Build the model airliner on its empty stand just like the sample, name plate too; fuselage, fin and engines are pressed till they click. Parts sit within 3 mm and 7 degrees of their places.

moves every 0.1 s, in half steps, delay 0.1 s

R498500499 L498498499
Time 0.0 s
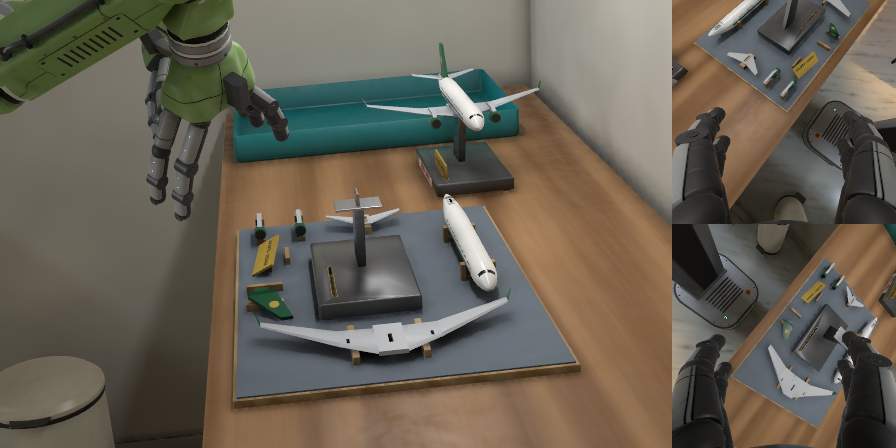C521 R463588532498589545569468565126t518426647i518574647m482574647r482426647e391557509 L447602639537582455423499436126t518574647i518426647m482426647r482574647e380562604

L506498502501504498500
L517496506503510499500
L531490513507518498500
L544484520510524497500
L551480523510530495500
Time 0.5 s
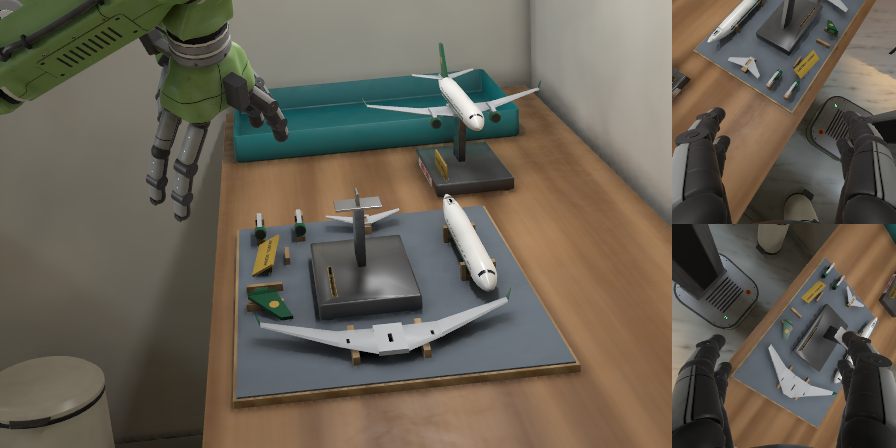C521 R463588532498589545569468565126t518426647i518574647m482574647r482426647e391557509 L451601641533583455418502443126t518574647i518426647m482426647r482574647e383562608

L555476524511532493500
L557472525511534493500
L556468522511534493500
L553462519511532493500e553456541
L550456516513534494500e552446534
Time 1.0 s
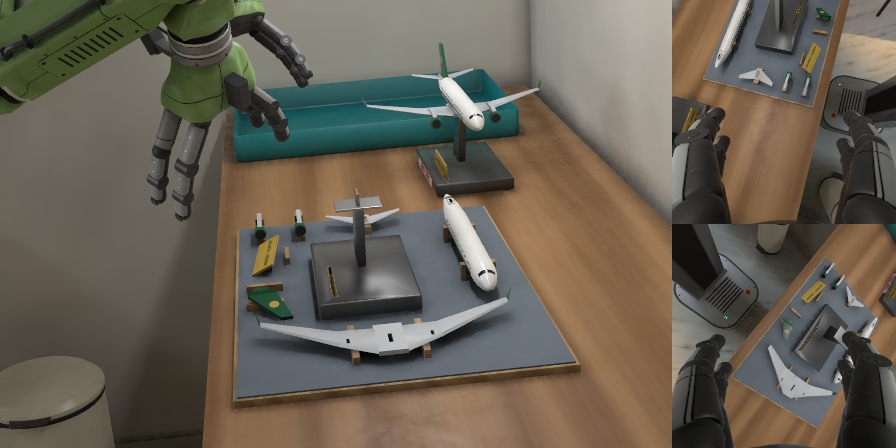C521 R463588533498589545569469565126t518426647i518574647m482574647r482426647e391557509 L466595647523585454405510471126t518574647i518426647m482426647r482574647e396557622

L545452504513534494500e546446525
L541452487511532493500e538450512
L535454468511532493500e530454498
L532462454513534494500e523460489
L529472444512534496500e519468482
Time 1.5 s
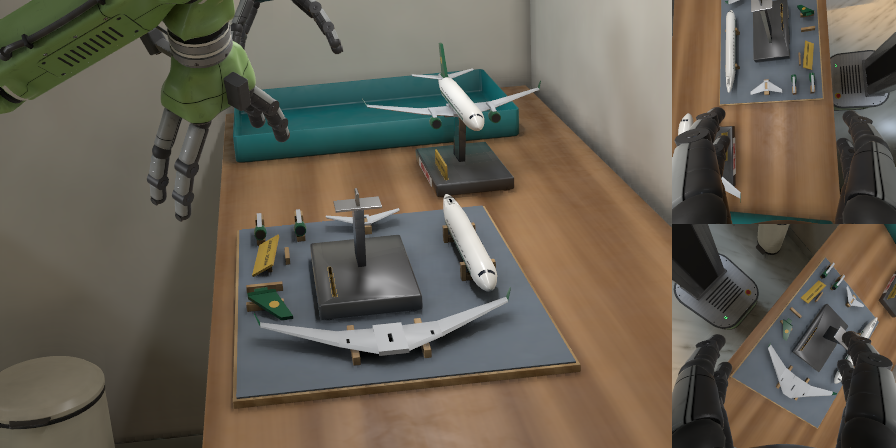C521 R463588533498589545569469565126t518426647i518574647m482574647r482426647e391557509 L477583645514589457401516503126t518574647i518426647m482426647r482574647e407544627

L528480440510534495500e518476481
L527486442510532495500
R498498499 L526490446508530495500
L522496457506524496500
L516496468506518496500
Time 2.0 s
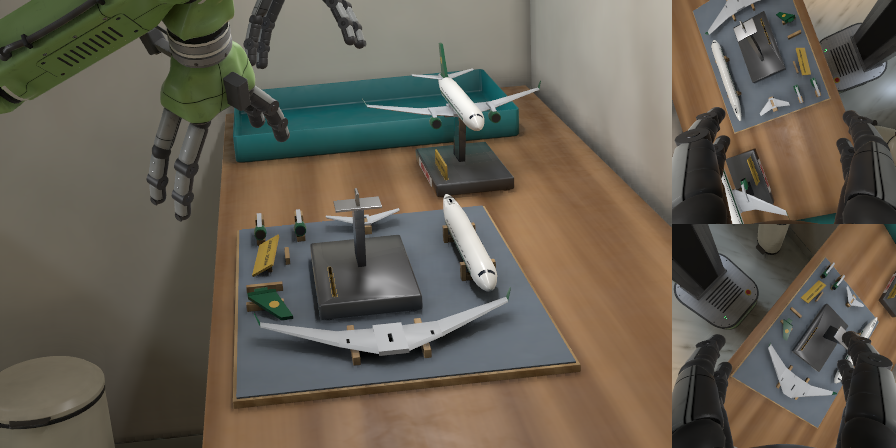C521 R463588532498589545569468565126t518426647i518574647m482574647r482426647e391557509 L485580631505593463407518532126t518574647i518426647m482426647r482574647e412538622

L507496481503510497500
L501498492
hold
hold
hold
hold
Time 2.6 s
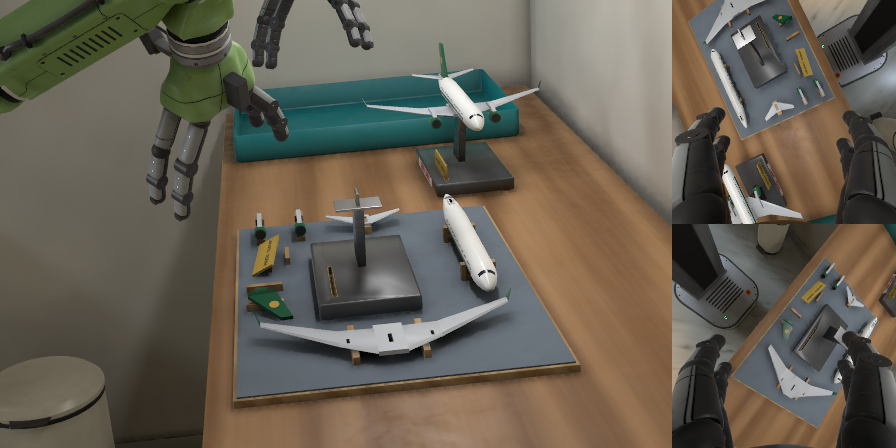C521 R463588532498589545569468565126t518426647i518574647m482574647r482426647e391556509 L487580627504593464410519539126t518574647i518426647m482426647r482574647e414538621

hold
L496498499
hold
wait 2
R498504499e502506501 L498502499e502500501
R498514499e502518501 L498514499e500510500
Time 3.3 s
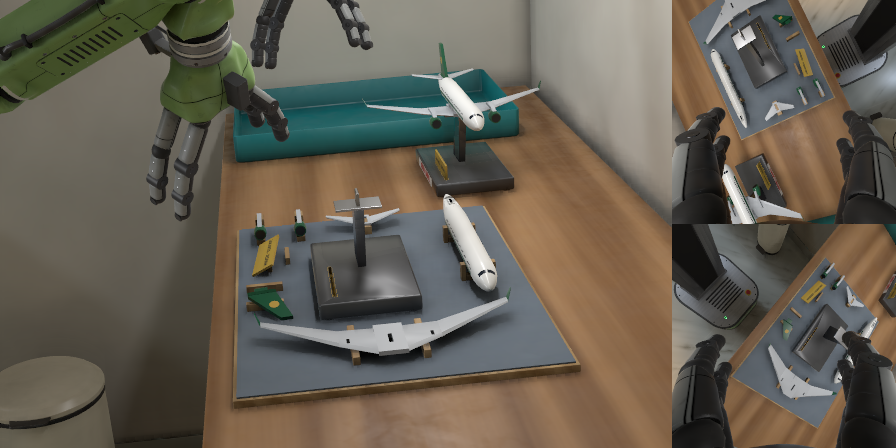C521 R463588532498589545569468565126t518426647i518574647m482574647r482426647e391557509 L486579627505593464410519538126t518574647i518426647m482426647r482574647e414539621

R498528499e500530500 L498530499e500526500
R498542499e500538500 L498542499e500540500
R498546499e500542500 L498544499e500544500
R498544499e500544500 L498542499e500544500
R498544499e500546500 L496544499e500544500
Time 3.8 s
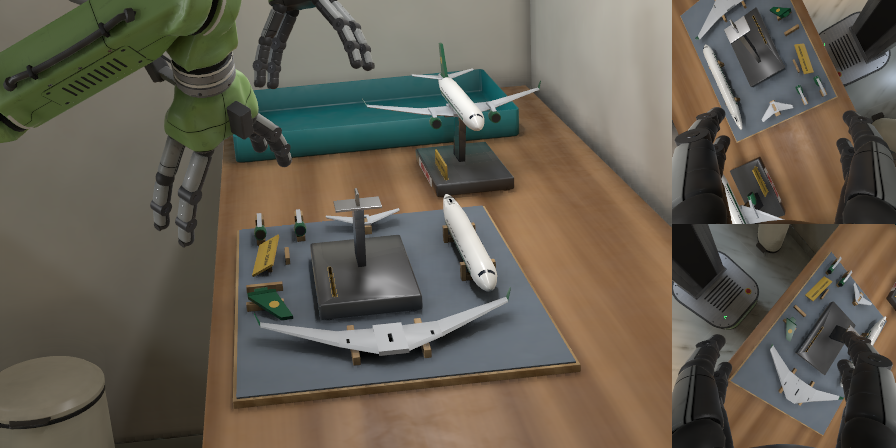C521 R463596532498589545569469565126t518426647i518574647m482574647r482426647e391564509 L486588627504593464410519538126t518574647i518426647m482426647r482574647e414546621

R498544499e500546500 L496542499e500544500
R498540499e502544501 L498540499e502542501
R498540499e500542500 L500540500e502542501
R498542499e500542500 L498542499e502542501
R498542499e500542500 L498540499e500542500
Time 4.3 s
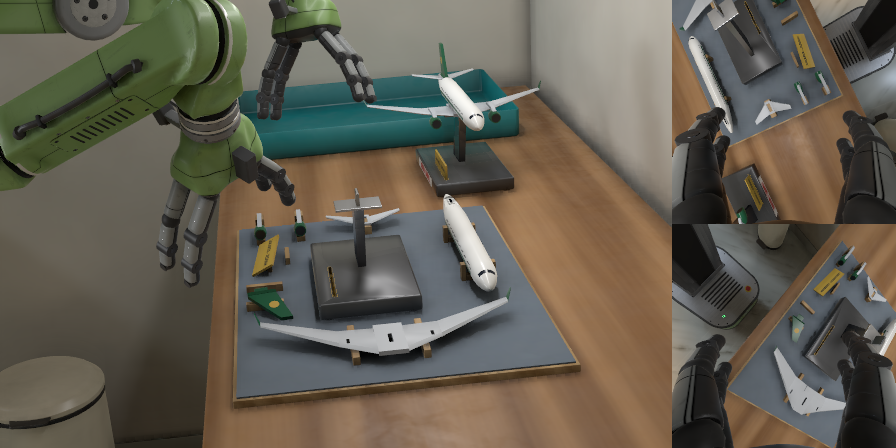C521 R463608532498589545569468565126t518426647i518574647m482574647r482426647e391576509 L486599627505593464410519538126t518574647i518426647m482426647r482574647e414557621

R498538499e500540500 L498538499e500540500
R498534499e502538501 L498534499e502538501
R498526499e504534499 L496524499e502532501
Re504520499 L498510499e502518501
L498502499
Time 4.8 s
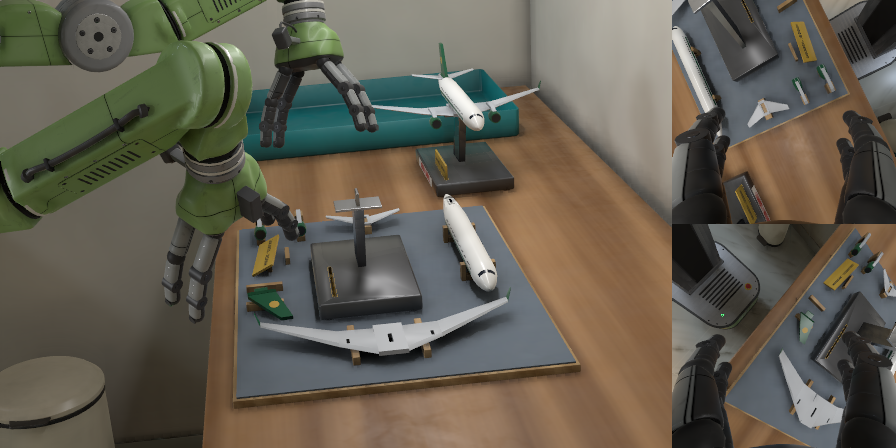C521 R463618532498589545569469565126t518426647i518574647m482574647r482426647e391586509 L486609627505593464410519538126t518574647i518426647m482426647r482574647e414567621

hold
hold
hold
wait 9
L499502497503504499500t500494500i500506500m500506500r500494500
L501504496503508499500t500489500i500511500m500511500r500489500
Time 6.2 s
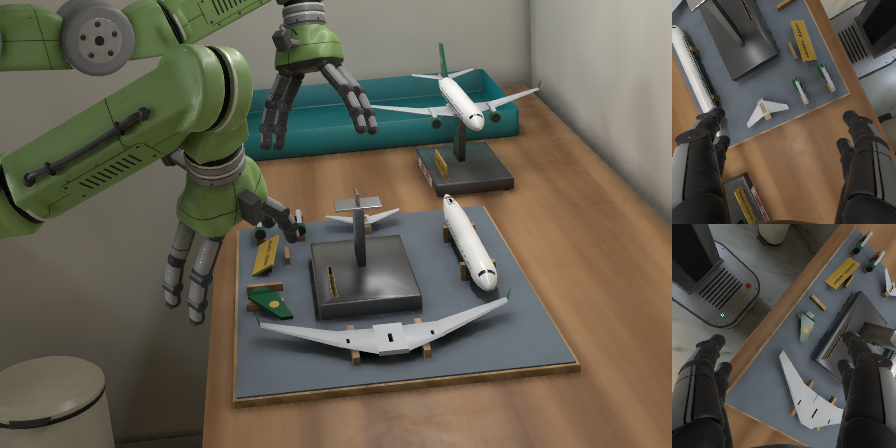C521 R463618532498589545569468565126t518426647i518574647m482574647r482426647e391587509 L486609627505593464410519538126t518574647i518426647m482426647r482574647e414568621

Re502502501 L505508493505512498500t500489500i500512500m500512500r500488500e508496496
L505512493505516498500t500491500i500511500m500511500r500489500
L507514492508520496500t500493500i500511500m500511500r500489500
L508516490508522496500t500495500i500511500m500511500r500489500
L510516489508524496500t500495500i500511500m500511500r500489500
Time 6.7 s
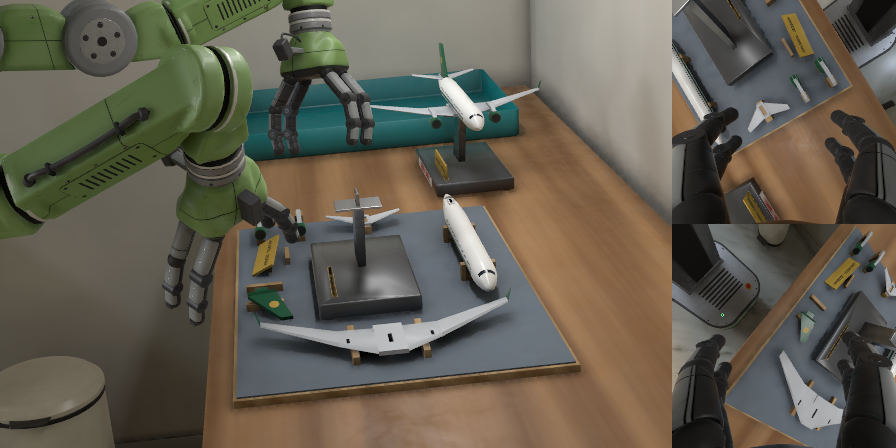C521 R463618532498589545569468565126t518426647i518574647m482574647r482426647e391587509 L488612626502595468415519550100t518559647i518442647m482442647r482558647e416568620

L508516490508524496500t500494500i500511498m500511498r500489498
L508516490508524495500t500492500i500511494m500511494r500489494
L509516488508524495500t500491499i500512488m500512488r500488488
L508516490508524496500t500491498i500512486m500513486r500487486
L510518491508524496500t500491495i500511490m500511490r500489490
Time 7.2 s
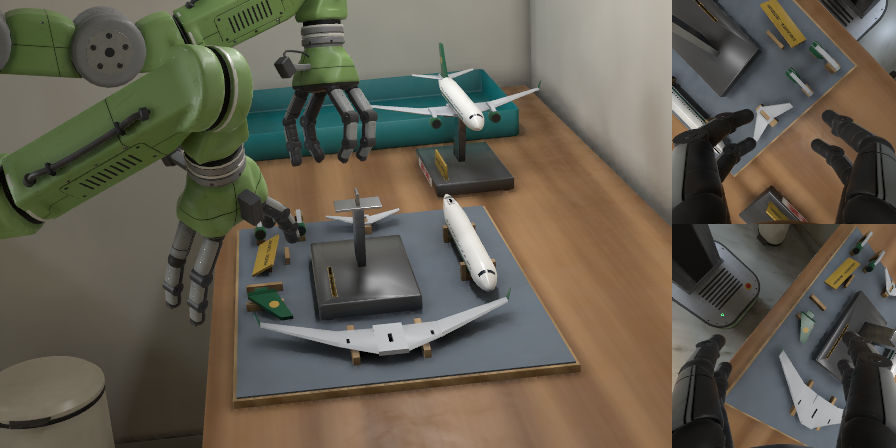C521 R463618532498589545569468565126t518426647i518574647m482574647r482426647e391587509 L491617624499597475429517568071t518549647i518461641m482461641r482539641e419572618

L510518491508524496500t500491491i500504495m500503495r500497495
L509516488508524495500t500490487i500503498m500502498r500498498
L509516488508524495500t500489489m500502499r500498499
L508518490508524496500t500492497i500505498m500505498r500495498
L508518490508524496500t500493504i500516494m500516494r500484494
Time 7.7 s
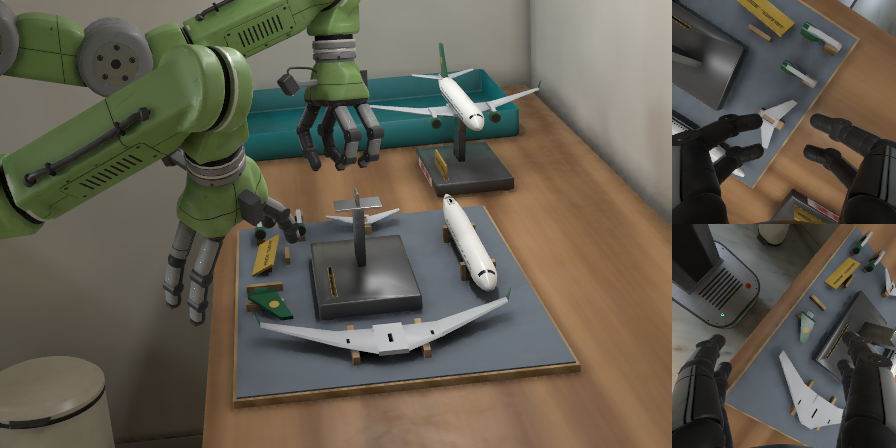C521 R463618532498589545569469565126t518426647i518574647m482574647r482426647e391587509 L493622621497598482447514583045t518532633i518471631m482471631r482529631e421575616

L508516490508524495500t500505503i500500501m500500501r500500501
L509516488508524495500t500502496i500496502m500496502r500504502
L509516488508524496500t500501495i500493503m500493503r500507503
L508516490508524496500t500497496i500496501m500496501r500504501
L508518490508524495500
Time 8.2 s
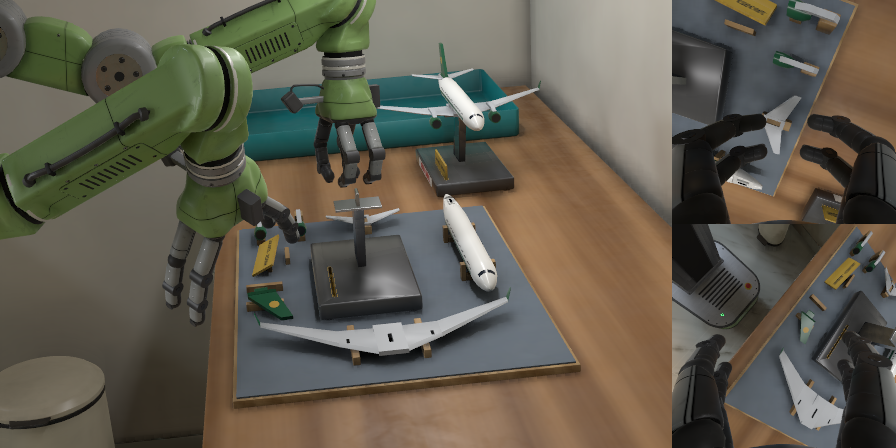C521 R463618532498589545569468565126t518426647i518574647m482574647r482426647e391587509 L496627619497599490467509594040t518530632i518474630m482474630r482526630e423579614

L508518490508524495500
L508514490508522496500
L506512494508520496500
L505510493505516498500e503516492
L502508494503512497500
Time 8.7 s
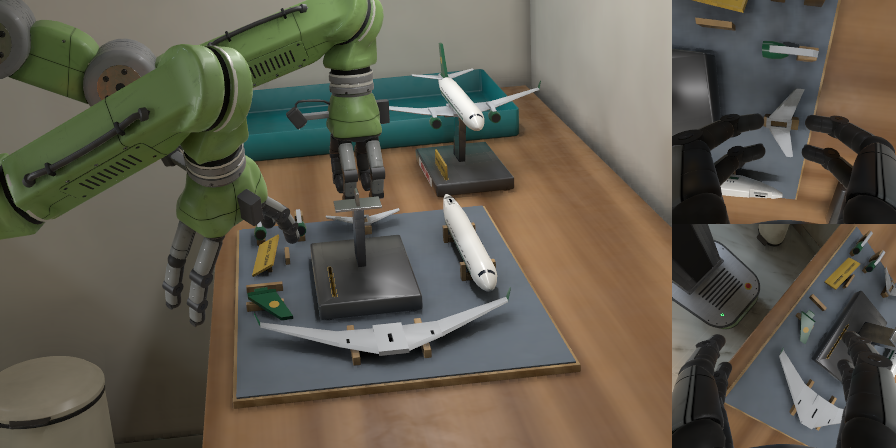C521 R463618532498589545569468565126t518426647i518574647m482574647r482426647e391587509 L499631617499600497487503599040t518528630i518472631m482472631r482528631e424582611

L501506496503508499500
L501502498503504499500
hold
hold
L498512499
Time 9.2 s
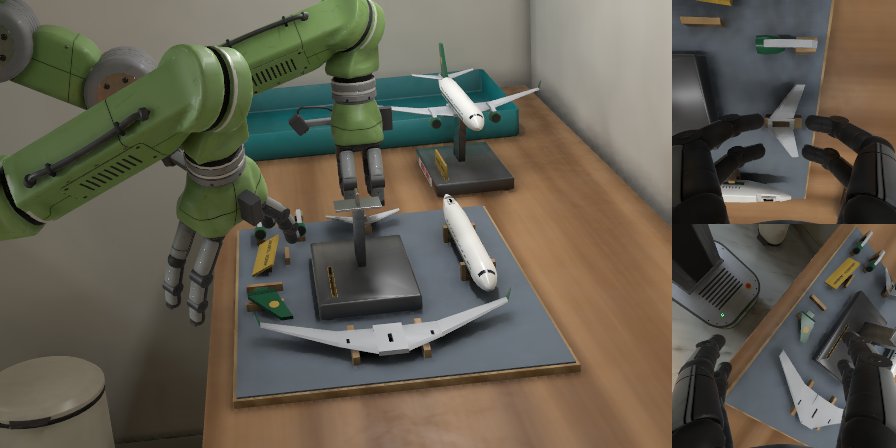C521 R463618532498589545569468565126t518426647i518574647m482574647r482426647e391587509 L500633616500600500494500600040t518528630i518472631m482472631r482528631e424584611

L500524500
L499528502
L499524502
L498518499
L498512499
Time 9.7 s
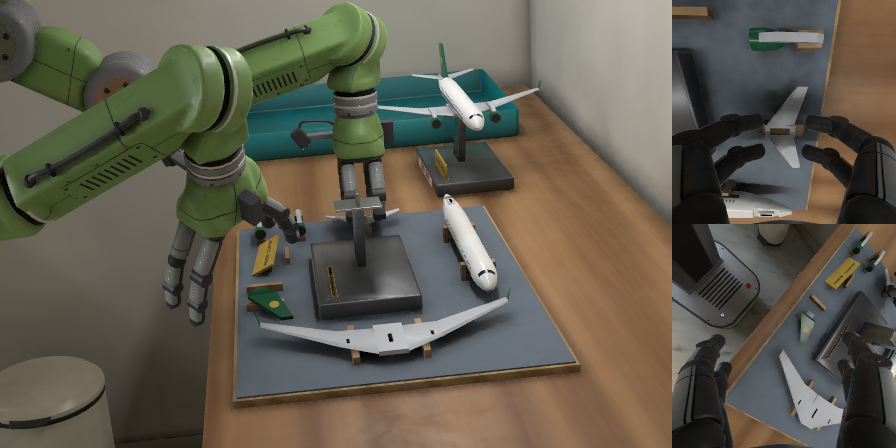C521 R463618532498589545569468565126t518426647i518574647m482574647r482426647e391587509 L500638616500600499494501600040t518528630i518472631m482472631r482528631e424586611

hold
hold
hold
Lt500493500i500506500m500506500r500494500
Lt500487500i500511500m500511500r500489500
Lt500488500i500512500m500512500r500488500
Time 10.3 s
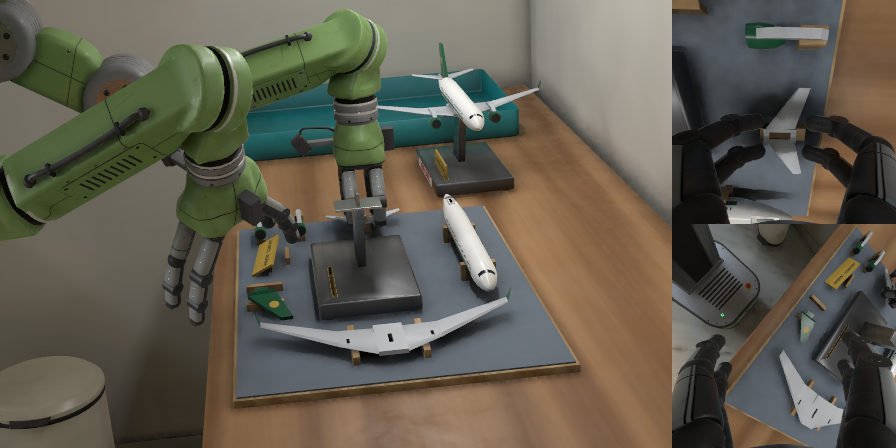C521 R463618532498589545569468565126t518426647i518574647m482574647r482426647e391587509 L500640616500600499494501600038t518527631i518473631m482473631r482527631e423586611

Lt500492500i500511500m500511500r500489500
Lt500505500i500501499m500501499r500499499
Lt500504498i500504497m500503497r500497497
Li500503497
hold
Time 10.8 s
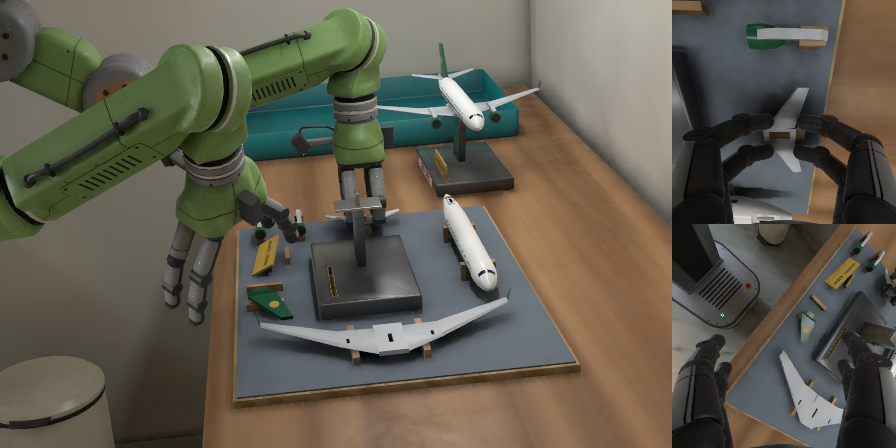C521 R463618532498589545569468565126t518426647i518574647m482574647r482426647e391587509 L500640616500600499494501600022t518521631i518482630m482482631r482518631e423586611

L498498499
L498492499
L498486499
L497480501
L498480499
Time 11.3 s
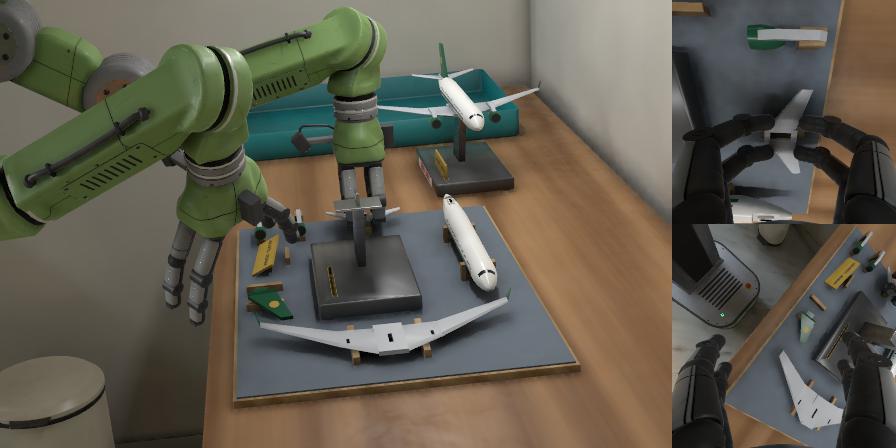C521 R463618532498589545569468565126t518426647i518574647m482574647r482426647e391587509 L500639616500600500494500600022t518522630i518483629m482482630r482519630e423586611

hold
hold
hold
L513490505
L530482506
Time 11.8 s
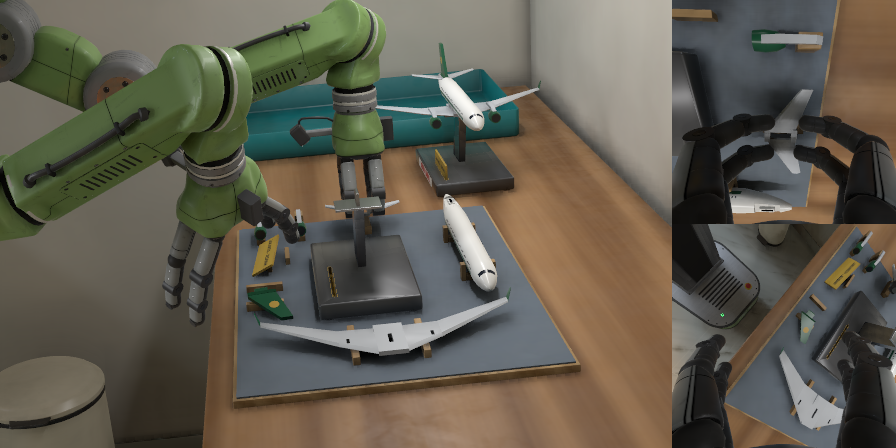C521 R463618532498589545569468565126t518426647i518574647m482574647r482426647e391587509 L500636616500600499494501600022t518522630i518483629m482482630r482519630e424585611

L549476505499498497500
L563478502
L578476496501498496500
L583476488502498494500
L578482484502496494500
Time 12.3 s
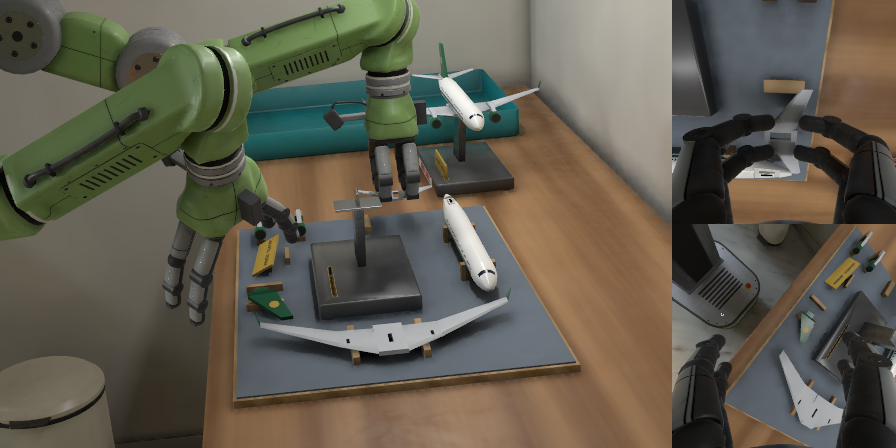C521 R463618532498589545569468565126t518426647i518574647m482574647r482426647e391587509 L514631617501600499492501600022t518522630i518483629m482482630r482519630e437577612

L566492483502498494500
L546506489
L527514495
L511512498
hold
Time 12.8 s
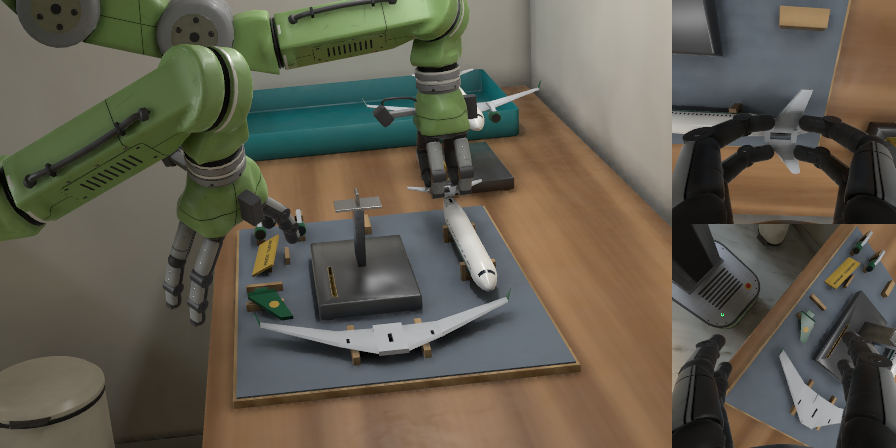C521 R463618532498589545569468565126t518426647i518574647m482574647r482426647e391587509 L529631614503600501491500600022t518522630i518483629m482482630r482519630e450566610

hold
hold
L498500499
L497502501
hold
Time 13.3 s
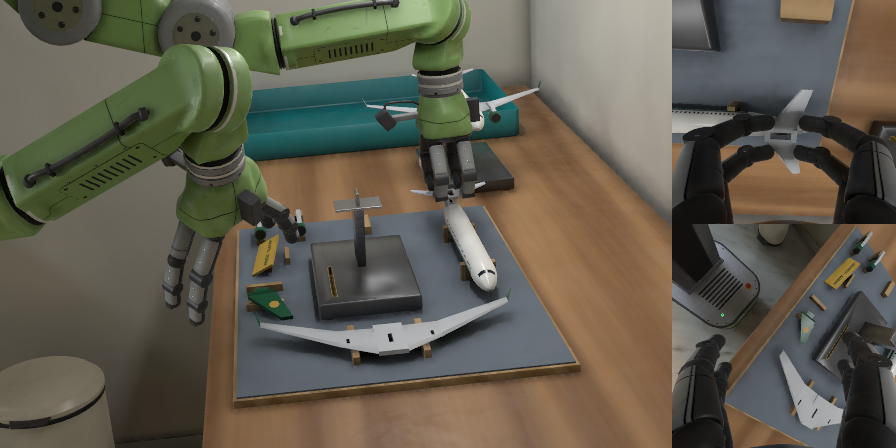C521 R463618532498589545569468565126t518426647i518574647m482574647r482426647e391587509 L530632614504600501491500600022t518522630i518483629m482482630r482519630e450567610

hold
hold
L497500497500498500500
L496502494
L497504497
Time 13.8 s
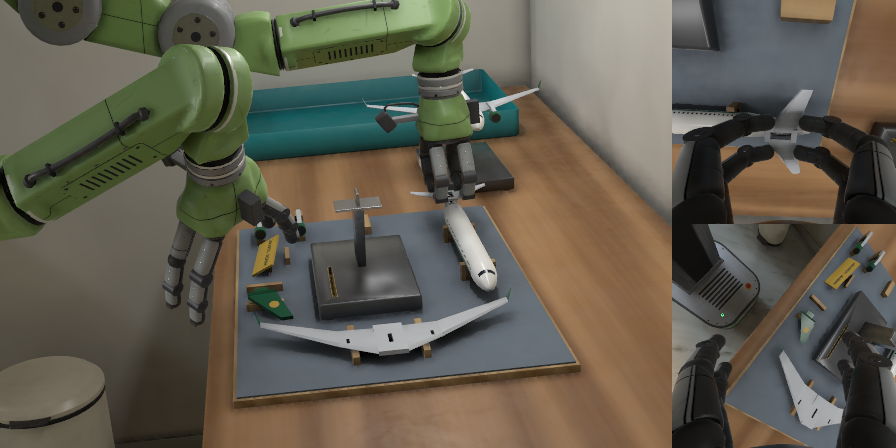C521 R463618532498589545569468565126t518426647i518574647m482574647r482426647e391587509 L530633614503600501490500600022t518522630i518483629m482482630r482519630e450567610

L498504499
L497504501
hold
L496502501
hold
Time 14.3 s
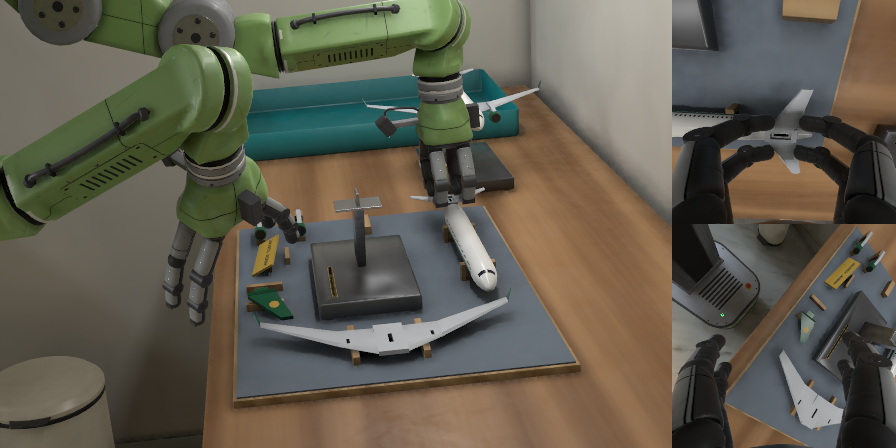C521 R463618532498589545569468565126t518426647i518574647m482574647r482426647e391587509 L530634614503600501490500600022t518522630i518483629m482482630r482519630e450567610

hold
L498498499
Li500501500r500497499
Lm500501500r500499500
Lt500501500i500499500m500499500r500501500
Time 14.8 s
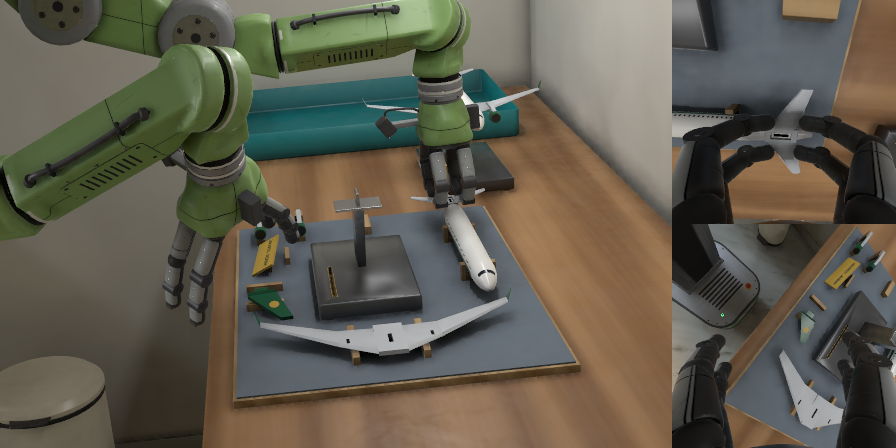C521 R463618532498589545569468565126t518426647i518574647m482574647r482426647e391587509 L530634614503600501490500600022t518522630i518483629m482482630r482519630e450567610

Lt500502500i500498500m500498500r500502500
Lt500503500i500497500m500497500r500503500
Lt500503500i500497500m500497500r500503500
Li500494500m500495500r500504500
Li500495501
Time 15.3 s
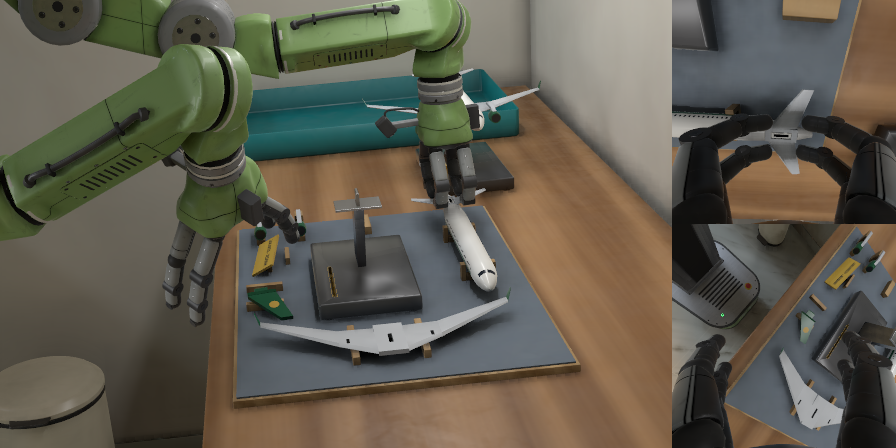C521 R463618532498589545569468565126t518426647i518574647m482574647r482426647e391587509 L530634614503600501490500600028t518525630i518480629m482479630r482522630e450567610

Lt500500501i500496501m500497501r500503500
Lm500498501
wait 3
L498488499i500499500
L496476499
L496462499
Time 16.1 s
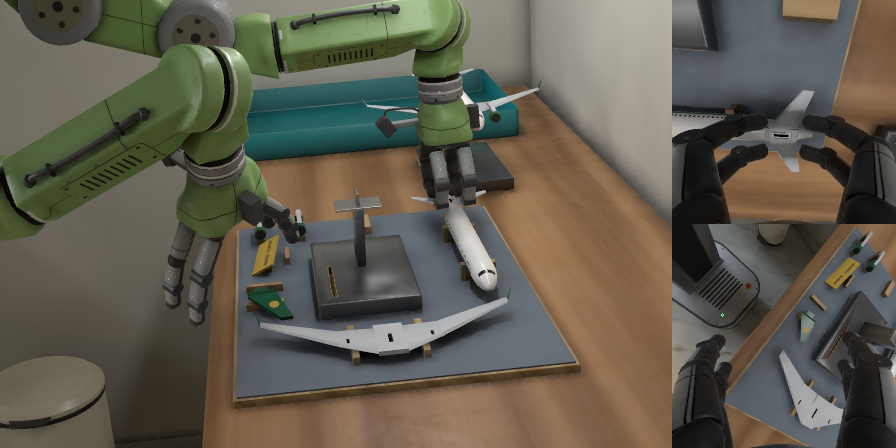C521 R463618532498589545569468565126t518426647i518574647m482574647r482426647e391587509 L530633614503600501490500600033t518525631i518476630m482475631r482525630e450567610

L496456501
L497456501
L497462501
L498474499
hold
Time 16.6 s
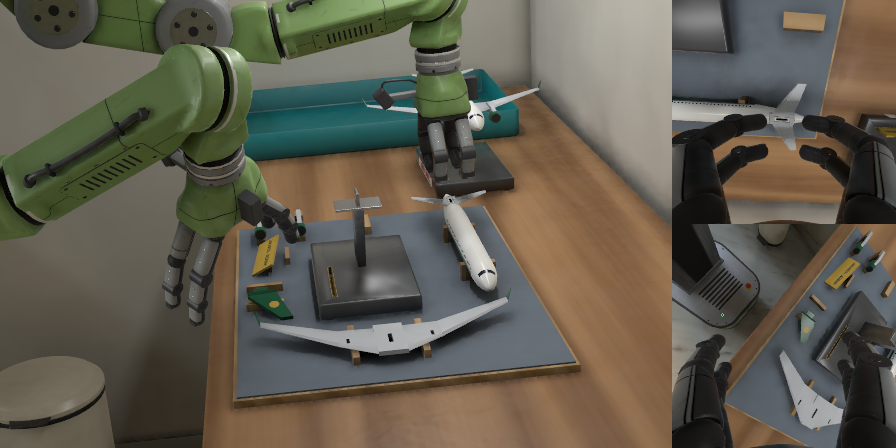C521 R463618532498589545569468565126t518426647i518574647m482574647r482426647e391587509 L530623614504600501490500600034t518525631i518475630m482475631r482525630e450565610

hold
hold
Lt500502502i500498502m500498502r500502502
Lt500512511i500488511m500488511r500512511
Lt500525516i500470517m500470517r500530517
Lt500539513i500463514m500463514r500537514
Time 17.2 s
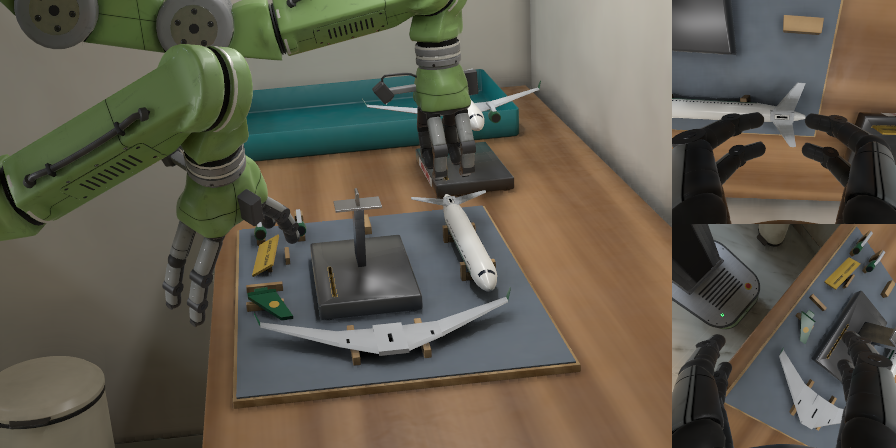C521 R463618532498589545569468565126t518426647i518574647m482574647r482426647e391587509 L530622614503600501490500600048t518533638i518468637m482468638r482532638e450564610

Lt500536505i500468506m500468506r500532506
Li500478500m500478500r500521500
hold
Lm500495499r500505499
Lt500501500
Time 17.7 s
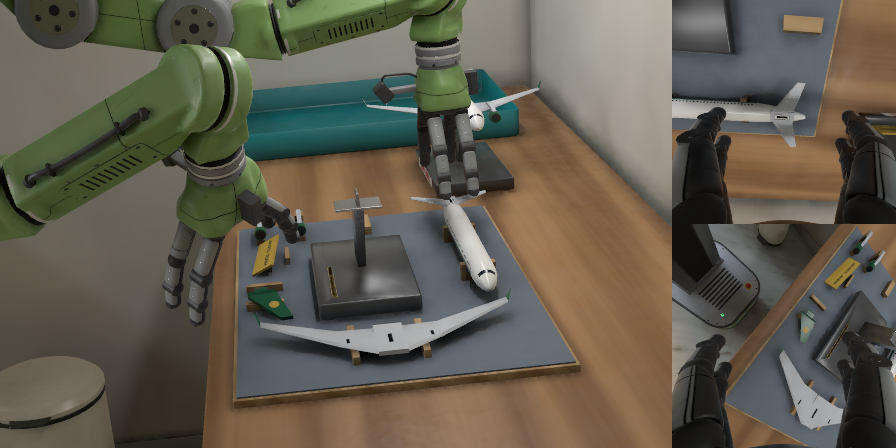C521 R463618532498589545569468565126t518426647i518574647m482574647r482426647e391587509 L530622614503600501490500600126t518573647i518426647m482426647r482573647e450564610

R506500496 L486500497t500490500i500506500m500506500r500495500
R522502487500504500500 L467504492t500487500i500512500m500511500r500489500
R540502472500508500500 L442506485m500511500r500489500
R552500455500514500500e546492491 L421506482t500493499i500510499m500509499r500490499e434556493
R560496441500520500500 L403504480499500502500t500502501i500502501m500501501r500498501
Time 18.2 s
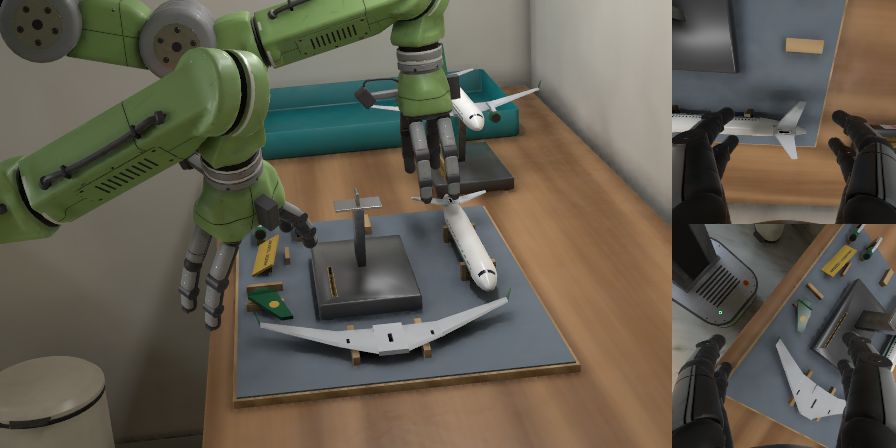C521 R469618528499589545572469562126t518426647i518574647m482574647r482426647e395587508 L522623611504600501490500600107t518561647i518437647m482437647r482563647e444569609

R562492429499522497500 L395504479499502502500t500499501i500505501m500504501r500495501
R558490421499524497500 L392502476501504503500t500502500i500502500m500502500r500498500
R552488415498524499500 L391502473503508503500t500497499m500501499r500498499
R544484409498524499500 L393504467503512503500t500498499m500501499r500500499
R536482407499524497500 L396508458504514501500t500497500i500503500m500502500r500498500
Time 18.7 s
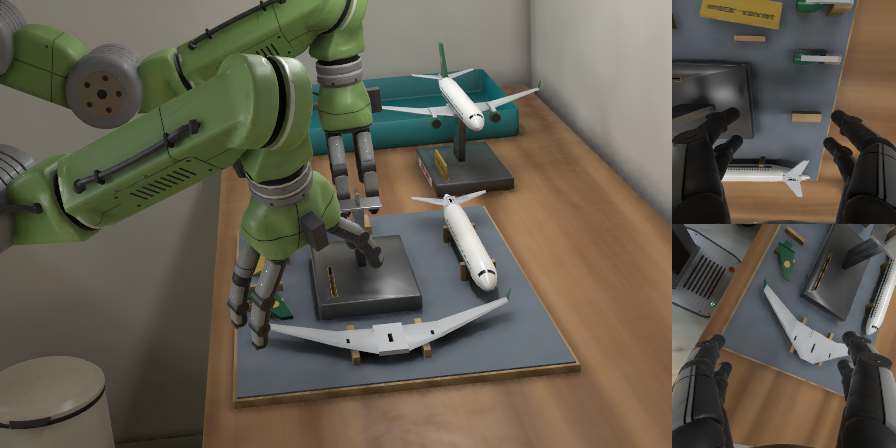C521 R485616509508589545583469547126t518426647i518574647m482574647r482426647e408585503 L495624605505600502494498600101t518560647i518442647m482441647r482558647e420582607

R526478405499524497500 L407514451506512500500t500495501i500507501m500506501r500493501
R516476404498524499500 L420520445507512498500t500499500i500501500m500500499r500499500
R500478406498522499500 L438522448504508499500i500497499m500499499r500502499
R481480418498520499500 L460520458502504501500t500502499r500504499
R469484440498518499500 L478514473e488510498
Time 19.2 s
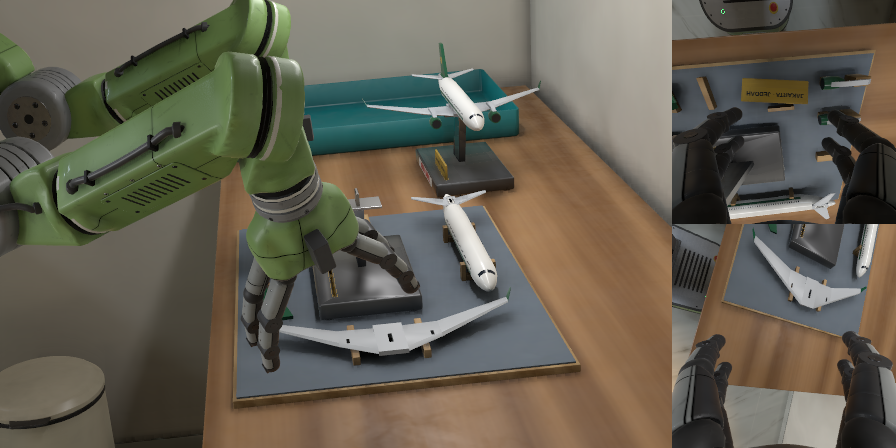C521 R489611484518589542590468529126t518426647i518574647m482574647r482426647e415581494 L475628592507600506504493600097t518557647i518444647m482443647r482556647e399587604

R466490464498512499500 Li500499500e496510499
R474494484498508499500 L496500499
R486496497
R496498501
hold
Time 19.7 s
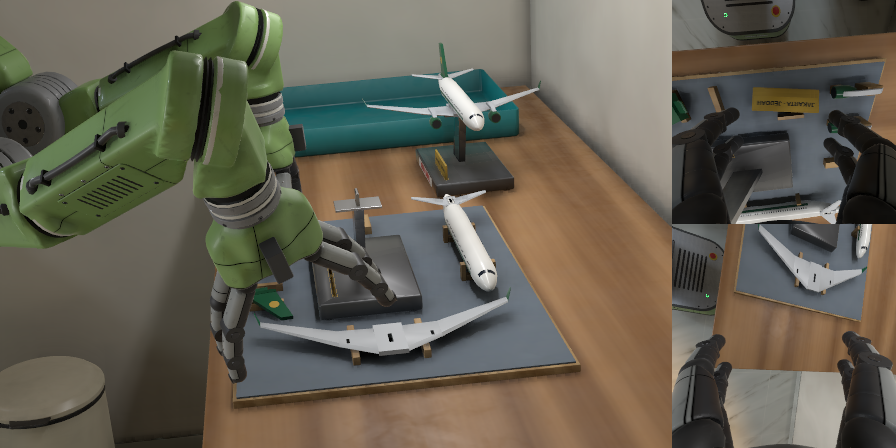C521 R484610477522589540592468522126t518426647i518574647m482574647r482426647e411581493 L473629590506600506504493600099t518558646i518442647m482442647r482558647e397589604

hold
hold
hold
R495498502
hold
hold
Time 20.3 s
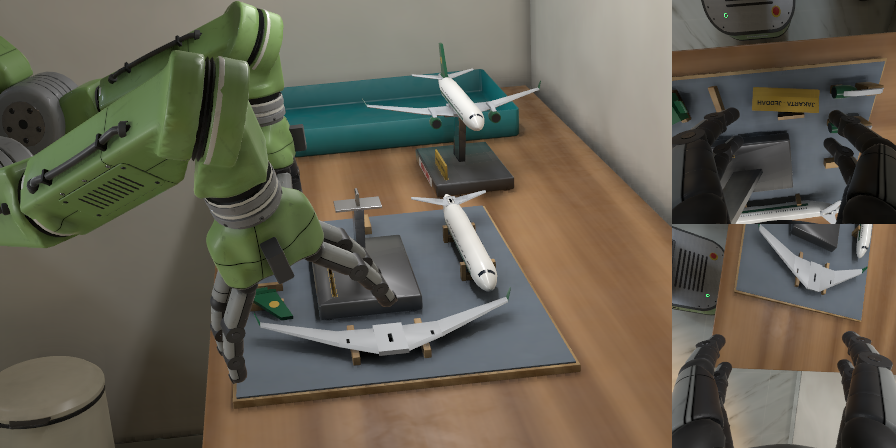C521 R484610477522589540592468522126t518426647i518574647m482574647r482426647e411580493 L473629590506600506504493600099t518558646i518442647m482442647r482558647e397589604

R497498501
hold
L497502501
L499512504499502497500
L498524506
L498528506501502498500
L499526504501502498500
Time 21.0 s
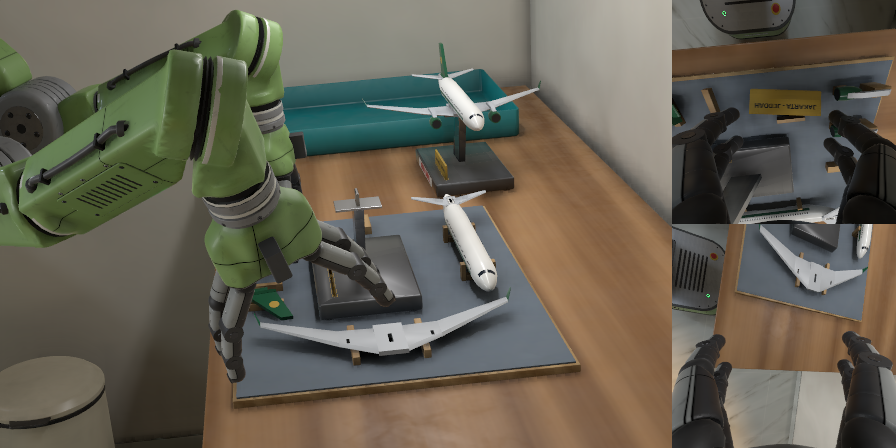C521 R483609477522589540592468522126t518426647i518574647m482574647r482426647e411580493 L473633590507600506505494600099t518558646i518442647m482442647r482558647e396590604

L499520504
L499514502
L499506502
hold
hold
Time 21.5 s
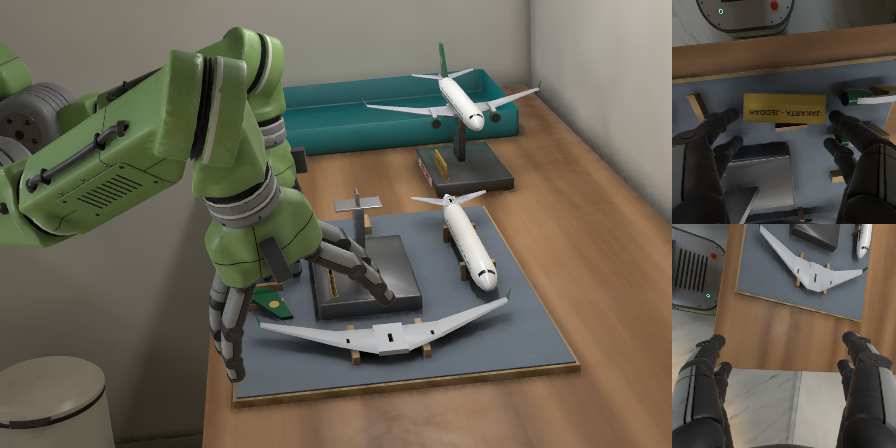C521 R483609477522589540592468522126t518426647i518574647m482574647r482426647e411580493 L473637591508600506506494600099t518558646i518442647m482442647r482558647e395592604

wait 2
Lt500496500i500503500m500503500r500497500
Lt500494500i500508500m500508500r500491500
Li500511500m500510500r500495500
Li500505500m500505500r500495500
Lt500503500i500501500m500501500r500499500
Lt500499500i500505500m500504500r500493500
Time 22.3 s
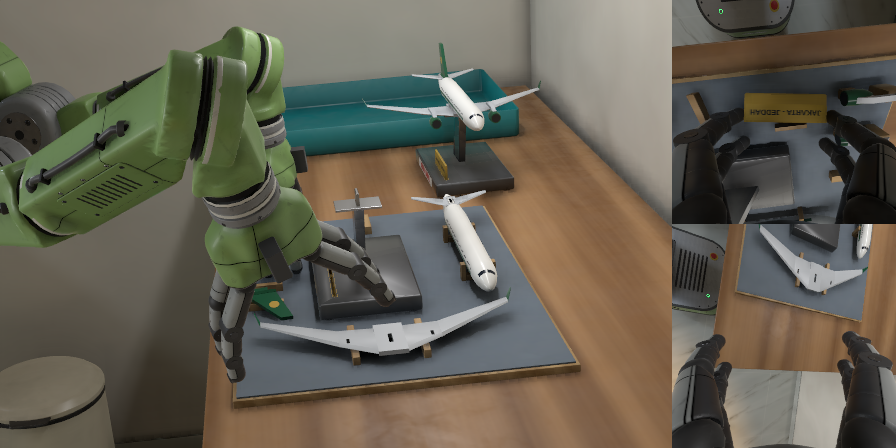C521 R483609477522589540592468522126t518426647i518574647m482574647r482426647e411580493 L473637591508599506506494600088t518553646i518449646m482451647r482551646e395592604

Lt500497500i500507500m500506500r500492500
Lt500494500i500510500m500509500r500491500
Lt500492501i500510500m500508500r500492500
L497494501t500492501i500511500m500506500r500494500
L497488501i500510500
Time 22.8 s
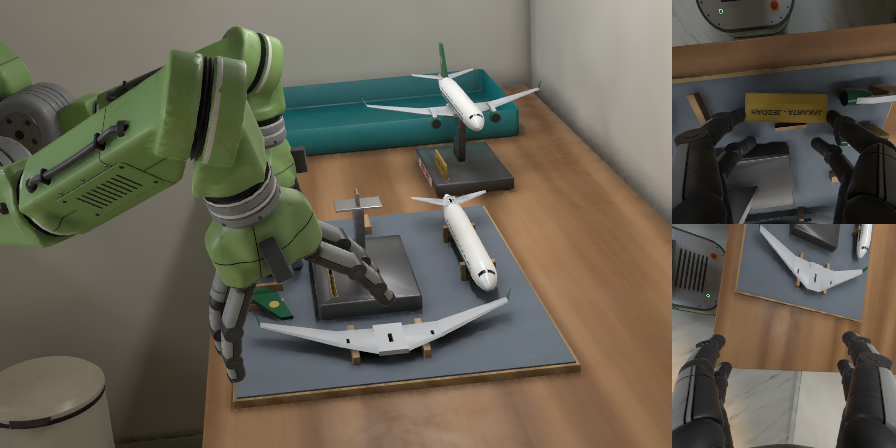C521 R483609477521589540592468522126t518426647i518574647m482574647r482426647e411580493 L473637591508599506506494600085t518553646i518451646m482459647r482541646e395592604

L498482499t500494500i500509500m500501500r500500501
L498480499t500495500i500507500m500498500r500502500
L497486501i500506500m500497500r500503500
Lt500496500m500496500r500503500
Li500505500r500503500
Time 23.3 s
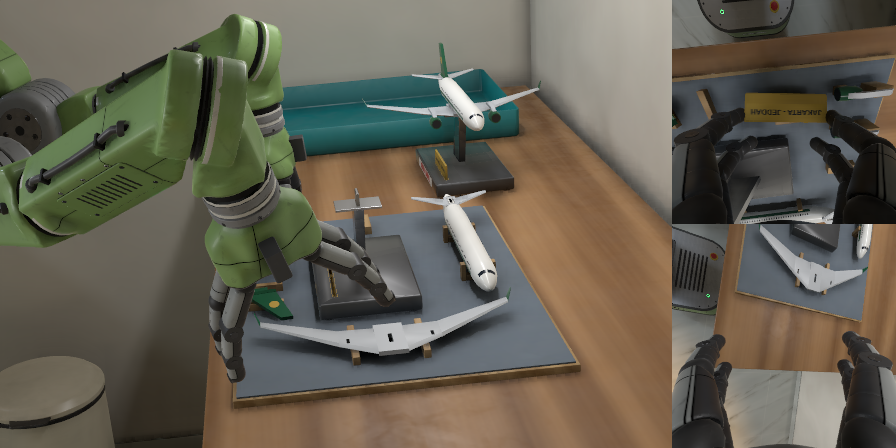C521 R483609477522589540592468522126t518426647i518574647m482574647r482426647e411580493 L473633591508599506506494600086t518553646i518451646m482459647r482541647e395591604

Lt500497500
L497496501m500498500r500502500
L486482497
L475466493i500505500
L462452486500500494500
L457448482499498485500
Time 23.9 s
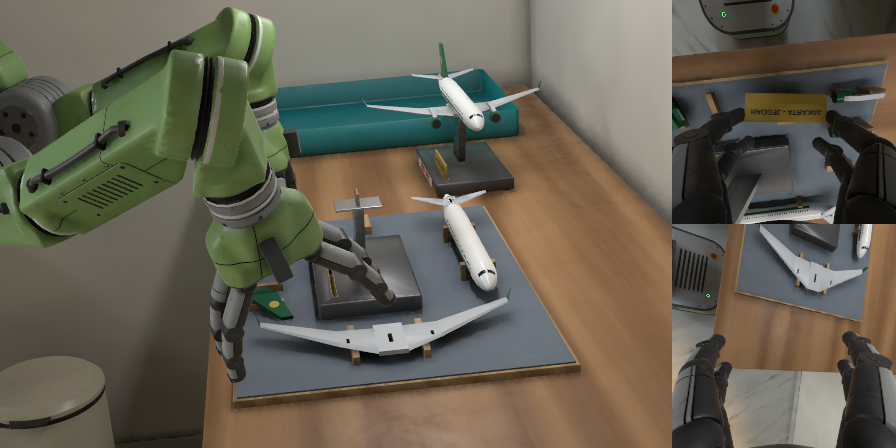C521 R484609477521589540592468522126t518426647i518574647m482574647r482426647e411580493 L471630590508599506506494600086t518553646i518451646m482456647r482543647e394590604

L462458482499498474500r500501500
L472472483499496468500
L478480485498496465500
L482480485498496463500
L483482481499496461500
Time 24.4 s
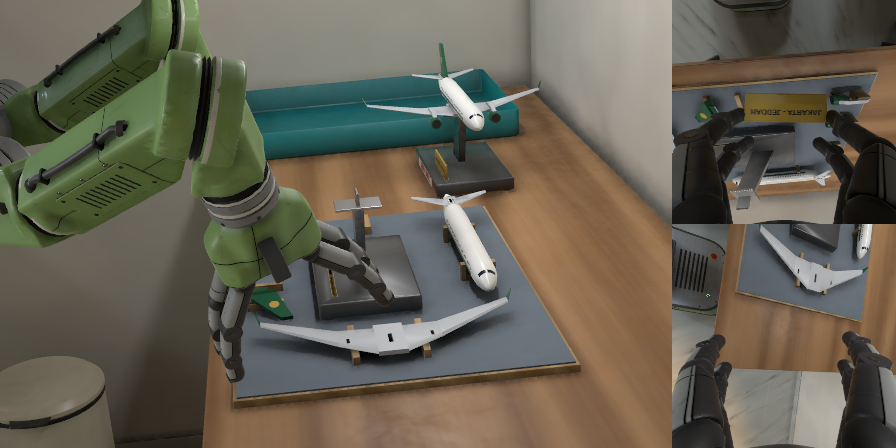C521 R483609477522589540592468522126t518426647i518574647m482574647r482426647e411580493 L463620585531595506502493600086t518553646i518451646m482456647r482544647e379592609

L485484477499498461500
L490486475498498463500
L492488474498498463500
L498494471497496461500
L503498474497496461500
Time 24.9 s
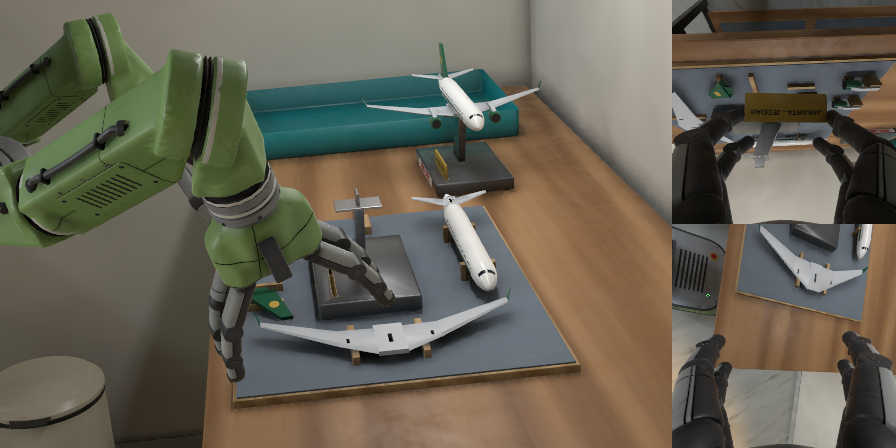C521 R483609477521589540592468522126t518426647i518574647m482574647r482426647e411580493 L461615579561579507497494600086t518553646i518451646m482456647r482544647e367594619

L508502473499498461500
L512504472499498461500
L520510469498498463500
L533516463498498470500
L553524453498500482500
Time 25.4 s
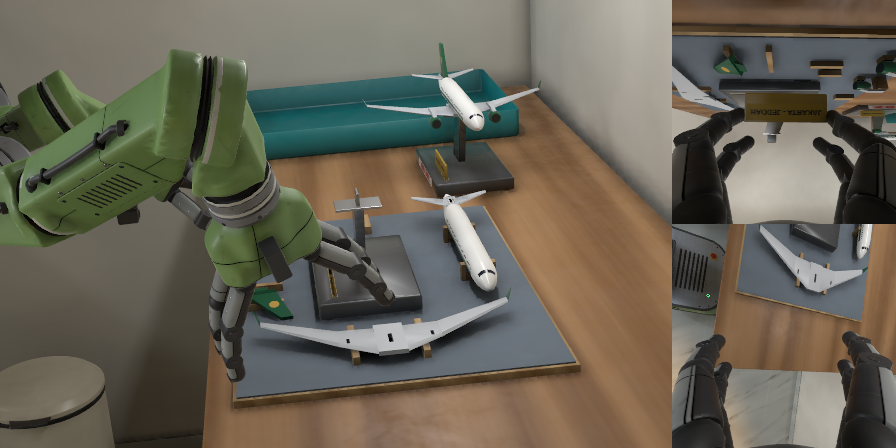C521 R483609477522589540592468522126t518426647i518574647m482574647r482426647e411580493 L465615571583554508492497600086t518553646i518451646m482456647r482544647e368597627

L572530448498500493500
L582532455501500498500
L580528467
L564516481
L547506494
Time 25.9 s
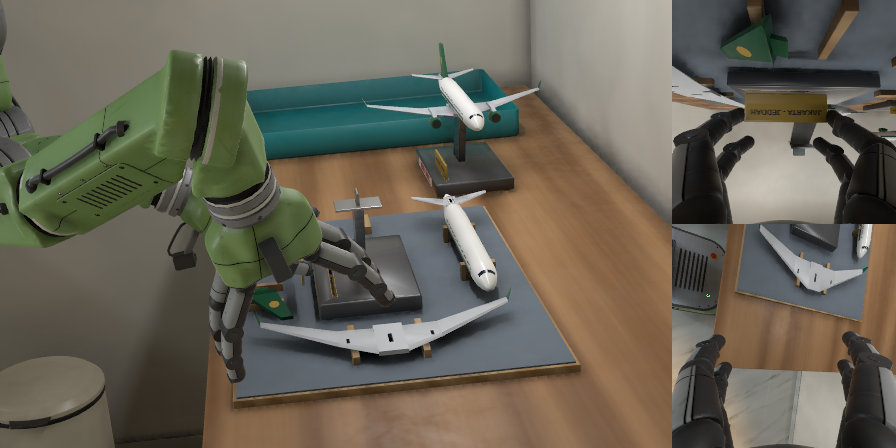C521 R483610477522589540592468522126t518426647i518574647m482574647r482426647e411580493 L483623559588547509491498600086t518553646i518451646m482456647r482544647e378601612

L523502502
hold
hold
hold
hold
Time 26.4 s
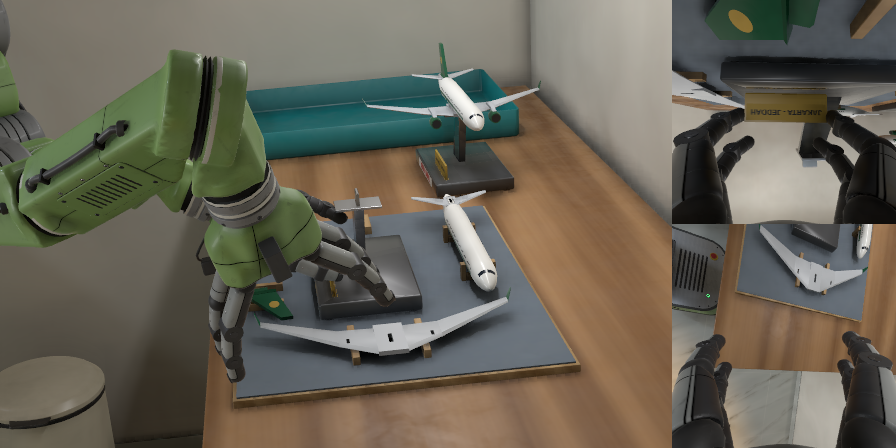C521 R483609477522589540592468522126t518426647i518574647m482574647r482426647e411580493 L490624558588547508492498600086t518553646i518451646m482456647r482544647e381602608

hold
L499500502
hold
hold
hold
L497500501
L497502501
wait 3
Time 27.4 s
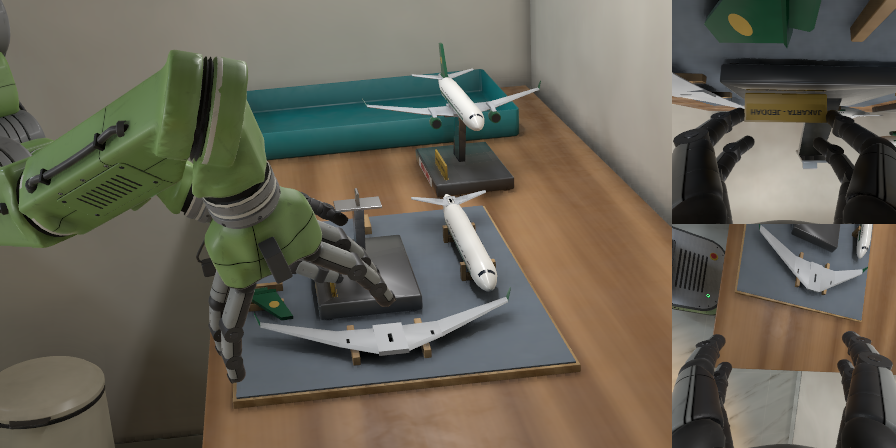C521 R483609477521589540592468522126t518426647i518574647m482574647r482426647e411580493 L490624558588548508492498600086t518553646i518451646m482456647r482544647e381602608

L497500503499500496500
L497502503499500491500
L497504503500500489500
L497504501499500491500
L497504501500500494500
L497504501
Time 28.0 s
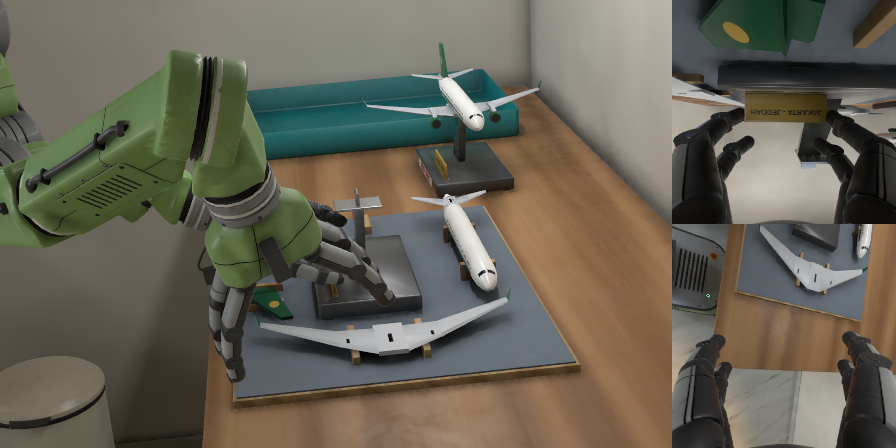C521 R483609477522589540592468522126t518426647i518574647m482574647r482426647e411580493 L490625559590542508492499600086t518553646i518451646m482456647r482544647e380602610

L497506501
L499506502
L499508502
L497510501
L497508501
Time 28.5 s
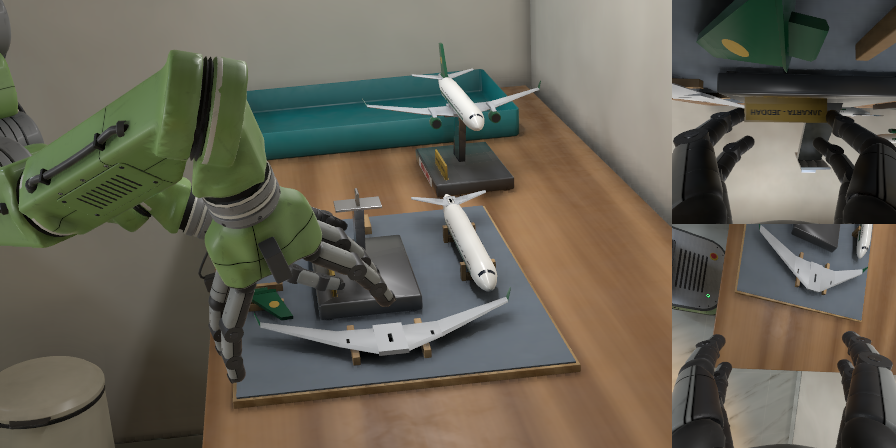C521 R483609477522589540592468522126t518426647i518574647m482574647r482426647e411580493 L490627559591541508492499600086t518553646i518451646m482456647r482544647e380602610

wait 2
Lt500497500i500504500
Lt500499500i500501500
Lt500501500i500499500
Lt500501500i500499500m500498500r500502500
Lt500502500i500498500m500497500r500503500
Lt500503500i500497500m500496500r500504500
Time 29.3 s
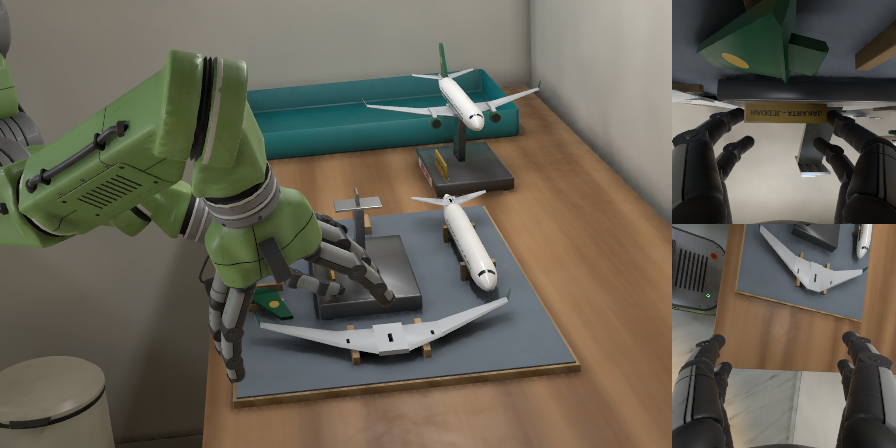C521 R483609477521589540592468522126t518426647i518574647m482574647r482426647e411580493 L490628559591541508492499600089t518554646i518449646m482455647r482545647e380602610

Lt500505500i500494500m500492500r500508500
Li500494500m500489500r500510500
Lt500501500i500496500
Lt500499500
hold
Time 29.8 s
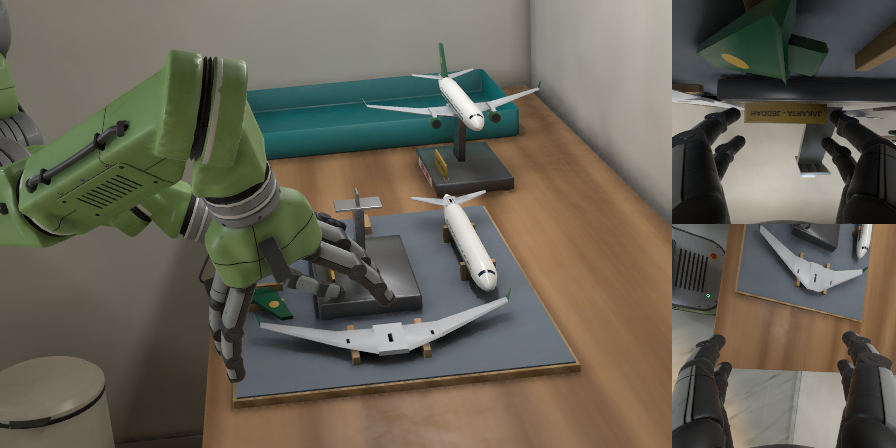C521 R483609477522589540592468522126t518426647i518574647m482574647r482426647e411580493 L490628559591541508492499600099t518559646i518443646m482444647r482556647e380602610

Lt500499500
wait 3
L493492502
L489484502
L485478501
L485476501
L485476501
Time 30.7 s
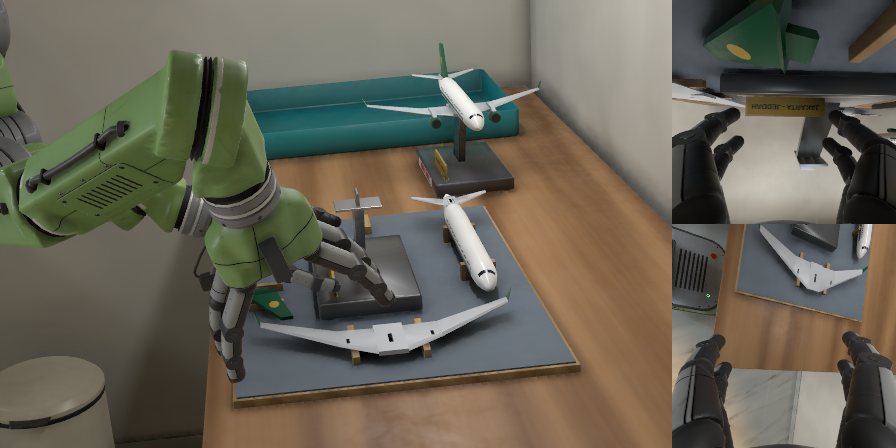C521 R483609477521589540592468522126t518426647i518574647m482574647r482426647e411580493 L488626559591541508492499600098t518557646i518443646m482443647r482556647e379602611

L485478501
L489486500
hold
hold
hold
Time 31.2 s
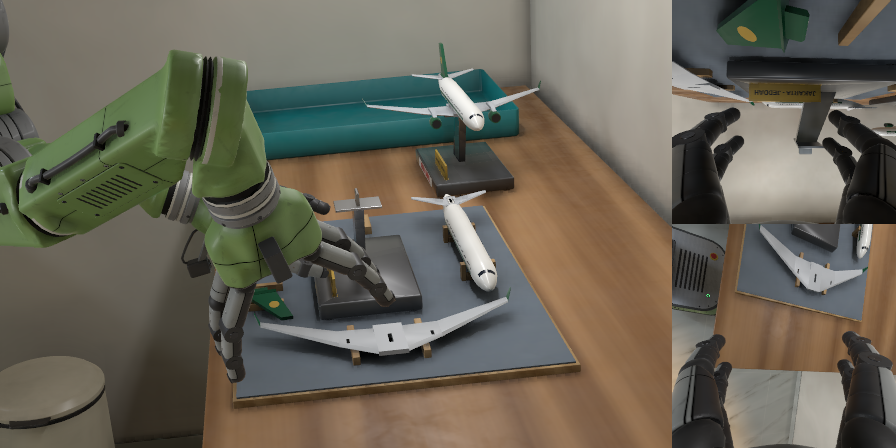C521 R483609477521589540592468522126t518426647i518574647m482574647r482426647e411580493 L485622558591541508492499600098t518557646i518443646m482443647r482556647e378602612

L488496485500500506500t500494500i500506500m500505500r500496500
L479494465498500512500
L483488441497500520500i500506500m500505500r500496500
L499486427497500526500i500504500m500505500r500496500
L537484428497502531500t500499500r500496500
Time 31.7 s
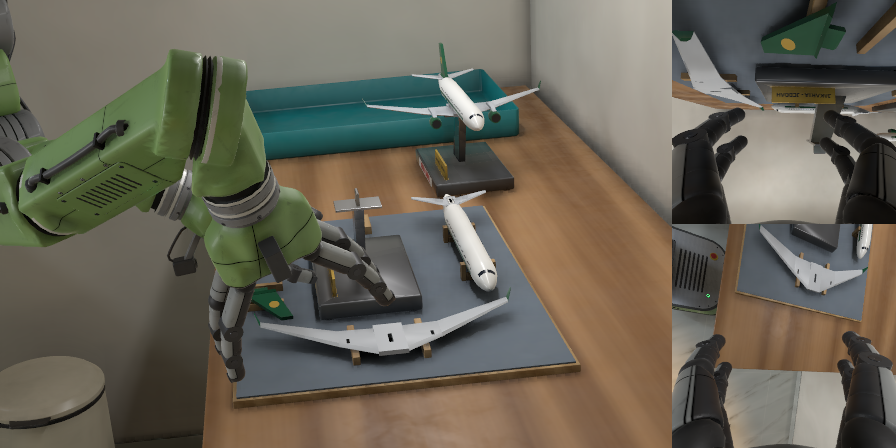C521 R483609477522589540592468522126t518426647i518574647m482574647r482426647e411580493 L483620549586550507492499600087t518552646i518449646m482448647r482553647e382601608

L571490441497502533500t500498500
L587502447497502533500t500500501i500504500m500503500r500498500
L584516445497502533500t500496500i500508500m500508500r500493500
L562528442495502530500t500499500i500502500m500501500r500499500
L539530440494502528500t500499500i500497500m500498500r500501500
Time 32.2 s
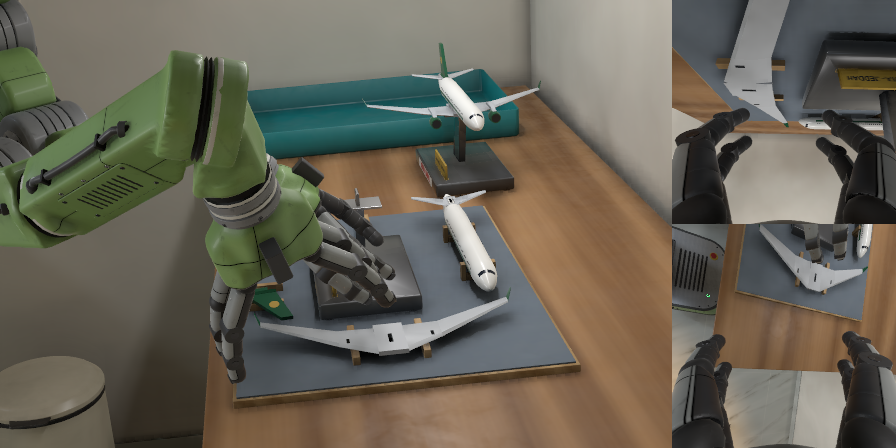C521 R484610477522589540592468522126t518426647i518574647m482574647r482426647e411580493 L501622533569573505493499600078t518549647i518455646m482455647r482546647e403594586

L518528449496502522500
L507520462499500515500i500497500
L501512481499500508500
hold
hold
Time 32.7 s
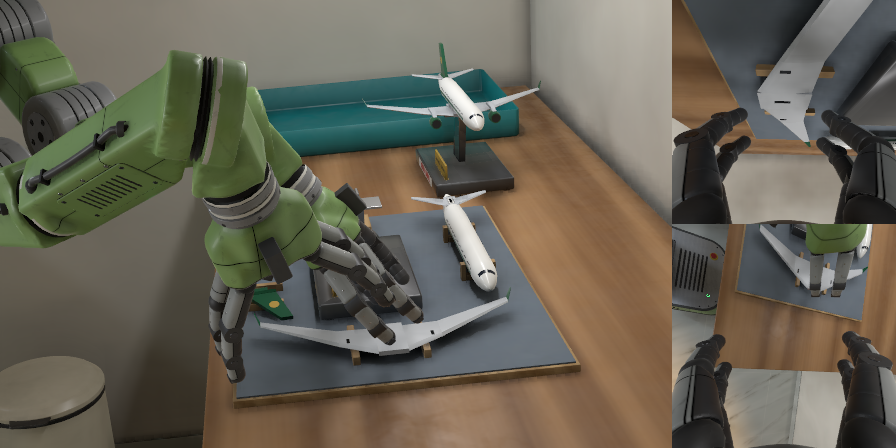C521 R483609477522589540592468522126t518426647i518574647m482574647r482426647e411580493 L505628522557582504493500600082t518549647i518451646m482452647r482549647e415586574

hold
L501512503
L504524501
L506526502498502499500
L506522502
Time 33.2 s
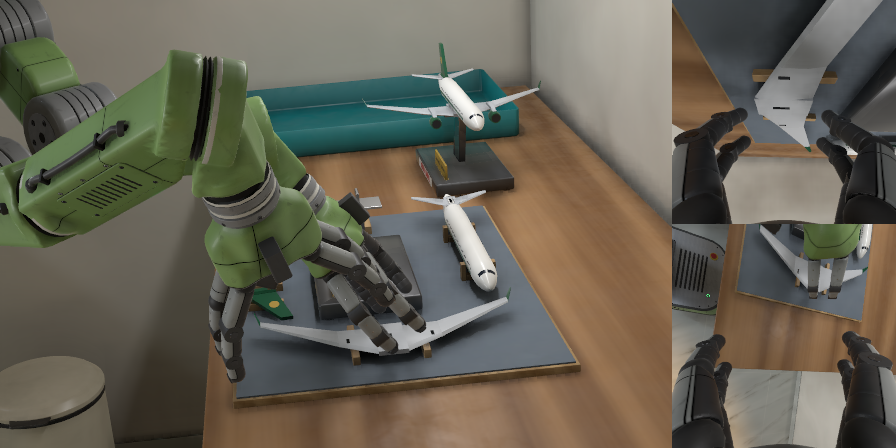C521 R483609477522589540592468522126t518426647i518574647m482574647r482426647e411580493 L506632523557582504493500600082t518549647i518451646m482452647r482549647e415587575

L504518501
L502512501
L501506503
hold
hold
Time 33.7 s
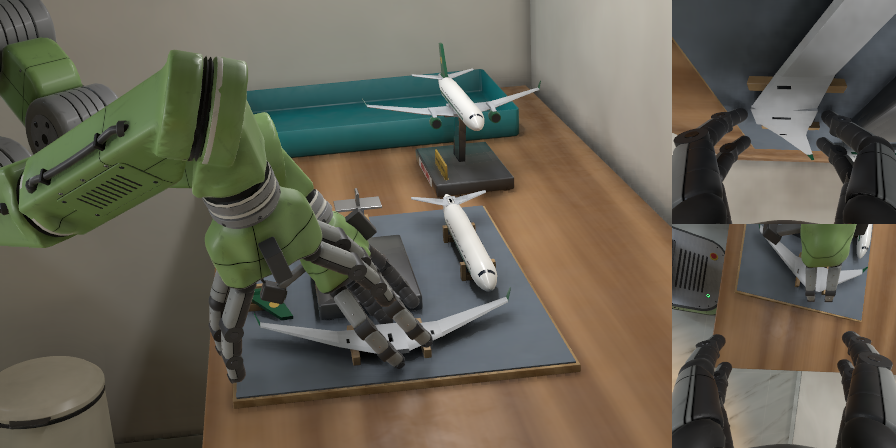C521 R483609477522589540592468522126t518426647i518574647m482574647r482426647e411580493 L507635523557582503494501600082t518549647i518451646m482452647r482549647e416587575

hold
Lt500493500i500506500m500506500r500495500
Lt500488500i500512500m500511500r500489500
Lt500488500i500512500m500512500r500488500
Lt500498500i500506500m500506500r500495500
L497498501t500487498i500523496m500522496r500478496
Lt500473493i500540488m500538488r500462488
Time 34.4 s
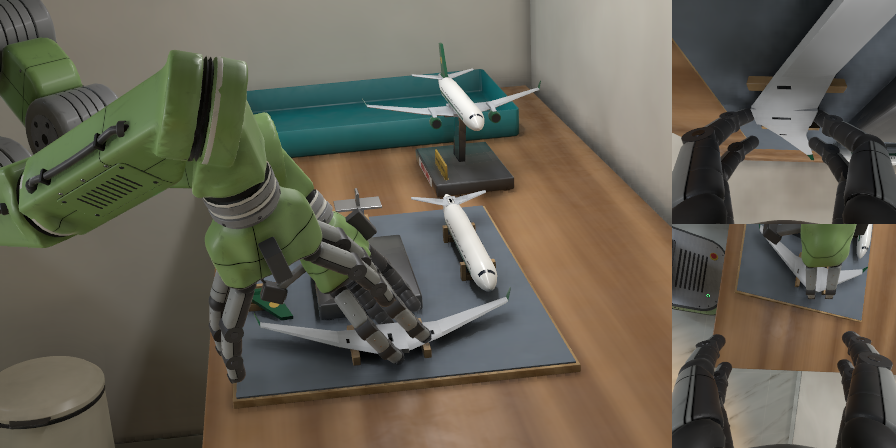C521 R483609477522589540592468522126t518426647i518574647m482574647r482426647e411580493 L507635523557582503494501600063t518539647i518460646m482462647r482538647e416587575

Lt500466489i500546482m500543482r500457482
Lt500473492i500537488m500520492r500480492
Lt500481496i500528493m500494504r500507504
Lt500488498i500518496m500484507r500516507
L497496501t500492499i500512498m500480507r500520507
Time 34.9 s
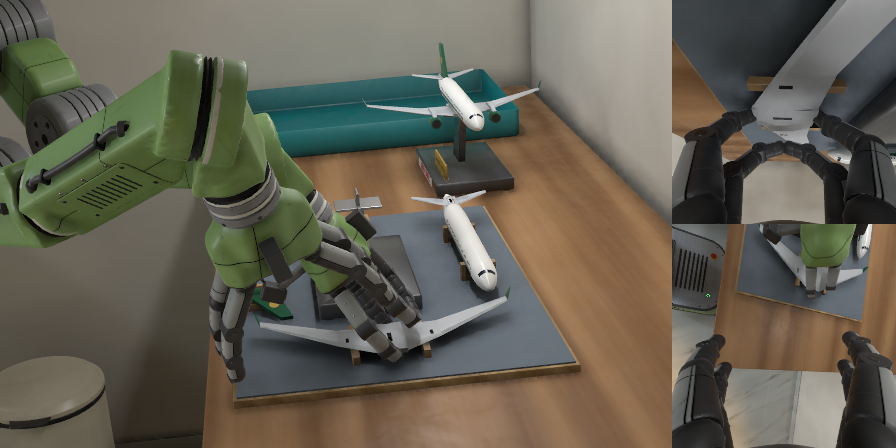C521 R483609477521589540592468522126t518426647i518574647m482574647r482426647e411580493 L507635523557582503494501600058t518538646i518463646m482494638r482507638e416587575

L497490501t500495500i500508499m500482505r500518505
L497484501t500497500i500506500m500487503r500513503
L499478502t500498500i500504500m500490501r500510501
L499482504t500499500i500502500m500492501r500508501
L497488503t500497500i500504500m500497500r500503500
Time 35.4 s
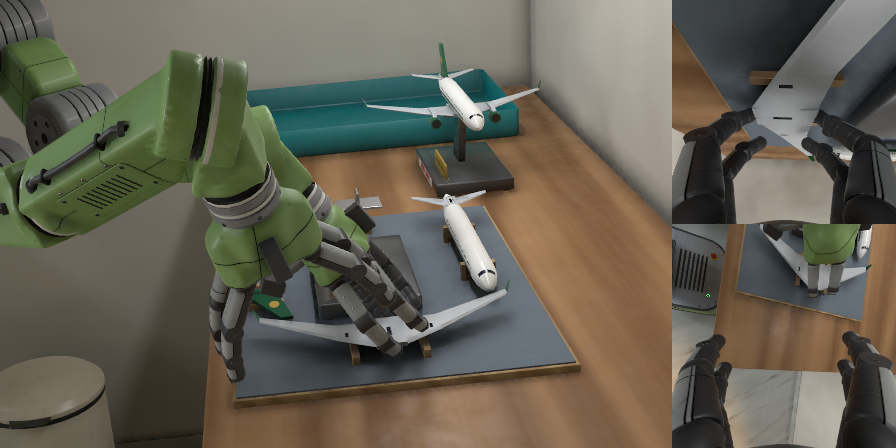C521 R483609477521589540592468522126t518426647i518574647m482574647r482426647e411580493 L507633523557582502494501600061t518539647i518462647m482470646r482531646e416587575

L497496501t500493499i500510499m500504499r500496499
Lt500487498i500518497m500514497r500486497
Lt500482496i500525494m500520495r500480495
L498488506t500485497i500522495m500512497r500487497
L498470512t500485498i500521496m500505499r500495499e501502504
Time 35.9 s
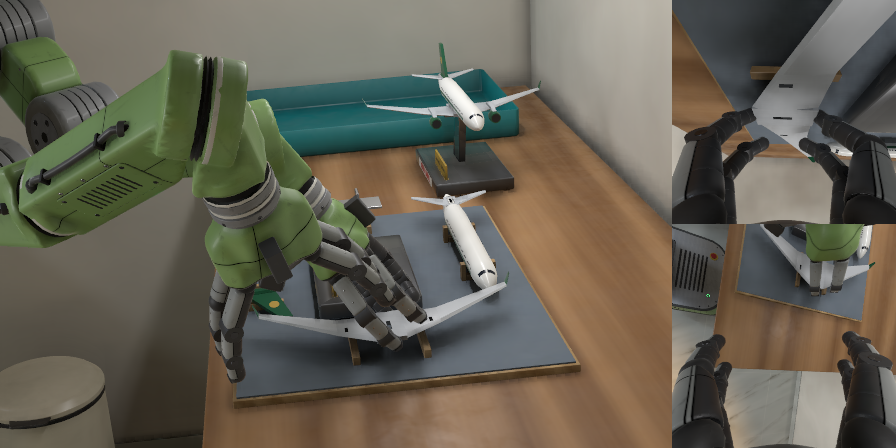C521 R483609477521589540592468522126t518426647i518574647m482574647r482426647e411580493 L507632523557582503494501600059t518538646i518463647m482478644r482523644e416587575

L497450525t500488499i500516498m500495502r500505502e500502511
L496434541t500491499i500513498m500492503r500509503e498502518
L494426557t500492500i500510499m500491503r500510503e496500524
L492424569501498503500t500494500i500509499m500492502r500508502e497500526
L490426579i500508499m500494501r500506501e499500527
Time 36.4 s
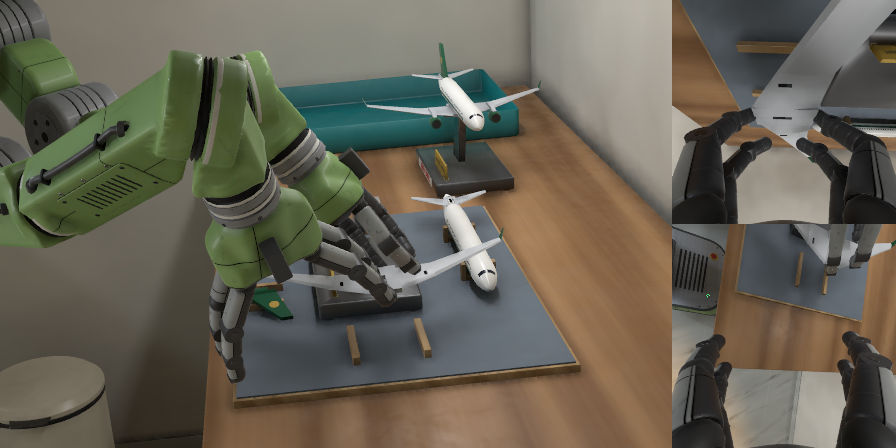C521 R483609477521589540592468522126t518426647i518574647m482574647r482426647e411580493 L506619530558582502494502600060t518538647i518462647m482477645r482524645e414588579

L488430585502498505500t500495499i500507499m500495500r500505500
L486440591i500506499m500496500r500504500
L487452595501500504500
L486474597t500493499i500509499m500501500r500499500
L486496591t500491499i500514498m500506499r500494499
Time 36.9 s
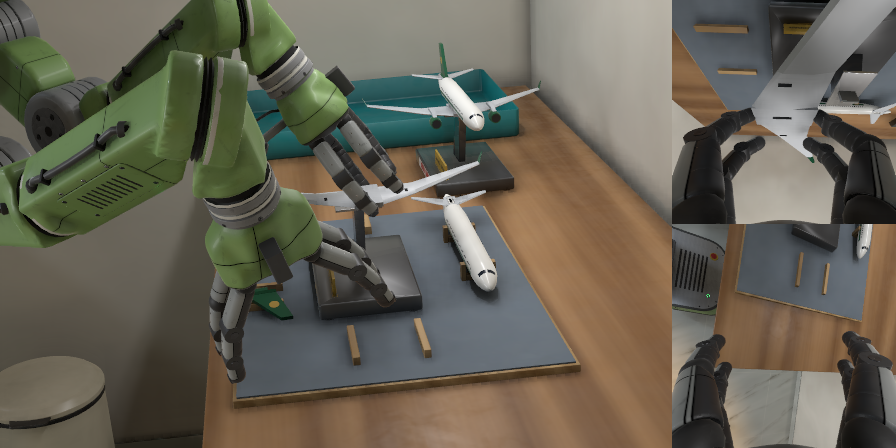C521 R483610477521589540592468522126t518426647i518574647m482574647r482426647e411580493 L504603552555583502494501600061t518539647i518461647m482470646r482532646e412588588

L488514574t500490499i500516498m500508499r500492499
L490524552502498501500i500515498m500505499r500495499
L494522530t500492499i500512498m500500501r500500501
Lt500494499i500510499m500496501r500504501
Li500508499m500495501r500505501
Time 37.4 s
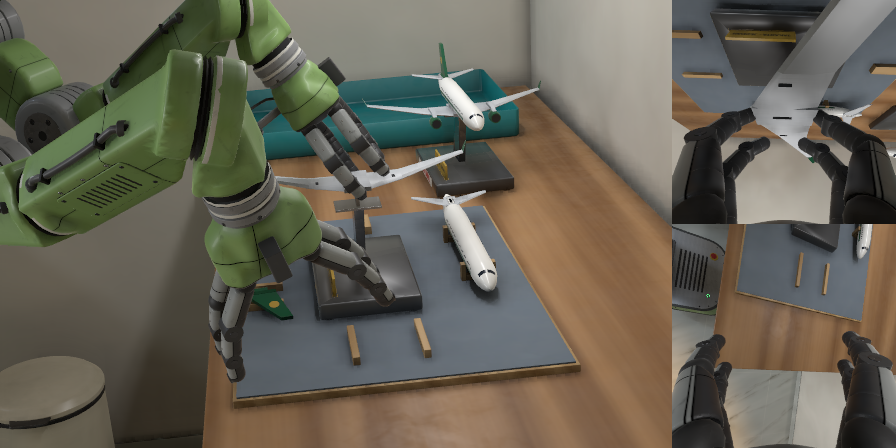C521 R483609477522589540592468522126t518426647i518574647m482574647r482426647e411580493 L501605568555584503494501600060t518538647i518462647m482476645r482526645e407591596

Lt500495499i500507499m500495500r500505500
hold
L497500503t500496500i500506500m500497501r500503501
L497502503t500493500i500509499m500501500r500499500
L499502502t500490499i500514498m500506499r500494499
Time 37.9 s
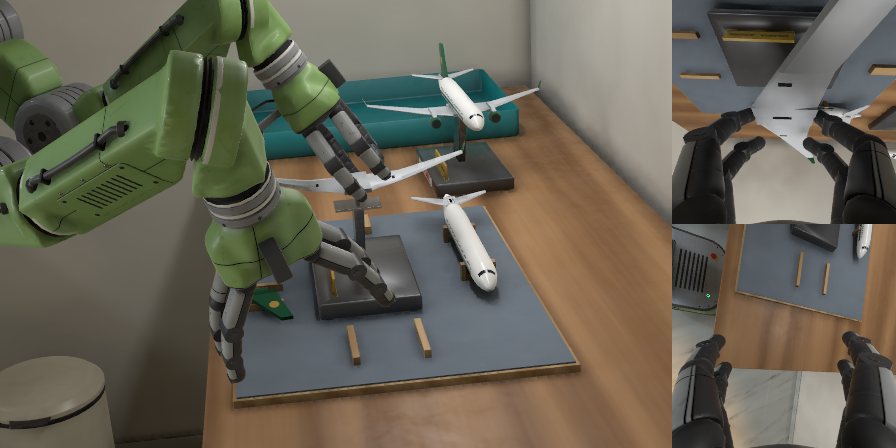C521 R483609477521589540592468522126t518426647i518574647m482574647r482426647e411580493 L501606569555584503493500600061t518539647i518462647m482470646r482532646e407591596

Lt500489498i500516497m500508498r500492498
Lt500491499i500514498m500504499r500496499
Lt500493499i500511498m500499500r500501500
Lt500494499i500510499m500496501r500504501
L497500503t500495499i500508499m500495501r500505501
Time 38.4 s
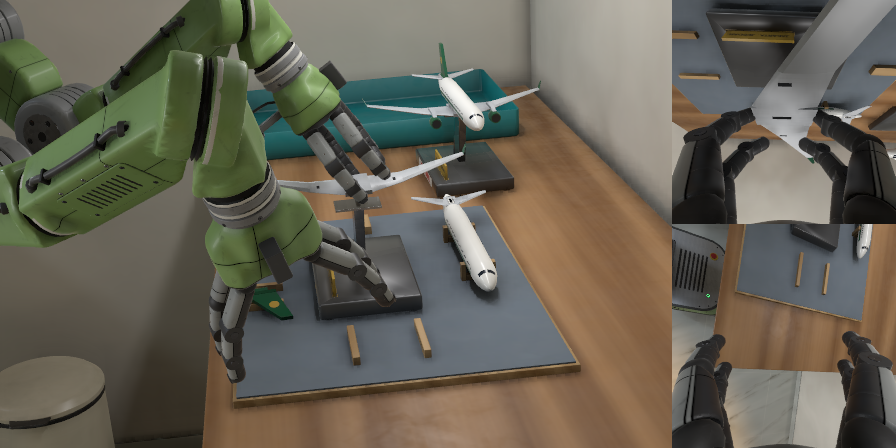C521 R483609477521589540592468522126t518426647i518574647m482574647r482426647e411580493 L501606569554584503493500600060t518538647i518462647m482475645r482527645e407592596

L496504505501500503500t500496499i500507499m500495501r500505501
L498508506t500496500
L499506504r500501500
L497506501t500491499i500512498m500504499r500496499
L497506501t500488499i500515498m500508499r500492499
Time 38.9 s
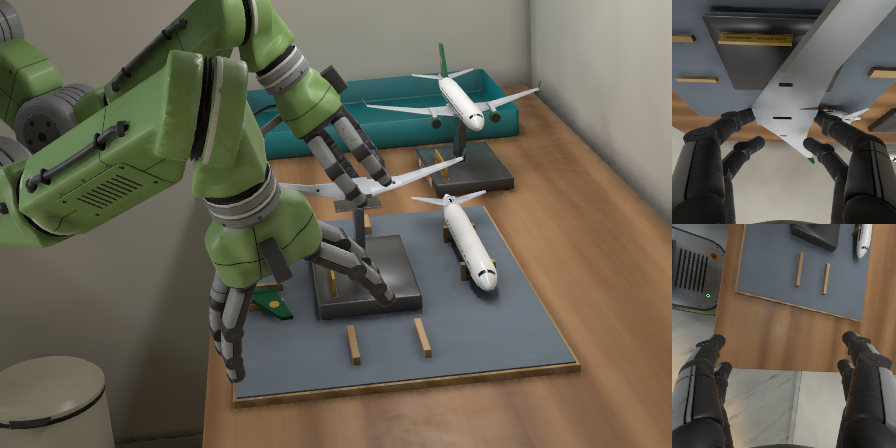C521 R483609477521589540592468522126t518426647i518574647m482574647r482426647e411580493 L501608569553584504493500600061t518539647i518462647m482469646r482532646e407592596

L497508503t500488498i500516498r500492499
L497512503t500491499i500514499m500503500r500497500
L497514501t500493499i500512499m500498500r500502500
L497514501t500494499i500510499m500495501r500505501
L497508501t500495500i500509499m500495501r500506501
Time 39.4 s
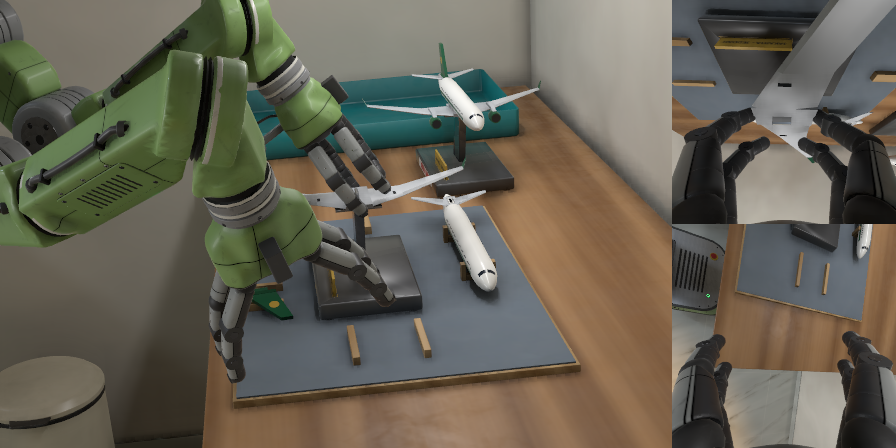C521 R483609477521589540592468522126t518426647i518574647m482574647r482426647e411580493 L501611569553584504493500600060t518538647i518462647m482475645r482526645e406593596

Li500508499m500495501
Lt500496499i500507499r500504500
Lt500496499m500497500
hold
Lt500498500i500503500m500499500r500499500
Lt500500501i500500501m500501500
Lt500501500i500499500m500501500r500499500
Lt500501500i500498500m500499500r500502500
Lt500502500i500498500m500498500r500503500
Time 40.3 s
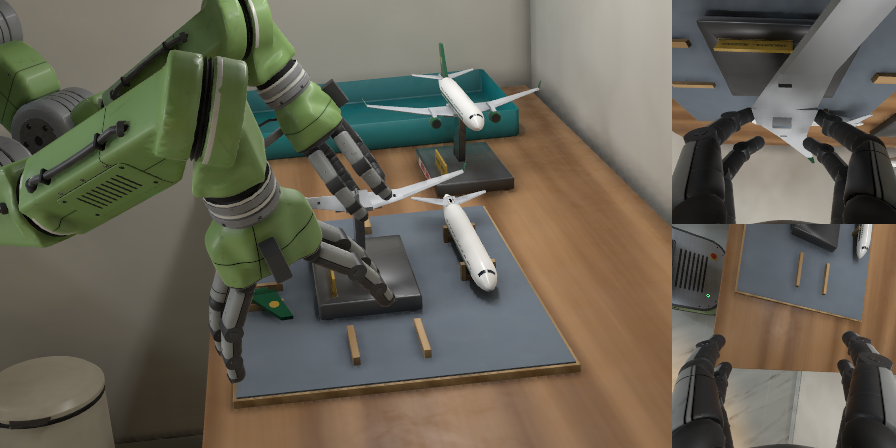C521 R483609477522589540592468522126t518426647i518574647m482574647r482426647e411580493 L501612569553584504493500600064t518540647i518460647m482469646r482531646e405593596

Lt500503500i500497500m500496500r500504500
Lt500507500i500493500m500487501r500512501
Lt500505499i500495499m500487500
Lt500502499i500497499m500490500r500509500
hold
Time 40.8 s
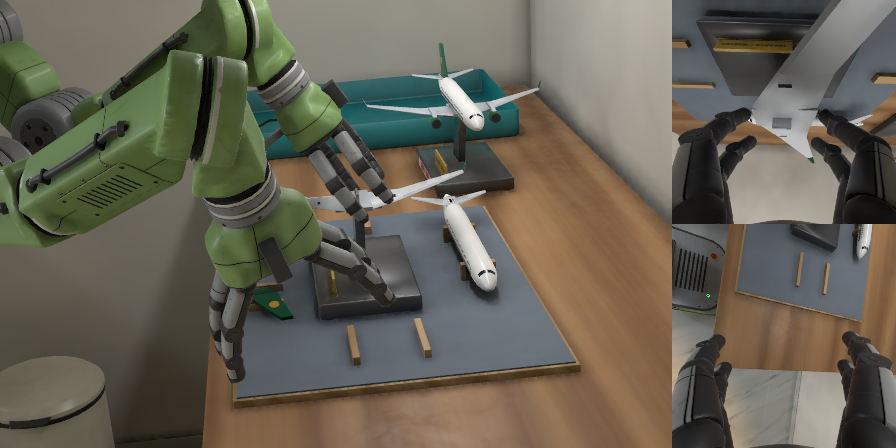C521 R483609477521589540592468522126t518426647i518574647m482574647r482426647e411580493 L501612569553584504493500600076t518546647i518454647m482457647r482543647e405593596

hold
hold
L495492502
L493484502
L491476501
L491474501
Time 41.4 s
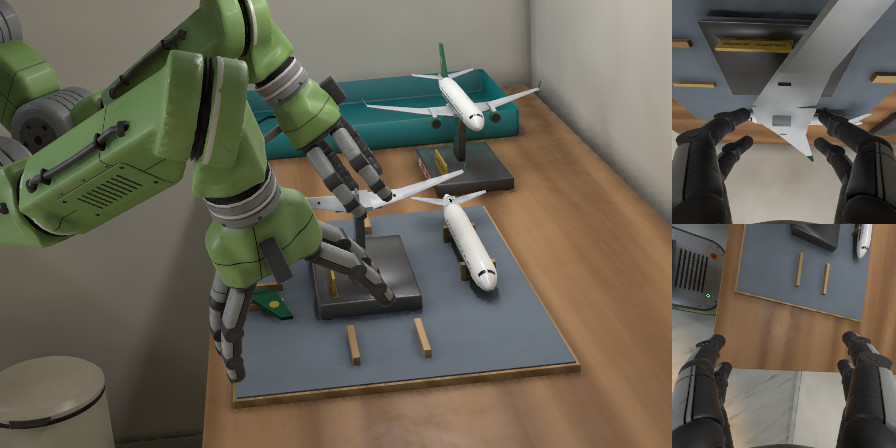C521 R483609477521589540592468522126t518426647i518574647m482574647r482426647e411580493 L501610569554584504493500600075t518546646i518454646m482455647r482545647e405593596

L489474500
L491474501
L493484502
hold
hold
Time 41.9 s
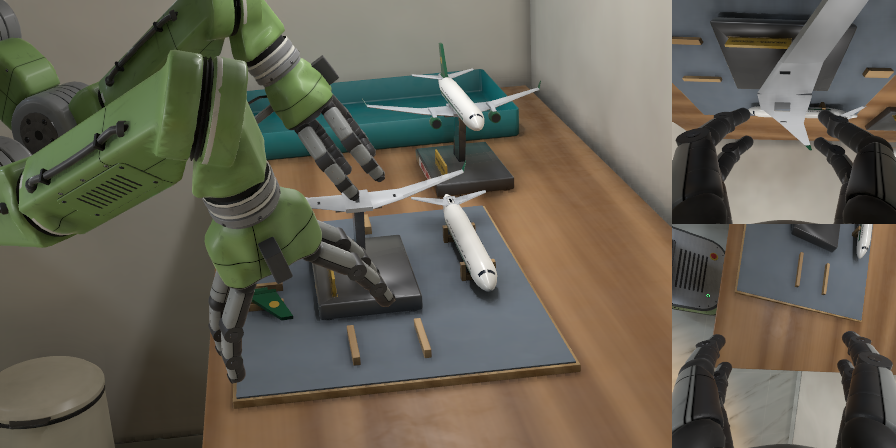C521 R483609477521589540592468522126t518426647i518574647m482574647r482426647e411580493 L499604569554584504493500600075t518546646i518454646m482455647r482545646e406591596

hold
L500488511498508499500t500494500i500506500m500506500r500494500
L501474520498516499500t500488500i500512500m500511500r500489500
L503464533499524497500t500488500i500512500m500512500r500488500
L503458544499530497500t500488500i500512500m500512500r500488500
L501456556497534497500t500489500i500512500m500512500r500488500
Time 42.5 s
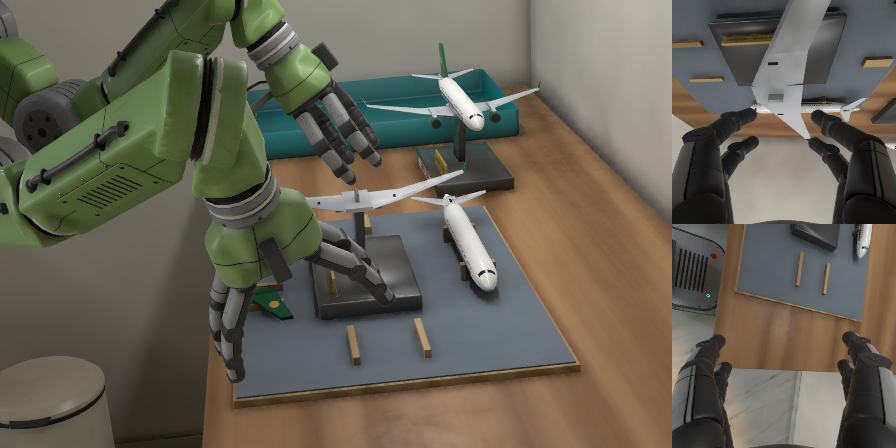C521 R483609477521589540592468522126t518426647i518574647m482574647r482426647e411580493 L500600572554584498504500600056t518535646i518463646m482463647r482537647e406590598

L498460563497536497500t500489500i500512500m500512500r500488500
L494470568499536497500t500489500i500512500m500512500r500488500
L489478571499536497500t500490500i500511500m500511500r500489500e504498531
L484492573499538497500t500492497i500512496m500513496r500488496e498502533
L480502572499538497500t500499500i500501500m500502500r500499500e495502532
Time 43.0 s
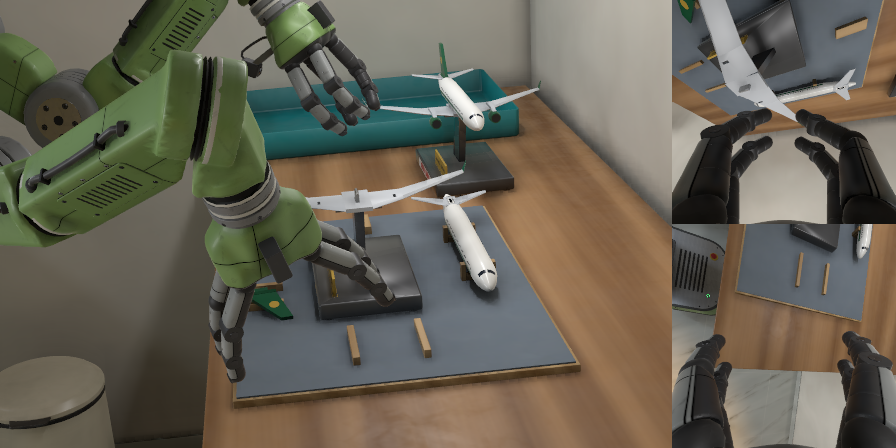C521 R483609477522589540592468522126t518426647i518574647m482574647r482426647e411580493 L499591588553582479535502594022t518518646i518480646m482480647r482520647e407589606

L475514570497536497500t500499500i500502500m500503500r500497500e491504531
L472524566497536497500t500487496i500518493m500518493r500482493
L468532559499538497500t500500501i500500501m500500501r500500501
L466538552499538497500t500497499i500506498m500506498r500494498
L464544546499536497500t500506503i500491504m500491503r500508503
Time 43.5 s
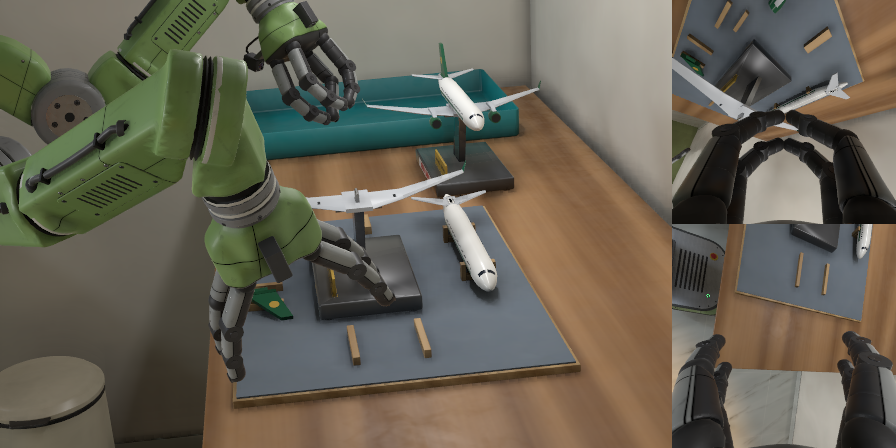C521 R483609477522589540592468522126t518426647i518574647m482574647r482426647e411580493 L492596605545580460565502576000t518509644i518494642m482494643r482507643e404590613

L462546541499536497500m500494502
L460548534499538497500
L458550527498538499500r500503501
L456552522498536499500t500501500
L451552516499536497500
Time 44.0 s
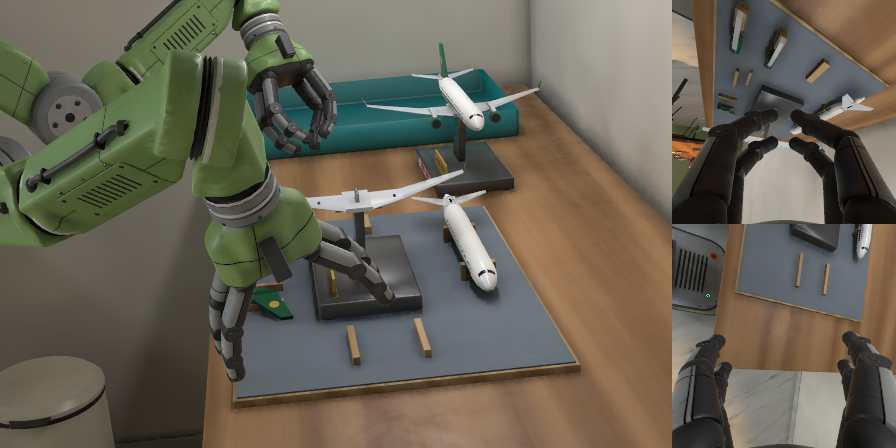C521 R483609477522589540592468522126t518426647i518574647m482574647r482426647e411580493 L482608614530578446587501550013t518514647i518485646m482485647r482514646e401591617

Re500502500 L450550508499536497500e484492496
L449546499499536497500
L450540490499534497500
L453536483499532497500
L466522483501526498500
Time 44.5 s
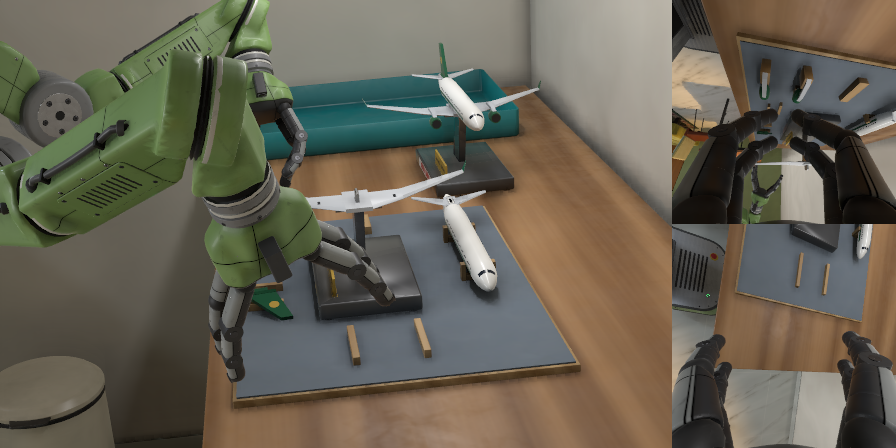C521 R483609477521589540592468522126t518426647i518574647m482574647r482426647e411580493 L469621615513577437598499520014t518515647i518485646m482485647r482515646e396591616

L475512487500518500500
L486504493
L492502497
L498500499500500500500
hold
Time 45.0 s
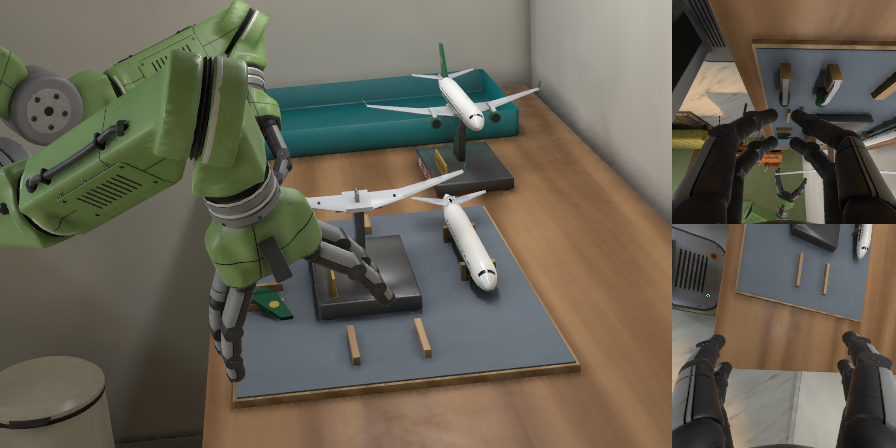C521 R483609477521589540592468522126t518426647i518574647m482574647r482426647e411580493 L463624612505576436600498506014t518515647i518485646m482485647r482515646e394588614

hold
L497498501
L498504499
L500516494
L502524490
L500526489
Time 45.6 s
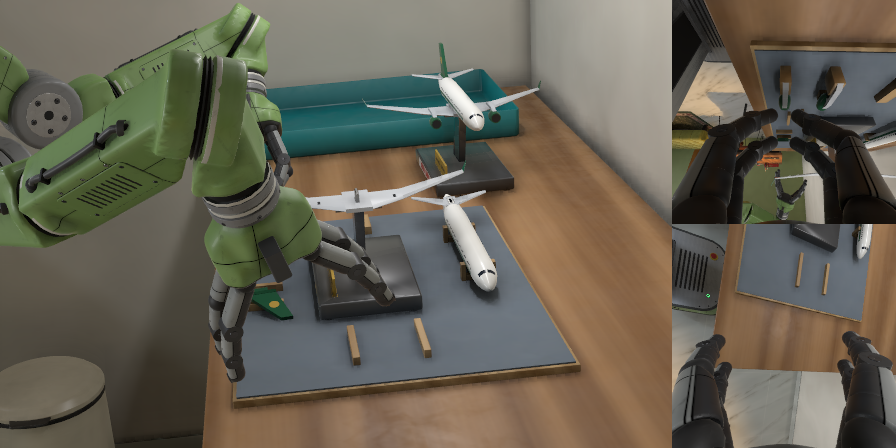C521 R483609477522589540592468522126t518426647i518574647m482574647r482426647e411580493 L464626611505576436600499506014t518515647i518485646m482485647r482515646e394590614

L499522491
L498516493
L499510497
hold
hold
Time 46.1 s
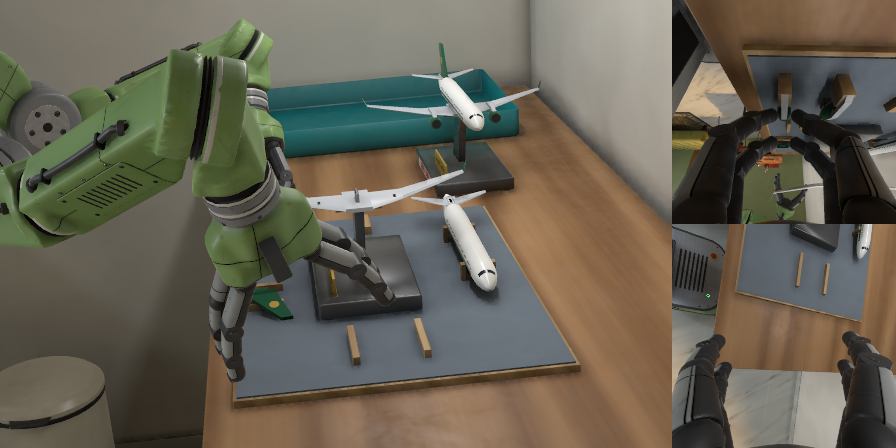C521 R483609477522589540592468522126t518426647i518574647m482574647r482426647e411580493 L464631609505576436600499506014t518515647i518485646m482485647r482515646e393593614

hold
Lt500495500i500504500m500505500r500496500
hold
Lt500495500i500505500m500505500r500496500
Lt500495500i500505500m500505500r500495500
Lt500497500i500501500m500505500
Lt500500499m500505500r500495500
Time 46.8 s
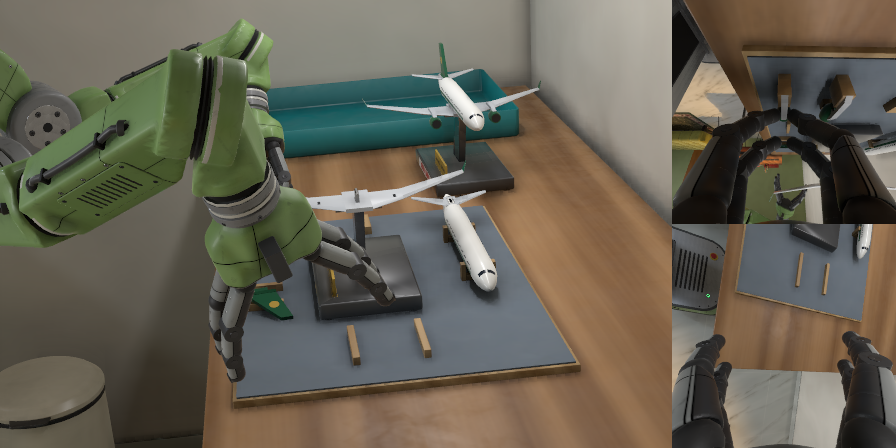C521 R483609477522589540592468522126t518426647i518574647m482574647r482426647e411580493 L464631609505576436600498506005t518510647i518489647m482491647r482511646e393593614

L498500499499500502500t500501499i500500499r500495500
Lt500492497i500511496m500509496r500492496
hold
Li500509497e498494499
L497496501m500507496
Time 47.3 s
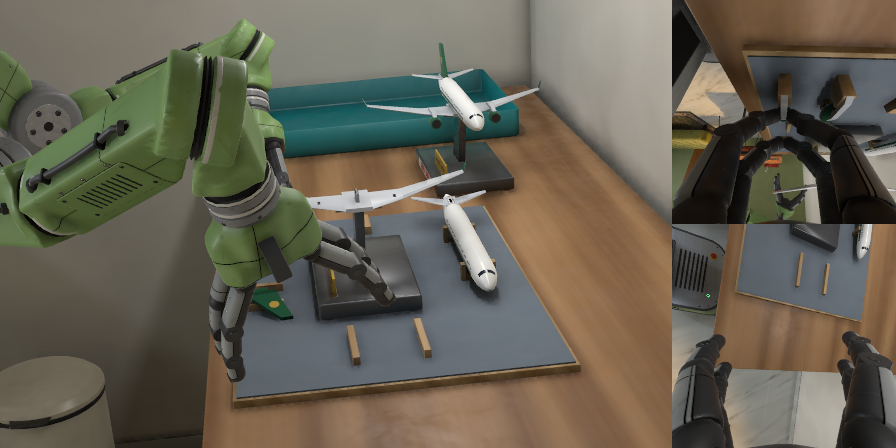C521 R483609477521589540592468522126t518426647i518574647m482574647r482426647e411580493 L464631609505576436600499506002t518508646i518490647m482495647r482507646e394593614

L497492501i500510496m500507496r500493497
L498486499t500493497i500511495m500509496r500491496
L498478499t500492496i500513494m500510495r500490495
L498482499t500491496i500514494m500511495r500489495
L497490501t500490495i500515493m500513494r500488494
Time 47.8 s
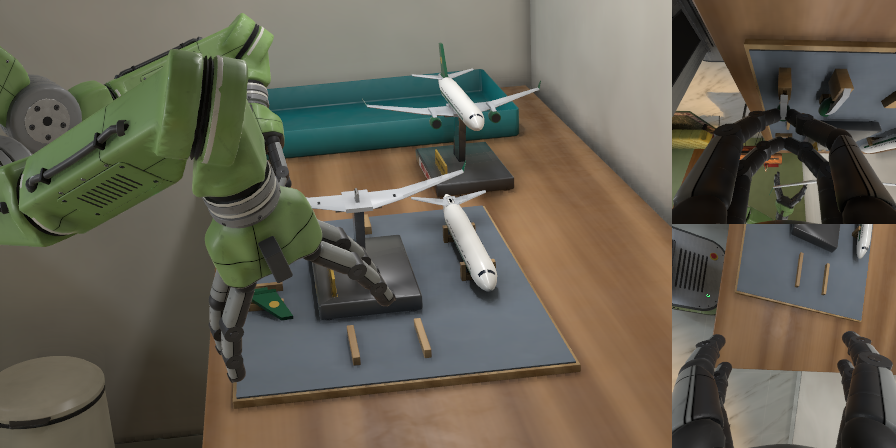C521 R483609477522589540592468522126t518426647i518574647m482574647r482426647e411580493 L464629609505576436600499506002t518508647i518490647m482495646r482507646e394591614

Lt500489495i500517493m500514493r500487494
Li500518492m500515492r500485493
Lt500488495i500519491m500516492r500484493
L504490495t500487494i500520490m500517491r500483492
L509476486t500486493i500522489m500518490r500482491
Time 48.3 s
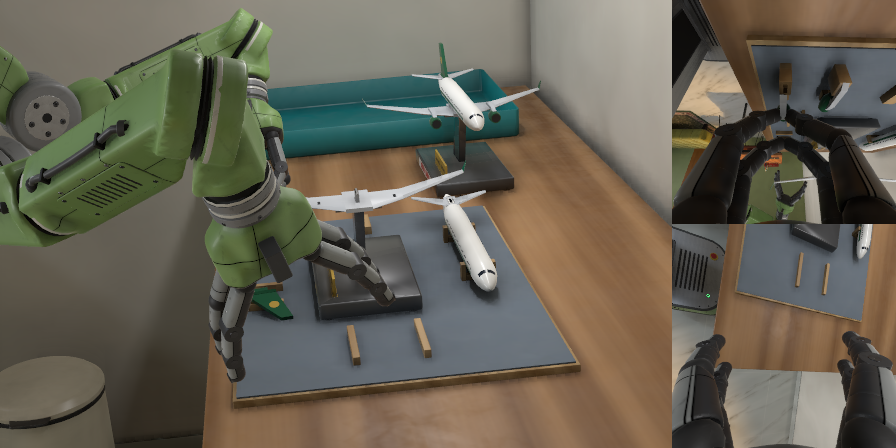C521 R483609477521589540592468522126t518426647i518574647m482574647r482426647e411580493 L464627609505576436600499506001t518507646i518490647m482495646r482506645e394590614

L518458475t500485493i500523488m500520489r500481490
L527444461t500485492i500524487m500521488r500480489
L532436448t500484491i500525486m500522487r500479488
L535434438
L533434431t500483491i500528484m500524486r500476486
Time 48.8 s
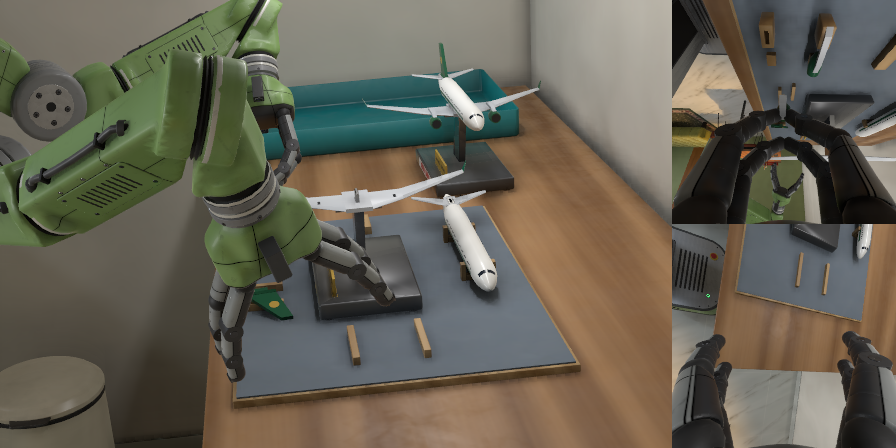C521 R483609477522589540592468522126t518426647i518574647m482574647r482426647e411580493 L470616601504577436600499506001t518507646i518490647m482496646r482506645e397586614

L533436427i500529483m500525484
L529444421499500502500t501482490i500530482m500526484r500474485
R497498501 L527452414499500504500t501481490i500531481m500527483r500473484
L526464410499500504500t500480489i500532480m500528482r500472483
L525480407499498504500t500480488i500533479m500529481r500471482
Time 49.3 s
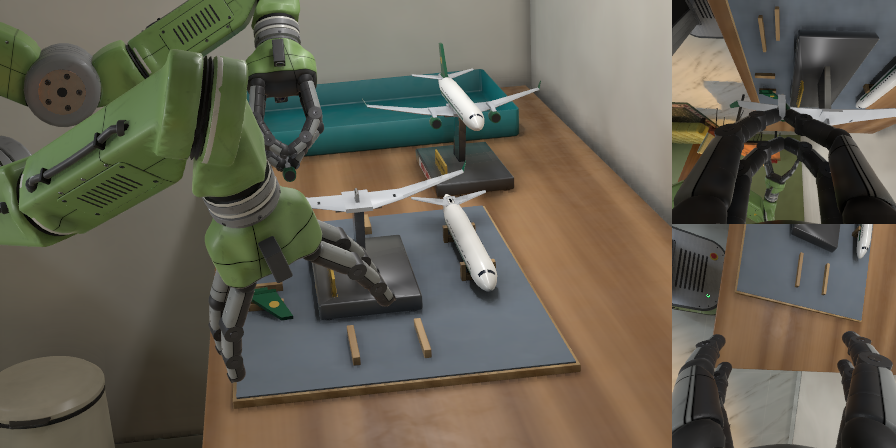C521 R483609477521589540592468522126t518426647i518574647m482574647r482426647e411580493 L478601581503577436600501506000t518506646i518490647m482496645r482506645e405581611

L525502413499498504500t500479488i500534478m500530480r500470481
L527526427t500478487i500535477m500531479r500470480
L527536448499500502500i500536476m500532478r500469479
L523534472t500477486i500537475m500533477r500468478
L515524488t501476486i500538474m500534476r500467477
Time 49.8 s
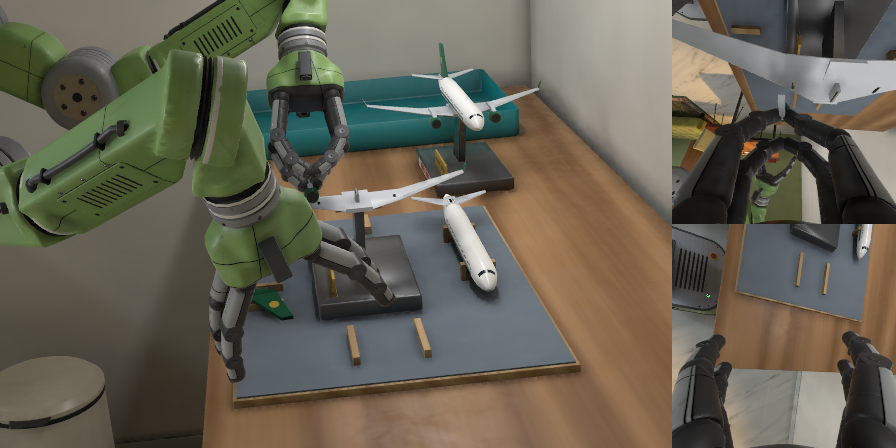C521 R483609477522589540592468522126t518426647i518574647m482574647r482426647e411580493 L486604560500577436600505506000t518506646i518490647m482496645r482505645e414582605

Lt501476485i500539472m500535475r500466476
L499502502t500475484i500540471m500535474r500465475
Lt500480489i500534479m500529481r500471482
Lt500486493i500526485m500521488r500479488
L497500501
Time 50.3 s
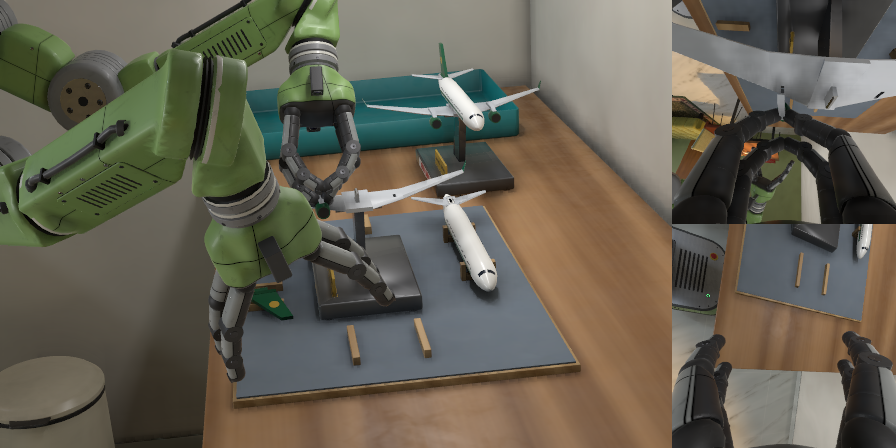C521 R483609477522589540592468522126t518426647i518574647m482574647r482426647e411580493 L488607559500577436600505506000t518506646i518490647m482496645r482506645e415583605

L497502501
L497502501
hold
hold
L497500501499502502500
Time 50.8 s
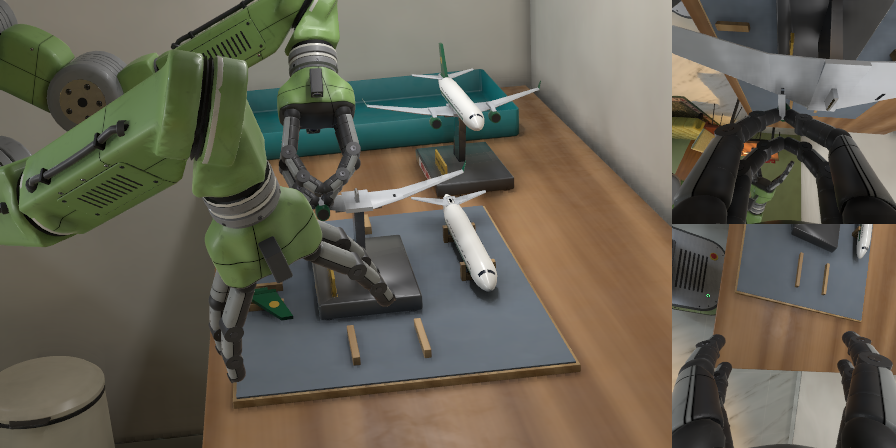C521 R483609477521589540592468522126t518426647i518574647m482574647r482426647e411580493 L488607559500577436600505506000t518506646i518490647m482496646r482506645e415584605

L497502503499502504500
L497504503499504504500
L497504503499504504500
L497504501
L497504501
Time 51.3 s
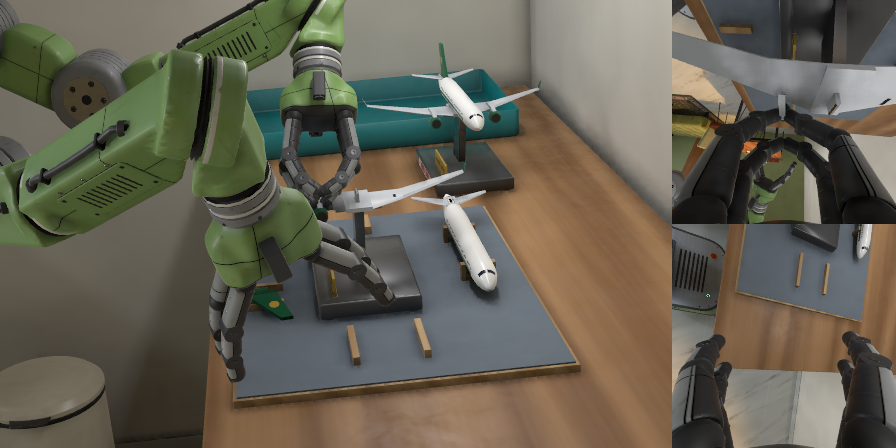C521 R483609477521589540592468522126t518426647i518574647m482574647r482426647e411580493 L488608559496576435600508504000t518506646i518490647m482496646r482506645e416583605

L497506501
L497506501
L499504502
hold
hold
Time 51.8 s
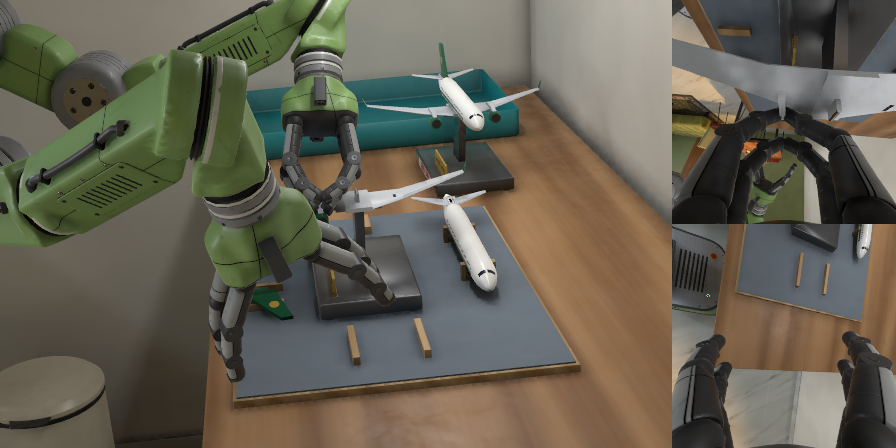C521 R483609477522589540592468522126t518426647i518574647m482574647r482426647e411580493 L488610559496576435600508504000t518506646i518490647m482496646r482506645e416583605

hold
Lt500493497i500514494m500511495r500489495
Lt500499500i500501500m500501500r500499500
Lt500501500i500499500m500499500r500501500
Lt500501500i500498500m500499500r500501500
Lt500502499i500498499m500499499r500502499
Lt500503499i500498499m500498499r500502499
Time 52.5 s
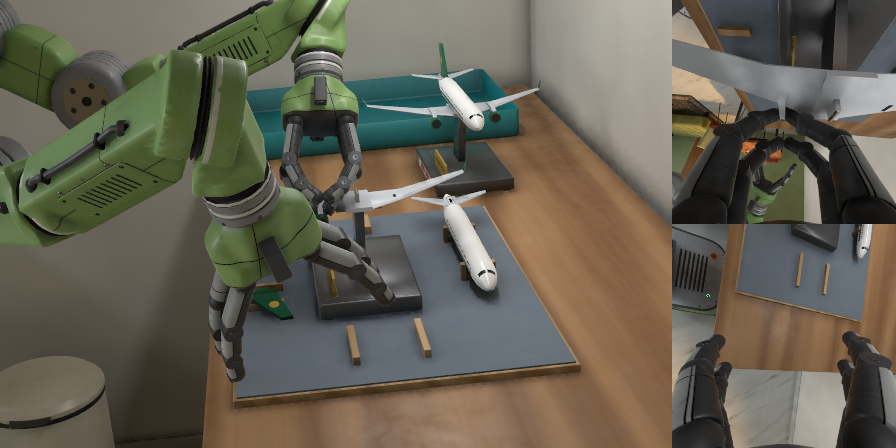C521 R483609477522589540592468522126t518426647i518574647m482574647r482426647e411580493 L488610559496576435600508504004t518508646i518488647m482494646r482508646e416583605

Lt500507500i500495499m500493500r500505500
Lt500508501i500497500m500493501r500505501
Lt500507501i500499500m500494501r500505501
Lt501506502
Lt501506501m500498500
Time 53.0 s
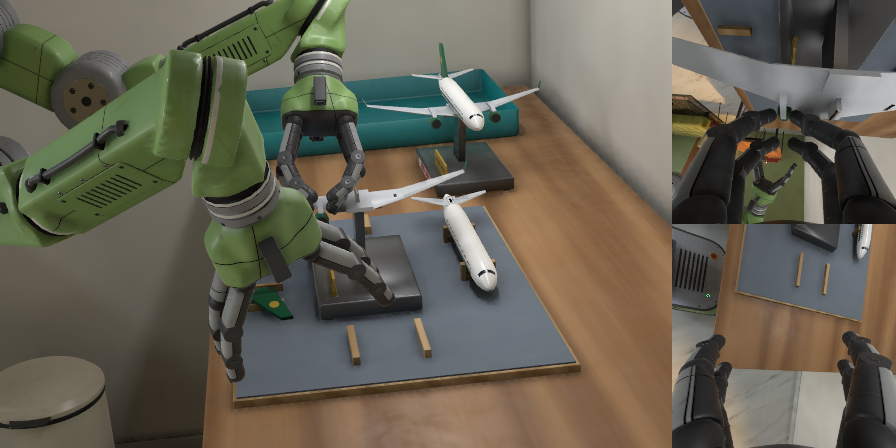C521 R483609477522589540592468522126t518426647i518574647m482574647r482426647e411580493 L488610559496576435600508504013t518514645i518484646m482487646r482513646e416583605

L499500502t501506502
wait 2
L501492498
L501482492
L500470487
L497464490t500497500
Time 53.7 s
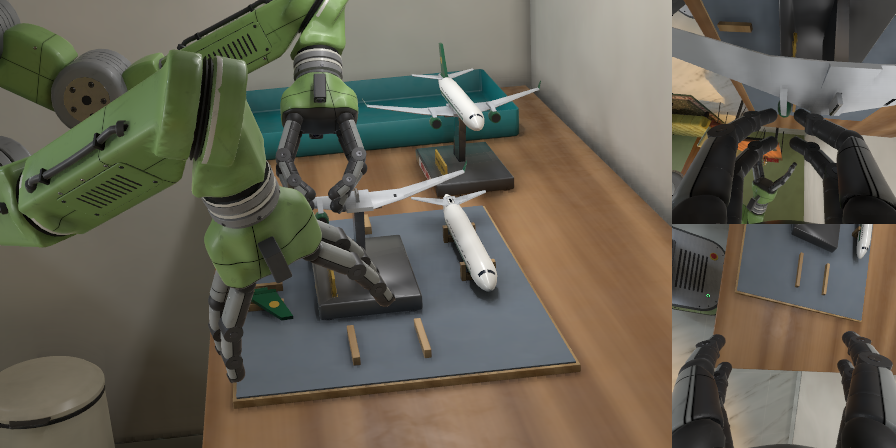C521 R483609477521589540592468522126t518426647i518574647m482574647r482426647e411580493 L488608558496576435600508504018t519519647i518485646m482485646r482515646e416583605

L491468514504500499500t500496499
L486476544507500498500
L483490575507500498500
L481504593507500498500
L480518601509500499500
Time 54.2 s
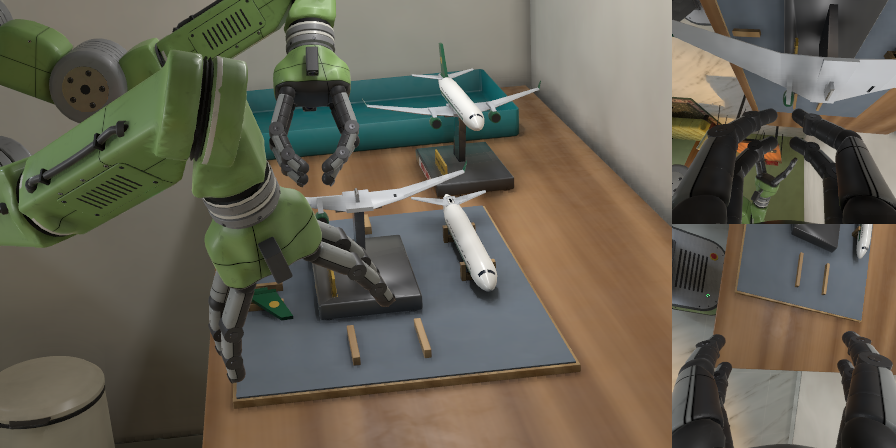C521 R483609477522589540592468522126t518426647i518574647m482574647r482426647e411580493 L486602565497579438600507504015t519516647i518485646m482485646r482515646e415579606

Re502502501 L480526601511500500500e477490523
L481534599511500498500
L480540597511500498500
L479546592511500498500
L481550589510500497500
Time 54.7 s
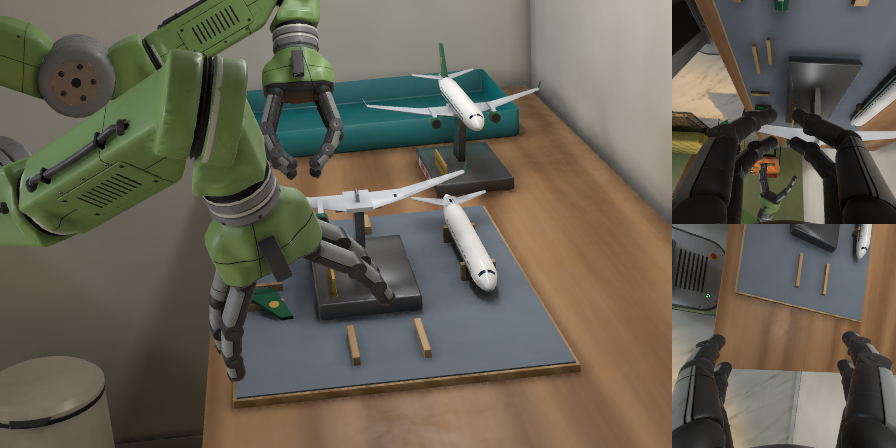C521 R483609477522589540592468522126t518426647i518574647m482574647r482426647e411580493 L481609591499584445600504506015t519516646i518485646m482485646r482515646e409579612

L484554579509500499500
L487554565509500499500
L490546545509500499500
L494534530
L495518515
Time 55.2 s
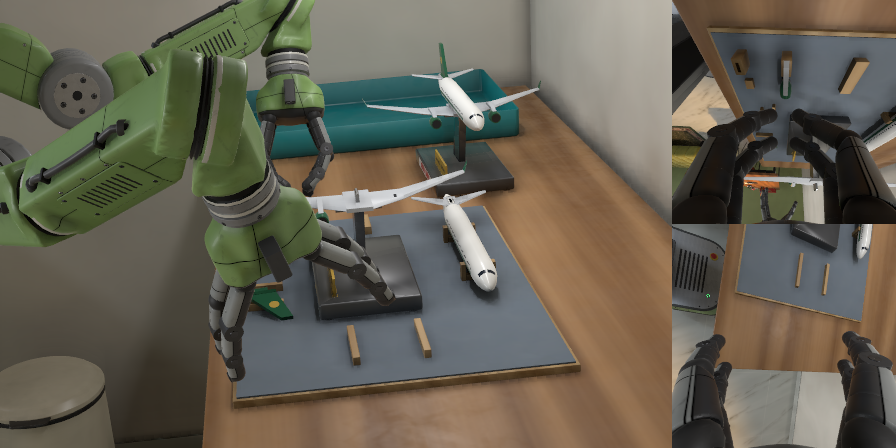C521 R483609477522589540592468522126t518426647i518574647m482574647r482426647e411580493 L478622609501587451600503506015t519516646i518485646m482485646r482515646e406584616

L496506505503498499500
hold
hold
hold
hold
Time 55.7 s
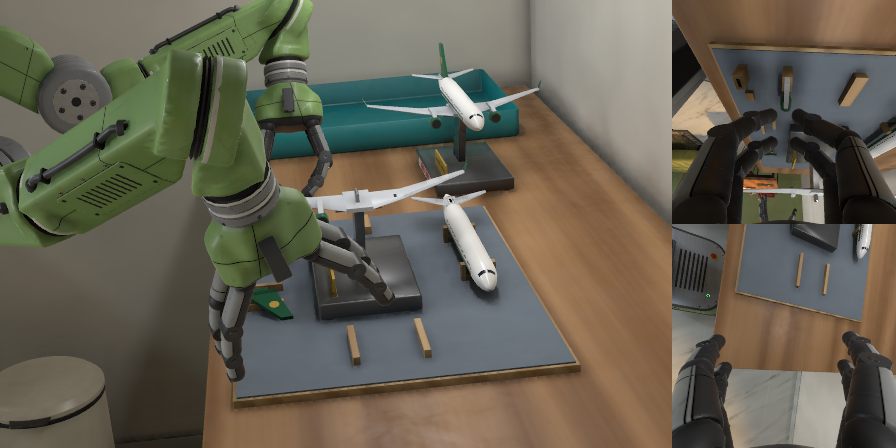C521 R483609477522589540592468522126t518426647i518574647m482574647r482426647e411580493 L477625611501588453600502507015t519516646i518485646m482485646r482515646e405586616

L501510498501502498500
L501522496
L500526494499500497500
L499524496
L499520496501500498500
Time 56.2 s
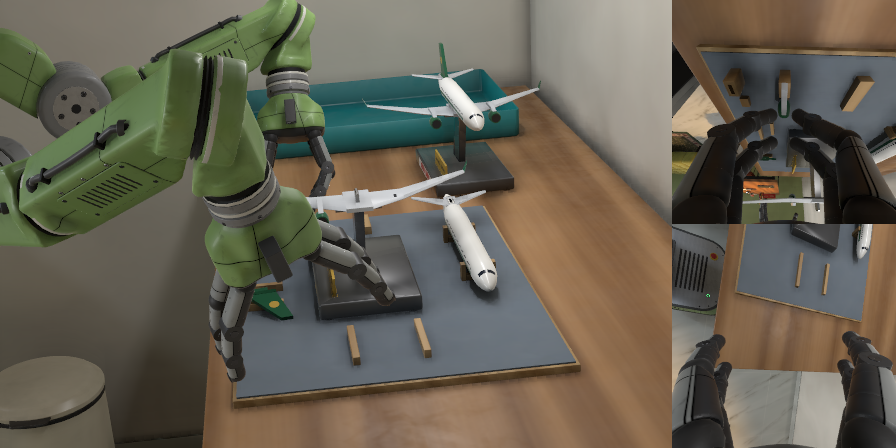C521 R483609477521589540592468522126t518426647i518574647m482574647r482426647e411580493 L478629610502588453600501506015t519516646i518485646m482485646r482515646e405588615

L499514497
hold
hold
L498498499
hold
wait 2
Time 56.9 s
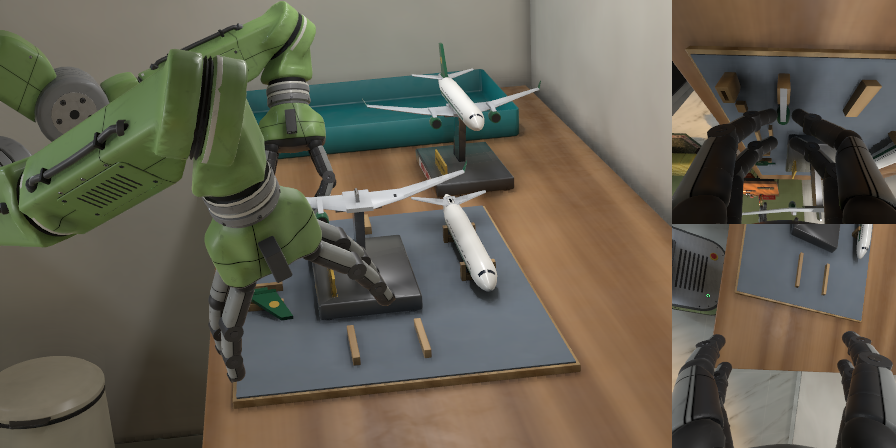C521 R483609477522589540592468522126t518426647i518574647m482574647r482426647e411580493 L478632609503588453600500506015t519516646i518485646m482485646r482515646e404590615

Lt500495500i500504500m500504500r500496500
hold
Lt500495500i500504500m500505500r500496500
Lt500495500i500505500m500505500r500496500
Lt500495500m500505500r500496500
Lt499500500i500499500m500505500r500496500
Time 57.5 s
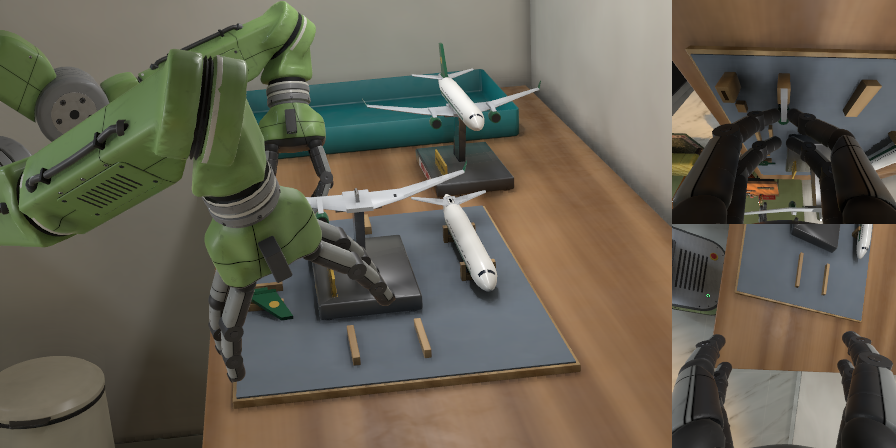C521 R483609477522589540592468522126t518426647i518574647m482574647r482426647e411580493 L478632609503588453600500506005t519510647i518489647m482491647r482510646e404590615

Li500499499m500504500r500495500
Lt500493497i500510496m500508497r500492497
Lt500492497i500511496m500508496
Lr500493496
L498496499t500493497i500511496m500508496r500493496
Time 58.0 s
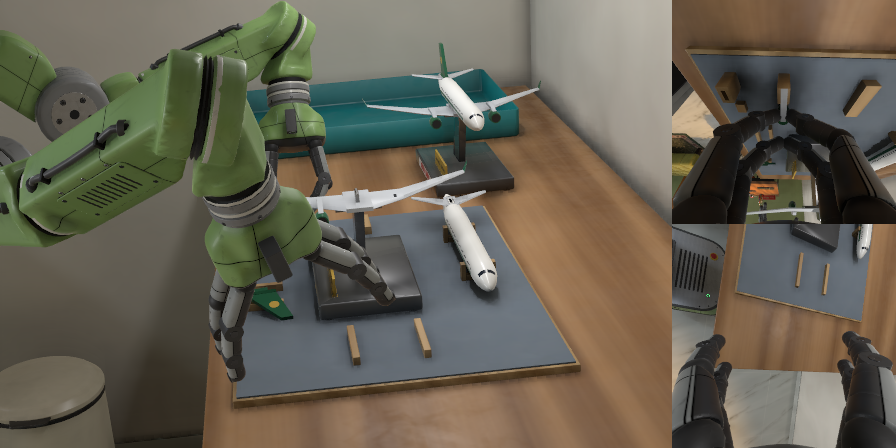C521 R483609477522589540592468522126t518426647i518574647m482574647r482426647e411580493 L478632609503588453600500506002t518508646i518490646m482494646r482506646e404590615

L498492499t500492497i500512496m500509496r500491496
L497486501t500491496i500513495m500510495r500490495
L497480501t500490496i500514494m500511494r500489495
L497482501t500489495i500516493m500513493r500487494
Li500517492m500514493r500486493
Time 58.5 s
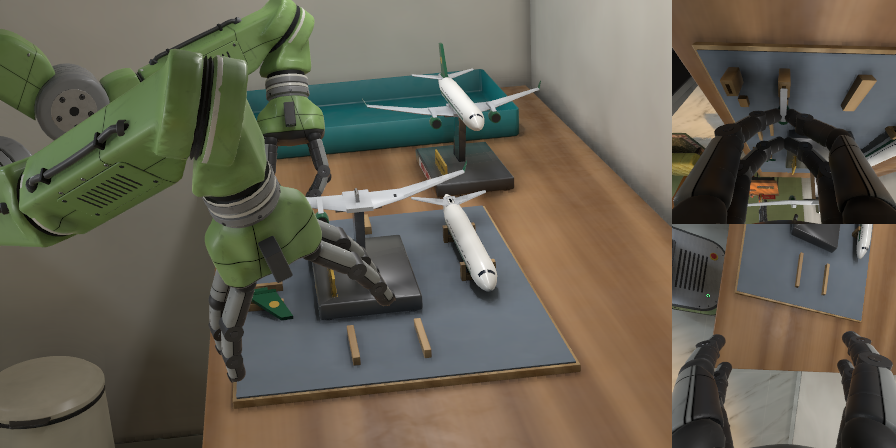C521 R483609477521589540592468522126t518426647i518574647m482574647r482426647e411580493 L478629609503588453600500506001t518507646i518490647m482495646r482506646e404589615

Lt500488494i500519491m500515492r500485492
L500498500t500487494m500516492r500484492
Lt500486493i500521490m500517491r500483491
L499490496t500485493i500522489m500518490r500482490e503506499
L498474487t500485492i500523488m500520489r500480489
L501456473t500484492i500524487m500521488r500479489
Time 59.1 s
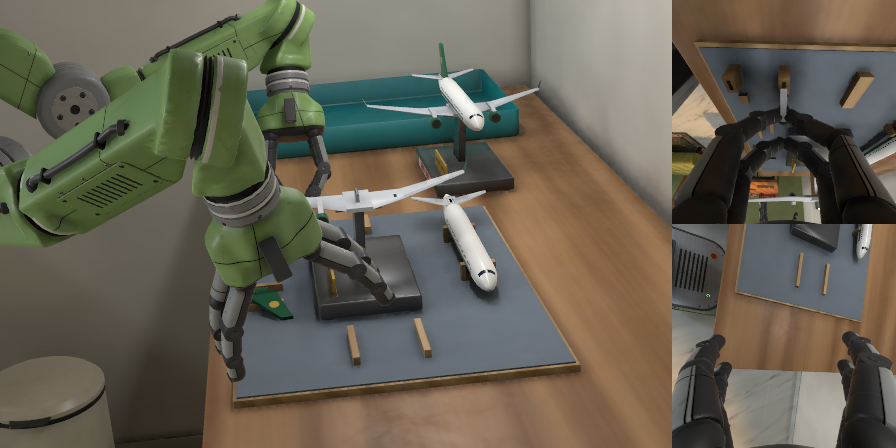C521 R483609477522589540592468522126t518426647i518574647m482574647r482426647e411580493 L478628609503588453600500506001t518507646i518490647m482495645r482506645e405589615

L507442458t500483491i500525486m500522487r500478488
L513434445501500503500t500482491i500527485m500523487r500477487
L521430437t500482490i500528484m500524485r500476486
L529432432
L534436429t500480489i500530482m500526484r500474484
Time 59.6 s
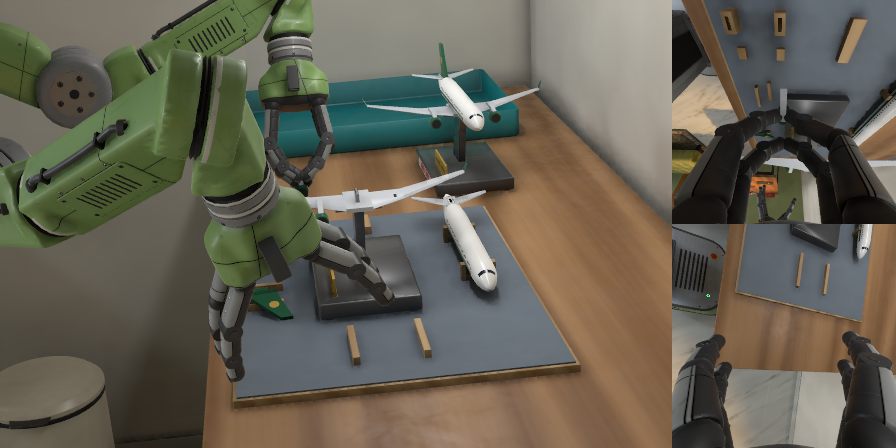C521 R483609477521589540592468522126t518426647i518574647m482574647r482426647e411581493 L481613598502589454600501506000t518507646i518491646m482495645r482506645e408582613

L540440430i500531481m500527483r500473483
L547444430497500501500t500479488i500532480m500528482r500472482
L551454429
L558464428496500499500t500477486i500534478m500530480r500470480
L564480430
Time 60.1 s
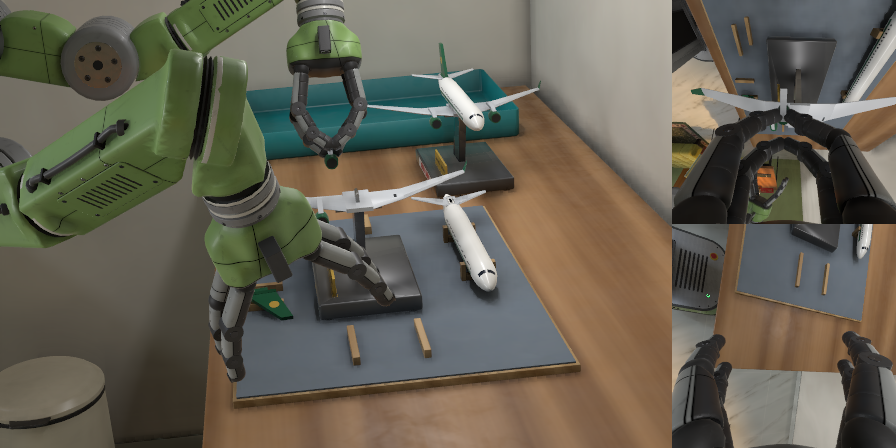C521 R483609477522589540592468522126t518426647i518574647m482574647r482426647e411581493 L493599579500589454600503506000t518507646i518491646m482496645r482505645e421572608

L568496431t500476485i500536476m500532478r500468478
L560518439
L547540453t500475485i500538474m500533476r500466477
L529550472t500474484i500539473m500534475r500466476
L511546487i500540472m500535474r500465475
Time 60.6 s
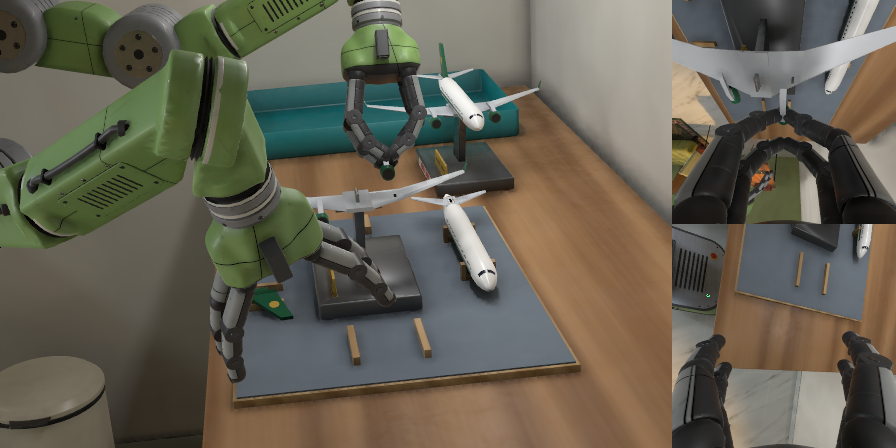C521 R484610477521589540592468522126t518426647i518574647m482574647r482426647e411581493 L509600562500588453600503505000t518506646i518491646m482496645r482505645e436569601

L501532498t500473483i500541471m500536473r500464474
L497516503t500472482i500541469m500537471r500463472
Lt500472481i500542468r500462471
Lt500471481i500543467m500538470
Lt500471480i500544465m500539468r500461469
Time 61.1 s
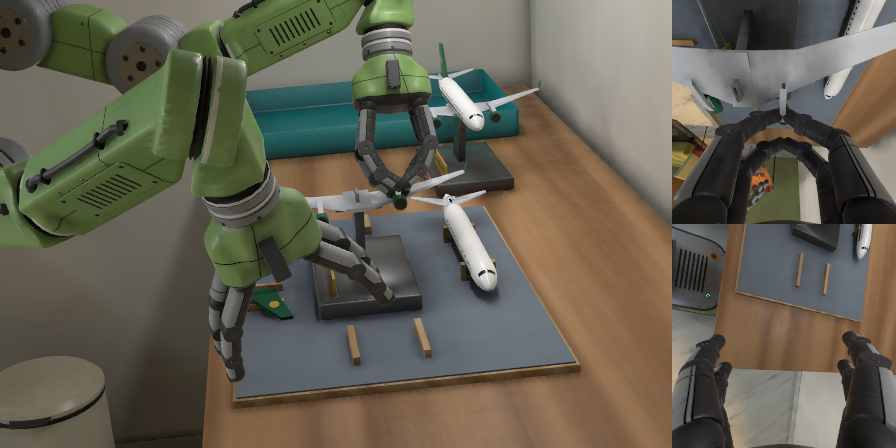C521 R483609477522589540592468522126t518426647i518574647m482574647r482426647e411581493 L511607560501588452600502506000t518506646i518491646m482496645r482505645e436573600

L499500502
L499502502t501472482i500543467m500538470r500462471
Lt501477487i500537475m500531478r500469479
Lt500483491i500529483m500524486r500476486
Lt500486493i500526486m500520489r500480489
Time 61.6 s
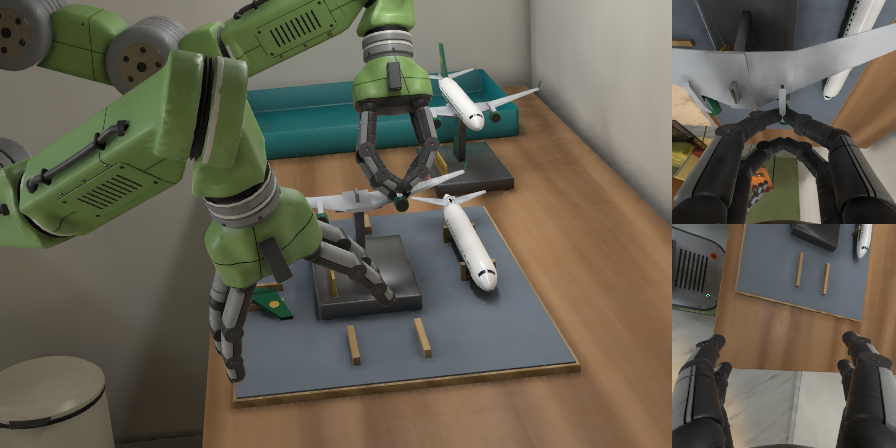C521 R483609477521589540592468522126t518426647i518574647m482574647r482426647e411581493 L511608560501588452600502506000t518506646i518490646m482496645r482505645e436573600

hold
Lm500521488
L497500501499500502500
L497502501501500504500
L497504503502500507500
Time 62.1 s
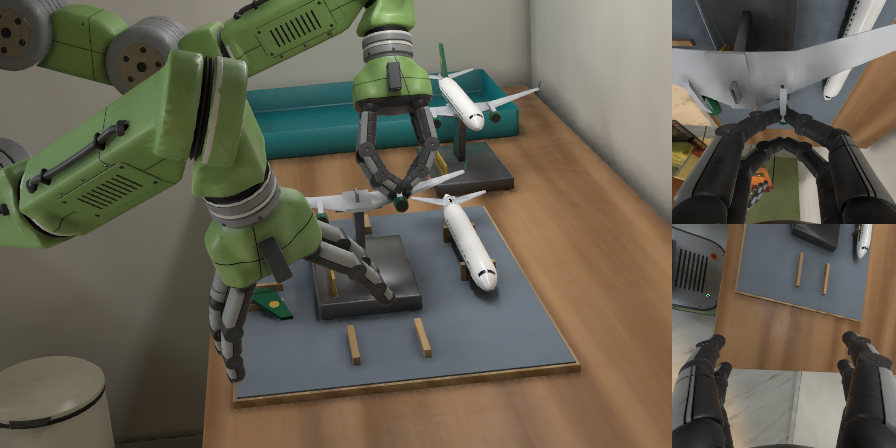C521 R483609477521589540592468522126t518426647i518574647m482574647r482426647e411581493 L511608560501588452600502506000t518507646i518490647m482495645r482506645e436573600

L497504503502500507500
L497504501502500507500
L497504501
L497504501
L497506501
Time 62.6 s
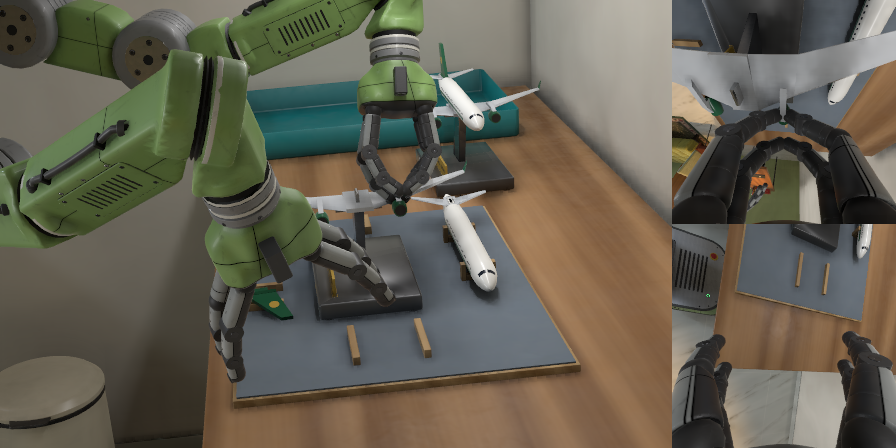C521 R483609477521589540592468522126t518426647i518574647m482574647r482426647e411581493 L511609560496588454600508506000t518507646i518490647m482495645r482506645e439571599

L497504501
hold
hold
hold
Lt500492497i500514494m500511495r500489495
Lt500499500i500501500m500501500r500499500
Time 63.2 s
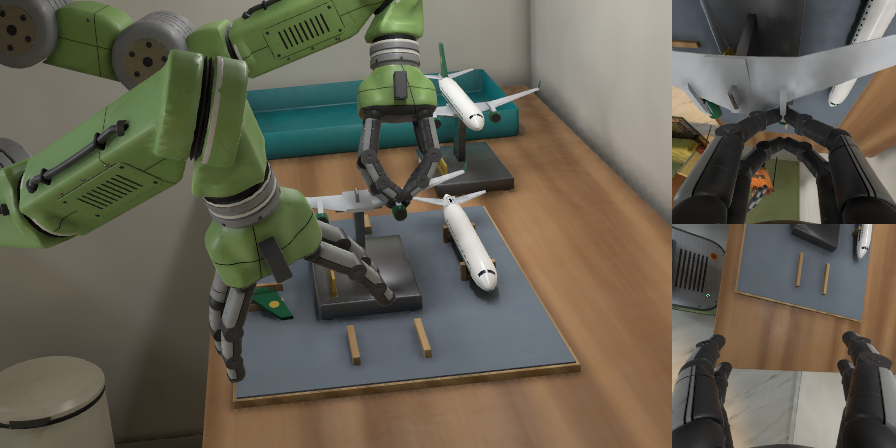C521 R483609477521589540592468522126t518426647i518574647m482574647r482426647e411581493 L511610560496588454600508506000t518507646i518490647m482495645r482506645e438571599

Lt500501500i500499500m500499500r500501500
Lt500501500i500498500m500499500r500501500
Lt500502499i500498499m500498499r500501499
Lt500503499i500498499m500498499r500502499
Lt500506500i500496500m500494500r500505500
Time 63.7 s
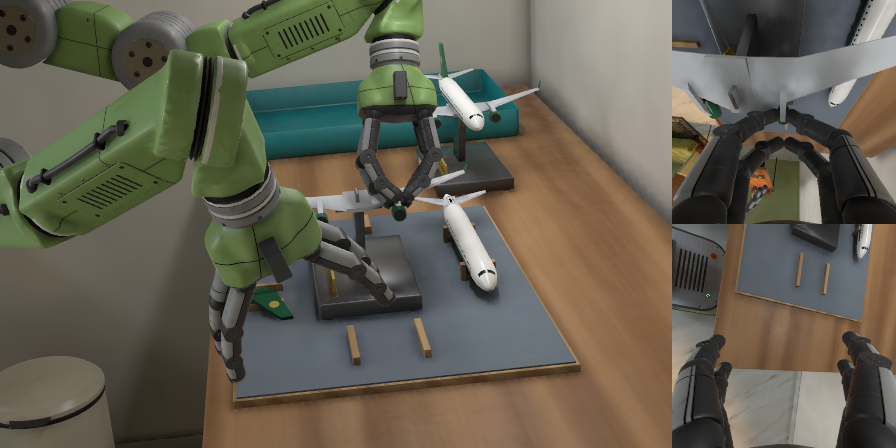C521 R483609477522589540592468522126t518426647i518574647m482574647r482426647e411581493 L511610560496588454600508506005t518509647i518488647m482493646r482508646e438571599

Li500497500m500493501r500506501
Li500498500
Lr500503501
hold
hold
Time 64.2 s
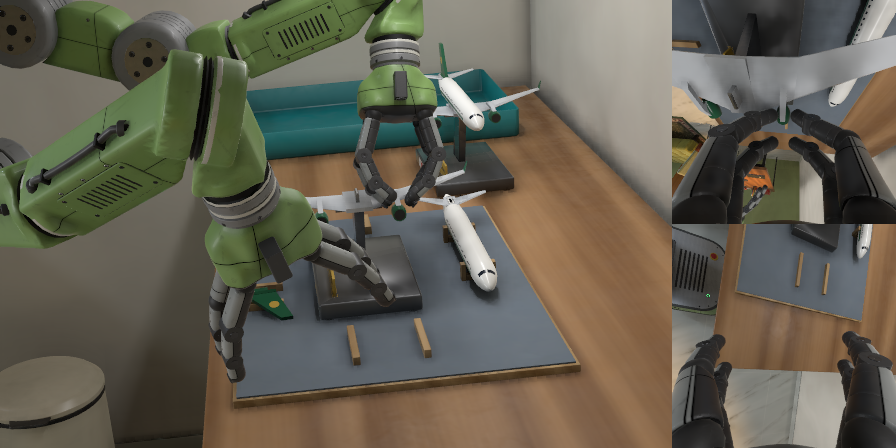C521 R483609477521589540592468522126t518426647i518574647m482574647r482426647e411581493 L511610560496588454600508506013t518515647i518485646m482486646r482514646e438571599

L498492499
L498486495m500499500
L500478489
L498476489
L499472491
L498474495
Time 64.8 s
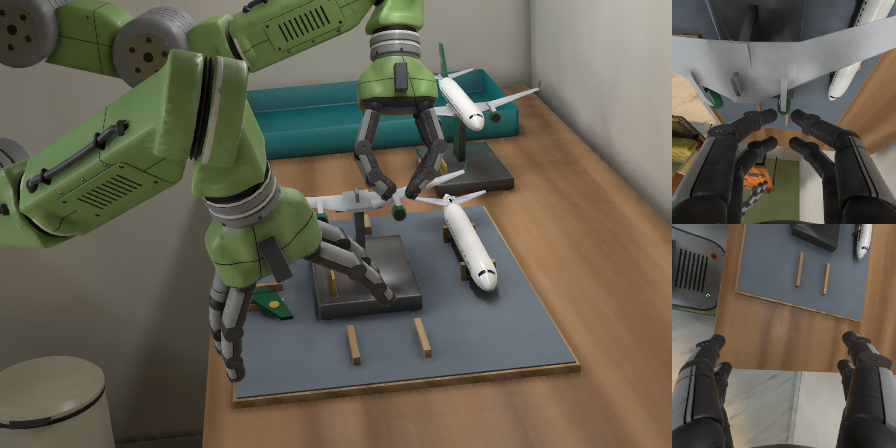C521 R483609477521589540592468522126t518426647i518574647m482574647r482426647e411581493 L511607558496589454600508506014t518515647i518485646m482485646r482514647e439570598

hold
L497494501
hold
hold
L494488517t500503500i500497500m500497500r500504500
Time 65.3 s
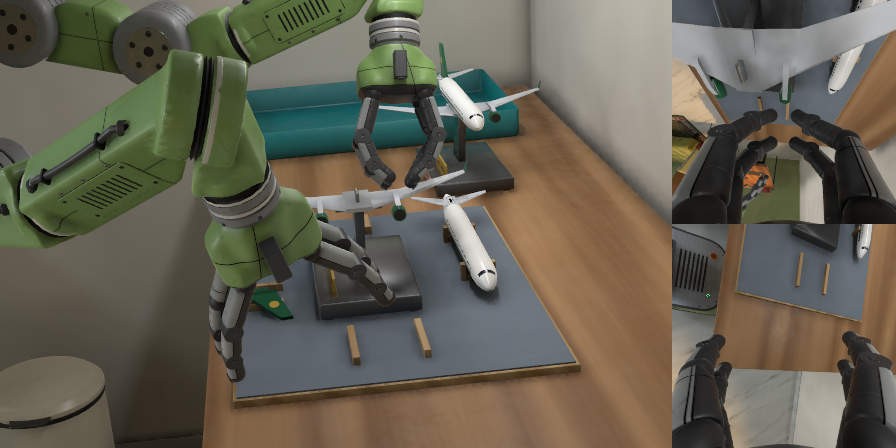C521 R483609477521589540592468522126t518426647i518574647m482574647r482426647e411581493 L511604557496589454600508506014t518515647i518485646m482485646r482514647e440568598

L489478536t500509500i500492500m500492500r500509500
L488476564501500496500t500514500i500487500m500487500r500514500
L489484583505500493500m500489500
L496496594513498488500
L503508597522496480500e481530523
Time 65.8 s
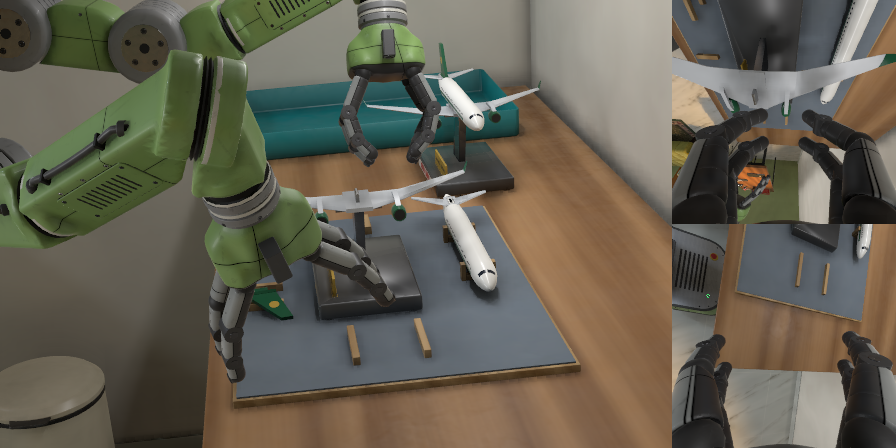C521 R483609477521589540592468522126t518426647i518574647m482574647r482426647e411581493 L509600571500590456600504507039t518528647i518473646m482473646r482527647e437568603

L510524595525496477500
L517536589526496475500
L526544582528494476500
L530556575529494474500
L539564561527494474500
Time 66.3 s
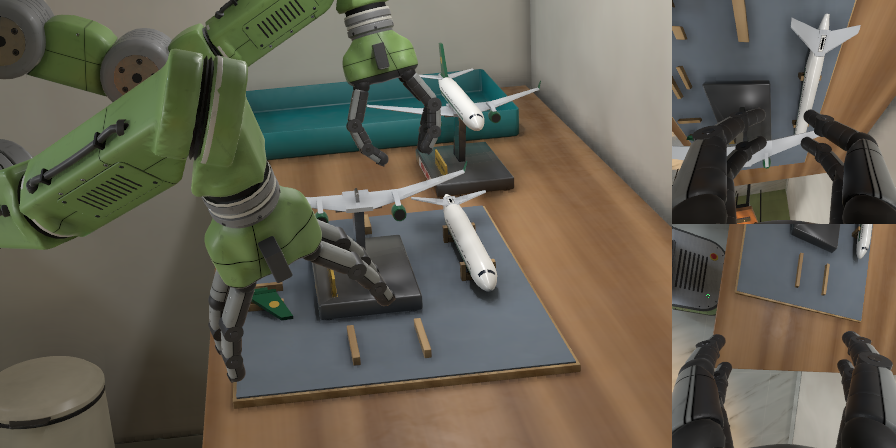C521 R483609477522589540592468522126t518426647i518574647m482574647r482426647e411581493 L514608594520595477598482510042t518529647i518471646m482471646r482529647e431578608

L544572544527496474500
L545570516526496475500
L541562492523496477500
L532546477518496479500
L520528473512498485500
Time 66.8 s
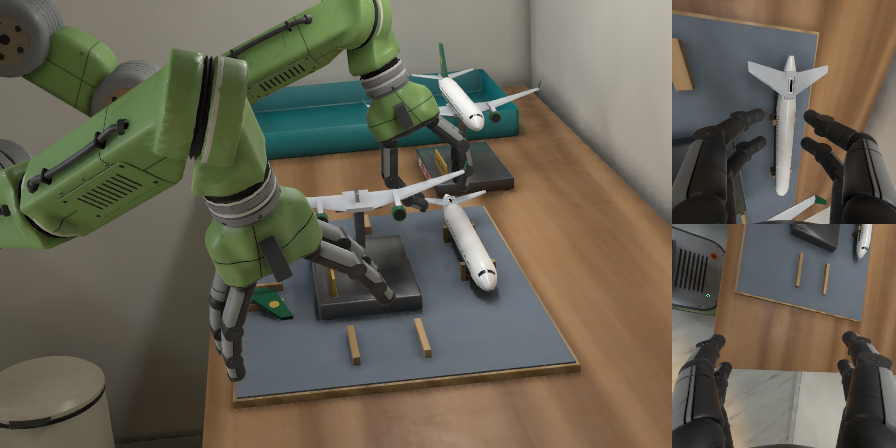C521 R483609477522589540592468522126t518426647i518574647m482574647r482426647e411581493 L526626601539592498592461507042t518529647i518471646m482471646r482529647e427588606

L509512482507498492500
L503502492
hold
hold
L502512501
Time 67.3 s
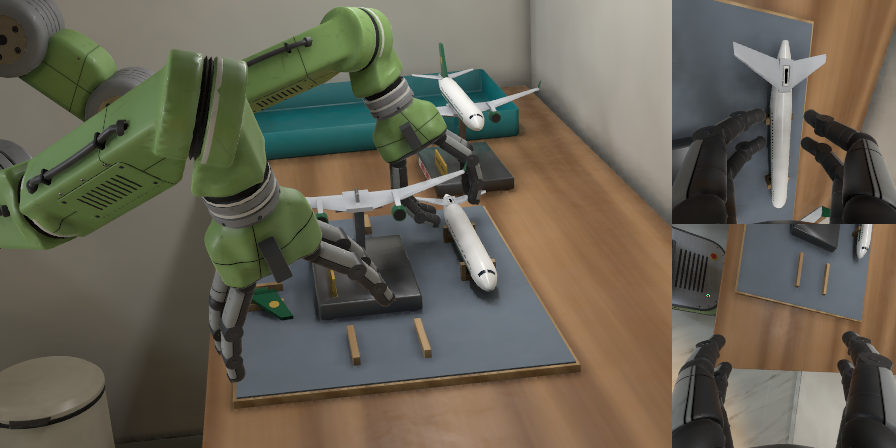C521 R483609477522589540592468522126t518426647i518574647m482574647r482426647e411581493 L528628598544590503590456506042t518529647i518471646m482471646r482529647e426589603

L506524500
L508528501
L508524501499500502500
L504520501
L502512501
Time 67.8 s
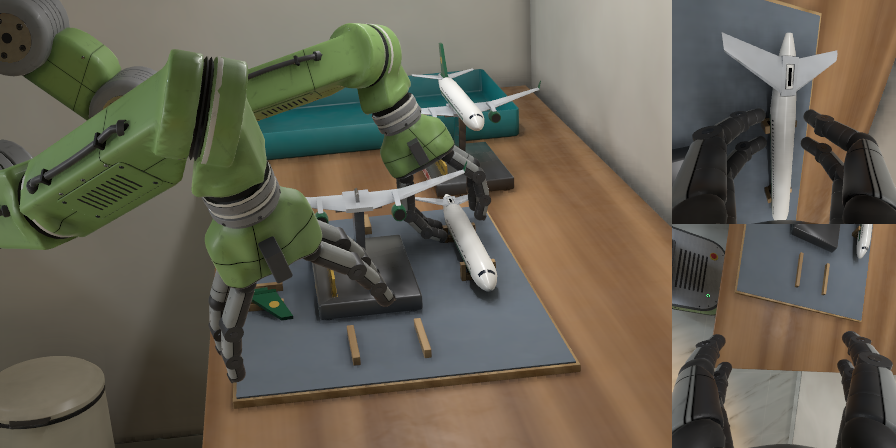C521 R483609477522589540592468522126t518426647i518574647m482574647r482426647e411581493 L531634598543590502590457506042t518529647i518471646m482471646r482529647e427589603

L497508501
hold
hold
hold
Lt500495500i500505500m500505500r500494500
Lt500489500i500511500m500511500r500489500
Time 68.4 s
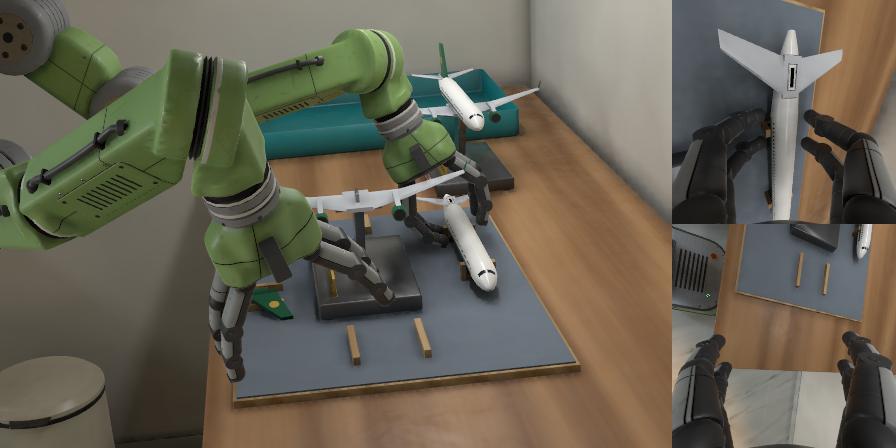C521 R483609477522589540592468522126t518426647i518574647m482574647r482426647e411581493 L531635598543590502590457506042t518529647i518471646m482471646r482529647e428589603

Lt500488500i500512500m500512500r500488500
Lt500495499i500507498m500507498r500493498
Lt500485494i500522491m500523491r500478491
Lt500473486i500539478m500539478r500462478
Lt500467481i500546470m500546470r500455470
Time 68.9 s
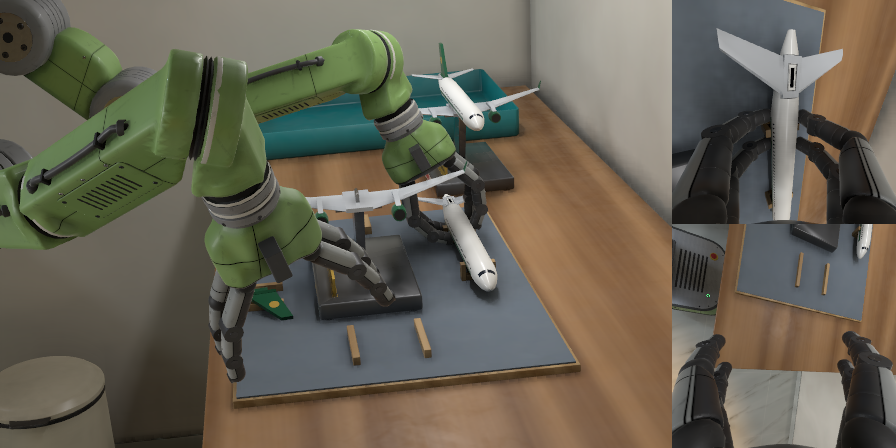C521 R483609477521589540592468522126t518426647i518574647m482574647r482426647e411581493 L531636598543590502590457506023t518519646i518480646m482480646r482519646e428589603

Lr500455470
L499492502
L497486501r500456471
L497478501m500546470
L497472501
L497474501
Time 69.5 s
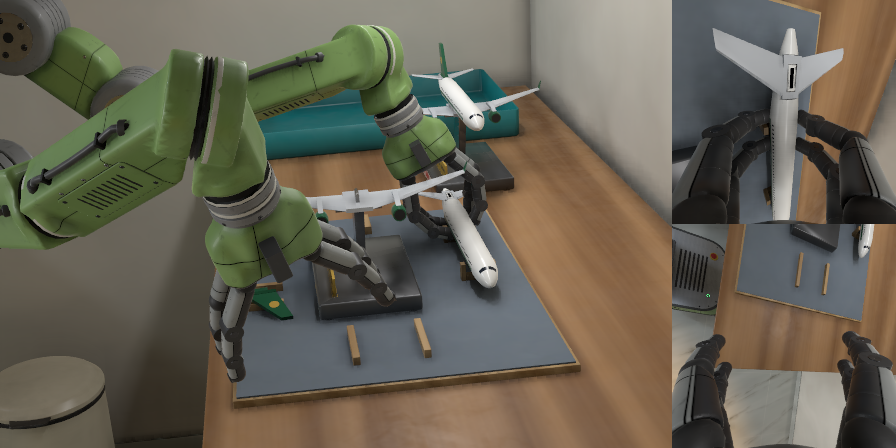C521 R483609477521589540592468522126t518426647i518574647m482574647r482426647e411581493 L531633598543590503590457506022t518518645i518480645m482480646r482518645e428589603

L497484501
hold
hold
L509484505
L523466508
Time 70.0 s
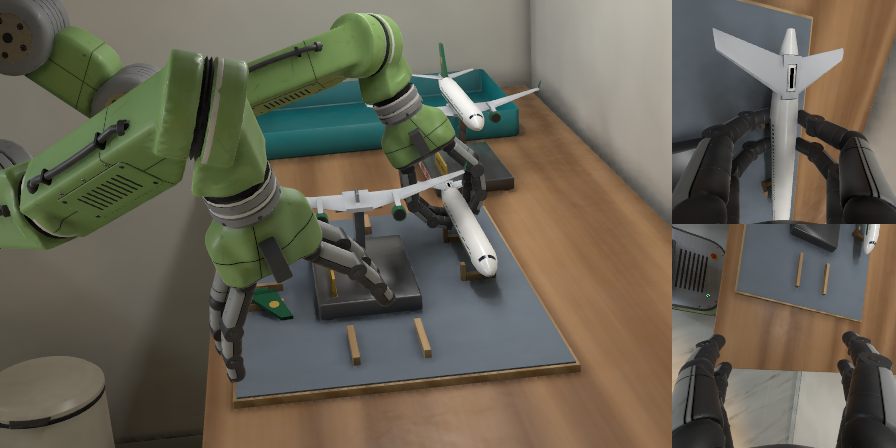C521 R483609477521589540592468522126t518426647i518574647m482574647r482426647e411581493 L531630598543590503590457506022t518518645i518480645m482480646r482518645e428588603

L536444511
L545432512
L545416510
L537406503
L521398495498502499500
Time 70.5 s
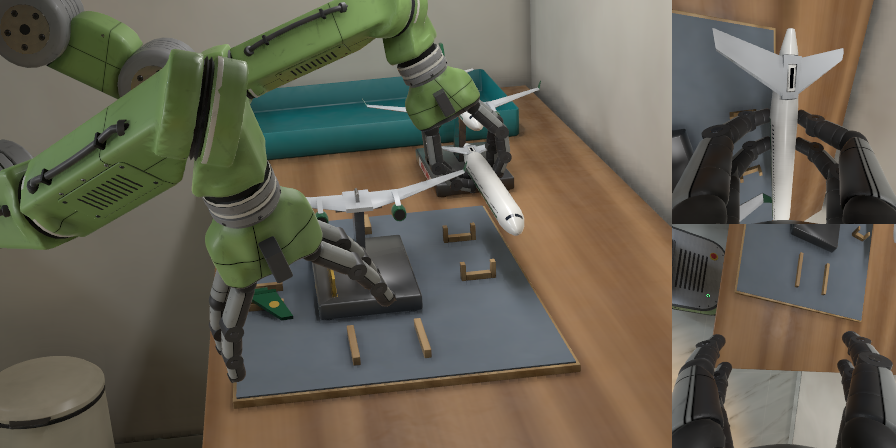C521 R484609477521589540592468522126t518426647i518574647m482574647r482426647e411581493 L541617600543590503590457506022t518518645i518480645m482480646r482518645e439579604

L499400485
L471408475
L444426467498500499500
L422456463498500499500
L409480465
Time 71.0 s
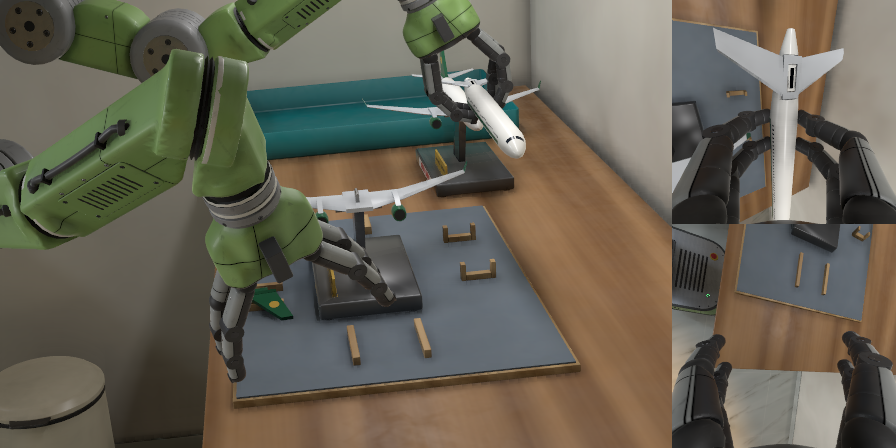C521 R483609477521589540592468522126t518426647i518574647m482574647r482426647e411581493 L538593595544590502590456506022t518518645i518480645m482480646r482518645e442572601

L403504467
L401522473
L404538478e424552498
L407546481497502501500e423552502
L416548486e424546504
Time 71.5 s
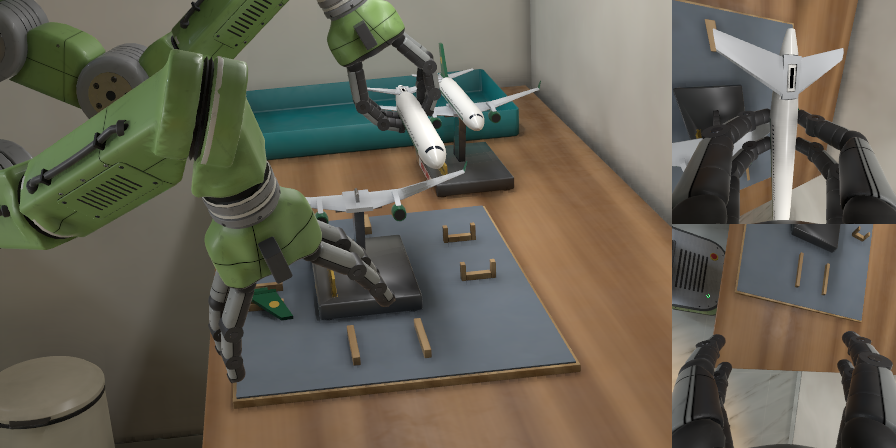C521 R483609477521589540592468522126t518426647i518574647m482574647r482426647e411581493 L514594587544590502589456506022t518518645i518480645m482480646r482518645e424582599

L427546490
L445540493
L461530496
L479516499
hold
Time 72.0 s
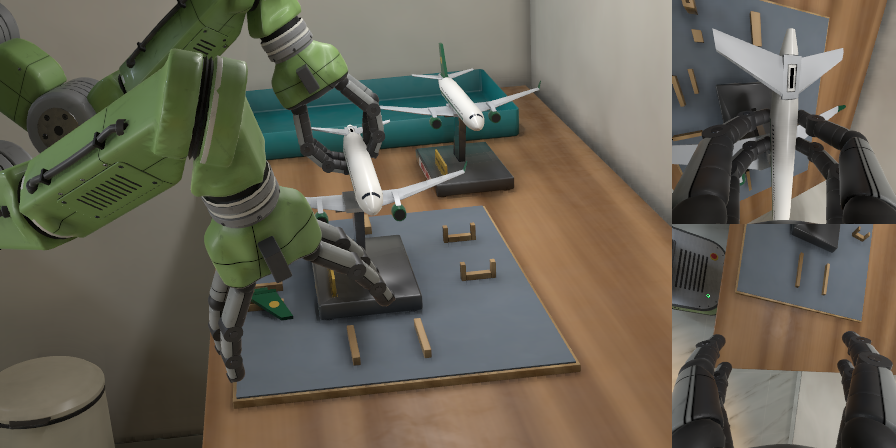C521 R483609477521589540592468522126t518426647i518574647m482574647r482426647e411581493 L498605584544590501589456505022t518518645i518480645m482480646r482518645e408591600

hold
hold
hold
L496500501
hold
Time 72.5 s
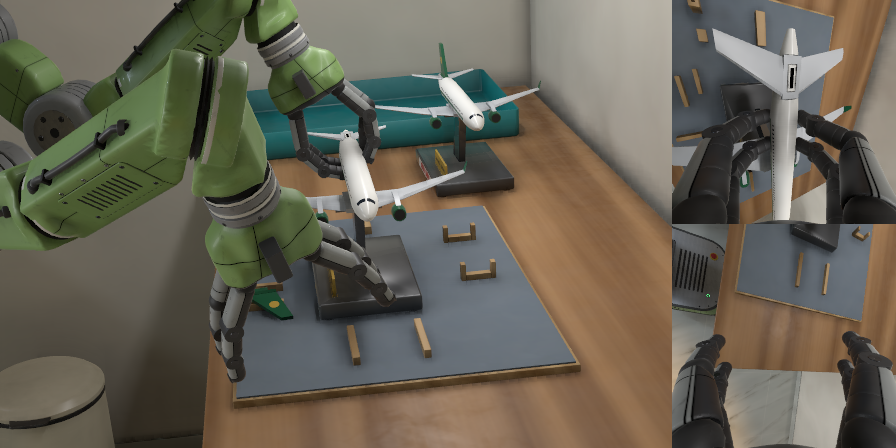C521 R483609477521589540592468522126t518426647i518574647m482574647r482426647e411581493 L497606584544590501590456505022t518518645i518480645m482480646r482518645e407592601

L497500501
hold
hold
L497502503
L496506505499500497500
L496508505
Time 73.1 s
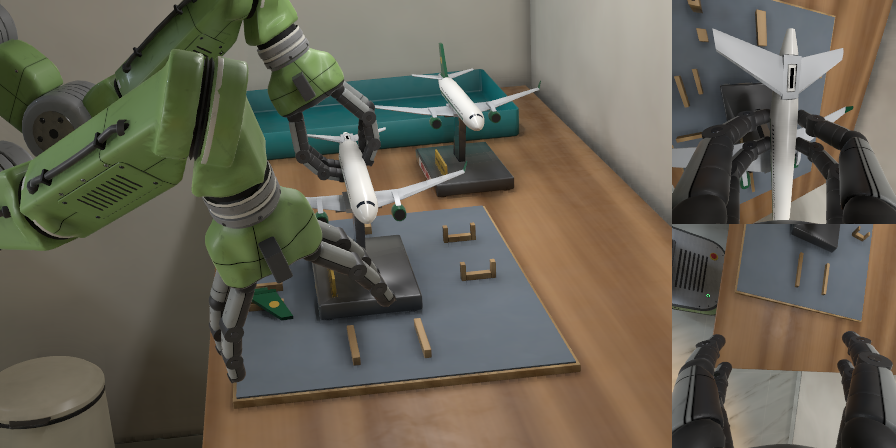C521 R483609477521589540592468522126t518426647i518574647m482574647r482426647e411581493 L497607584544590501590456505022t518518645i518480645m482480646r482518645e407592601

L497506503
L497506501
L497508501
L497510501t500469483i500546470m500546469r500456472
L499512504
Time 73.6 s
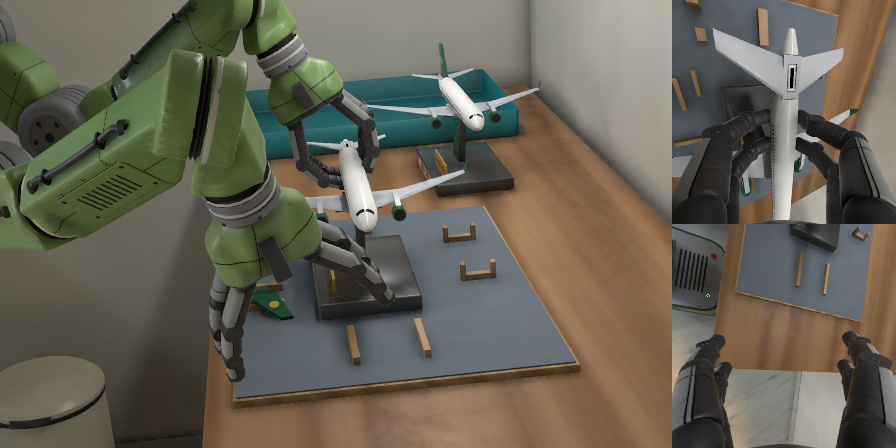C521 R483609477521589540592468522126t518426647i518574647m482574647r482426647e411581493 L497609584545589500589455505022t518518645i518480645m482480646r482518645e405593601

L499508502
hold
hold
hold
L497500501504500499500
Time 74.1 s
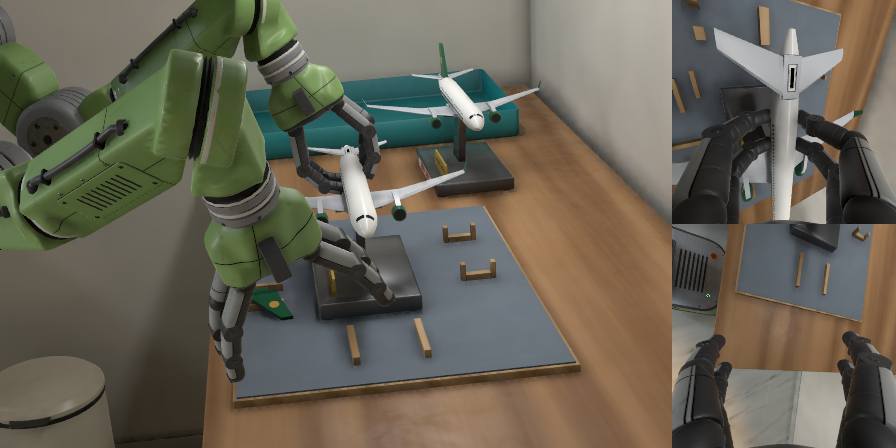C521 R483609477522589540592468522126t518426647i518574647m482574647r482426647e411581493 L497611584545589500589455505022t518518645i518480645m482480645r482518645e405594601

L498502499509500499500
L498504499513500500500
L496504499512500502500
L498504499508500501500
L497504501
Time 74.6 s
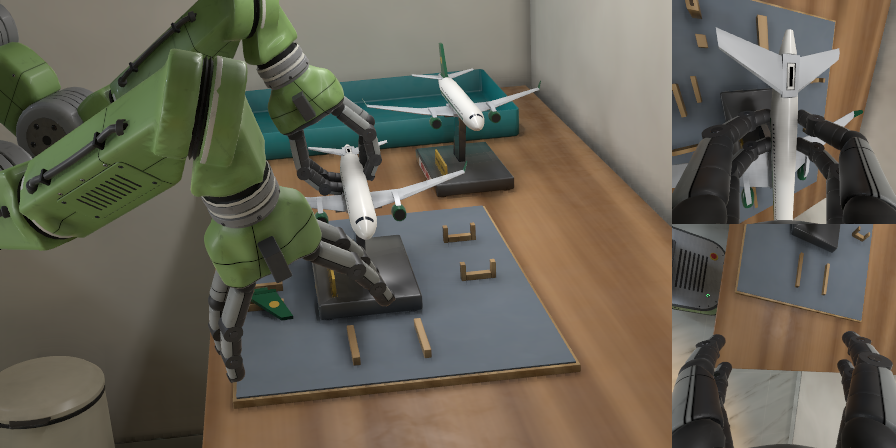C521 R483609477522589540592468522126t518426647i518574647m482574647r482426647e411581493 L497611584545589507589455502022t518518645i518480645m482481645r482519645e405594600

L497502501497500501500m500544471
L497500503493500502500
L497498503491500501500
L497496503492500499500
L497494503
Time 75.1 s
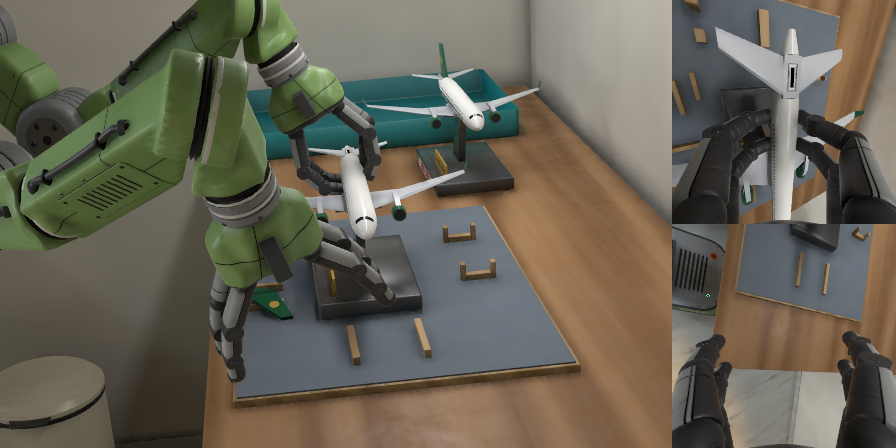C521 R484609477521589540592468522126t518426647i518574647m482574647r482426647e411581493 L497611584545589502589455505022t518519645i518481645m482481645r482519645e405594601

L497494501497500501500
hold
L497494501498500499500
hold
hold
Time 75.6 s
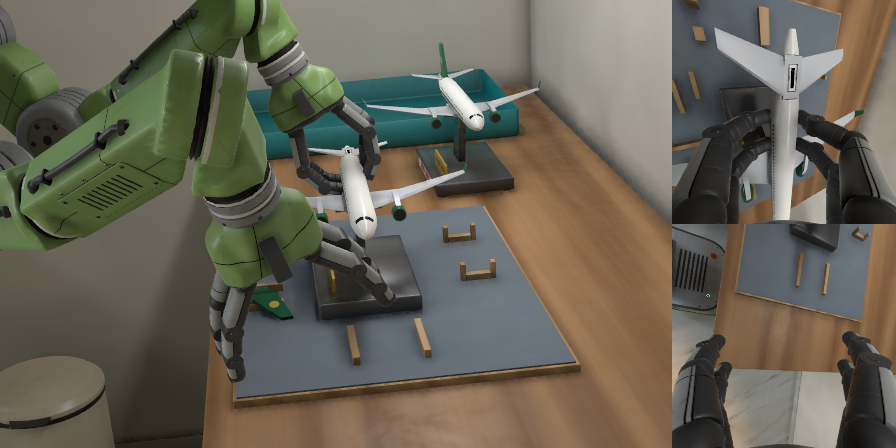C521 R483609477521589540592468522126t518426647i518574647m482574647r482426647e411581493 L497611584545589501589455505022t518519645i518481645m482480645r482519645e405594601

Lt500476488i500537480m500537480r500465481
Lt500491497i500514496m500514496r500487496
Lt500501500i500500501m500500501r500500501
Lt500501500i500499500m500499500r500501500
Lt500501499i500499499m500499499r500501499
Lt500502500i500499499m500499499r500502499
Lt500504500i500498499m500498499r500504499
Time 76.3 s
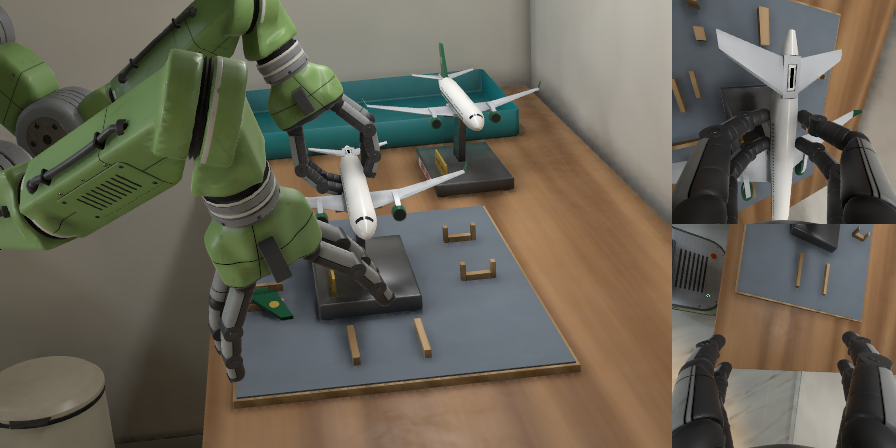C521 R483609477522589540592468522126t518426647i518574647m482574647r482426647e411581493 L497611584545589500589455505028t518521645i518477646m482477646r482521646e405594601

Lt500503500i500498499r500503500
hold
Li500499500r500502500
Lt500502501i500498501m500499501r500503501
Lm500498501
Lt500502501r500502501
hold
Lt500501500i500499500m500499500r500501500
hold
L497490503
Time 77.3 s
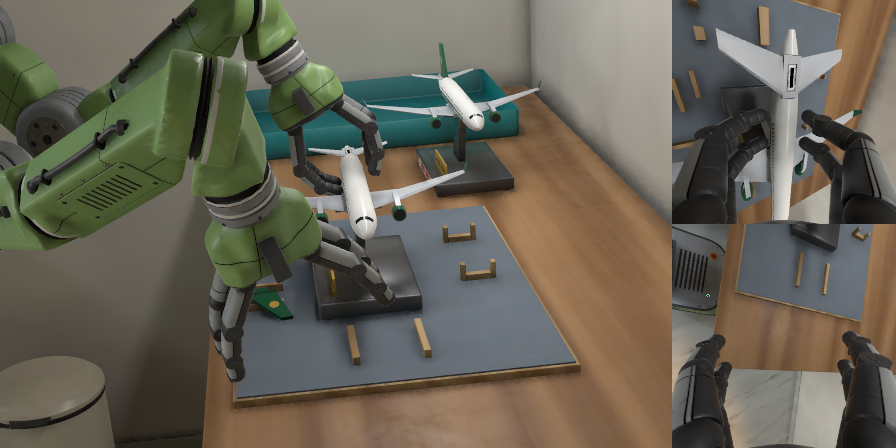C521 R483609477522589540592468522126t518426647i518574647m482574647r482426647e411581493 L497611584545589500589455505037t518527646i518473646m482473646r482527647e405594601

L495482502
L493476502
L491474501
L491472501
L493474502
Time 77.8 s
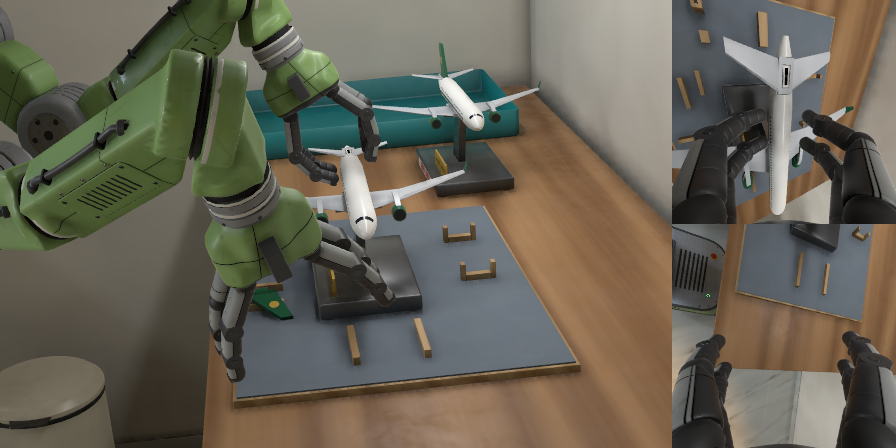C521 R483609477521589540592468522126t518426647i518574647m482574647r482426647e411581493 L496606584545589500589455505038t518527646i518473646m482473646r482527647e405593601

L496484501
hold
hold
hold
L499492496496500505500t500506500i500494500m500494500r500506500
L502486488490502511500t500512500i500488500m500488500r500512500
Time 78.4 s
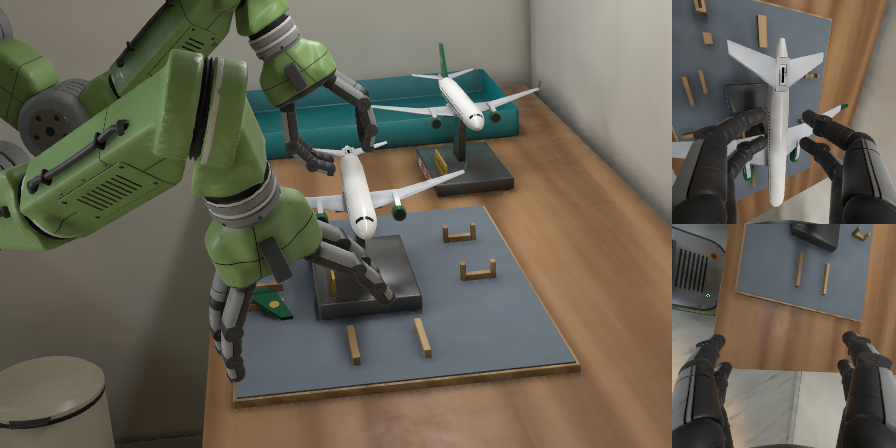C521 R483609477521589540592468522126t518426647i518574647m482574647r482426647e411581493 L495603584545589500589455505038t518527646i518473646m482473646r482527647e406591601

L504484478483504517500t500516500i500484500m500484500r500516500
L504484472477504522500
L506486466475506523500
L507494462474506525500
L508502460473506526500
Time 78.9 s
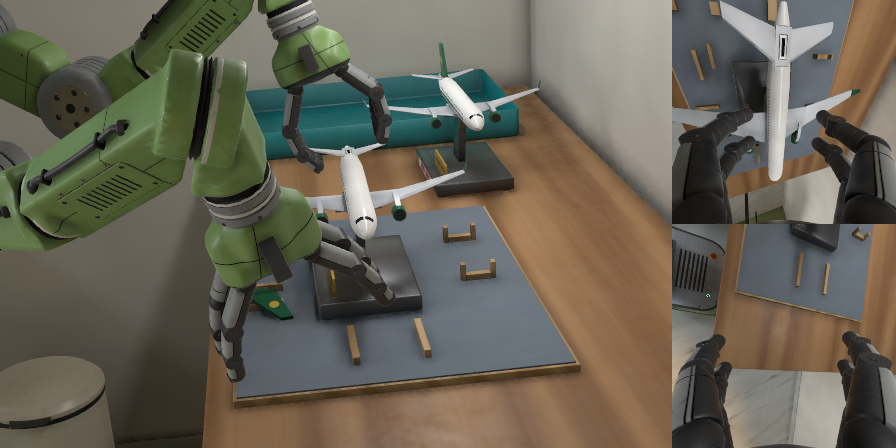C521 R483609477522589540592468522126t518426647i518574647m482574647r482426647e411581493 L496600578530594485595471508071t518544646i518457646m482457647r482543647e414583601

L505508462473506526500
L504512465474504525500
L504516472477504522500
L502516482482504515500
L502514490486502510500
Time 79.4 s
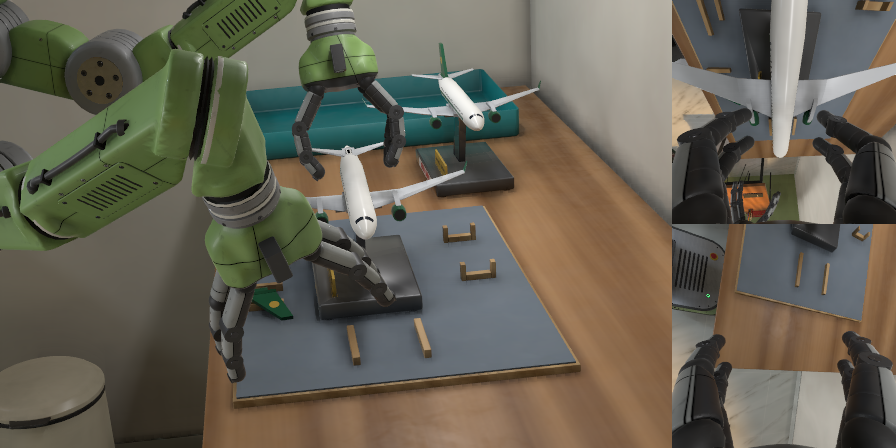C521 R483609477522589540592468522126t518426647i518574647m482574647r482426647e411581493 L498603567507593463600495507072t518544646i518456646m482456646r482544647e424576601

hold
L498502499497500501500
L497498501
hold
hold
L496504501499500496500
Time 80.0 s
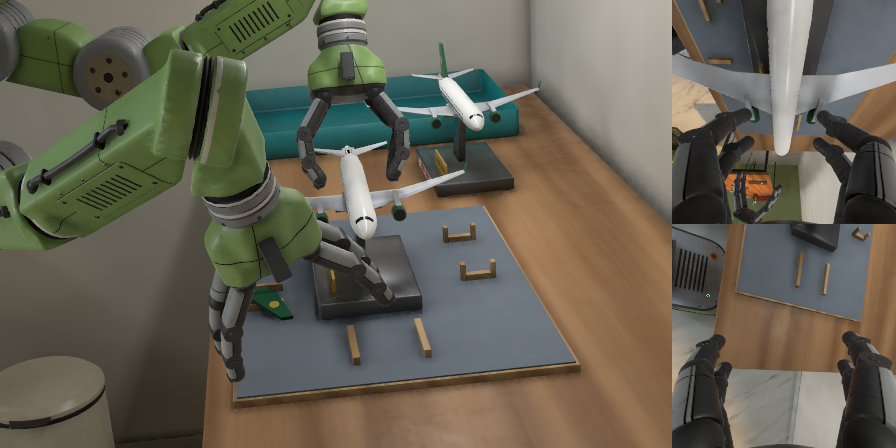C521 R483609477522589540592468522126t518426647i518574647m482574647r482426647e411581493 L498605565503591458600500506072t518544646i518456646m482456646r482544647e425576602

L494508500502502490500
L493510502502502490500
L496508501500500494500
L497508501
L497508501
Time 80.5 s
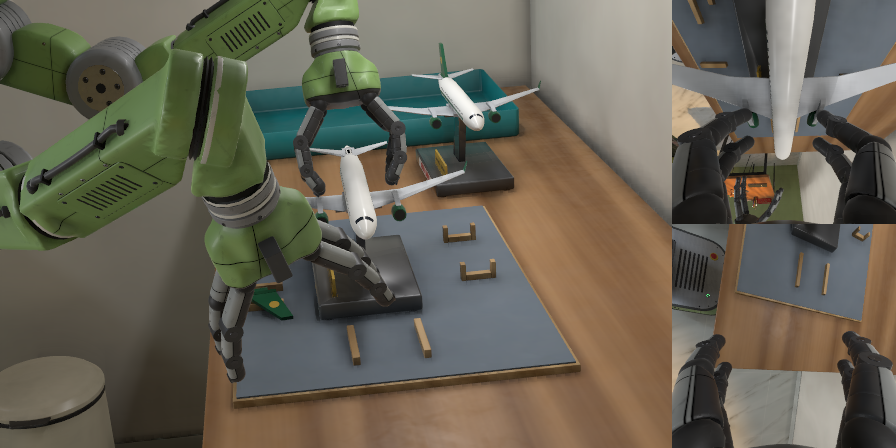C521 R483609477522589540592468522126t518426647i518574647m482574647r482426647e411581493 L498607565508591458600494506072t518544646i518456646m482456646r482544647e422579602

hold
Li500500501
L499500502
L499494502499500504500
Re502498501 L501494503498500510500e522490499
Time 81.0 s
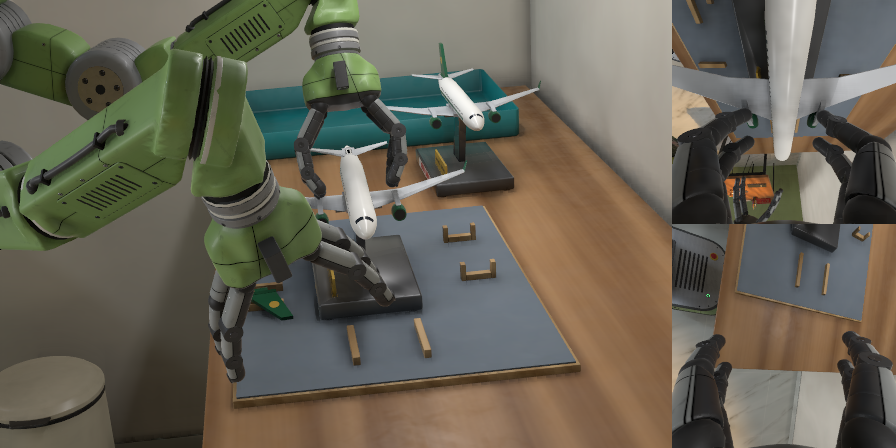C521 R483609477522589540592468522126t518426647i518574647m482574647r482426647e411581493 L498607565507591458600495506072t518544646i518456647m482456646r482544647e422579602

L504494501499500515500
L502498501499500515500
L499500502498500510500
L499504504500500506500
L497508503
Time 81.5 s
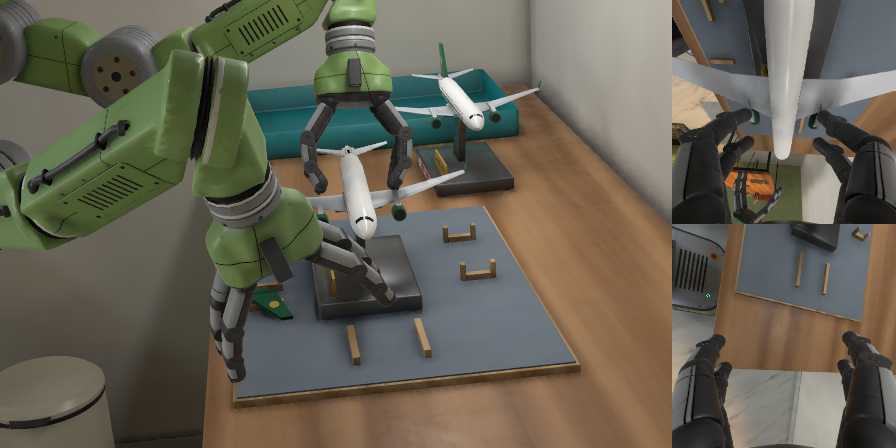C521 R484609477521589540592468522126t518426647i518574647m482574647r482426647e411581493 L499607565497590457600506506072t518544646i518456647m482456646r482544647e427576602

L497506501
hold
L497496501501500498500
L497488501499500497500t501499501
L496482501500500494500
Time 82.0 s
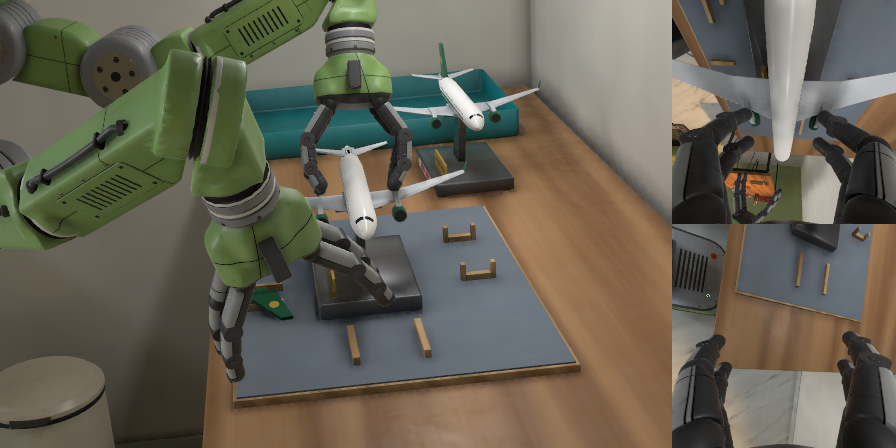C521 R483609477521589540592468522126t518426647i518574647m482574647r482426647e411581493 L498607565498591458600505506072t518544646i518456647m482456646r482544647e428576601

L493484502500500489500
hold
L497494501t500500499
hold
hold
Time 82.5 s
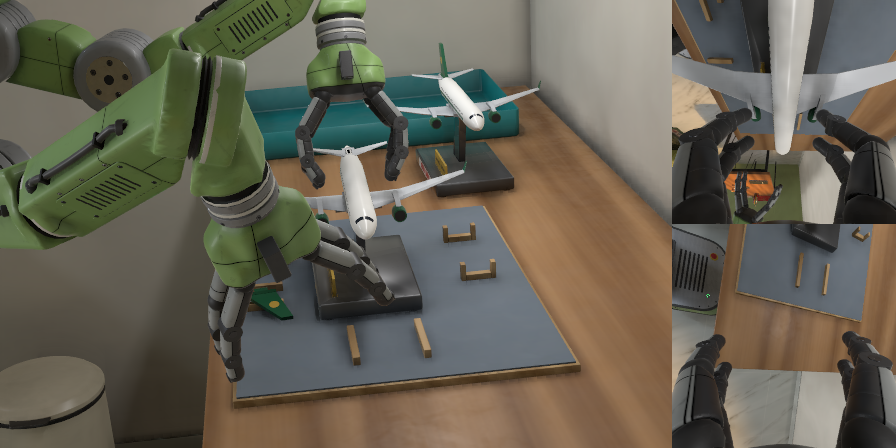C521 R483609477522589540592468522126t518426647i518574647m482574647r482426647e411581493 L498604565503590457600500506071t519544647i518456647m482456646r482544647e425576602

hold
L498500499 B500501500
L497498497 B500503500
L496498492 B500505500
L497498490 B500506500
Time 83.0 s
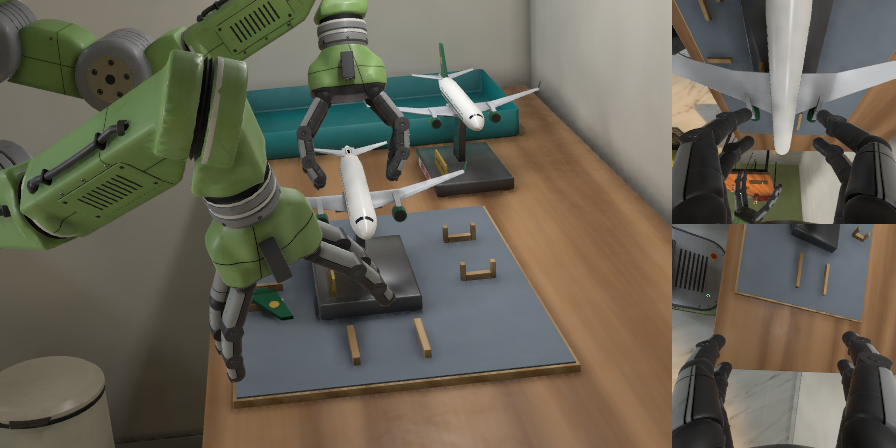C521 R483610477521589540592468522126t518426647i518574647m482574647r482426647e411581494 L498604565502590457600500506071t519544646i518456647m482456646r482544647e426576602

L498500487 B500508500
L501498481 B500510500
L499498478 B500512500
L499498478 B500513500
L498500476 B500514500
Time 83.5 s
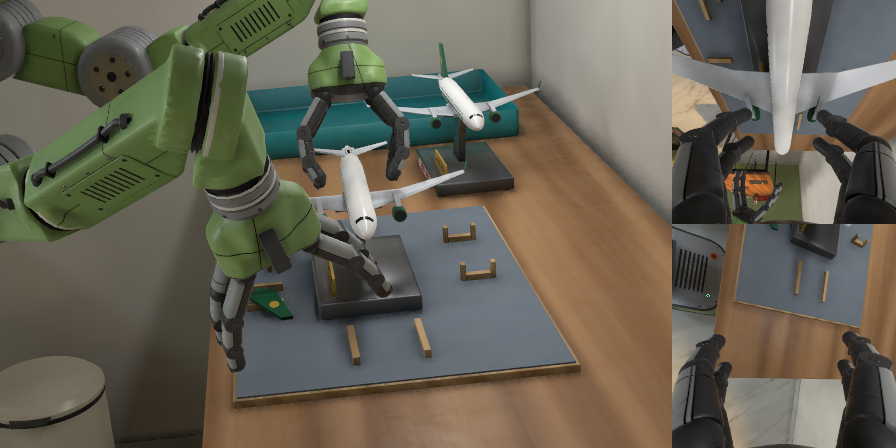C521 R483609482521589540592468522126t518426647i518574647m482574647r482426647e410581498 L498604565502590458600500506071t519544646i518456647m482456646r482544647e426576605

L499498472 B500515500
L500498470 B500516500
L501498468 B500516500
L500498470 B500516500
L498498470 B500517500
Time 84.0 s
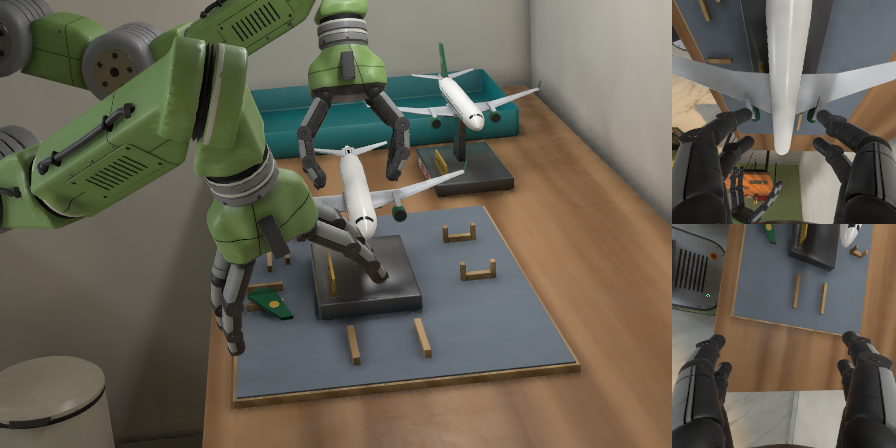C521 R483609491522589540592468522126t518426647i518574647m482574647r482426647e410581506 L498604565502590457600500506071t519544646i518456647m482456646r482544647e427576609

L498498470 B500517500
L498500470 B500517500
L500498470 B500516500
L501498473 B500515500
L499498474 B500514500
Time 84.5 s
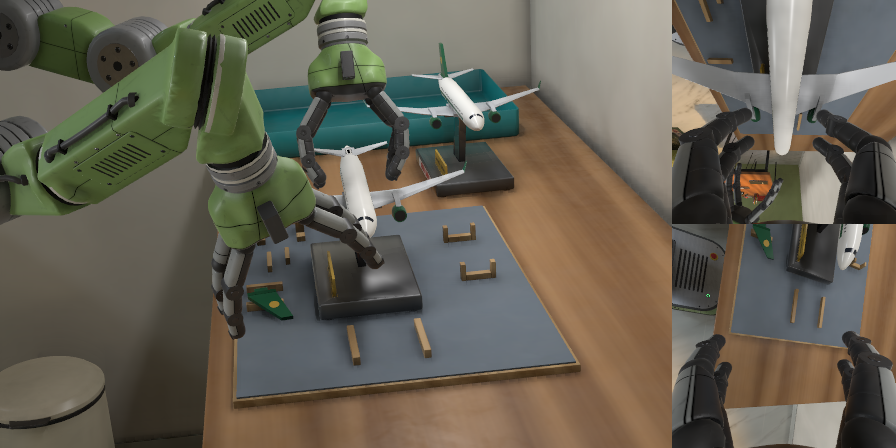C521 R482609499522589540592468522126t518426647i518574647m482574647r482426647e409581515 L498604565502590457600500506071t519544646i518456647m482456646r482544647e428575614

L498498476 B500513500
L499498478 B500512500
L498500482 B500510500
L499498485 B500509500
L500498489 B500507500
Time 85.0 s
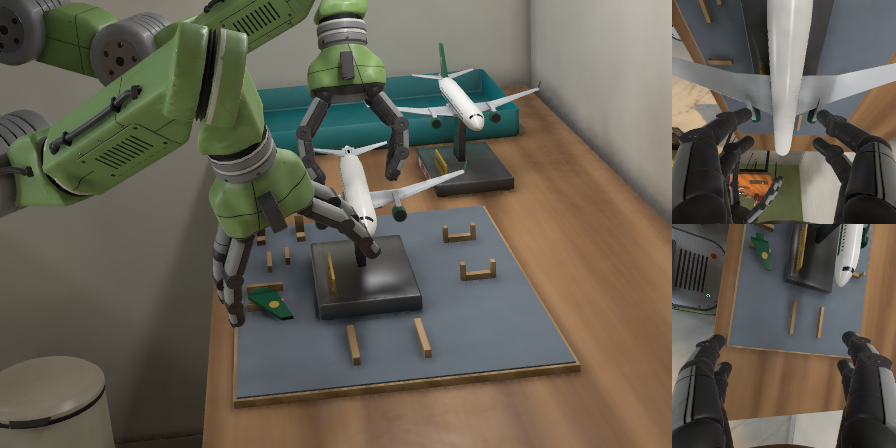C521 R482609505522589540592468522126t518426647i518574647m482574647r482426647e409581521 L498605566502590457600500506071t519544646i518456647m482456646r482544647e429574618

L499498491 B500505500
hold
B500501500
hold
hold
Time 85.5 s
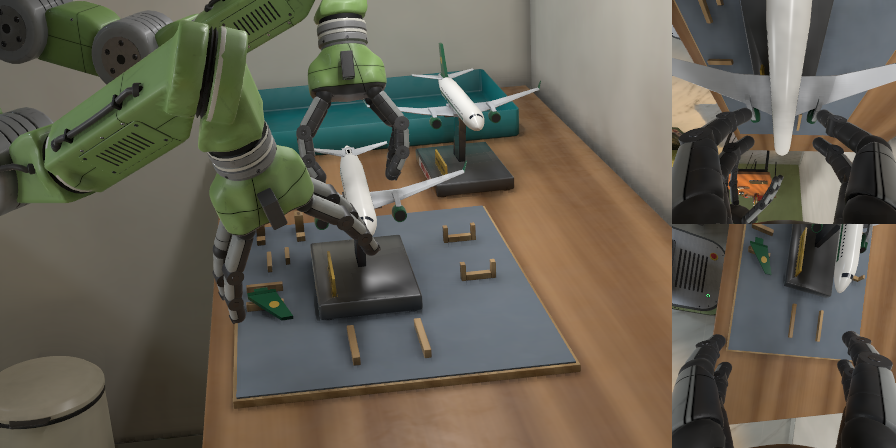C521 R481609507522589540592468522126t518426647i518574647m482574647r482426647e409581524 L498604566502590457600500506071t519544646i518456647m482456646r482544647e429574619

L497498501
hold
hold
hold
R489498490496504494500 L488482510t500496500i500503500m500504500r500497500
R479498475491506488500e476510508 L475464516t500491500i500509500m500509500r500491500e496498505
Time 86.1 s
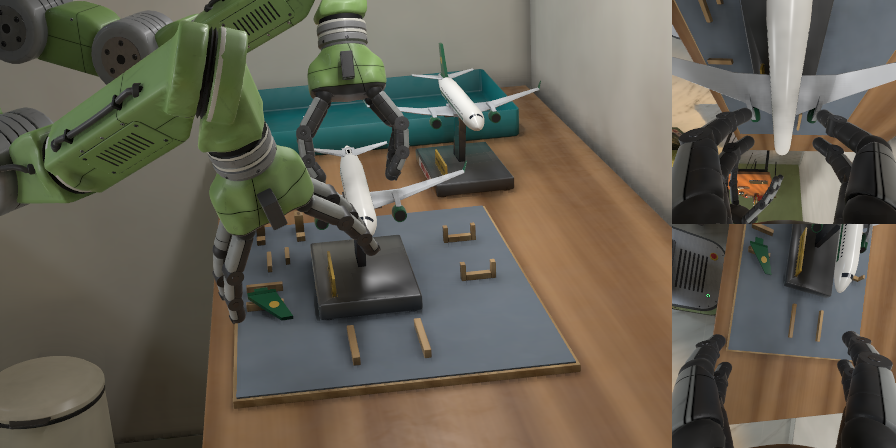C521 R481609507522589540592468522126t518426647i518574647m482574647r482426647e409581524 L498604566502590457600500506071t519544646i518456647m482456646r482544647e429574619

R468498461487510483500 L452454508505496504500t500488500i500512500m500512500r500488500
R461498450484514479500 L431456492512492509500t500488500i500512500m500512500r500488500
R458498444483514477500 L417470472519488513500t500488500i500512500m500512500r500488500
R462498448485514477500 L414486456525484518500t500489500i500513500m500512500r500488500
R473500458487512483500 L415504446529482519500t500489500i500513500m500512500r500488500
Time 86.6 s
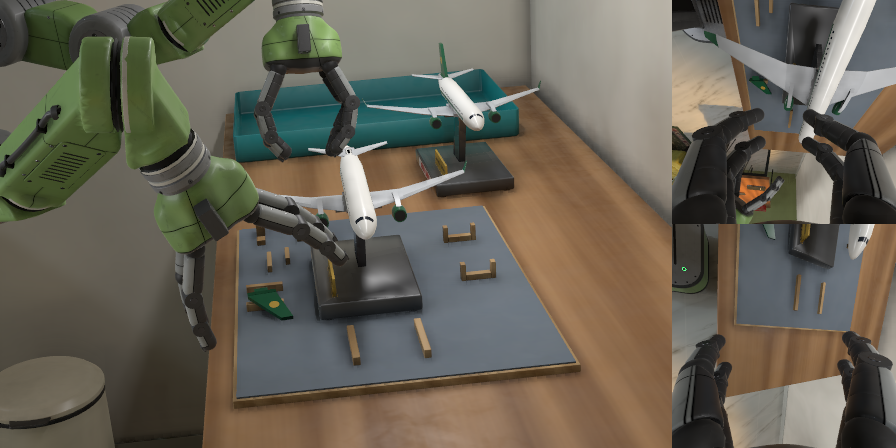C521 R473609494541588525587454517126t518426647i518574647m482574647r482426647e399587527 L483595564499594466599505513038t519526646i518472647m482472647r482528647e422571617

R481502472491508488500 L418518438530480517500t500496499i500508498m500507498r500493498
R490500486 L425532437529480513500t500484494i500523490m500523491r500477491
Re500502500 L431542437531480509500t500498500i500502500m500503500r500497500e480470450
R497498501498500499500 L445558442532480505500t500492497i500513495m500512496r500488496
L460572447531480503500t500506503i500491504m500492504r500508504
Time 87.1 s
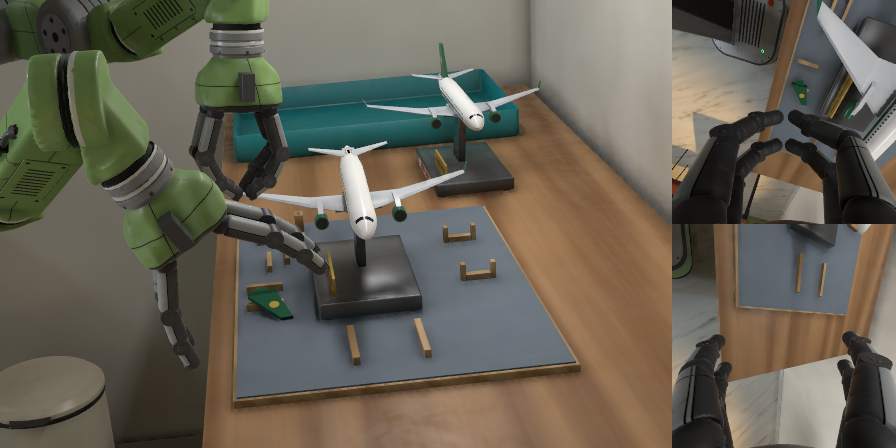C521 R471609489548585519585449515126t518426647i518574647m482574647r482426647e395591529 L464603548492599492594511533007t519513644i518490643m482489643r482511643e416563606

L489586466530482498500i500493503
L518590485529482496500
L542580509528482493500m500496502
L551562523525484490500
L546542525519490490500
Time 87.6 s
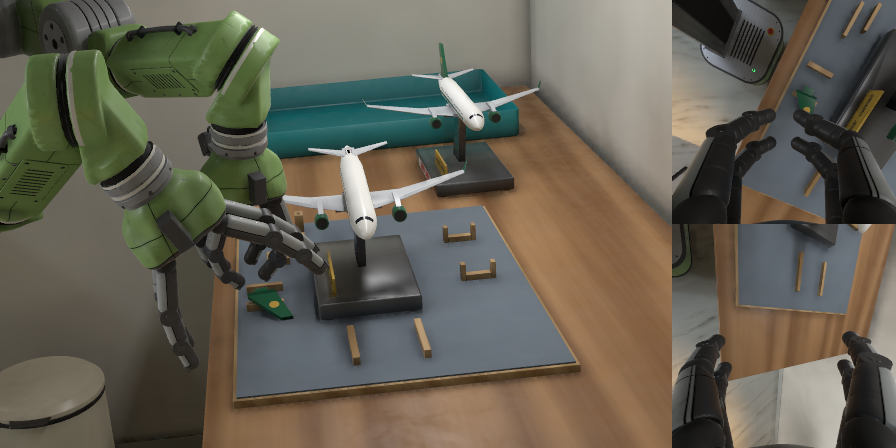C521 R470610488549585518584449516126t518426647i518574647m482574647r482426647e395591529 L466624544492598519587497550018t519517646i518483647m482483646r482517646e420563591

L533526520512494491500
L518512515506496494500
hold
hold
L499498502498500499500
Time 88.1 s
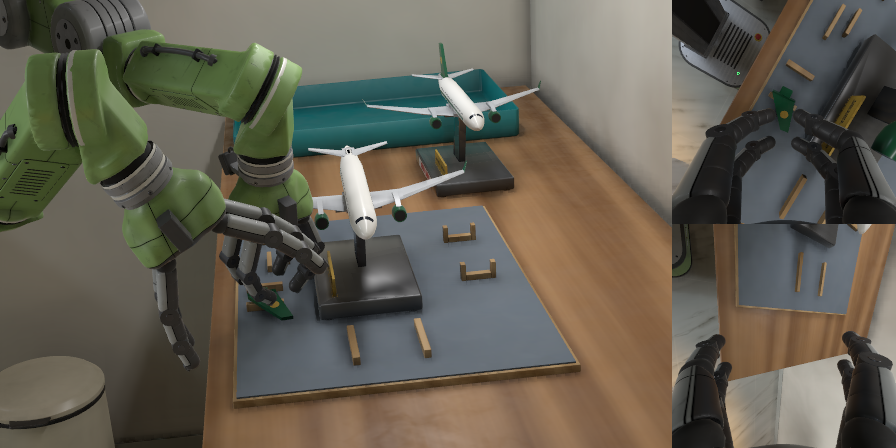C521 R470609489549585518584449516126t518426647i518574647m482574647r482426647e395591529 L472629547495596528584489553018t519517646i518483647m482482647r482517646e424562588

L499500502
L499512504
L500522506497500501500
L500526506
L501524504
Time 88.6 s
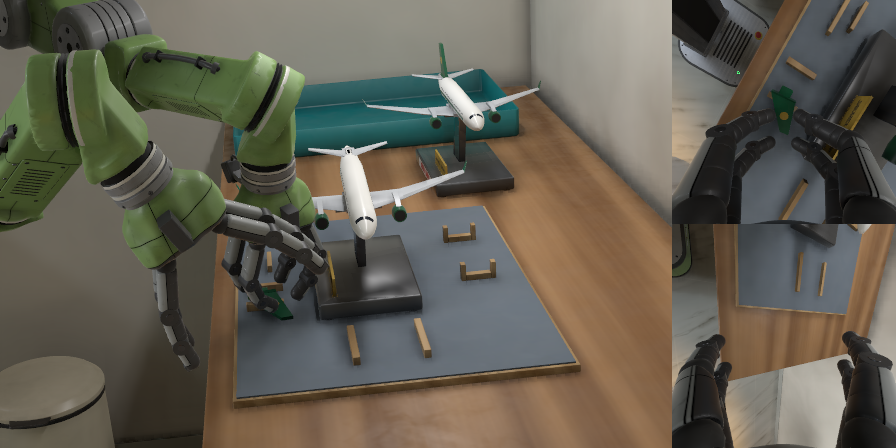C521 R470609489549585518584449516126t518426647i518574647m482574647r482426647e395591529 L473633548495596526584490554018t519517646i518483647m482482647r482517646e424564588

L499520504
L497512503
hold
hold
hold
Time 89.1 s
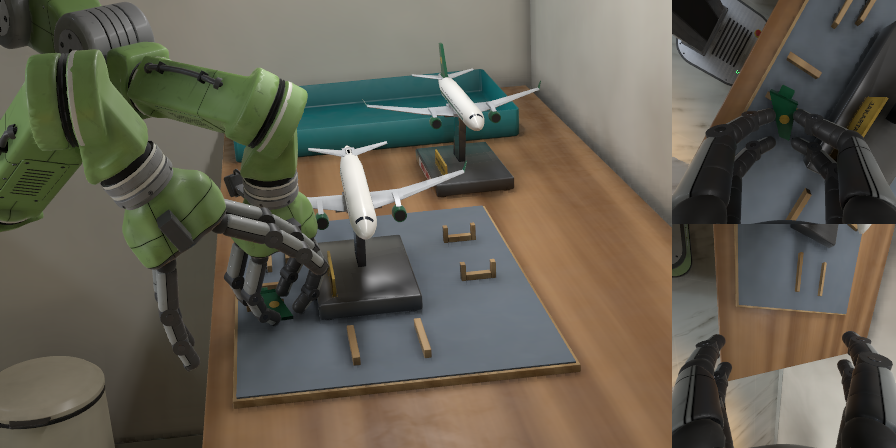C521 R470609489549585518584449516126t518426647i518574647m482574647r482426647e395591529 L473636548495596526584490554018t519517646i518483647m482483647r482517646e424566589

Lt500498501i500503500m500503500r500498501
Lt500496501i500505500m500505500r500496501
Lt500496500i500505500
Lt500494500i500505500m500505500r500494500
Lt500494500i500501500m500505500r500494500
Lt500494500m500505500r500494500
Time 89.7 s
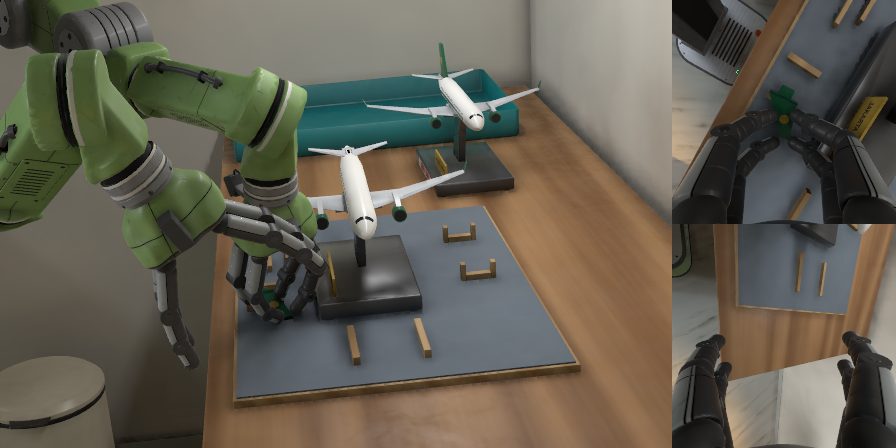C521 R470609489549585518584449516126t518426647i518574647m482574647r482426647e395591529 L473636548495596526584490554011t519513647i518486648m482488647r482512647e424566589

Lm500506500r500494500
Lt500497499i500503499m500503500r500497499
Lt500494497i500509497m500505497r500494497
Lt500493497i500511496m500507496r500493496
L497502503
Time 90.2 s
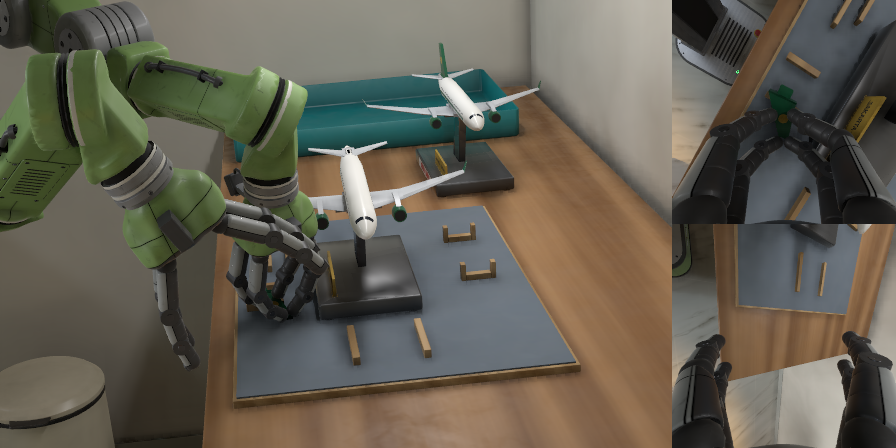C521 R470609489549585518584449516126t518426647i518574647m482574647r482426647e395591529 L473636548495596526584490553010t519511647i518485648m482491647r482508647e425565589

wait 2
L497498503
L497492503
L497484503t500494497i500509496m500506497r500494497
L497478501t500494498i500509497m500505498
L497484501
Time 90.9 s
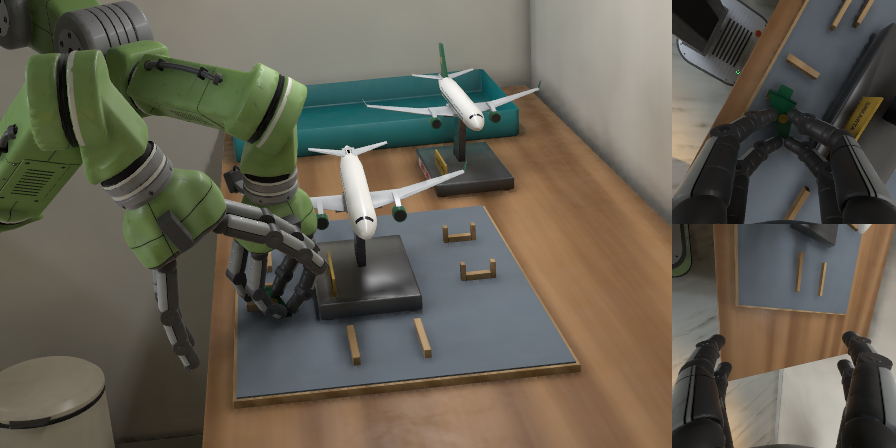C521 R470609489549585518584449516126t518426647i518574647m482574647r482426647e395591529 L473635548495596526584490553010t519511647i518485648m482491647r482508647e424565589

hold
hold
hold
L489480494
L481460489
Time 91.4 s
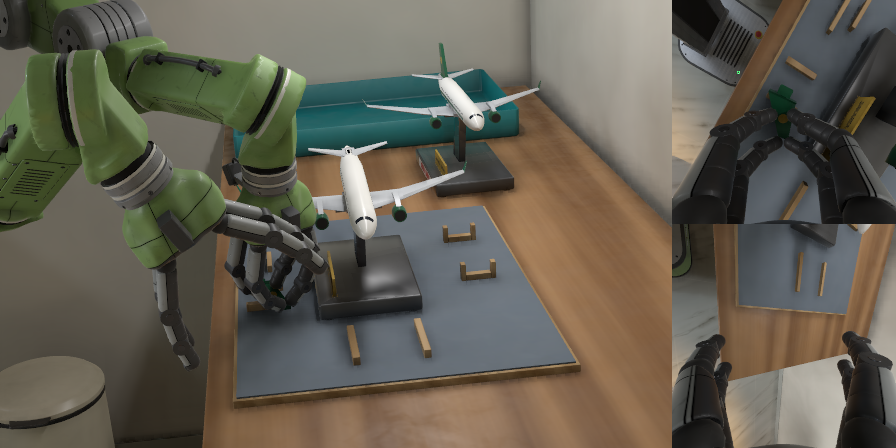C521 R470609489549585518584449516126t518426647i518574647m482574647r482426647e395591529 L473633548495596526584490554009t519510647i518485648m482491647r482508647e424564589

L481432493497498497500
L488418504494494494500m500506497
L496424511488490487500t500494497i500510496m500507497r500494497e479500529
Re503504499 L502442518482486479500r500495498e470520540
L504452523479482475500
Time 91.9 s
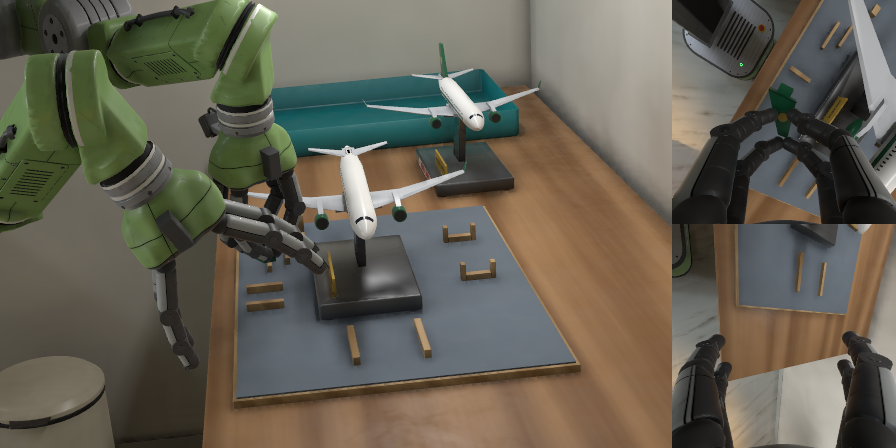C521 R470609489549585518584449516126t518426647i518574647m482574647r482426647e395591529 L470616547501598519580488558009t519510647i518485648m482493646r482506645e420561592

L506452524479480475500i500510496
L506454524479482475500
L508456524480482474500
L509458527480482474500
L509460529478482473500
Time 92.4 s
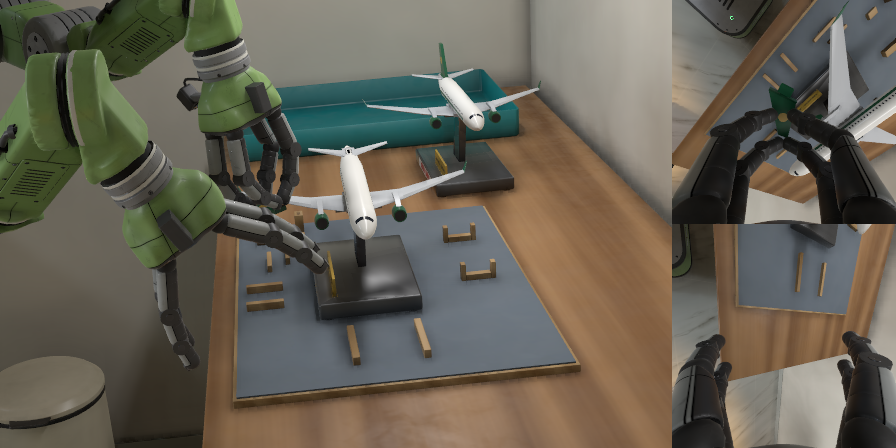C521 R470609489549585518584449516126t518426647i518574647m482574647r482426647e395591529 L473604552523597501566483573009t519510647i518485648m482493646r482506645e410568604

L510462531478482473500i500509497m500504499r500496499
L511462534478482473500t500495498i500508497m500503499r500497499
L510466536480482474500
L512468536480482474500
L512470536478482473500
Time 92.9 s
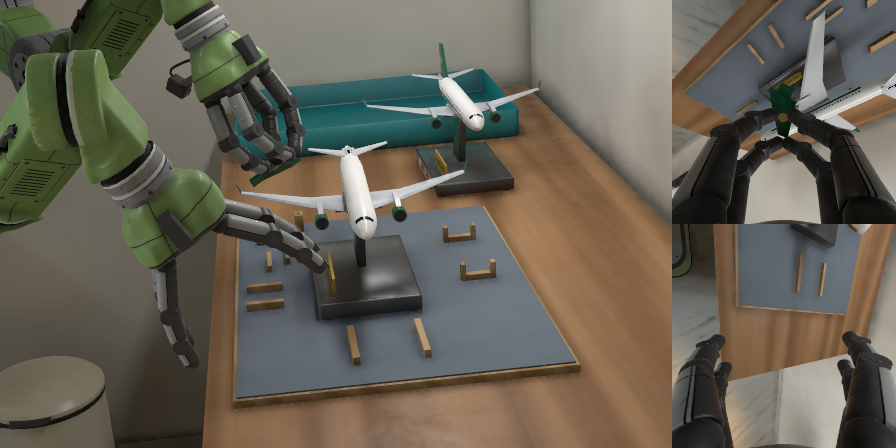C521 R470609489549585518584449516126t518426647i518574647m482574647r482426647e395591529 L477594560547588488549485586009t519510647i518485648m482493646r482506646e402576615

L514472539478482473500
L512476543478482473500
L514478543478482473500
L513484545478482473500
L513486545478482473500
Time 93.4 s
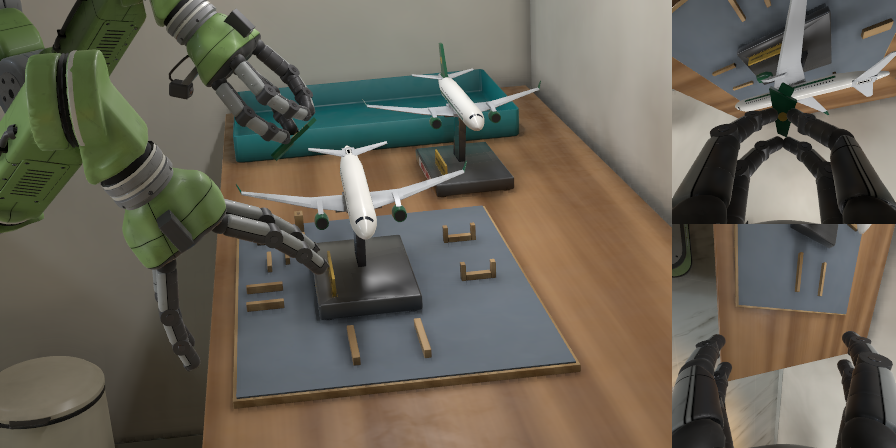C521 R470609489549585518584449516126t518426647i518574647m482574647r482426647e395591529 L482587570568571481532494595009t519510647i518485648m482493646r482506646e393584625

L513490547478482473500
L513494547479482471500t500494498i500509497m500504498
L515500548479482471500m500505498r500495498
L513504547478482473500i500509497
L513508547478482473500
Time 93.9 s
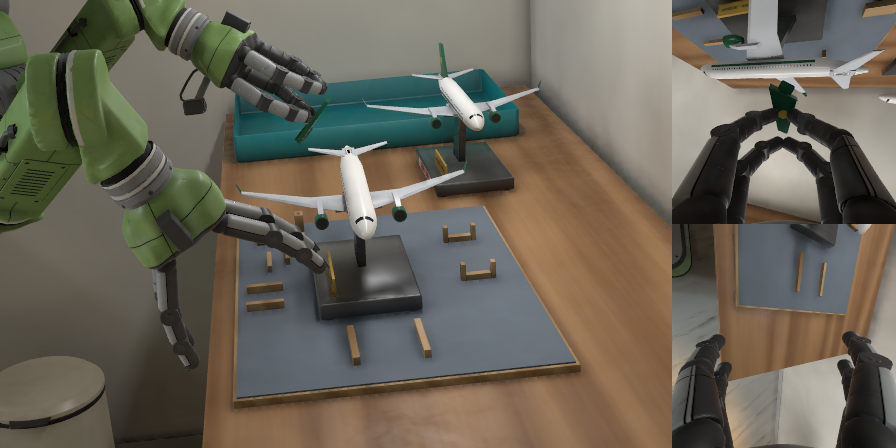C521 R470609489549585518584449516126t518426647i518574647m482574647r482426647e395591529 L486585582586548482516508598008t519510647i518486647m482493646r482506646e382591636

L512512549478482473500
L511518546479480471500
L509522546479480471500
L510524544478482473500
L508526543478482473500
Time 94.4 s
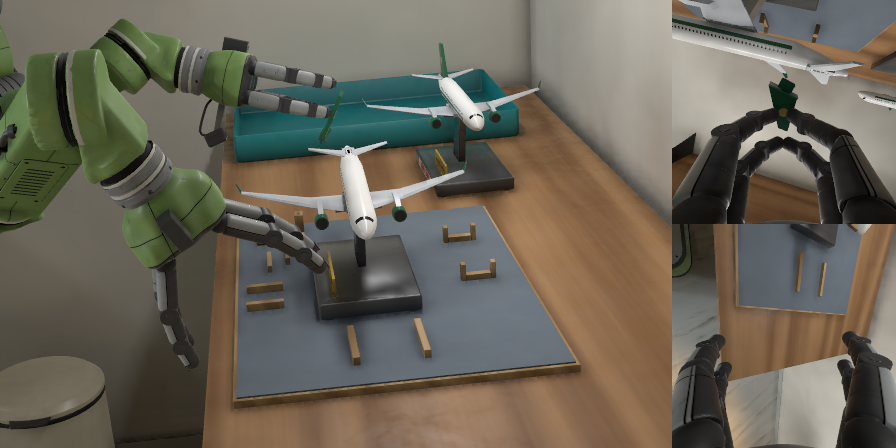C521 R470609489549585518584449516126t518426647i518574647m482574647r482426647e395591529 L490588594597523490504525597007t519510647i518487647m482493646r482506646e371596645

L507526539478482473500
L507526534481484476500
L506520525485488482500
L502514518490492486500i500507497m500504498r500496499
L498506510495496492500t500496498r500497499
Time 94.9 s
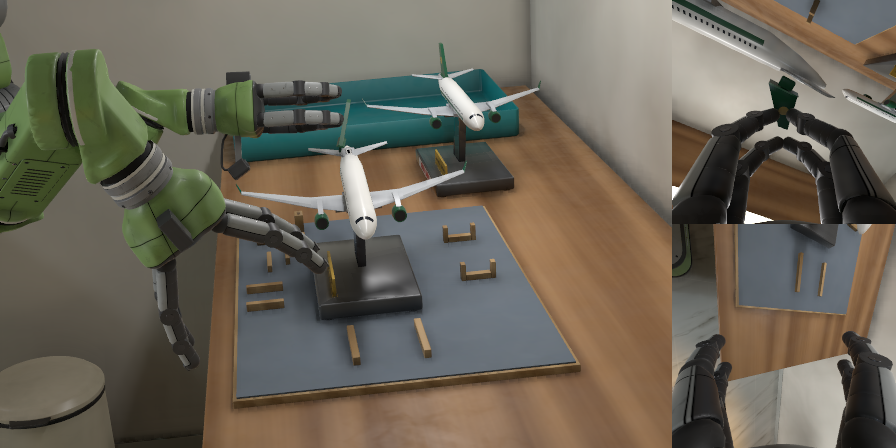C521 R470609489549585518584449516126t518426647i518574647m482574647r482426647e395591529 L492594603600503501498540592006t519509647i518487647m482493646r482506646e367600647

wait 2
L499500502i500506498
hold
L499502502
L497502501
hold
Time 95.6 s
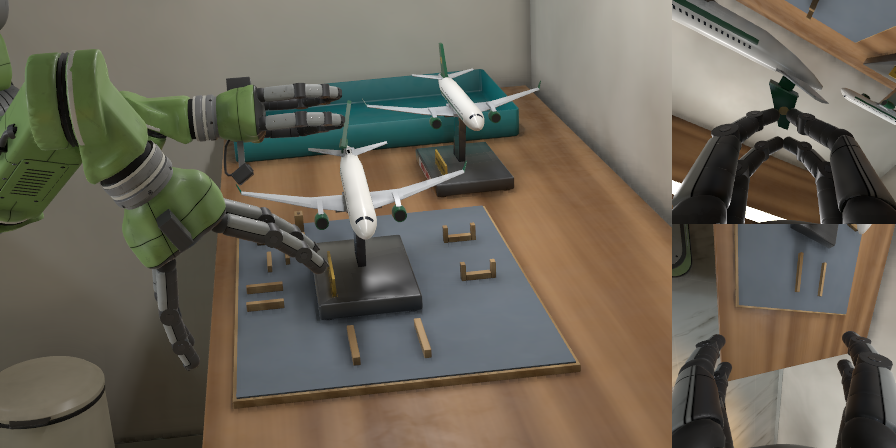C521 R470609489549585518584449516126t518426647i518574647m482574647r482426647e395591529 L492595604600501502498542591006t519510647i518487647m482493646r482506646e367601647

hold
L497500501499498496500
L497500501499494491500
L496500501500492489500
L496498501498492489500
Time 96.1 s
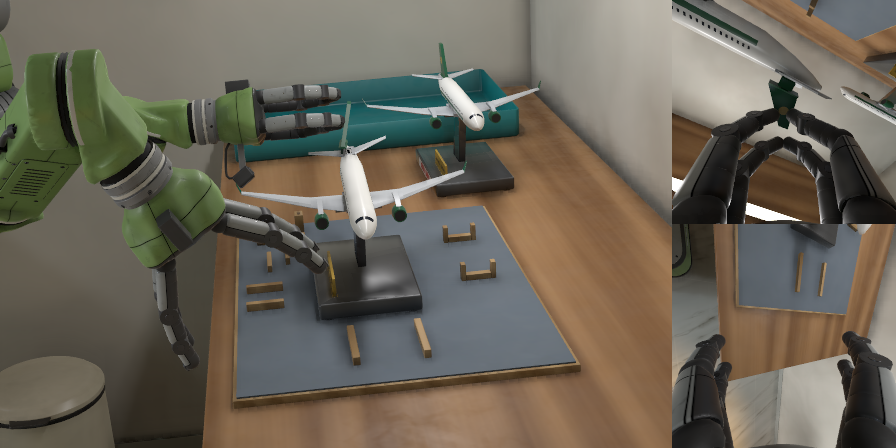C521 R470609489549585518584449516126t518426647i518574647m482574647r482426647e395591529 L492595604600498504498542591006t519510647i518487647m482493646r482506646e367601647

L496498501498494489500
L496498501498494487500
L495496502498492487500
L496496501498492487500
L497498501498494487500
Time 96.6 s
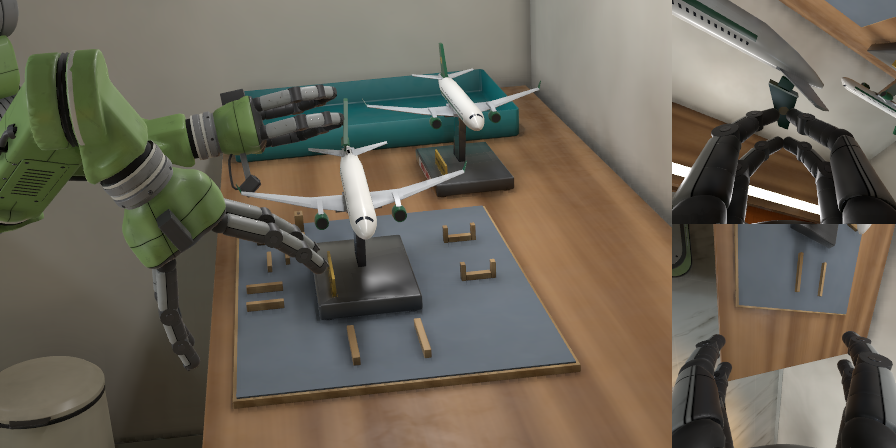C521 R470609489549585518584449516126t518426647i518574647m482574647r482426647e395591529 L491594604599487510496543590006t519510647i518487647m482493646r482506646e370603646

L497498501498494489500
L497498501498496493500
hold
hold
L497506501503500499500
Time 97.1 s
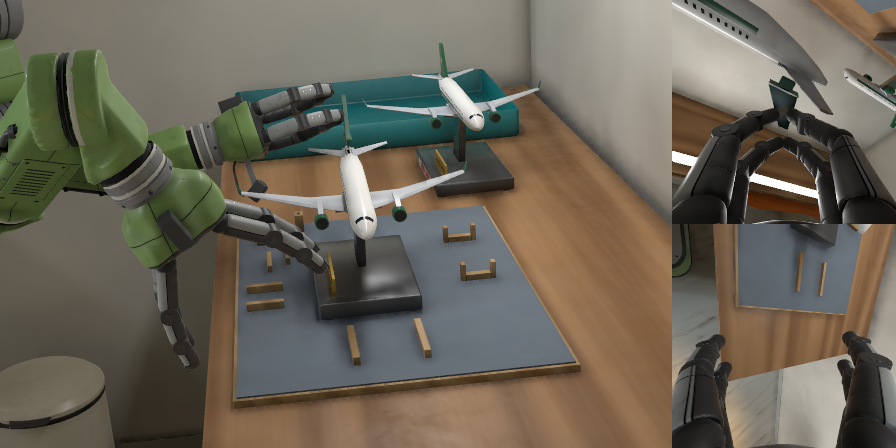C521 R470609489549585518584449516126t518426647i518574647m482574647r482426647e395591529 L491594604597479515496545589006t519510647i518487647m482493646r482506646e372604645

L497510501
L497510501503502499500
L497508501
L497508501
L497506501
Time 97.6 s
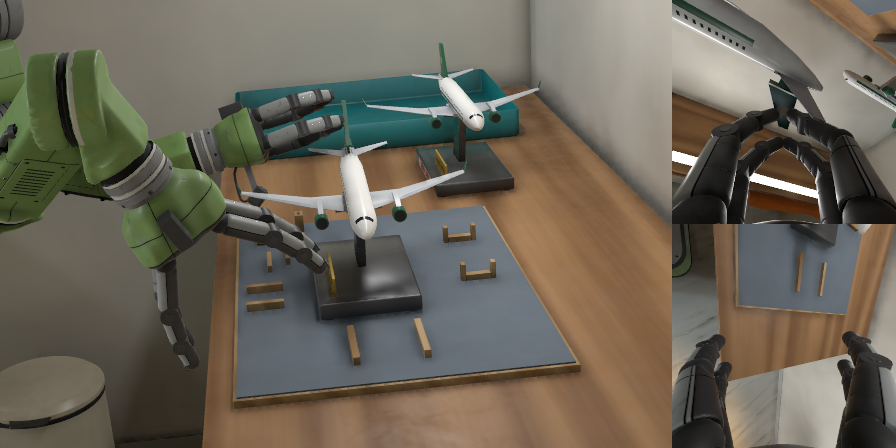C521 R470609489549585518584449516126t518426647i518574647m482574647r482426647e395591529 L491596604597479513497543590006t519510647i518487647m482493646r482506646e371604645

L499508502
L499510502
hold
L497502501
hold
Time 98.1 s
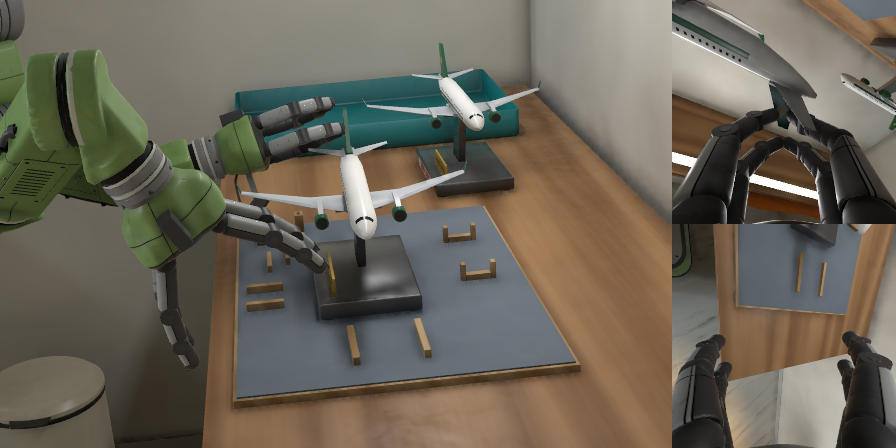C521 R470609489549585518584449516126t518426647i518574647m482574647r482426647e395591529 L491598604597478513497543590006t519510647i518487647m482493646r482506646e371604645

hold
L497504501
L497508501
hold
hold
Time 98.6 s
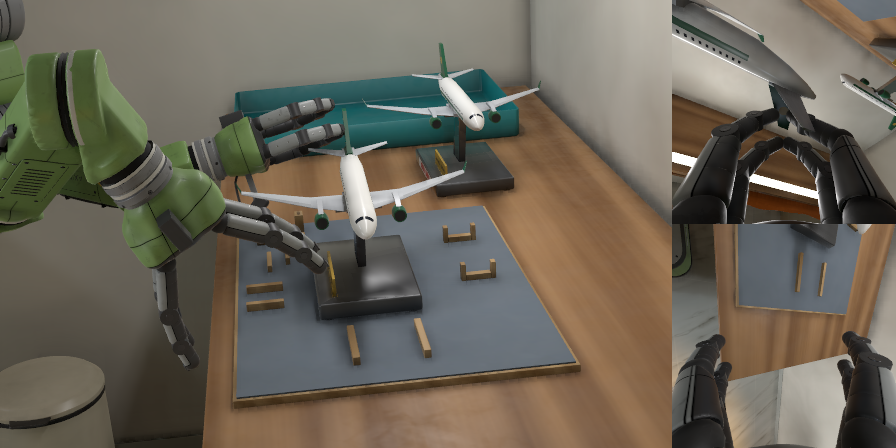C521 R470609489549585518584449516126t518426647i518574647m482574647r482426647e395591529 L491599604597478514497543590007t519510647i518487647m482493646r482506646e371604645

L499498502
L499490502
Lt500498500i500503499m500505498r500496498
Li500504499r500495498
Lt500497499i500504498m500506498
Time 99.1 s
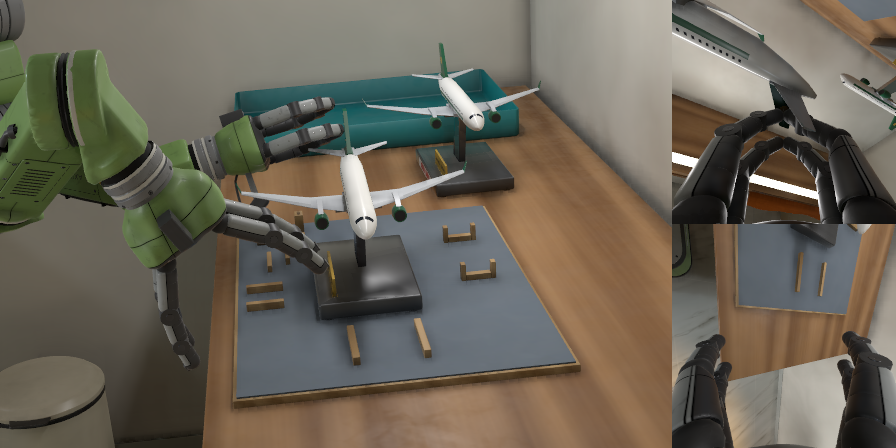C521 R470609489549585518584449516126t518426647i518574647m482574647r482426647e395591529 L491598604597479513497543590000t519506645i518492646m482493646r482506646e371604645

Lr500494498
hold
Lt500502500i500499500m500501499r500500499
Lt500511501i500492501m500492500r500509500
Lt500516501i500487501m500486500r500516500
Li500488501m500486501r500515501
hold
Lm500496500
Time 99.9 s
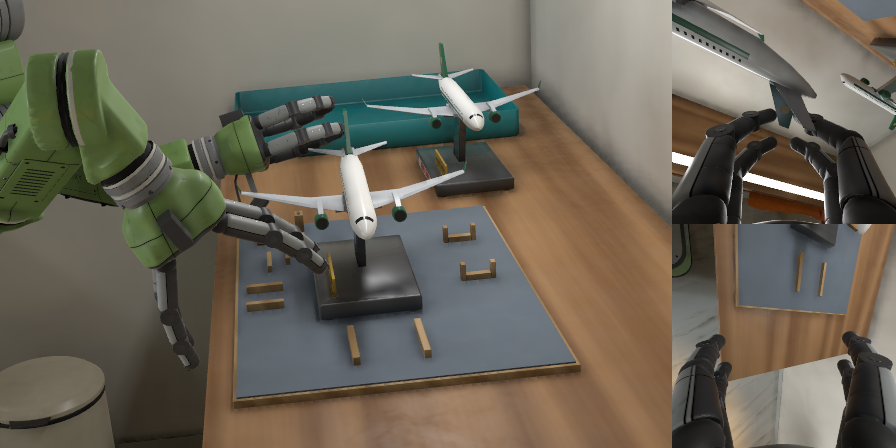C521 R470609489549585518584449516126t518426647i518574647m482574647r482426647e395591529 L491598604597478513497543590021t519519647i518482646m482482646r482518646e371604645

hold
Li500499500
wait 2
L491490501
L483484500
L477478500
L468472499
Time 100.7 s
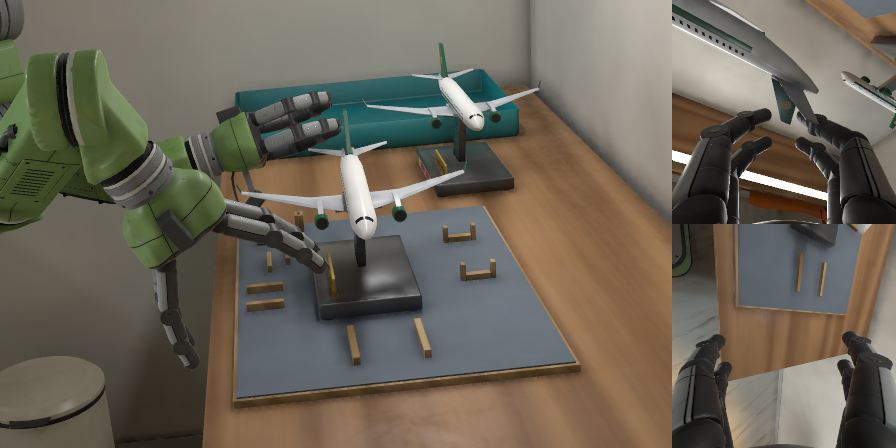C521 R470609489549585518584449516126t518426647i518574647m482574647r482426647e395591529 L489597604597479513497543590027t519521647i518478647m482478646r482522647e371604646

L456462499
L446454495
L443452494
L445456493
L455464494
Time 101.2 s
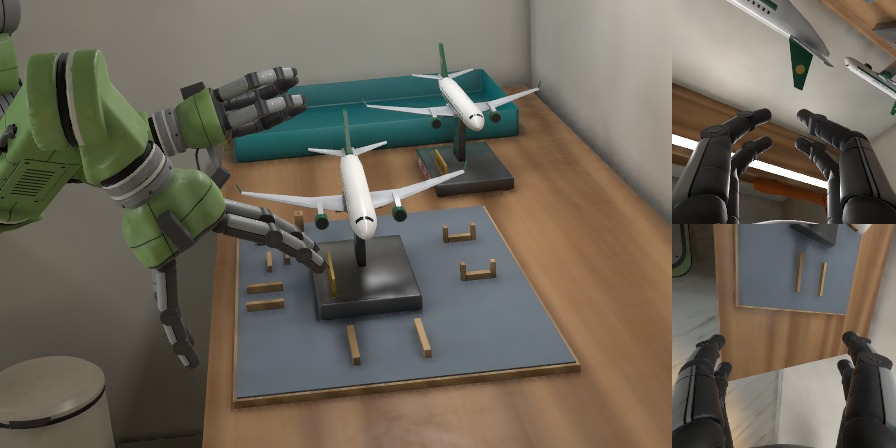C521 R470609489549585518584449516126t518426647i518574647m482574647r482426647e395591529 L478587603597479513497543590027t519521647i518478647m482478646r482522647e367602653

L467474497
L483484500499498497500
hold
hold
hold
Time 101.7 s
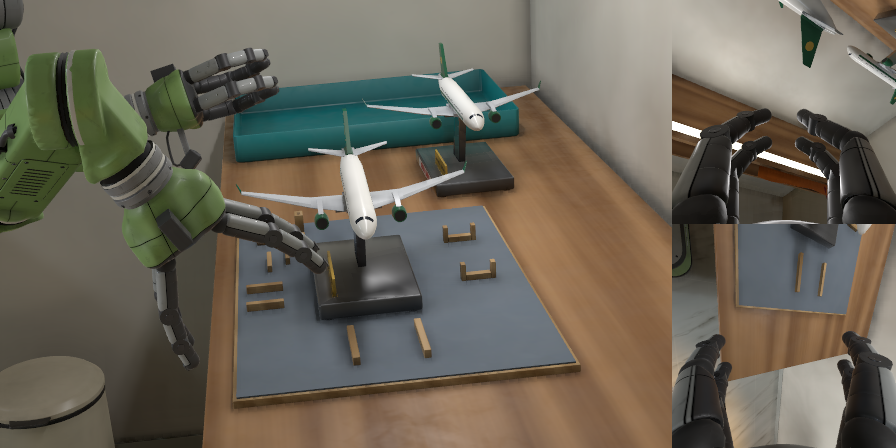C521 R470609489549585518584449516126t518426647i518574647m482574647r482426647e395591529 L471581602597478514497544590027t519521647i518478647m482478646r482522647e367601657

hold
hold
hold
hold
hold
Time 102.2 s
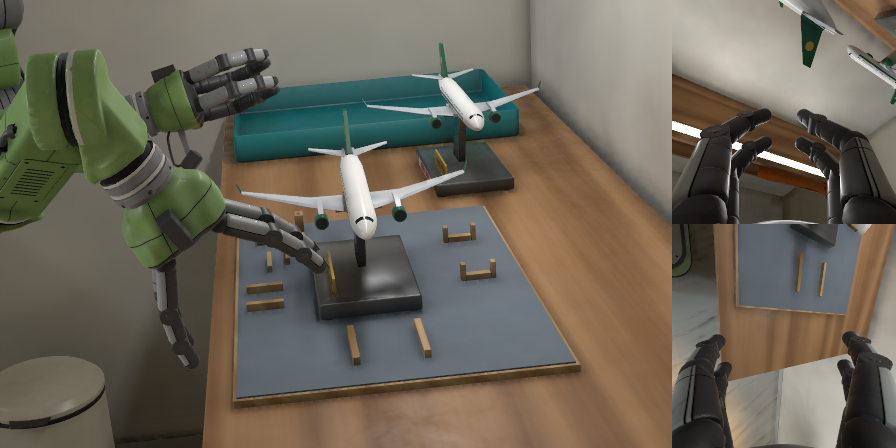C521 R470609489549585518584449516126t518426647i518574647m482574647r482426647e395591529 L471581602597478514497544590027t519521647i518478647m482478646r482522647e367601657

hold
hold
hold
hold
hold
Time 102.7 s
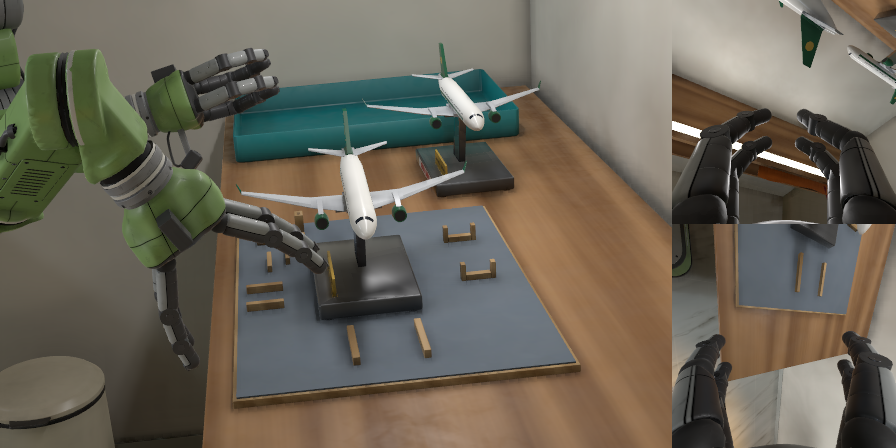C521 R470609489549585518584449516126t518426647i518574647m482574647r482426647e395591529 L471581602597478514497544590027t519521647i518478647m482478646r482522647e367601657

done
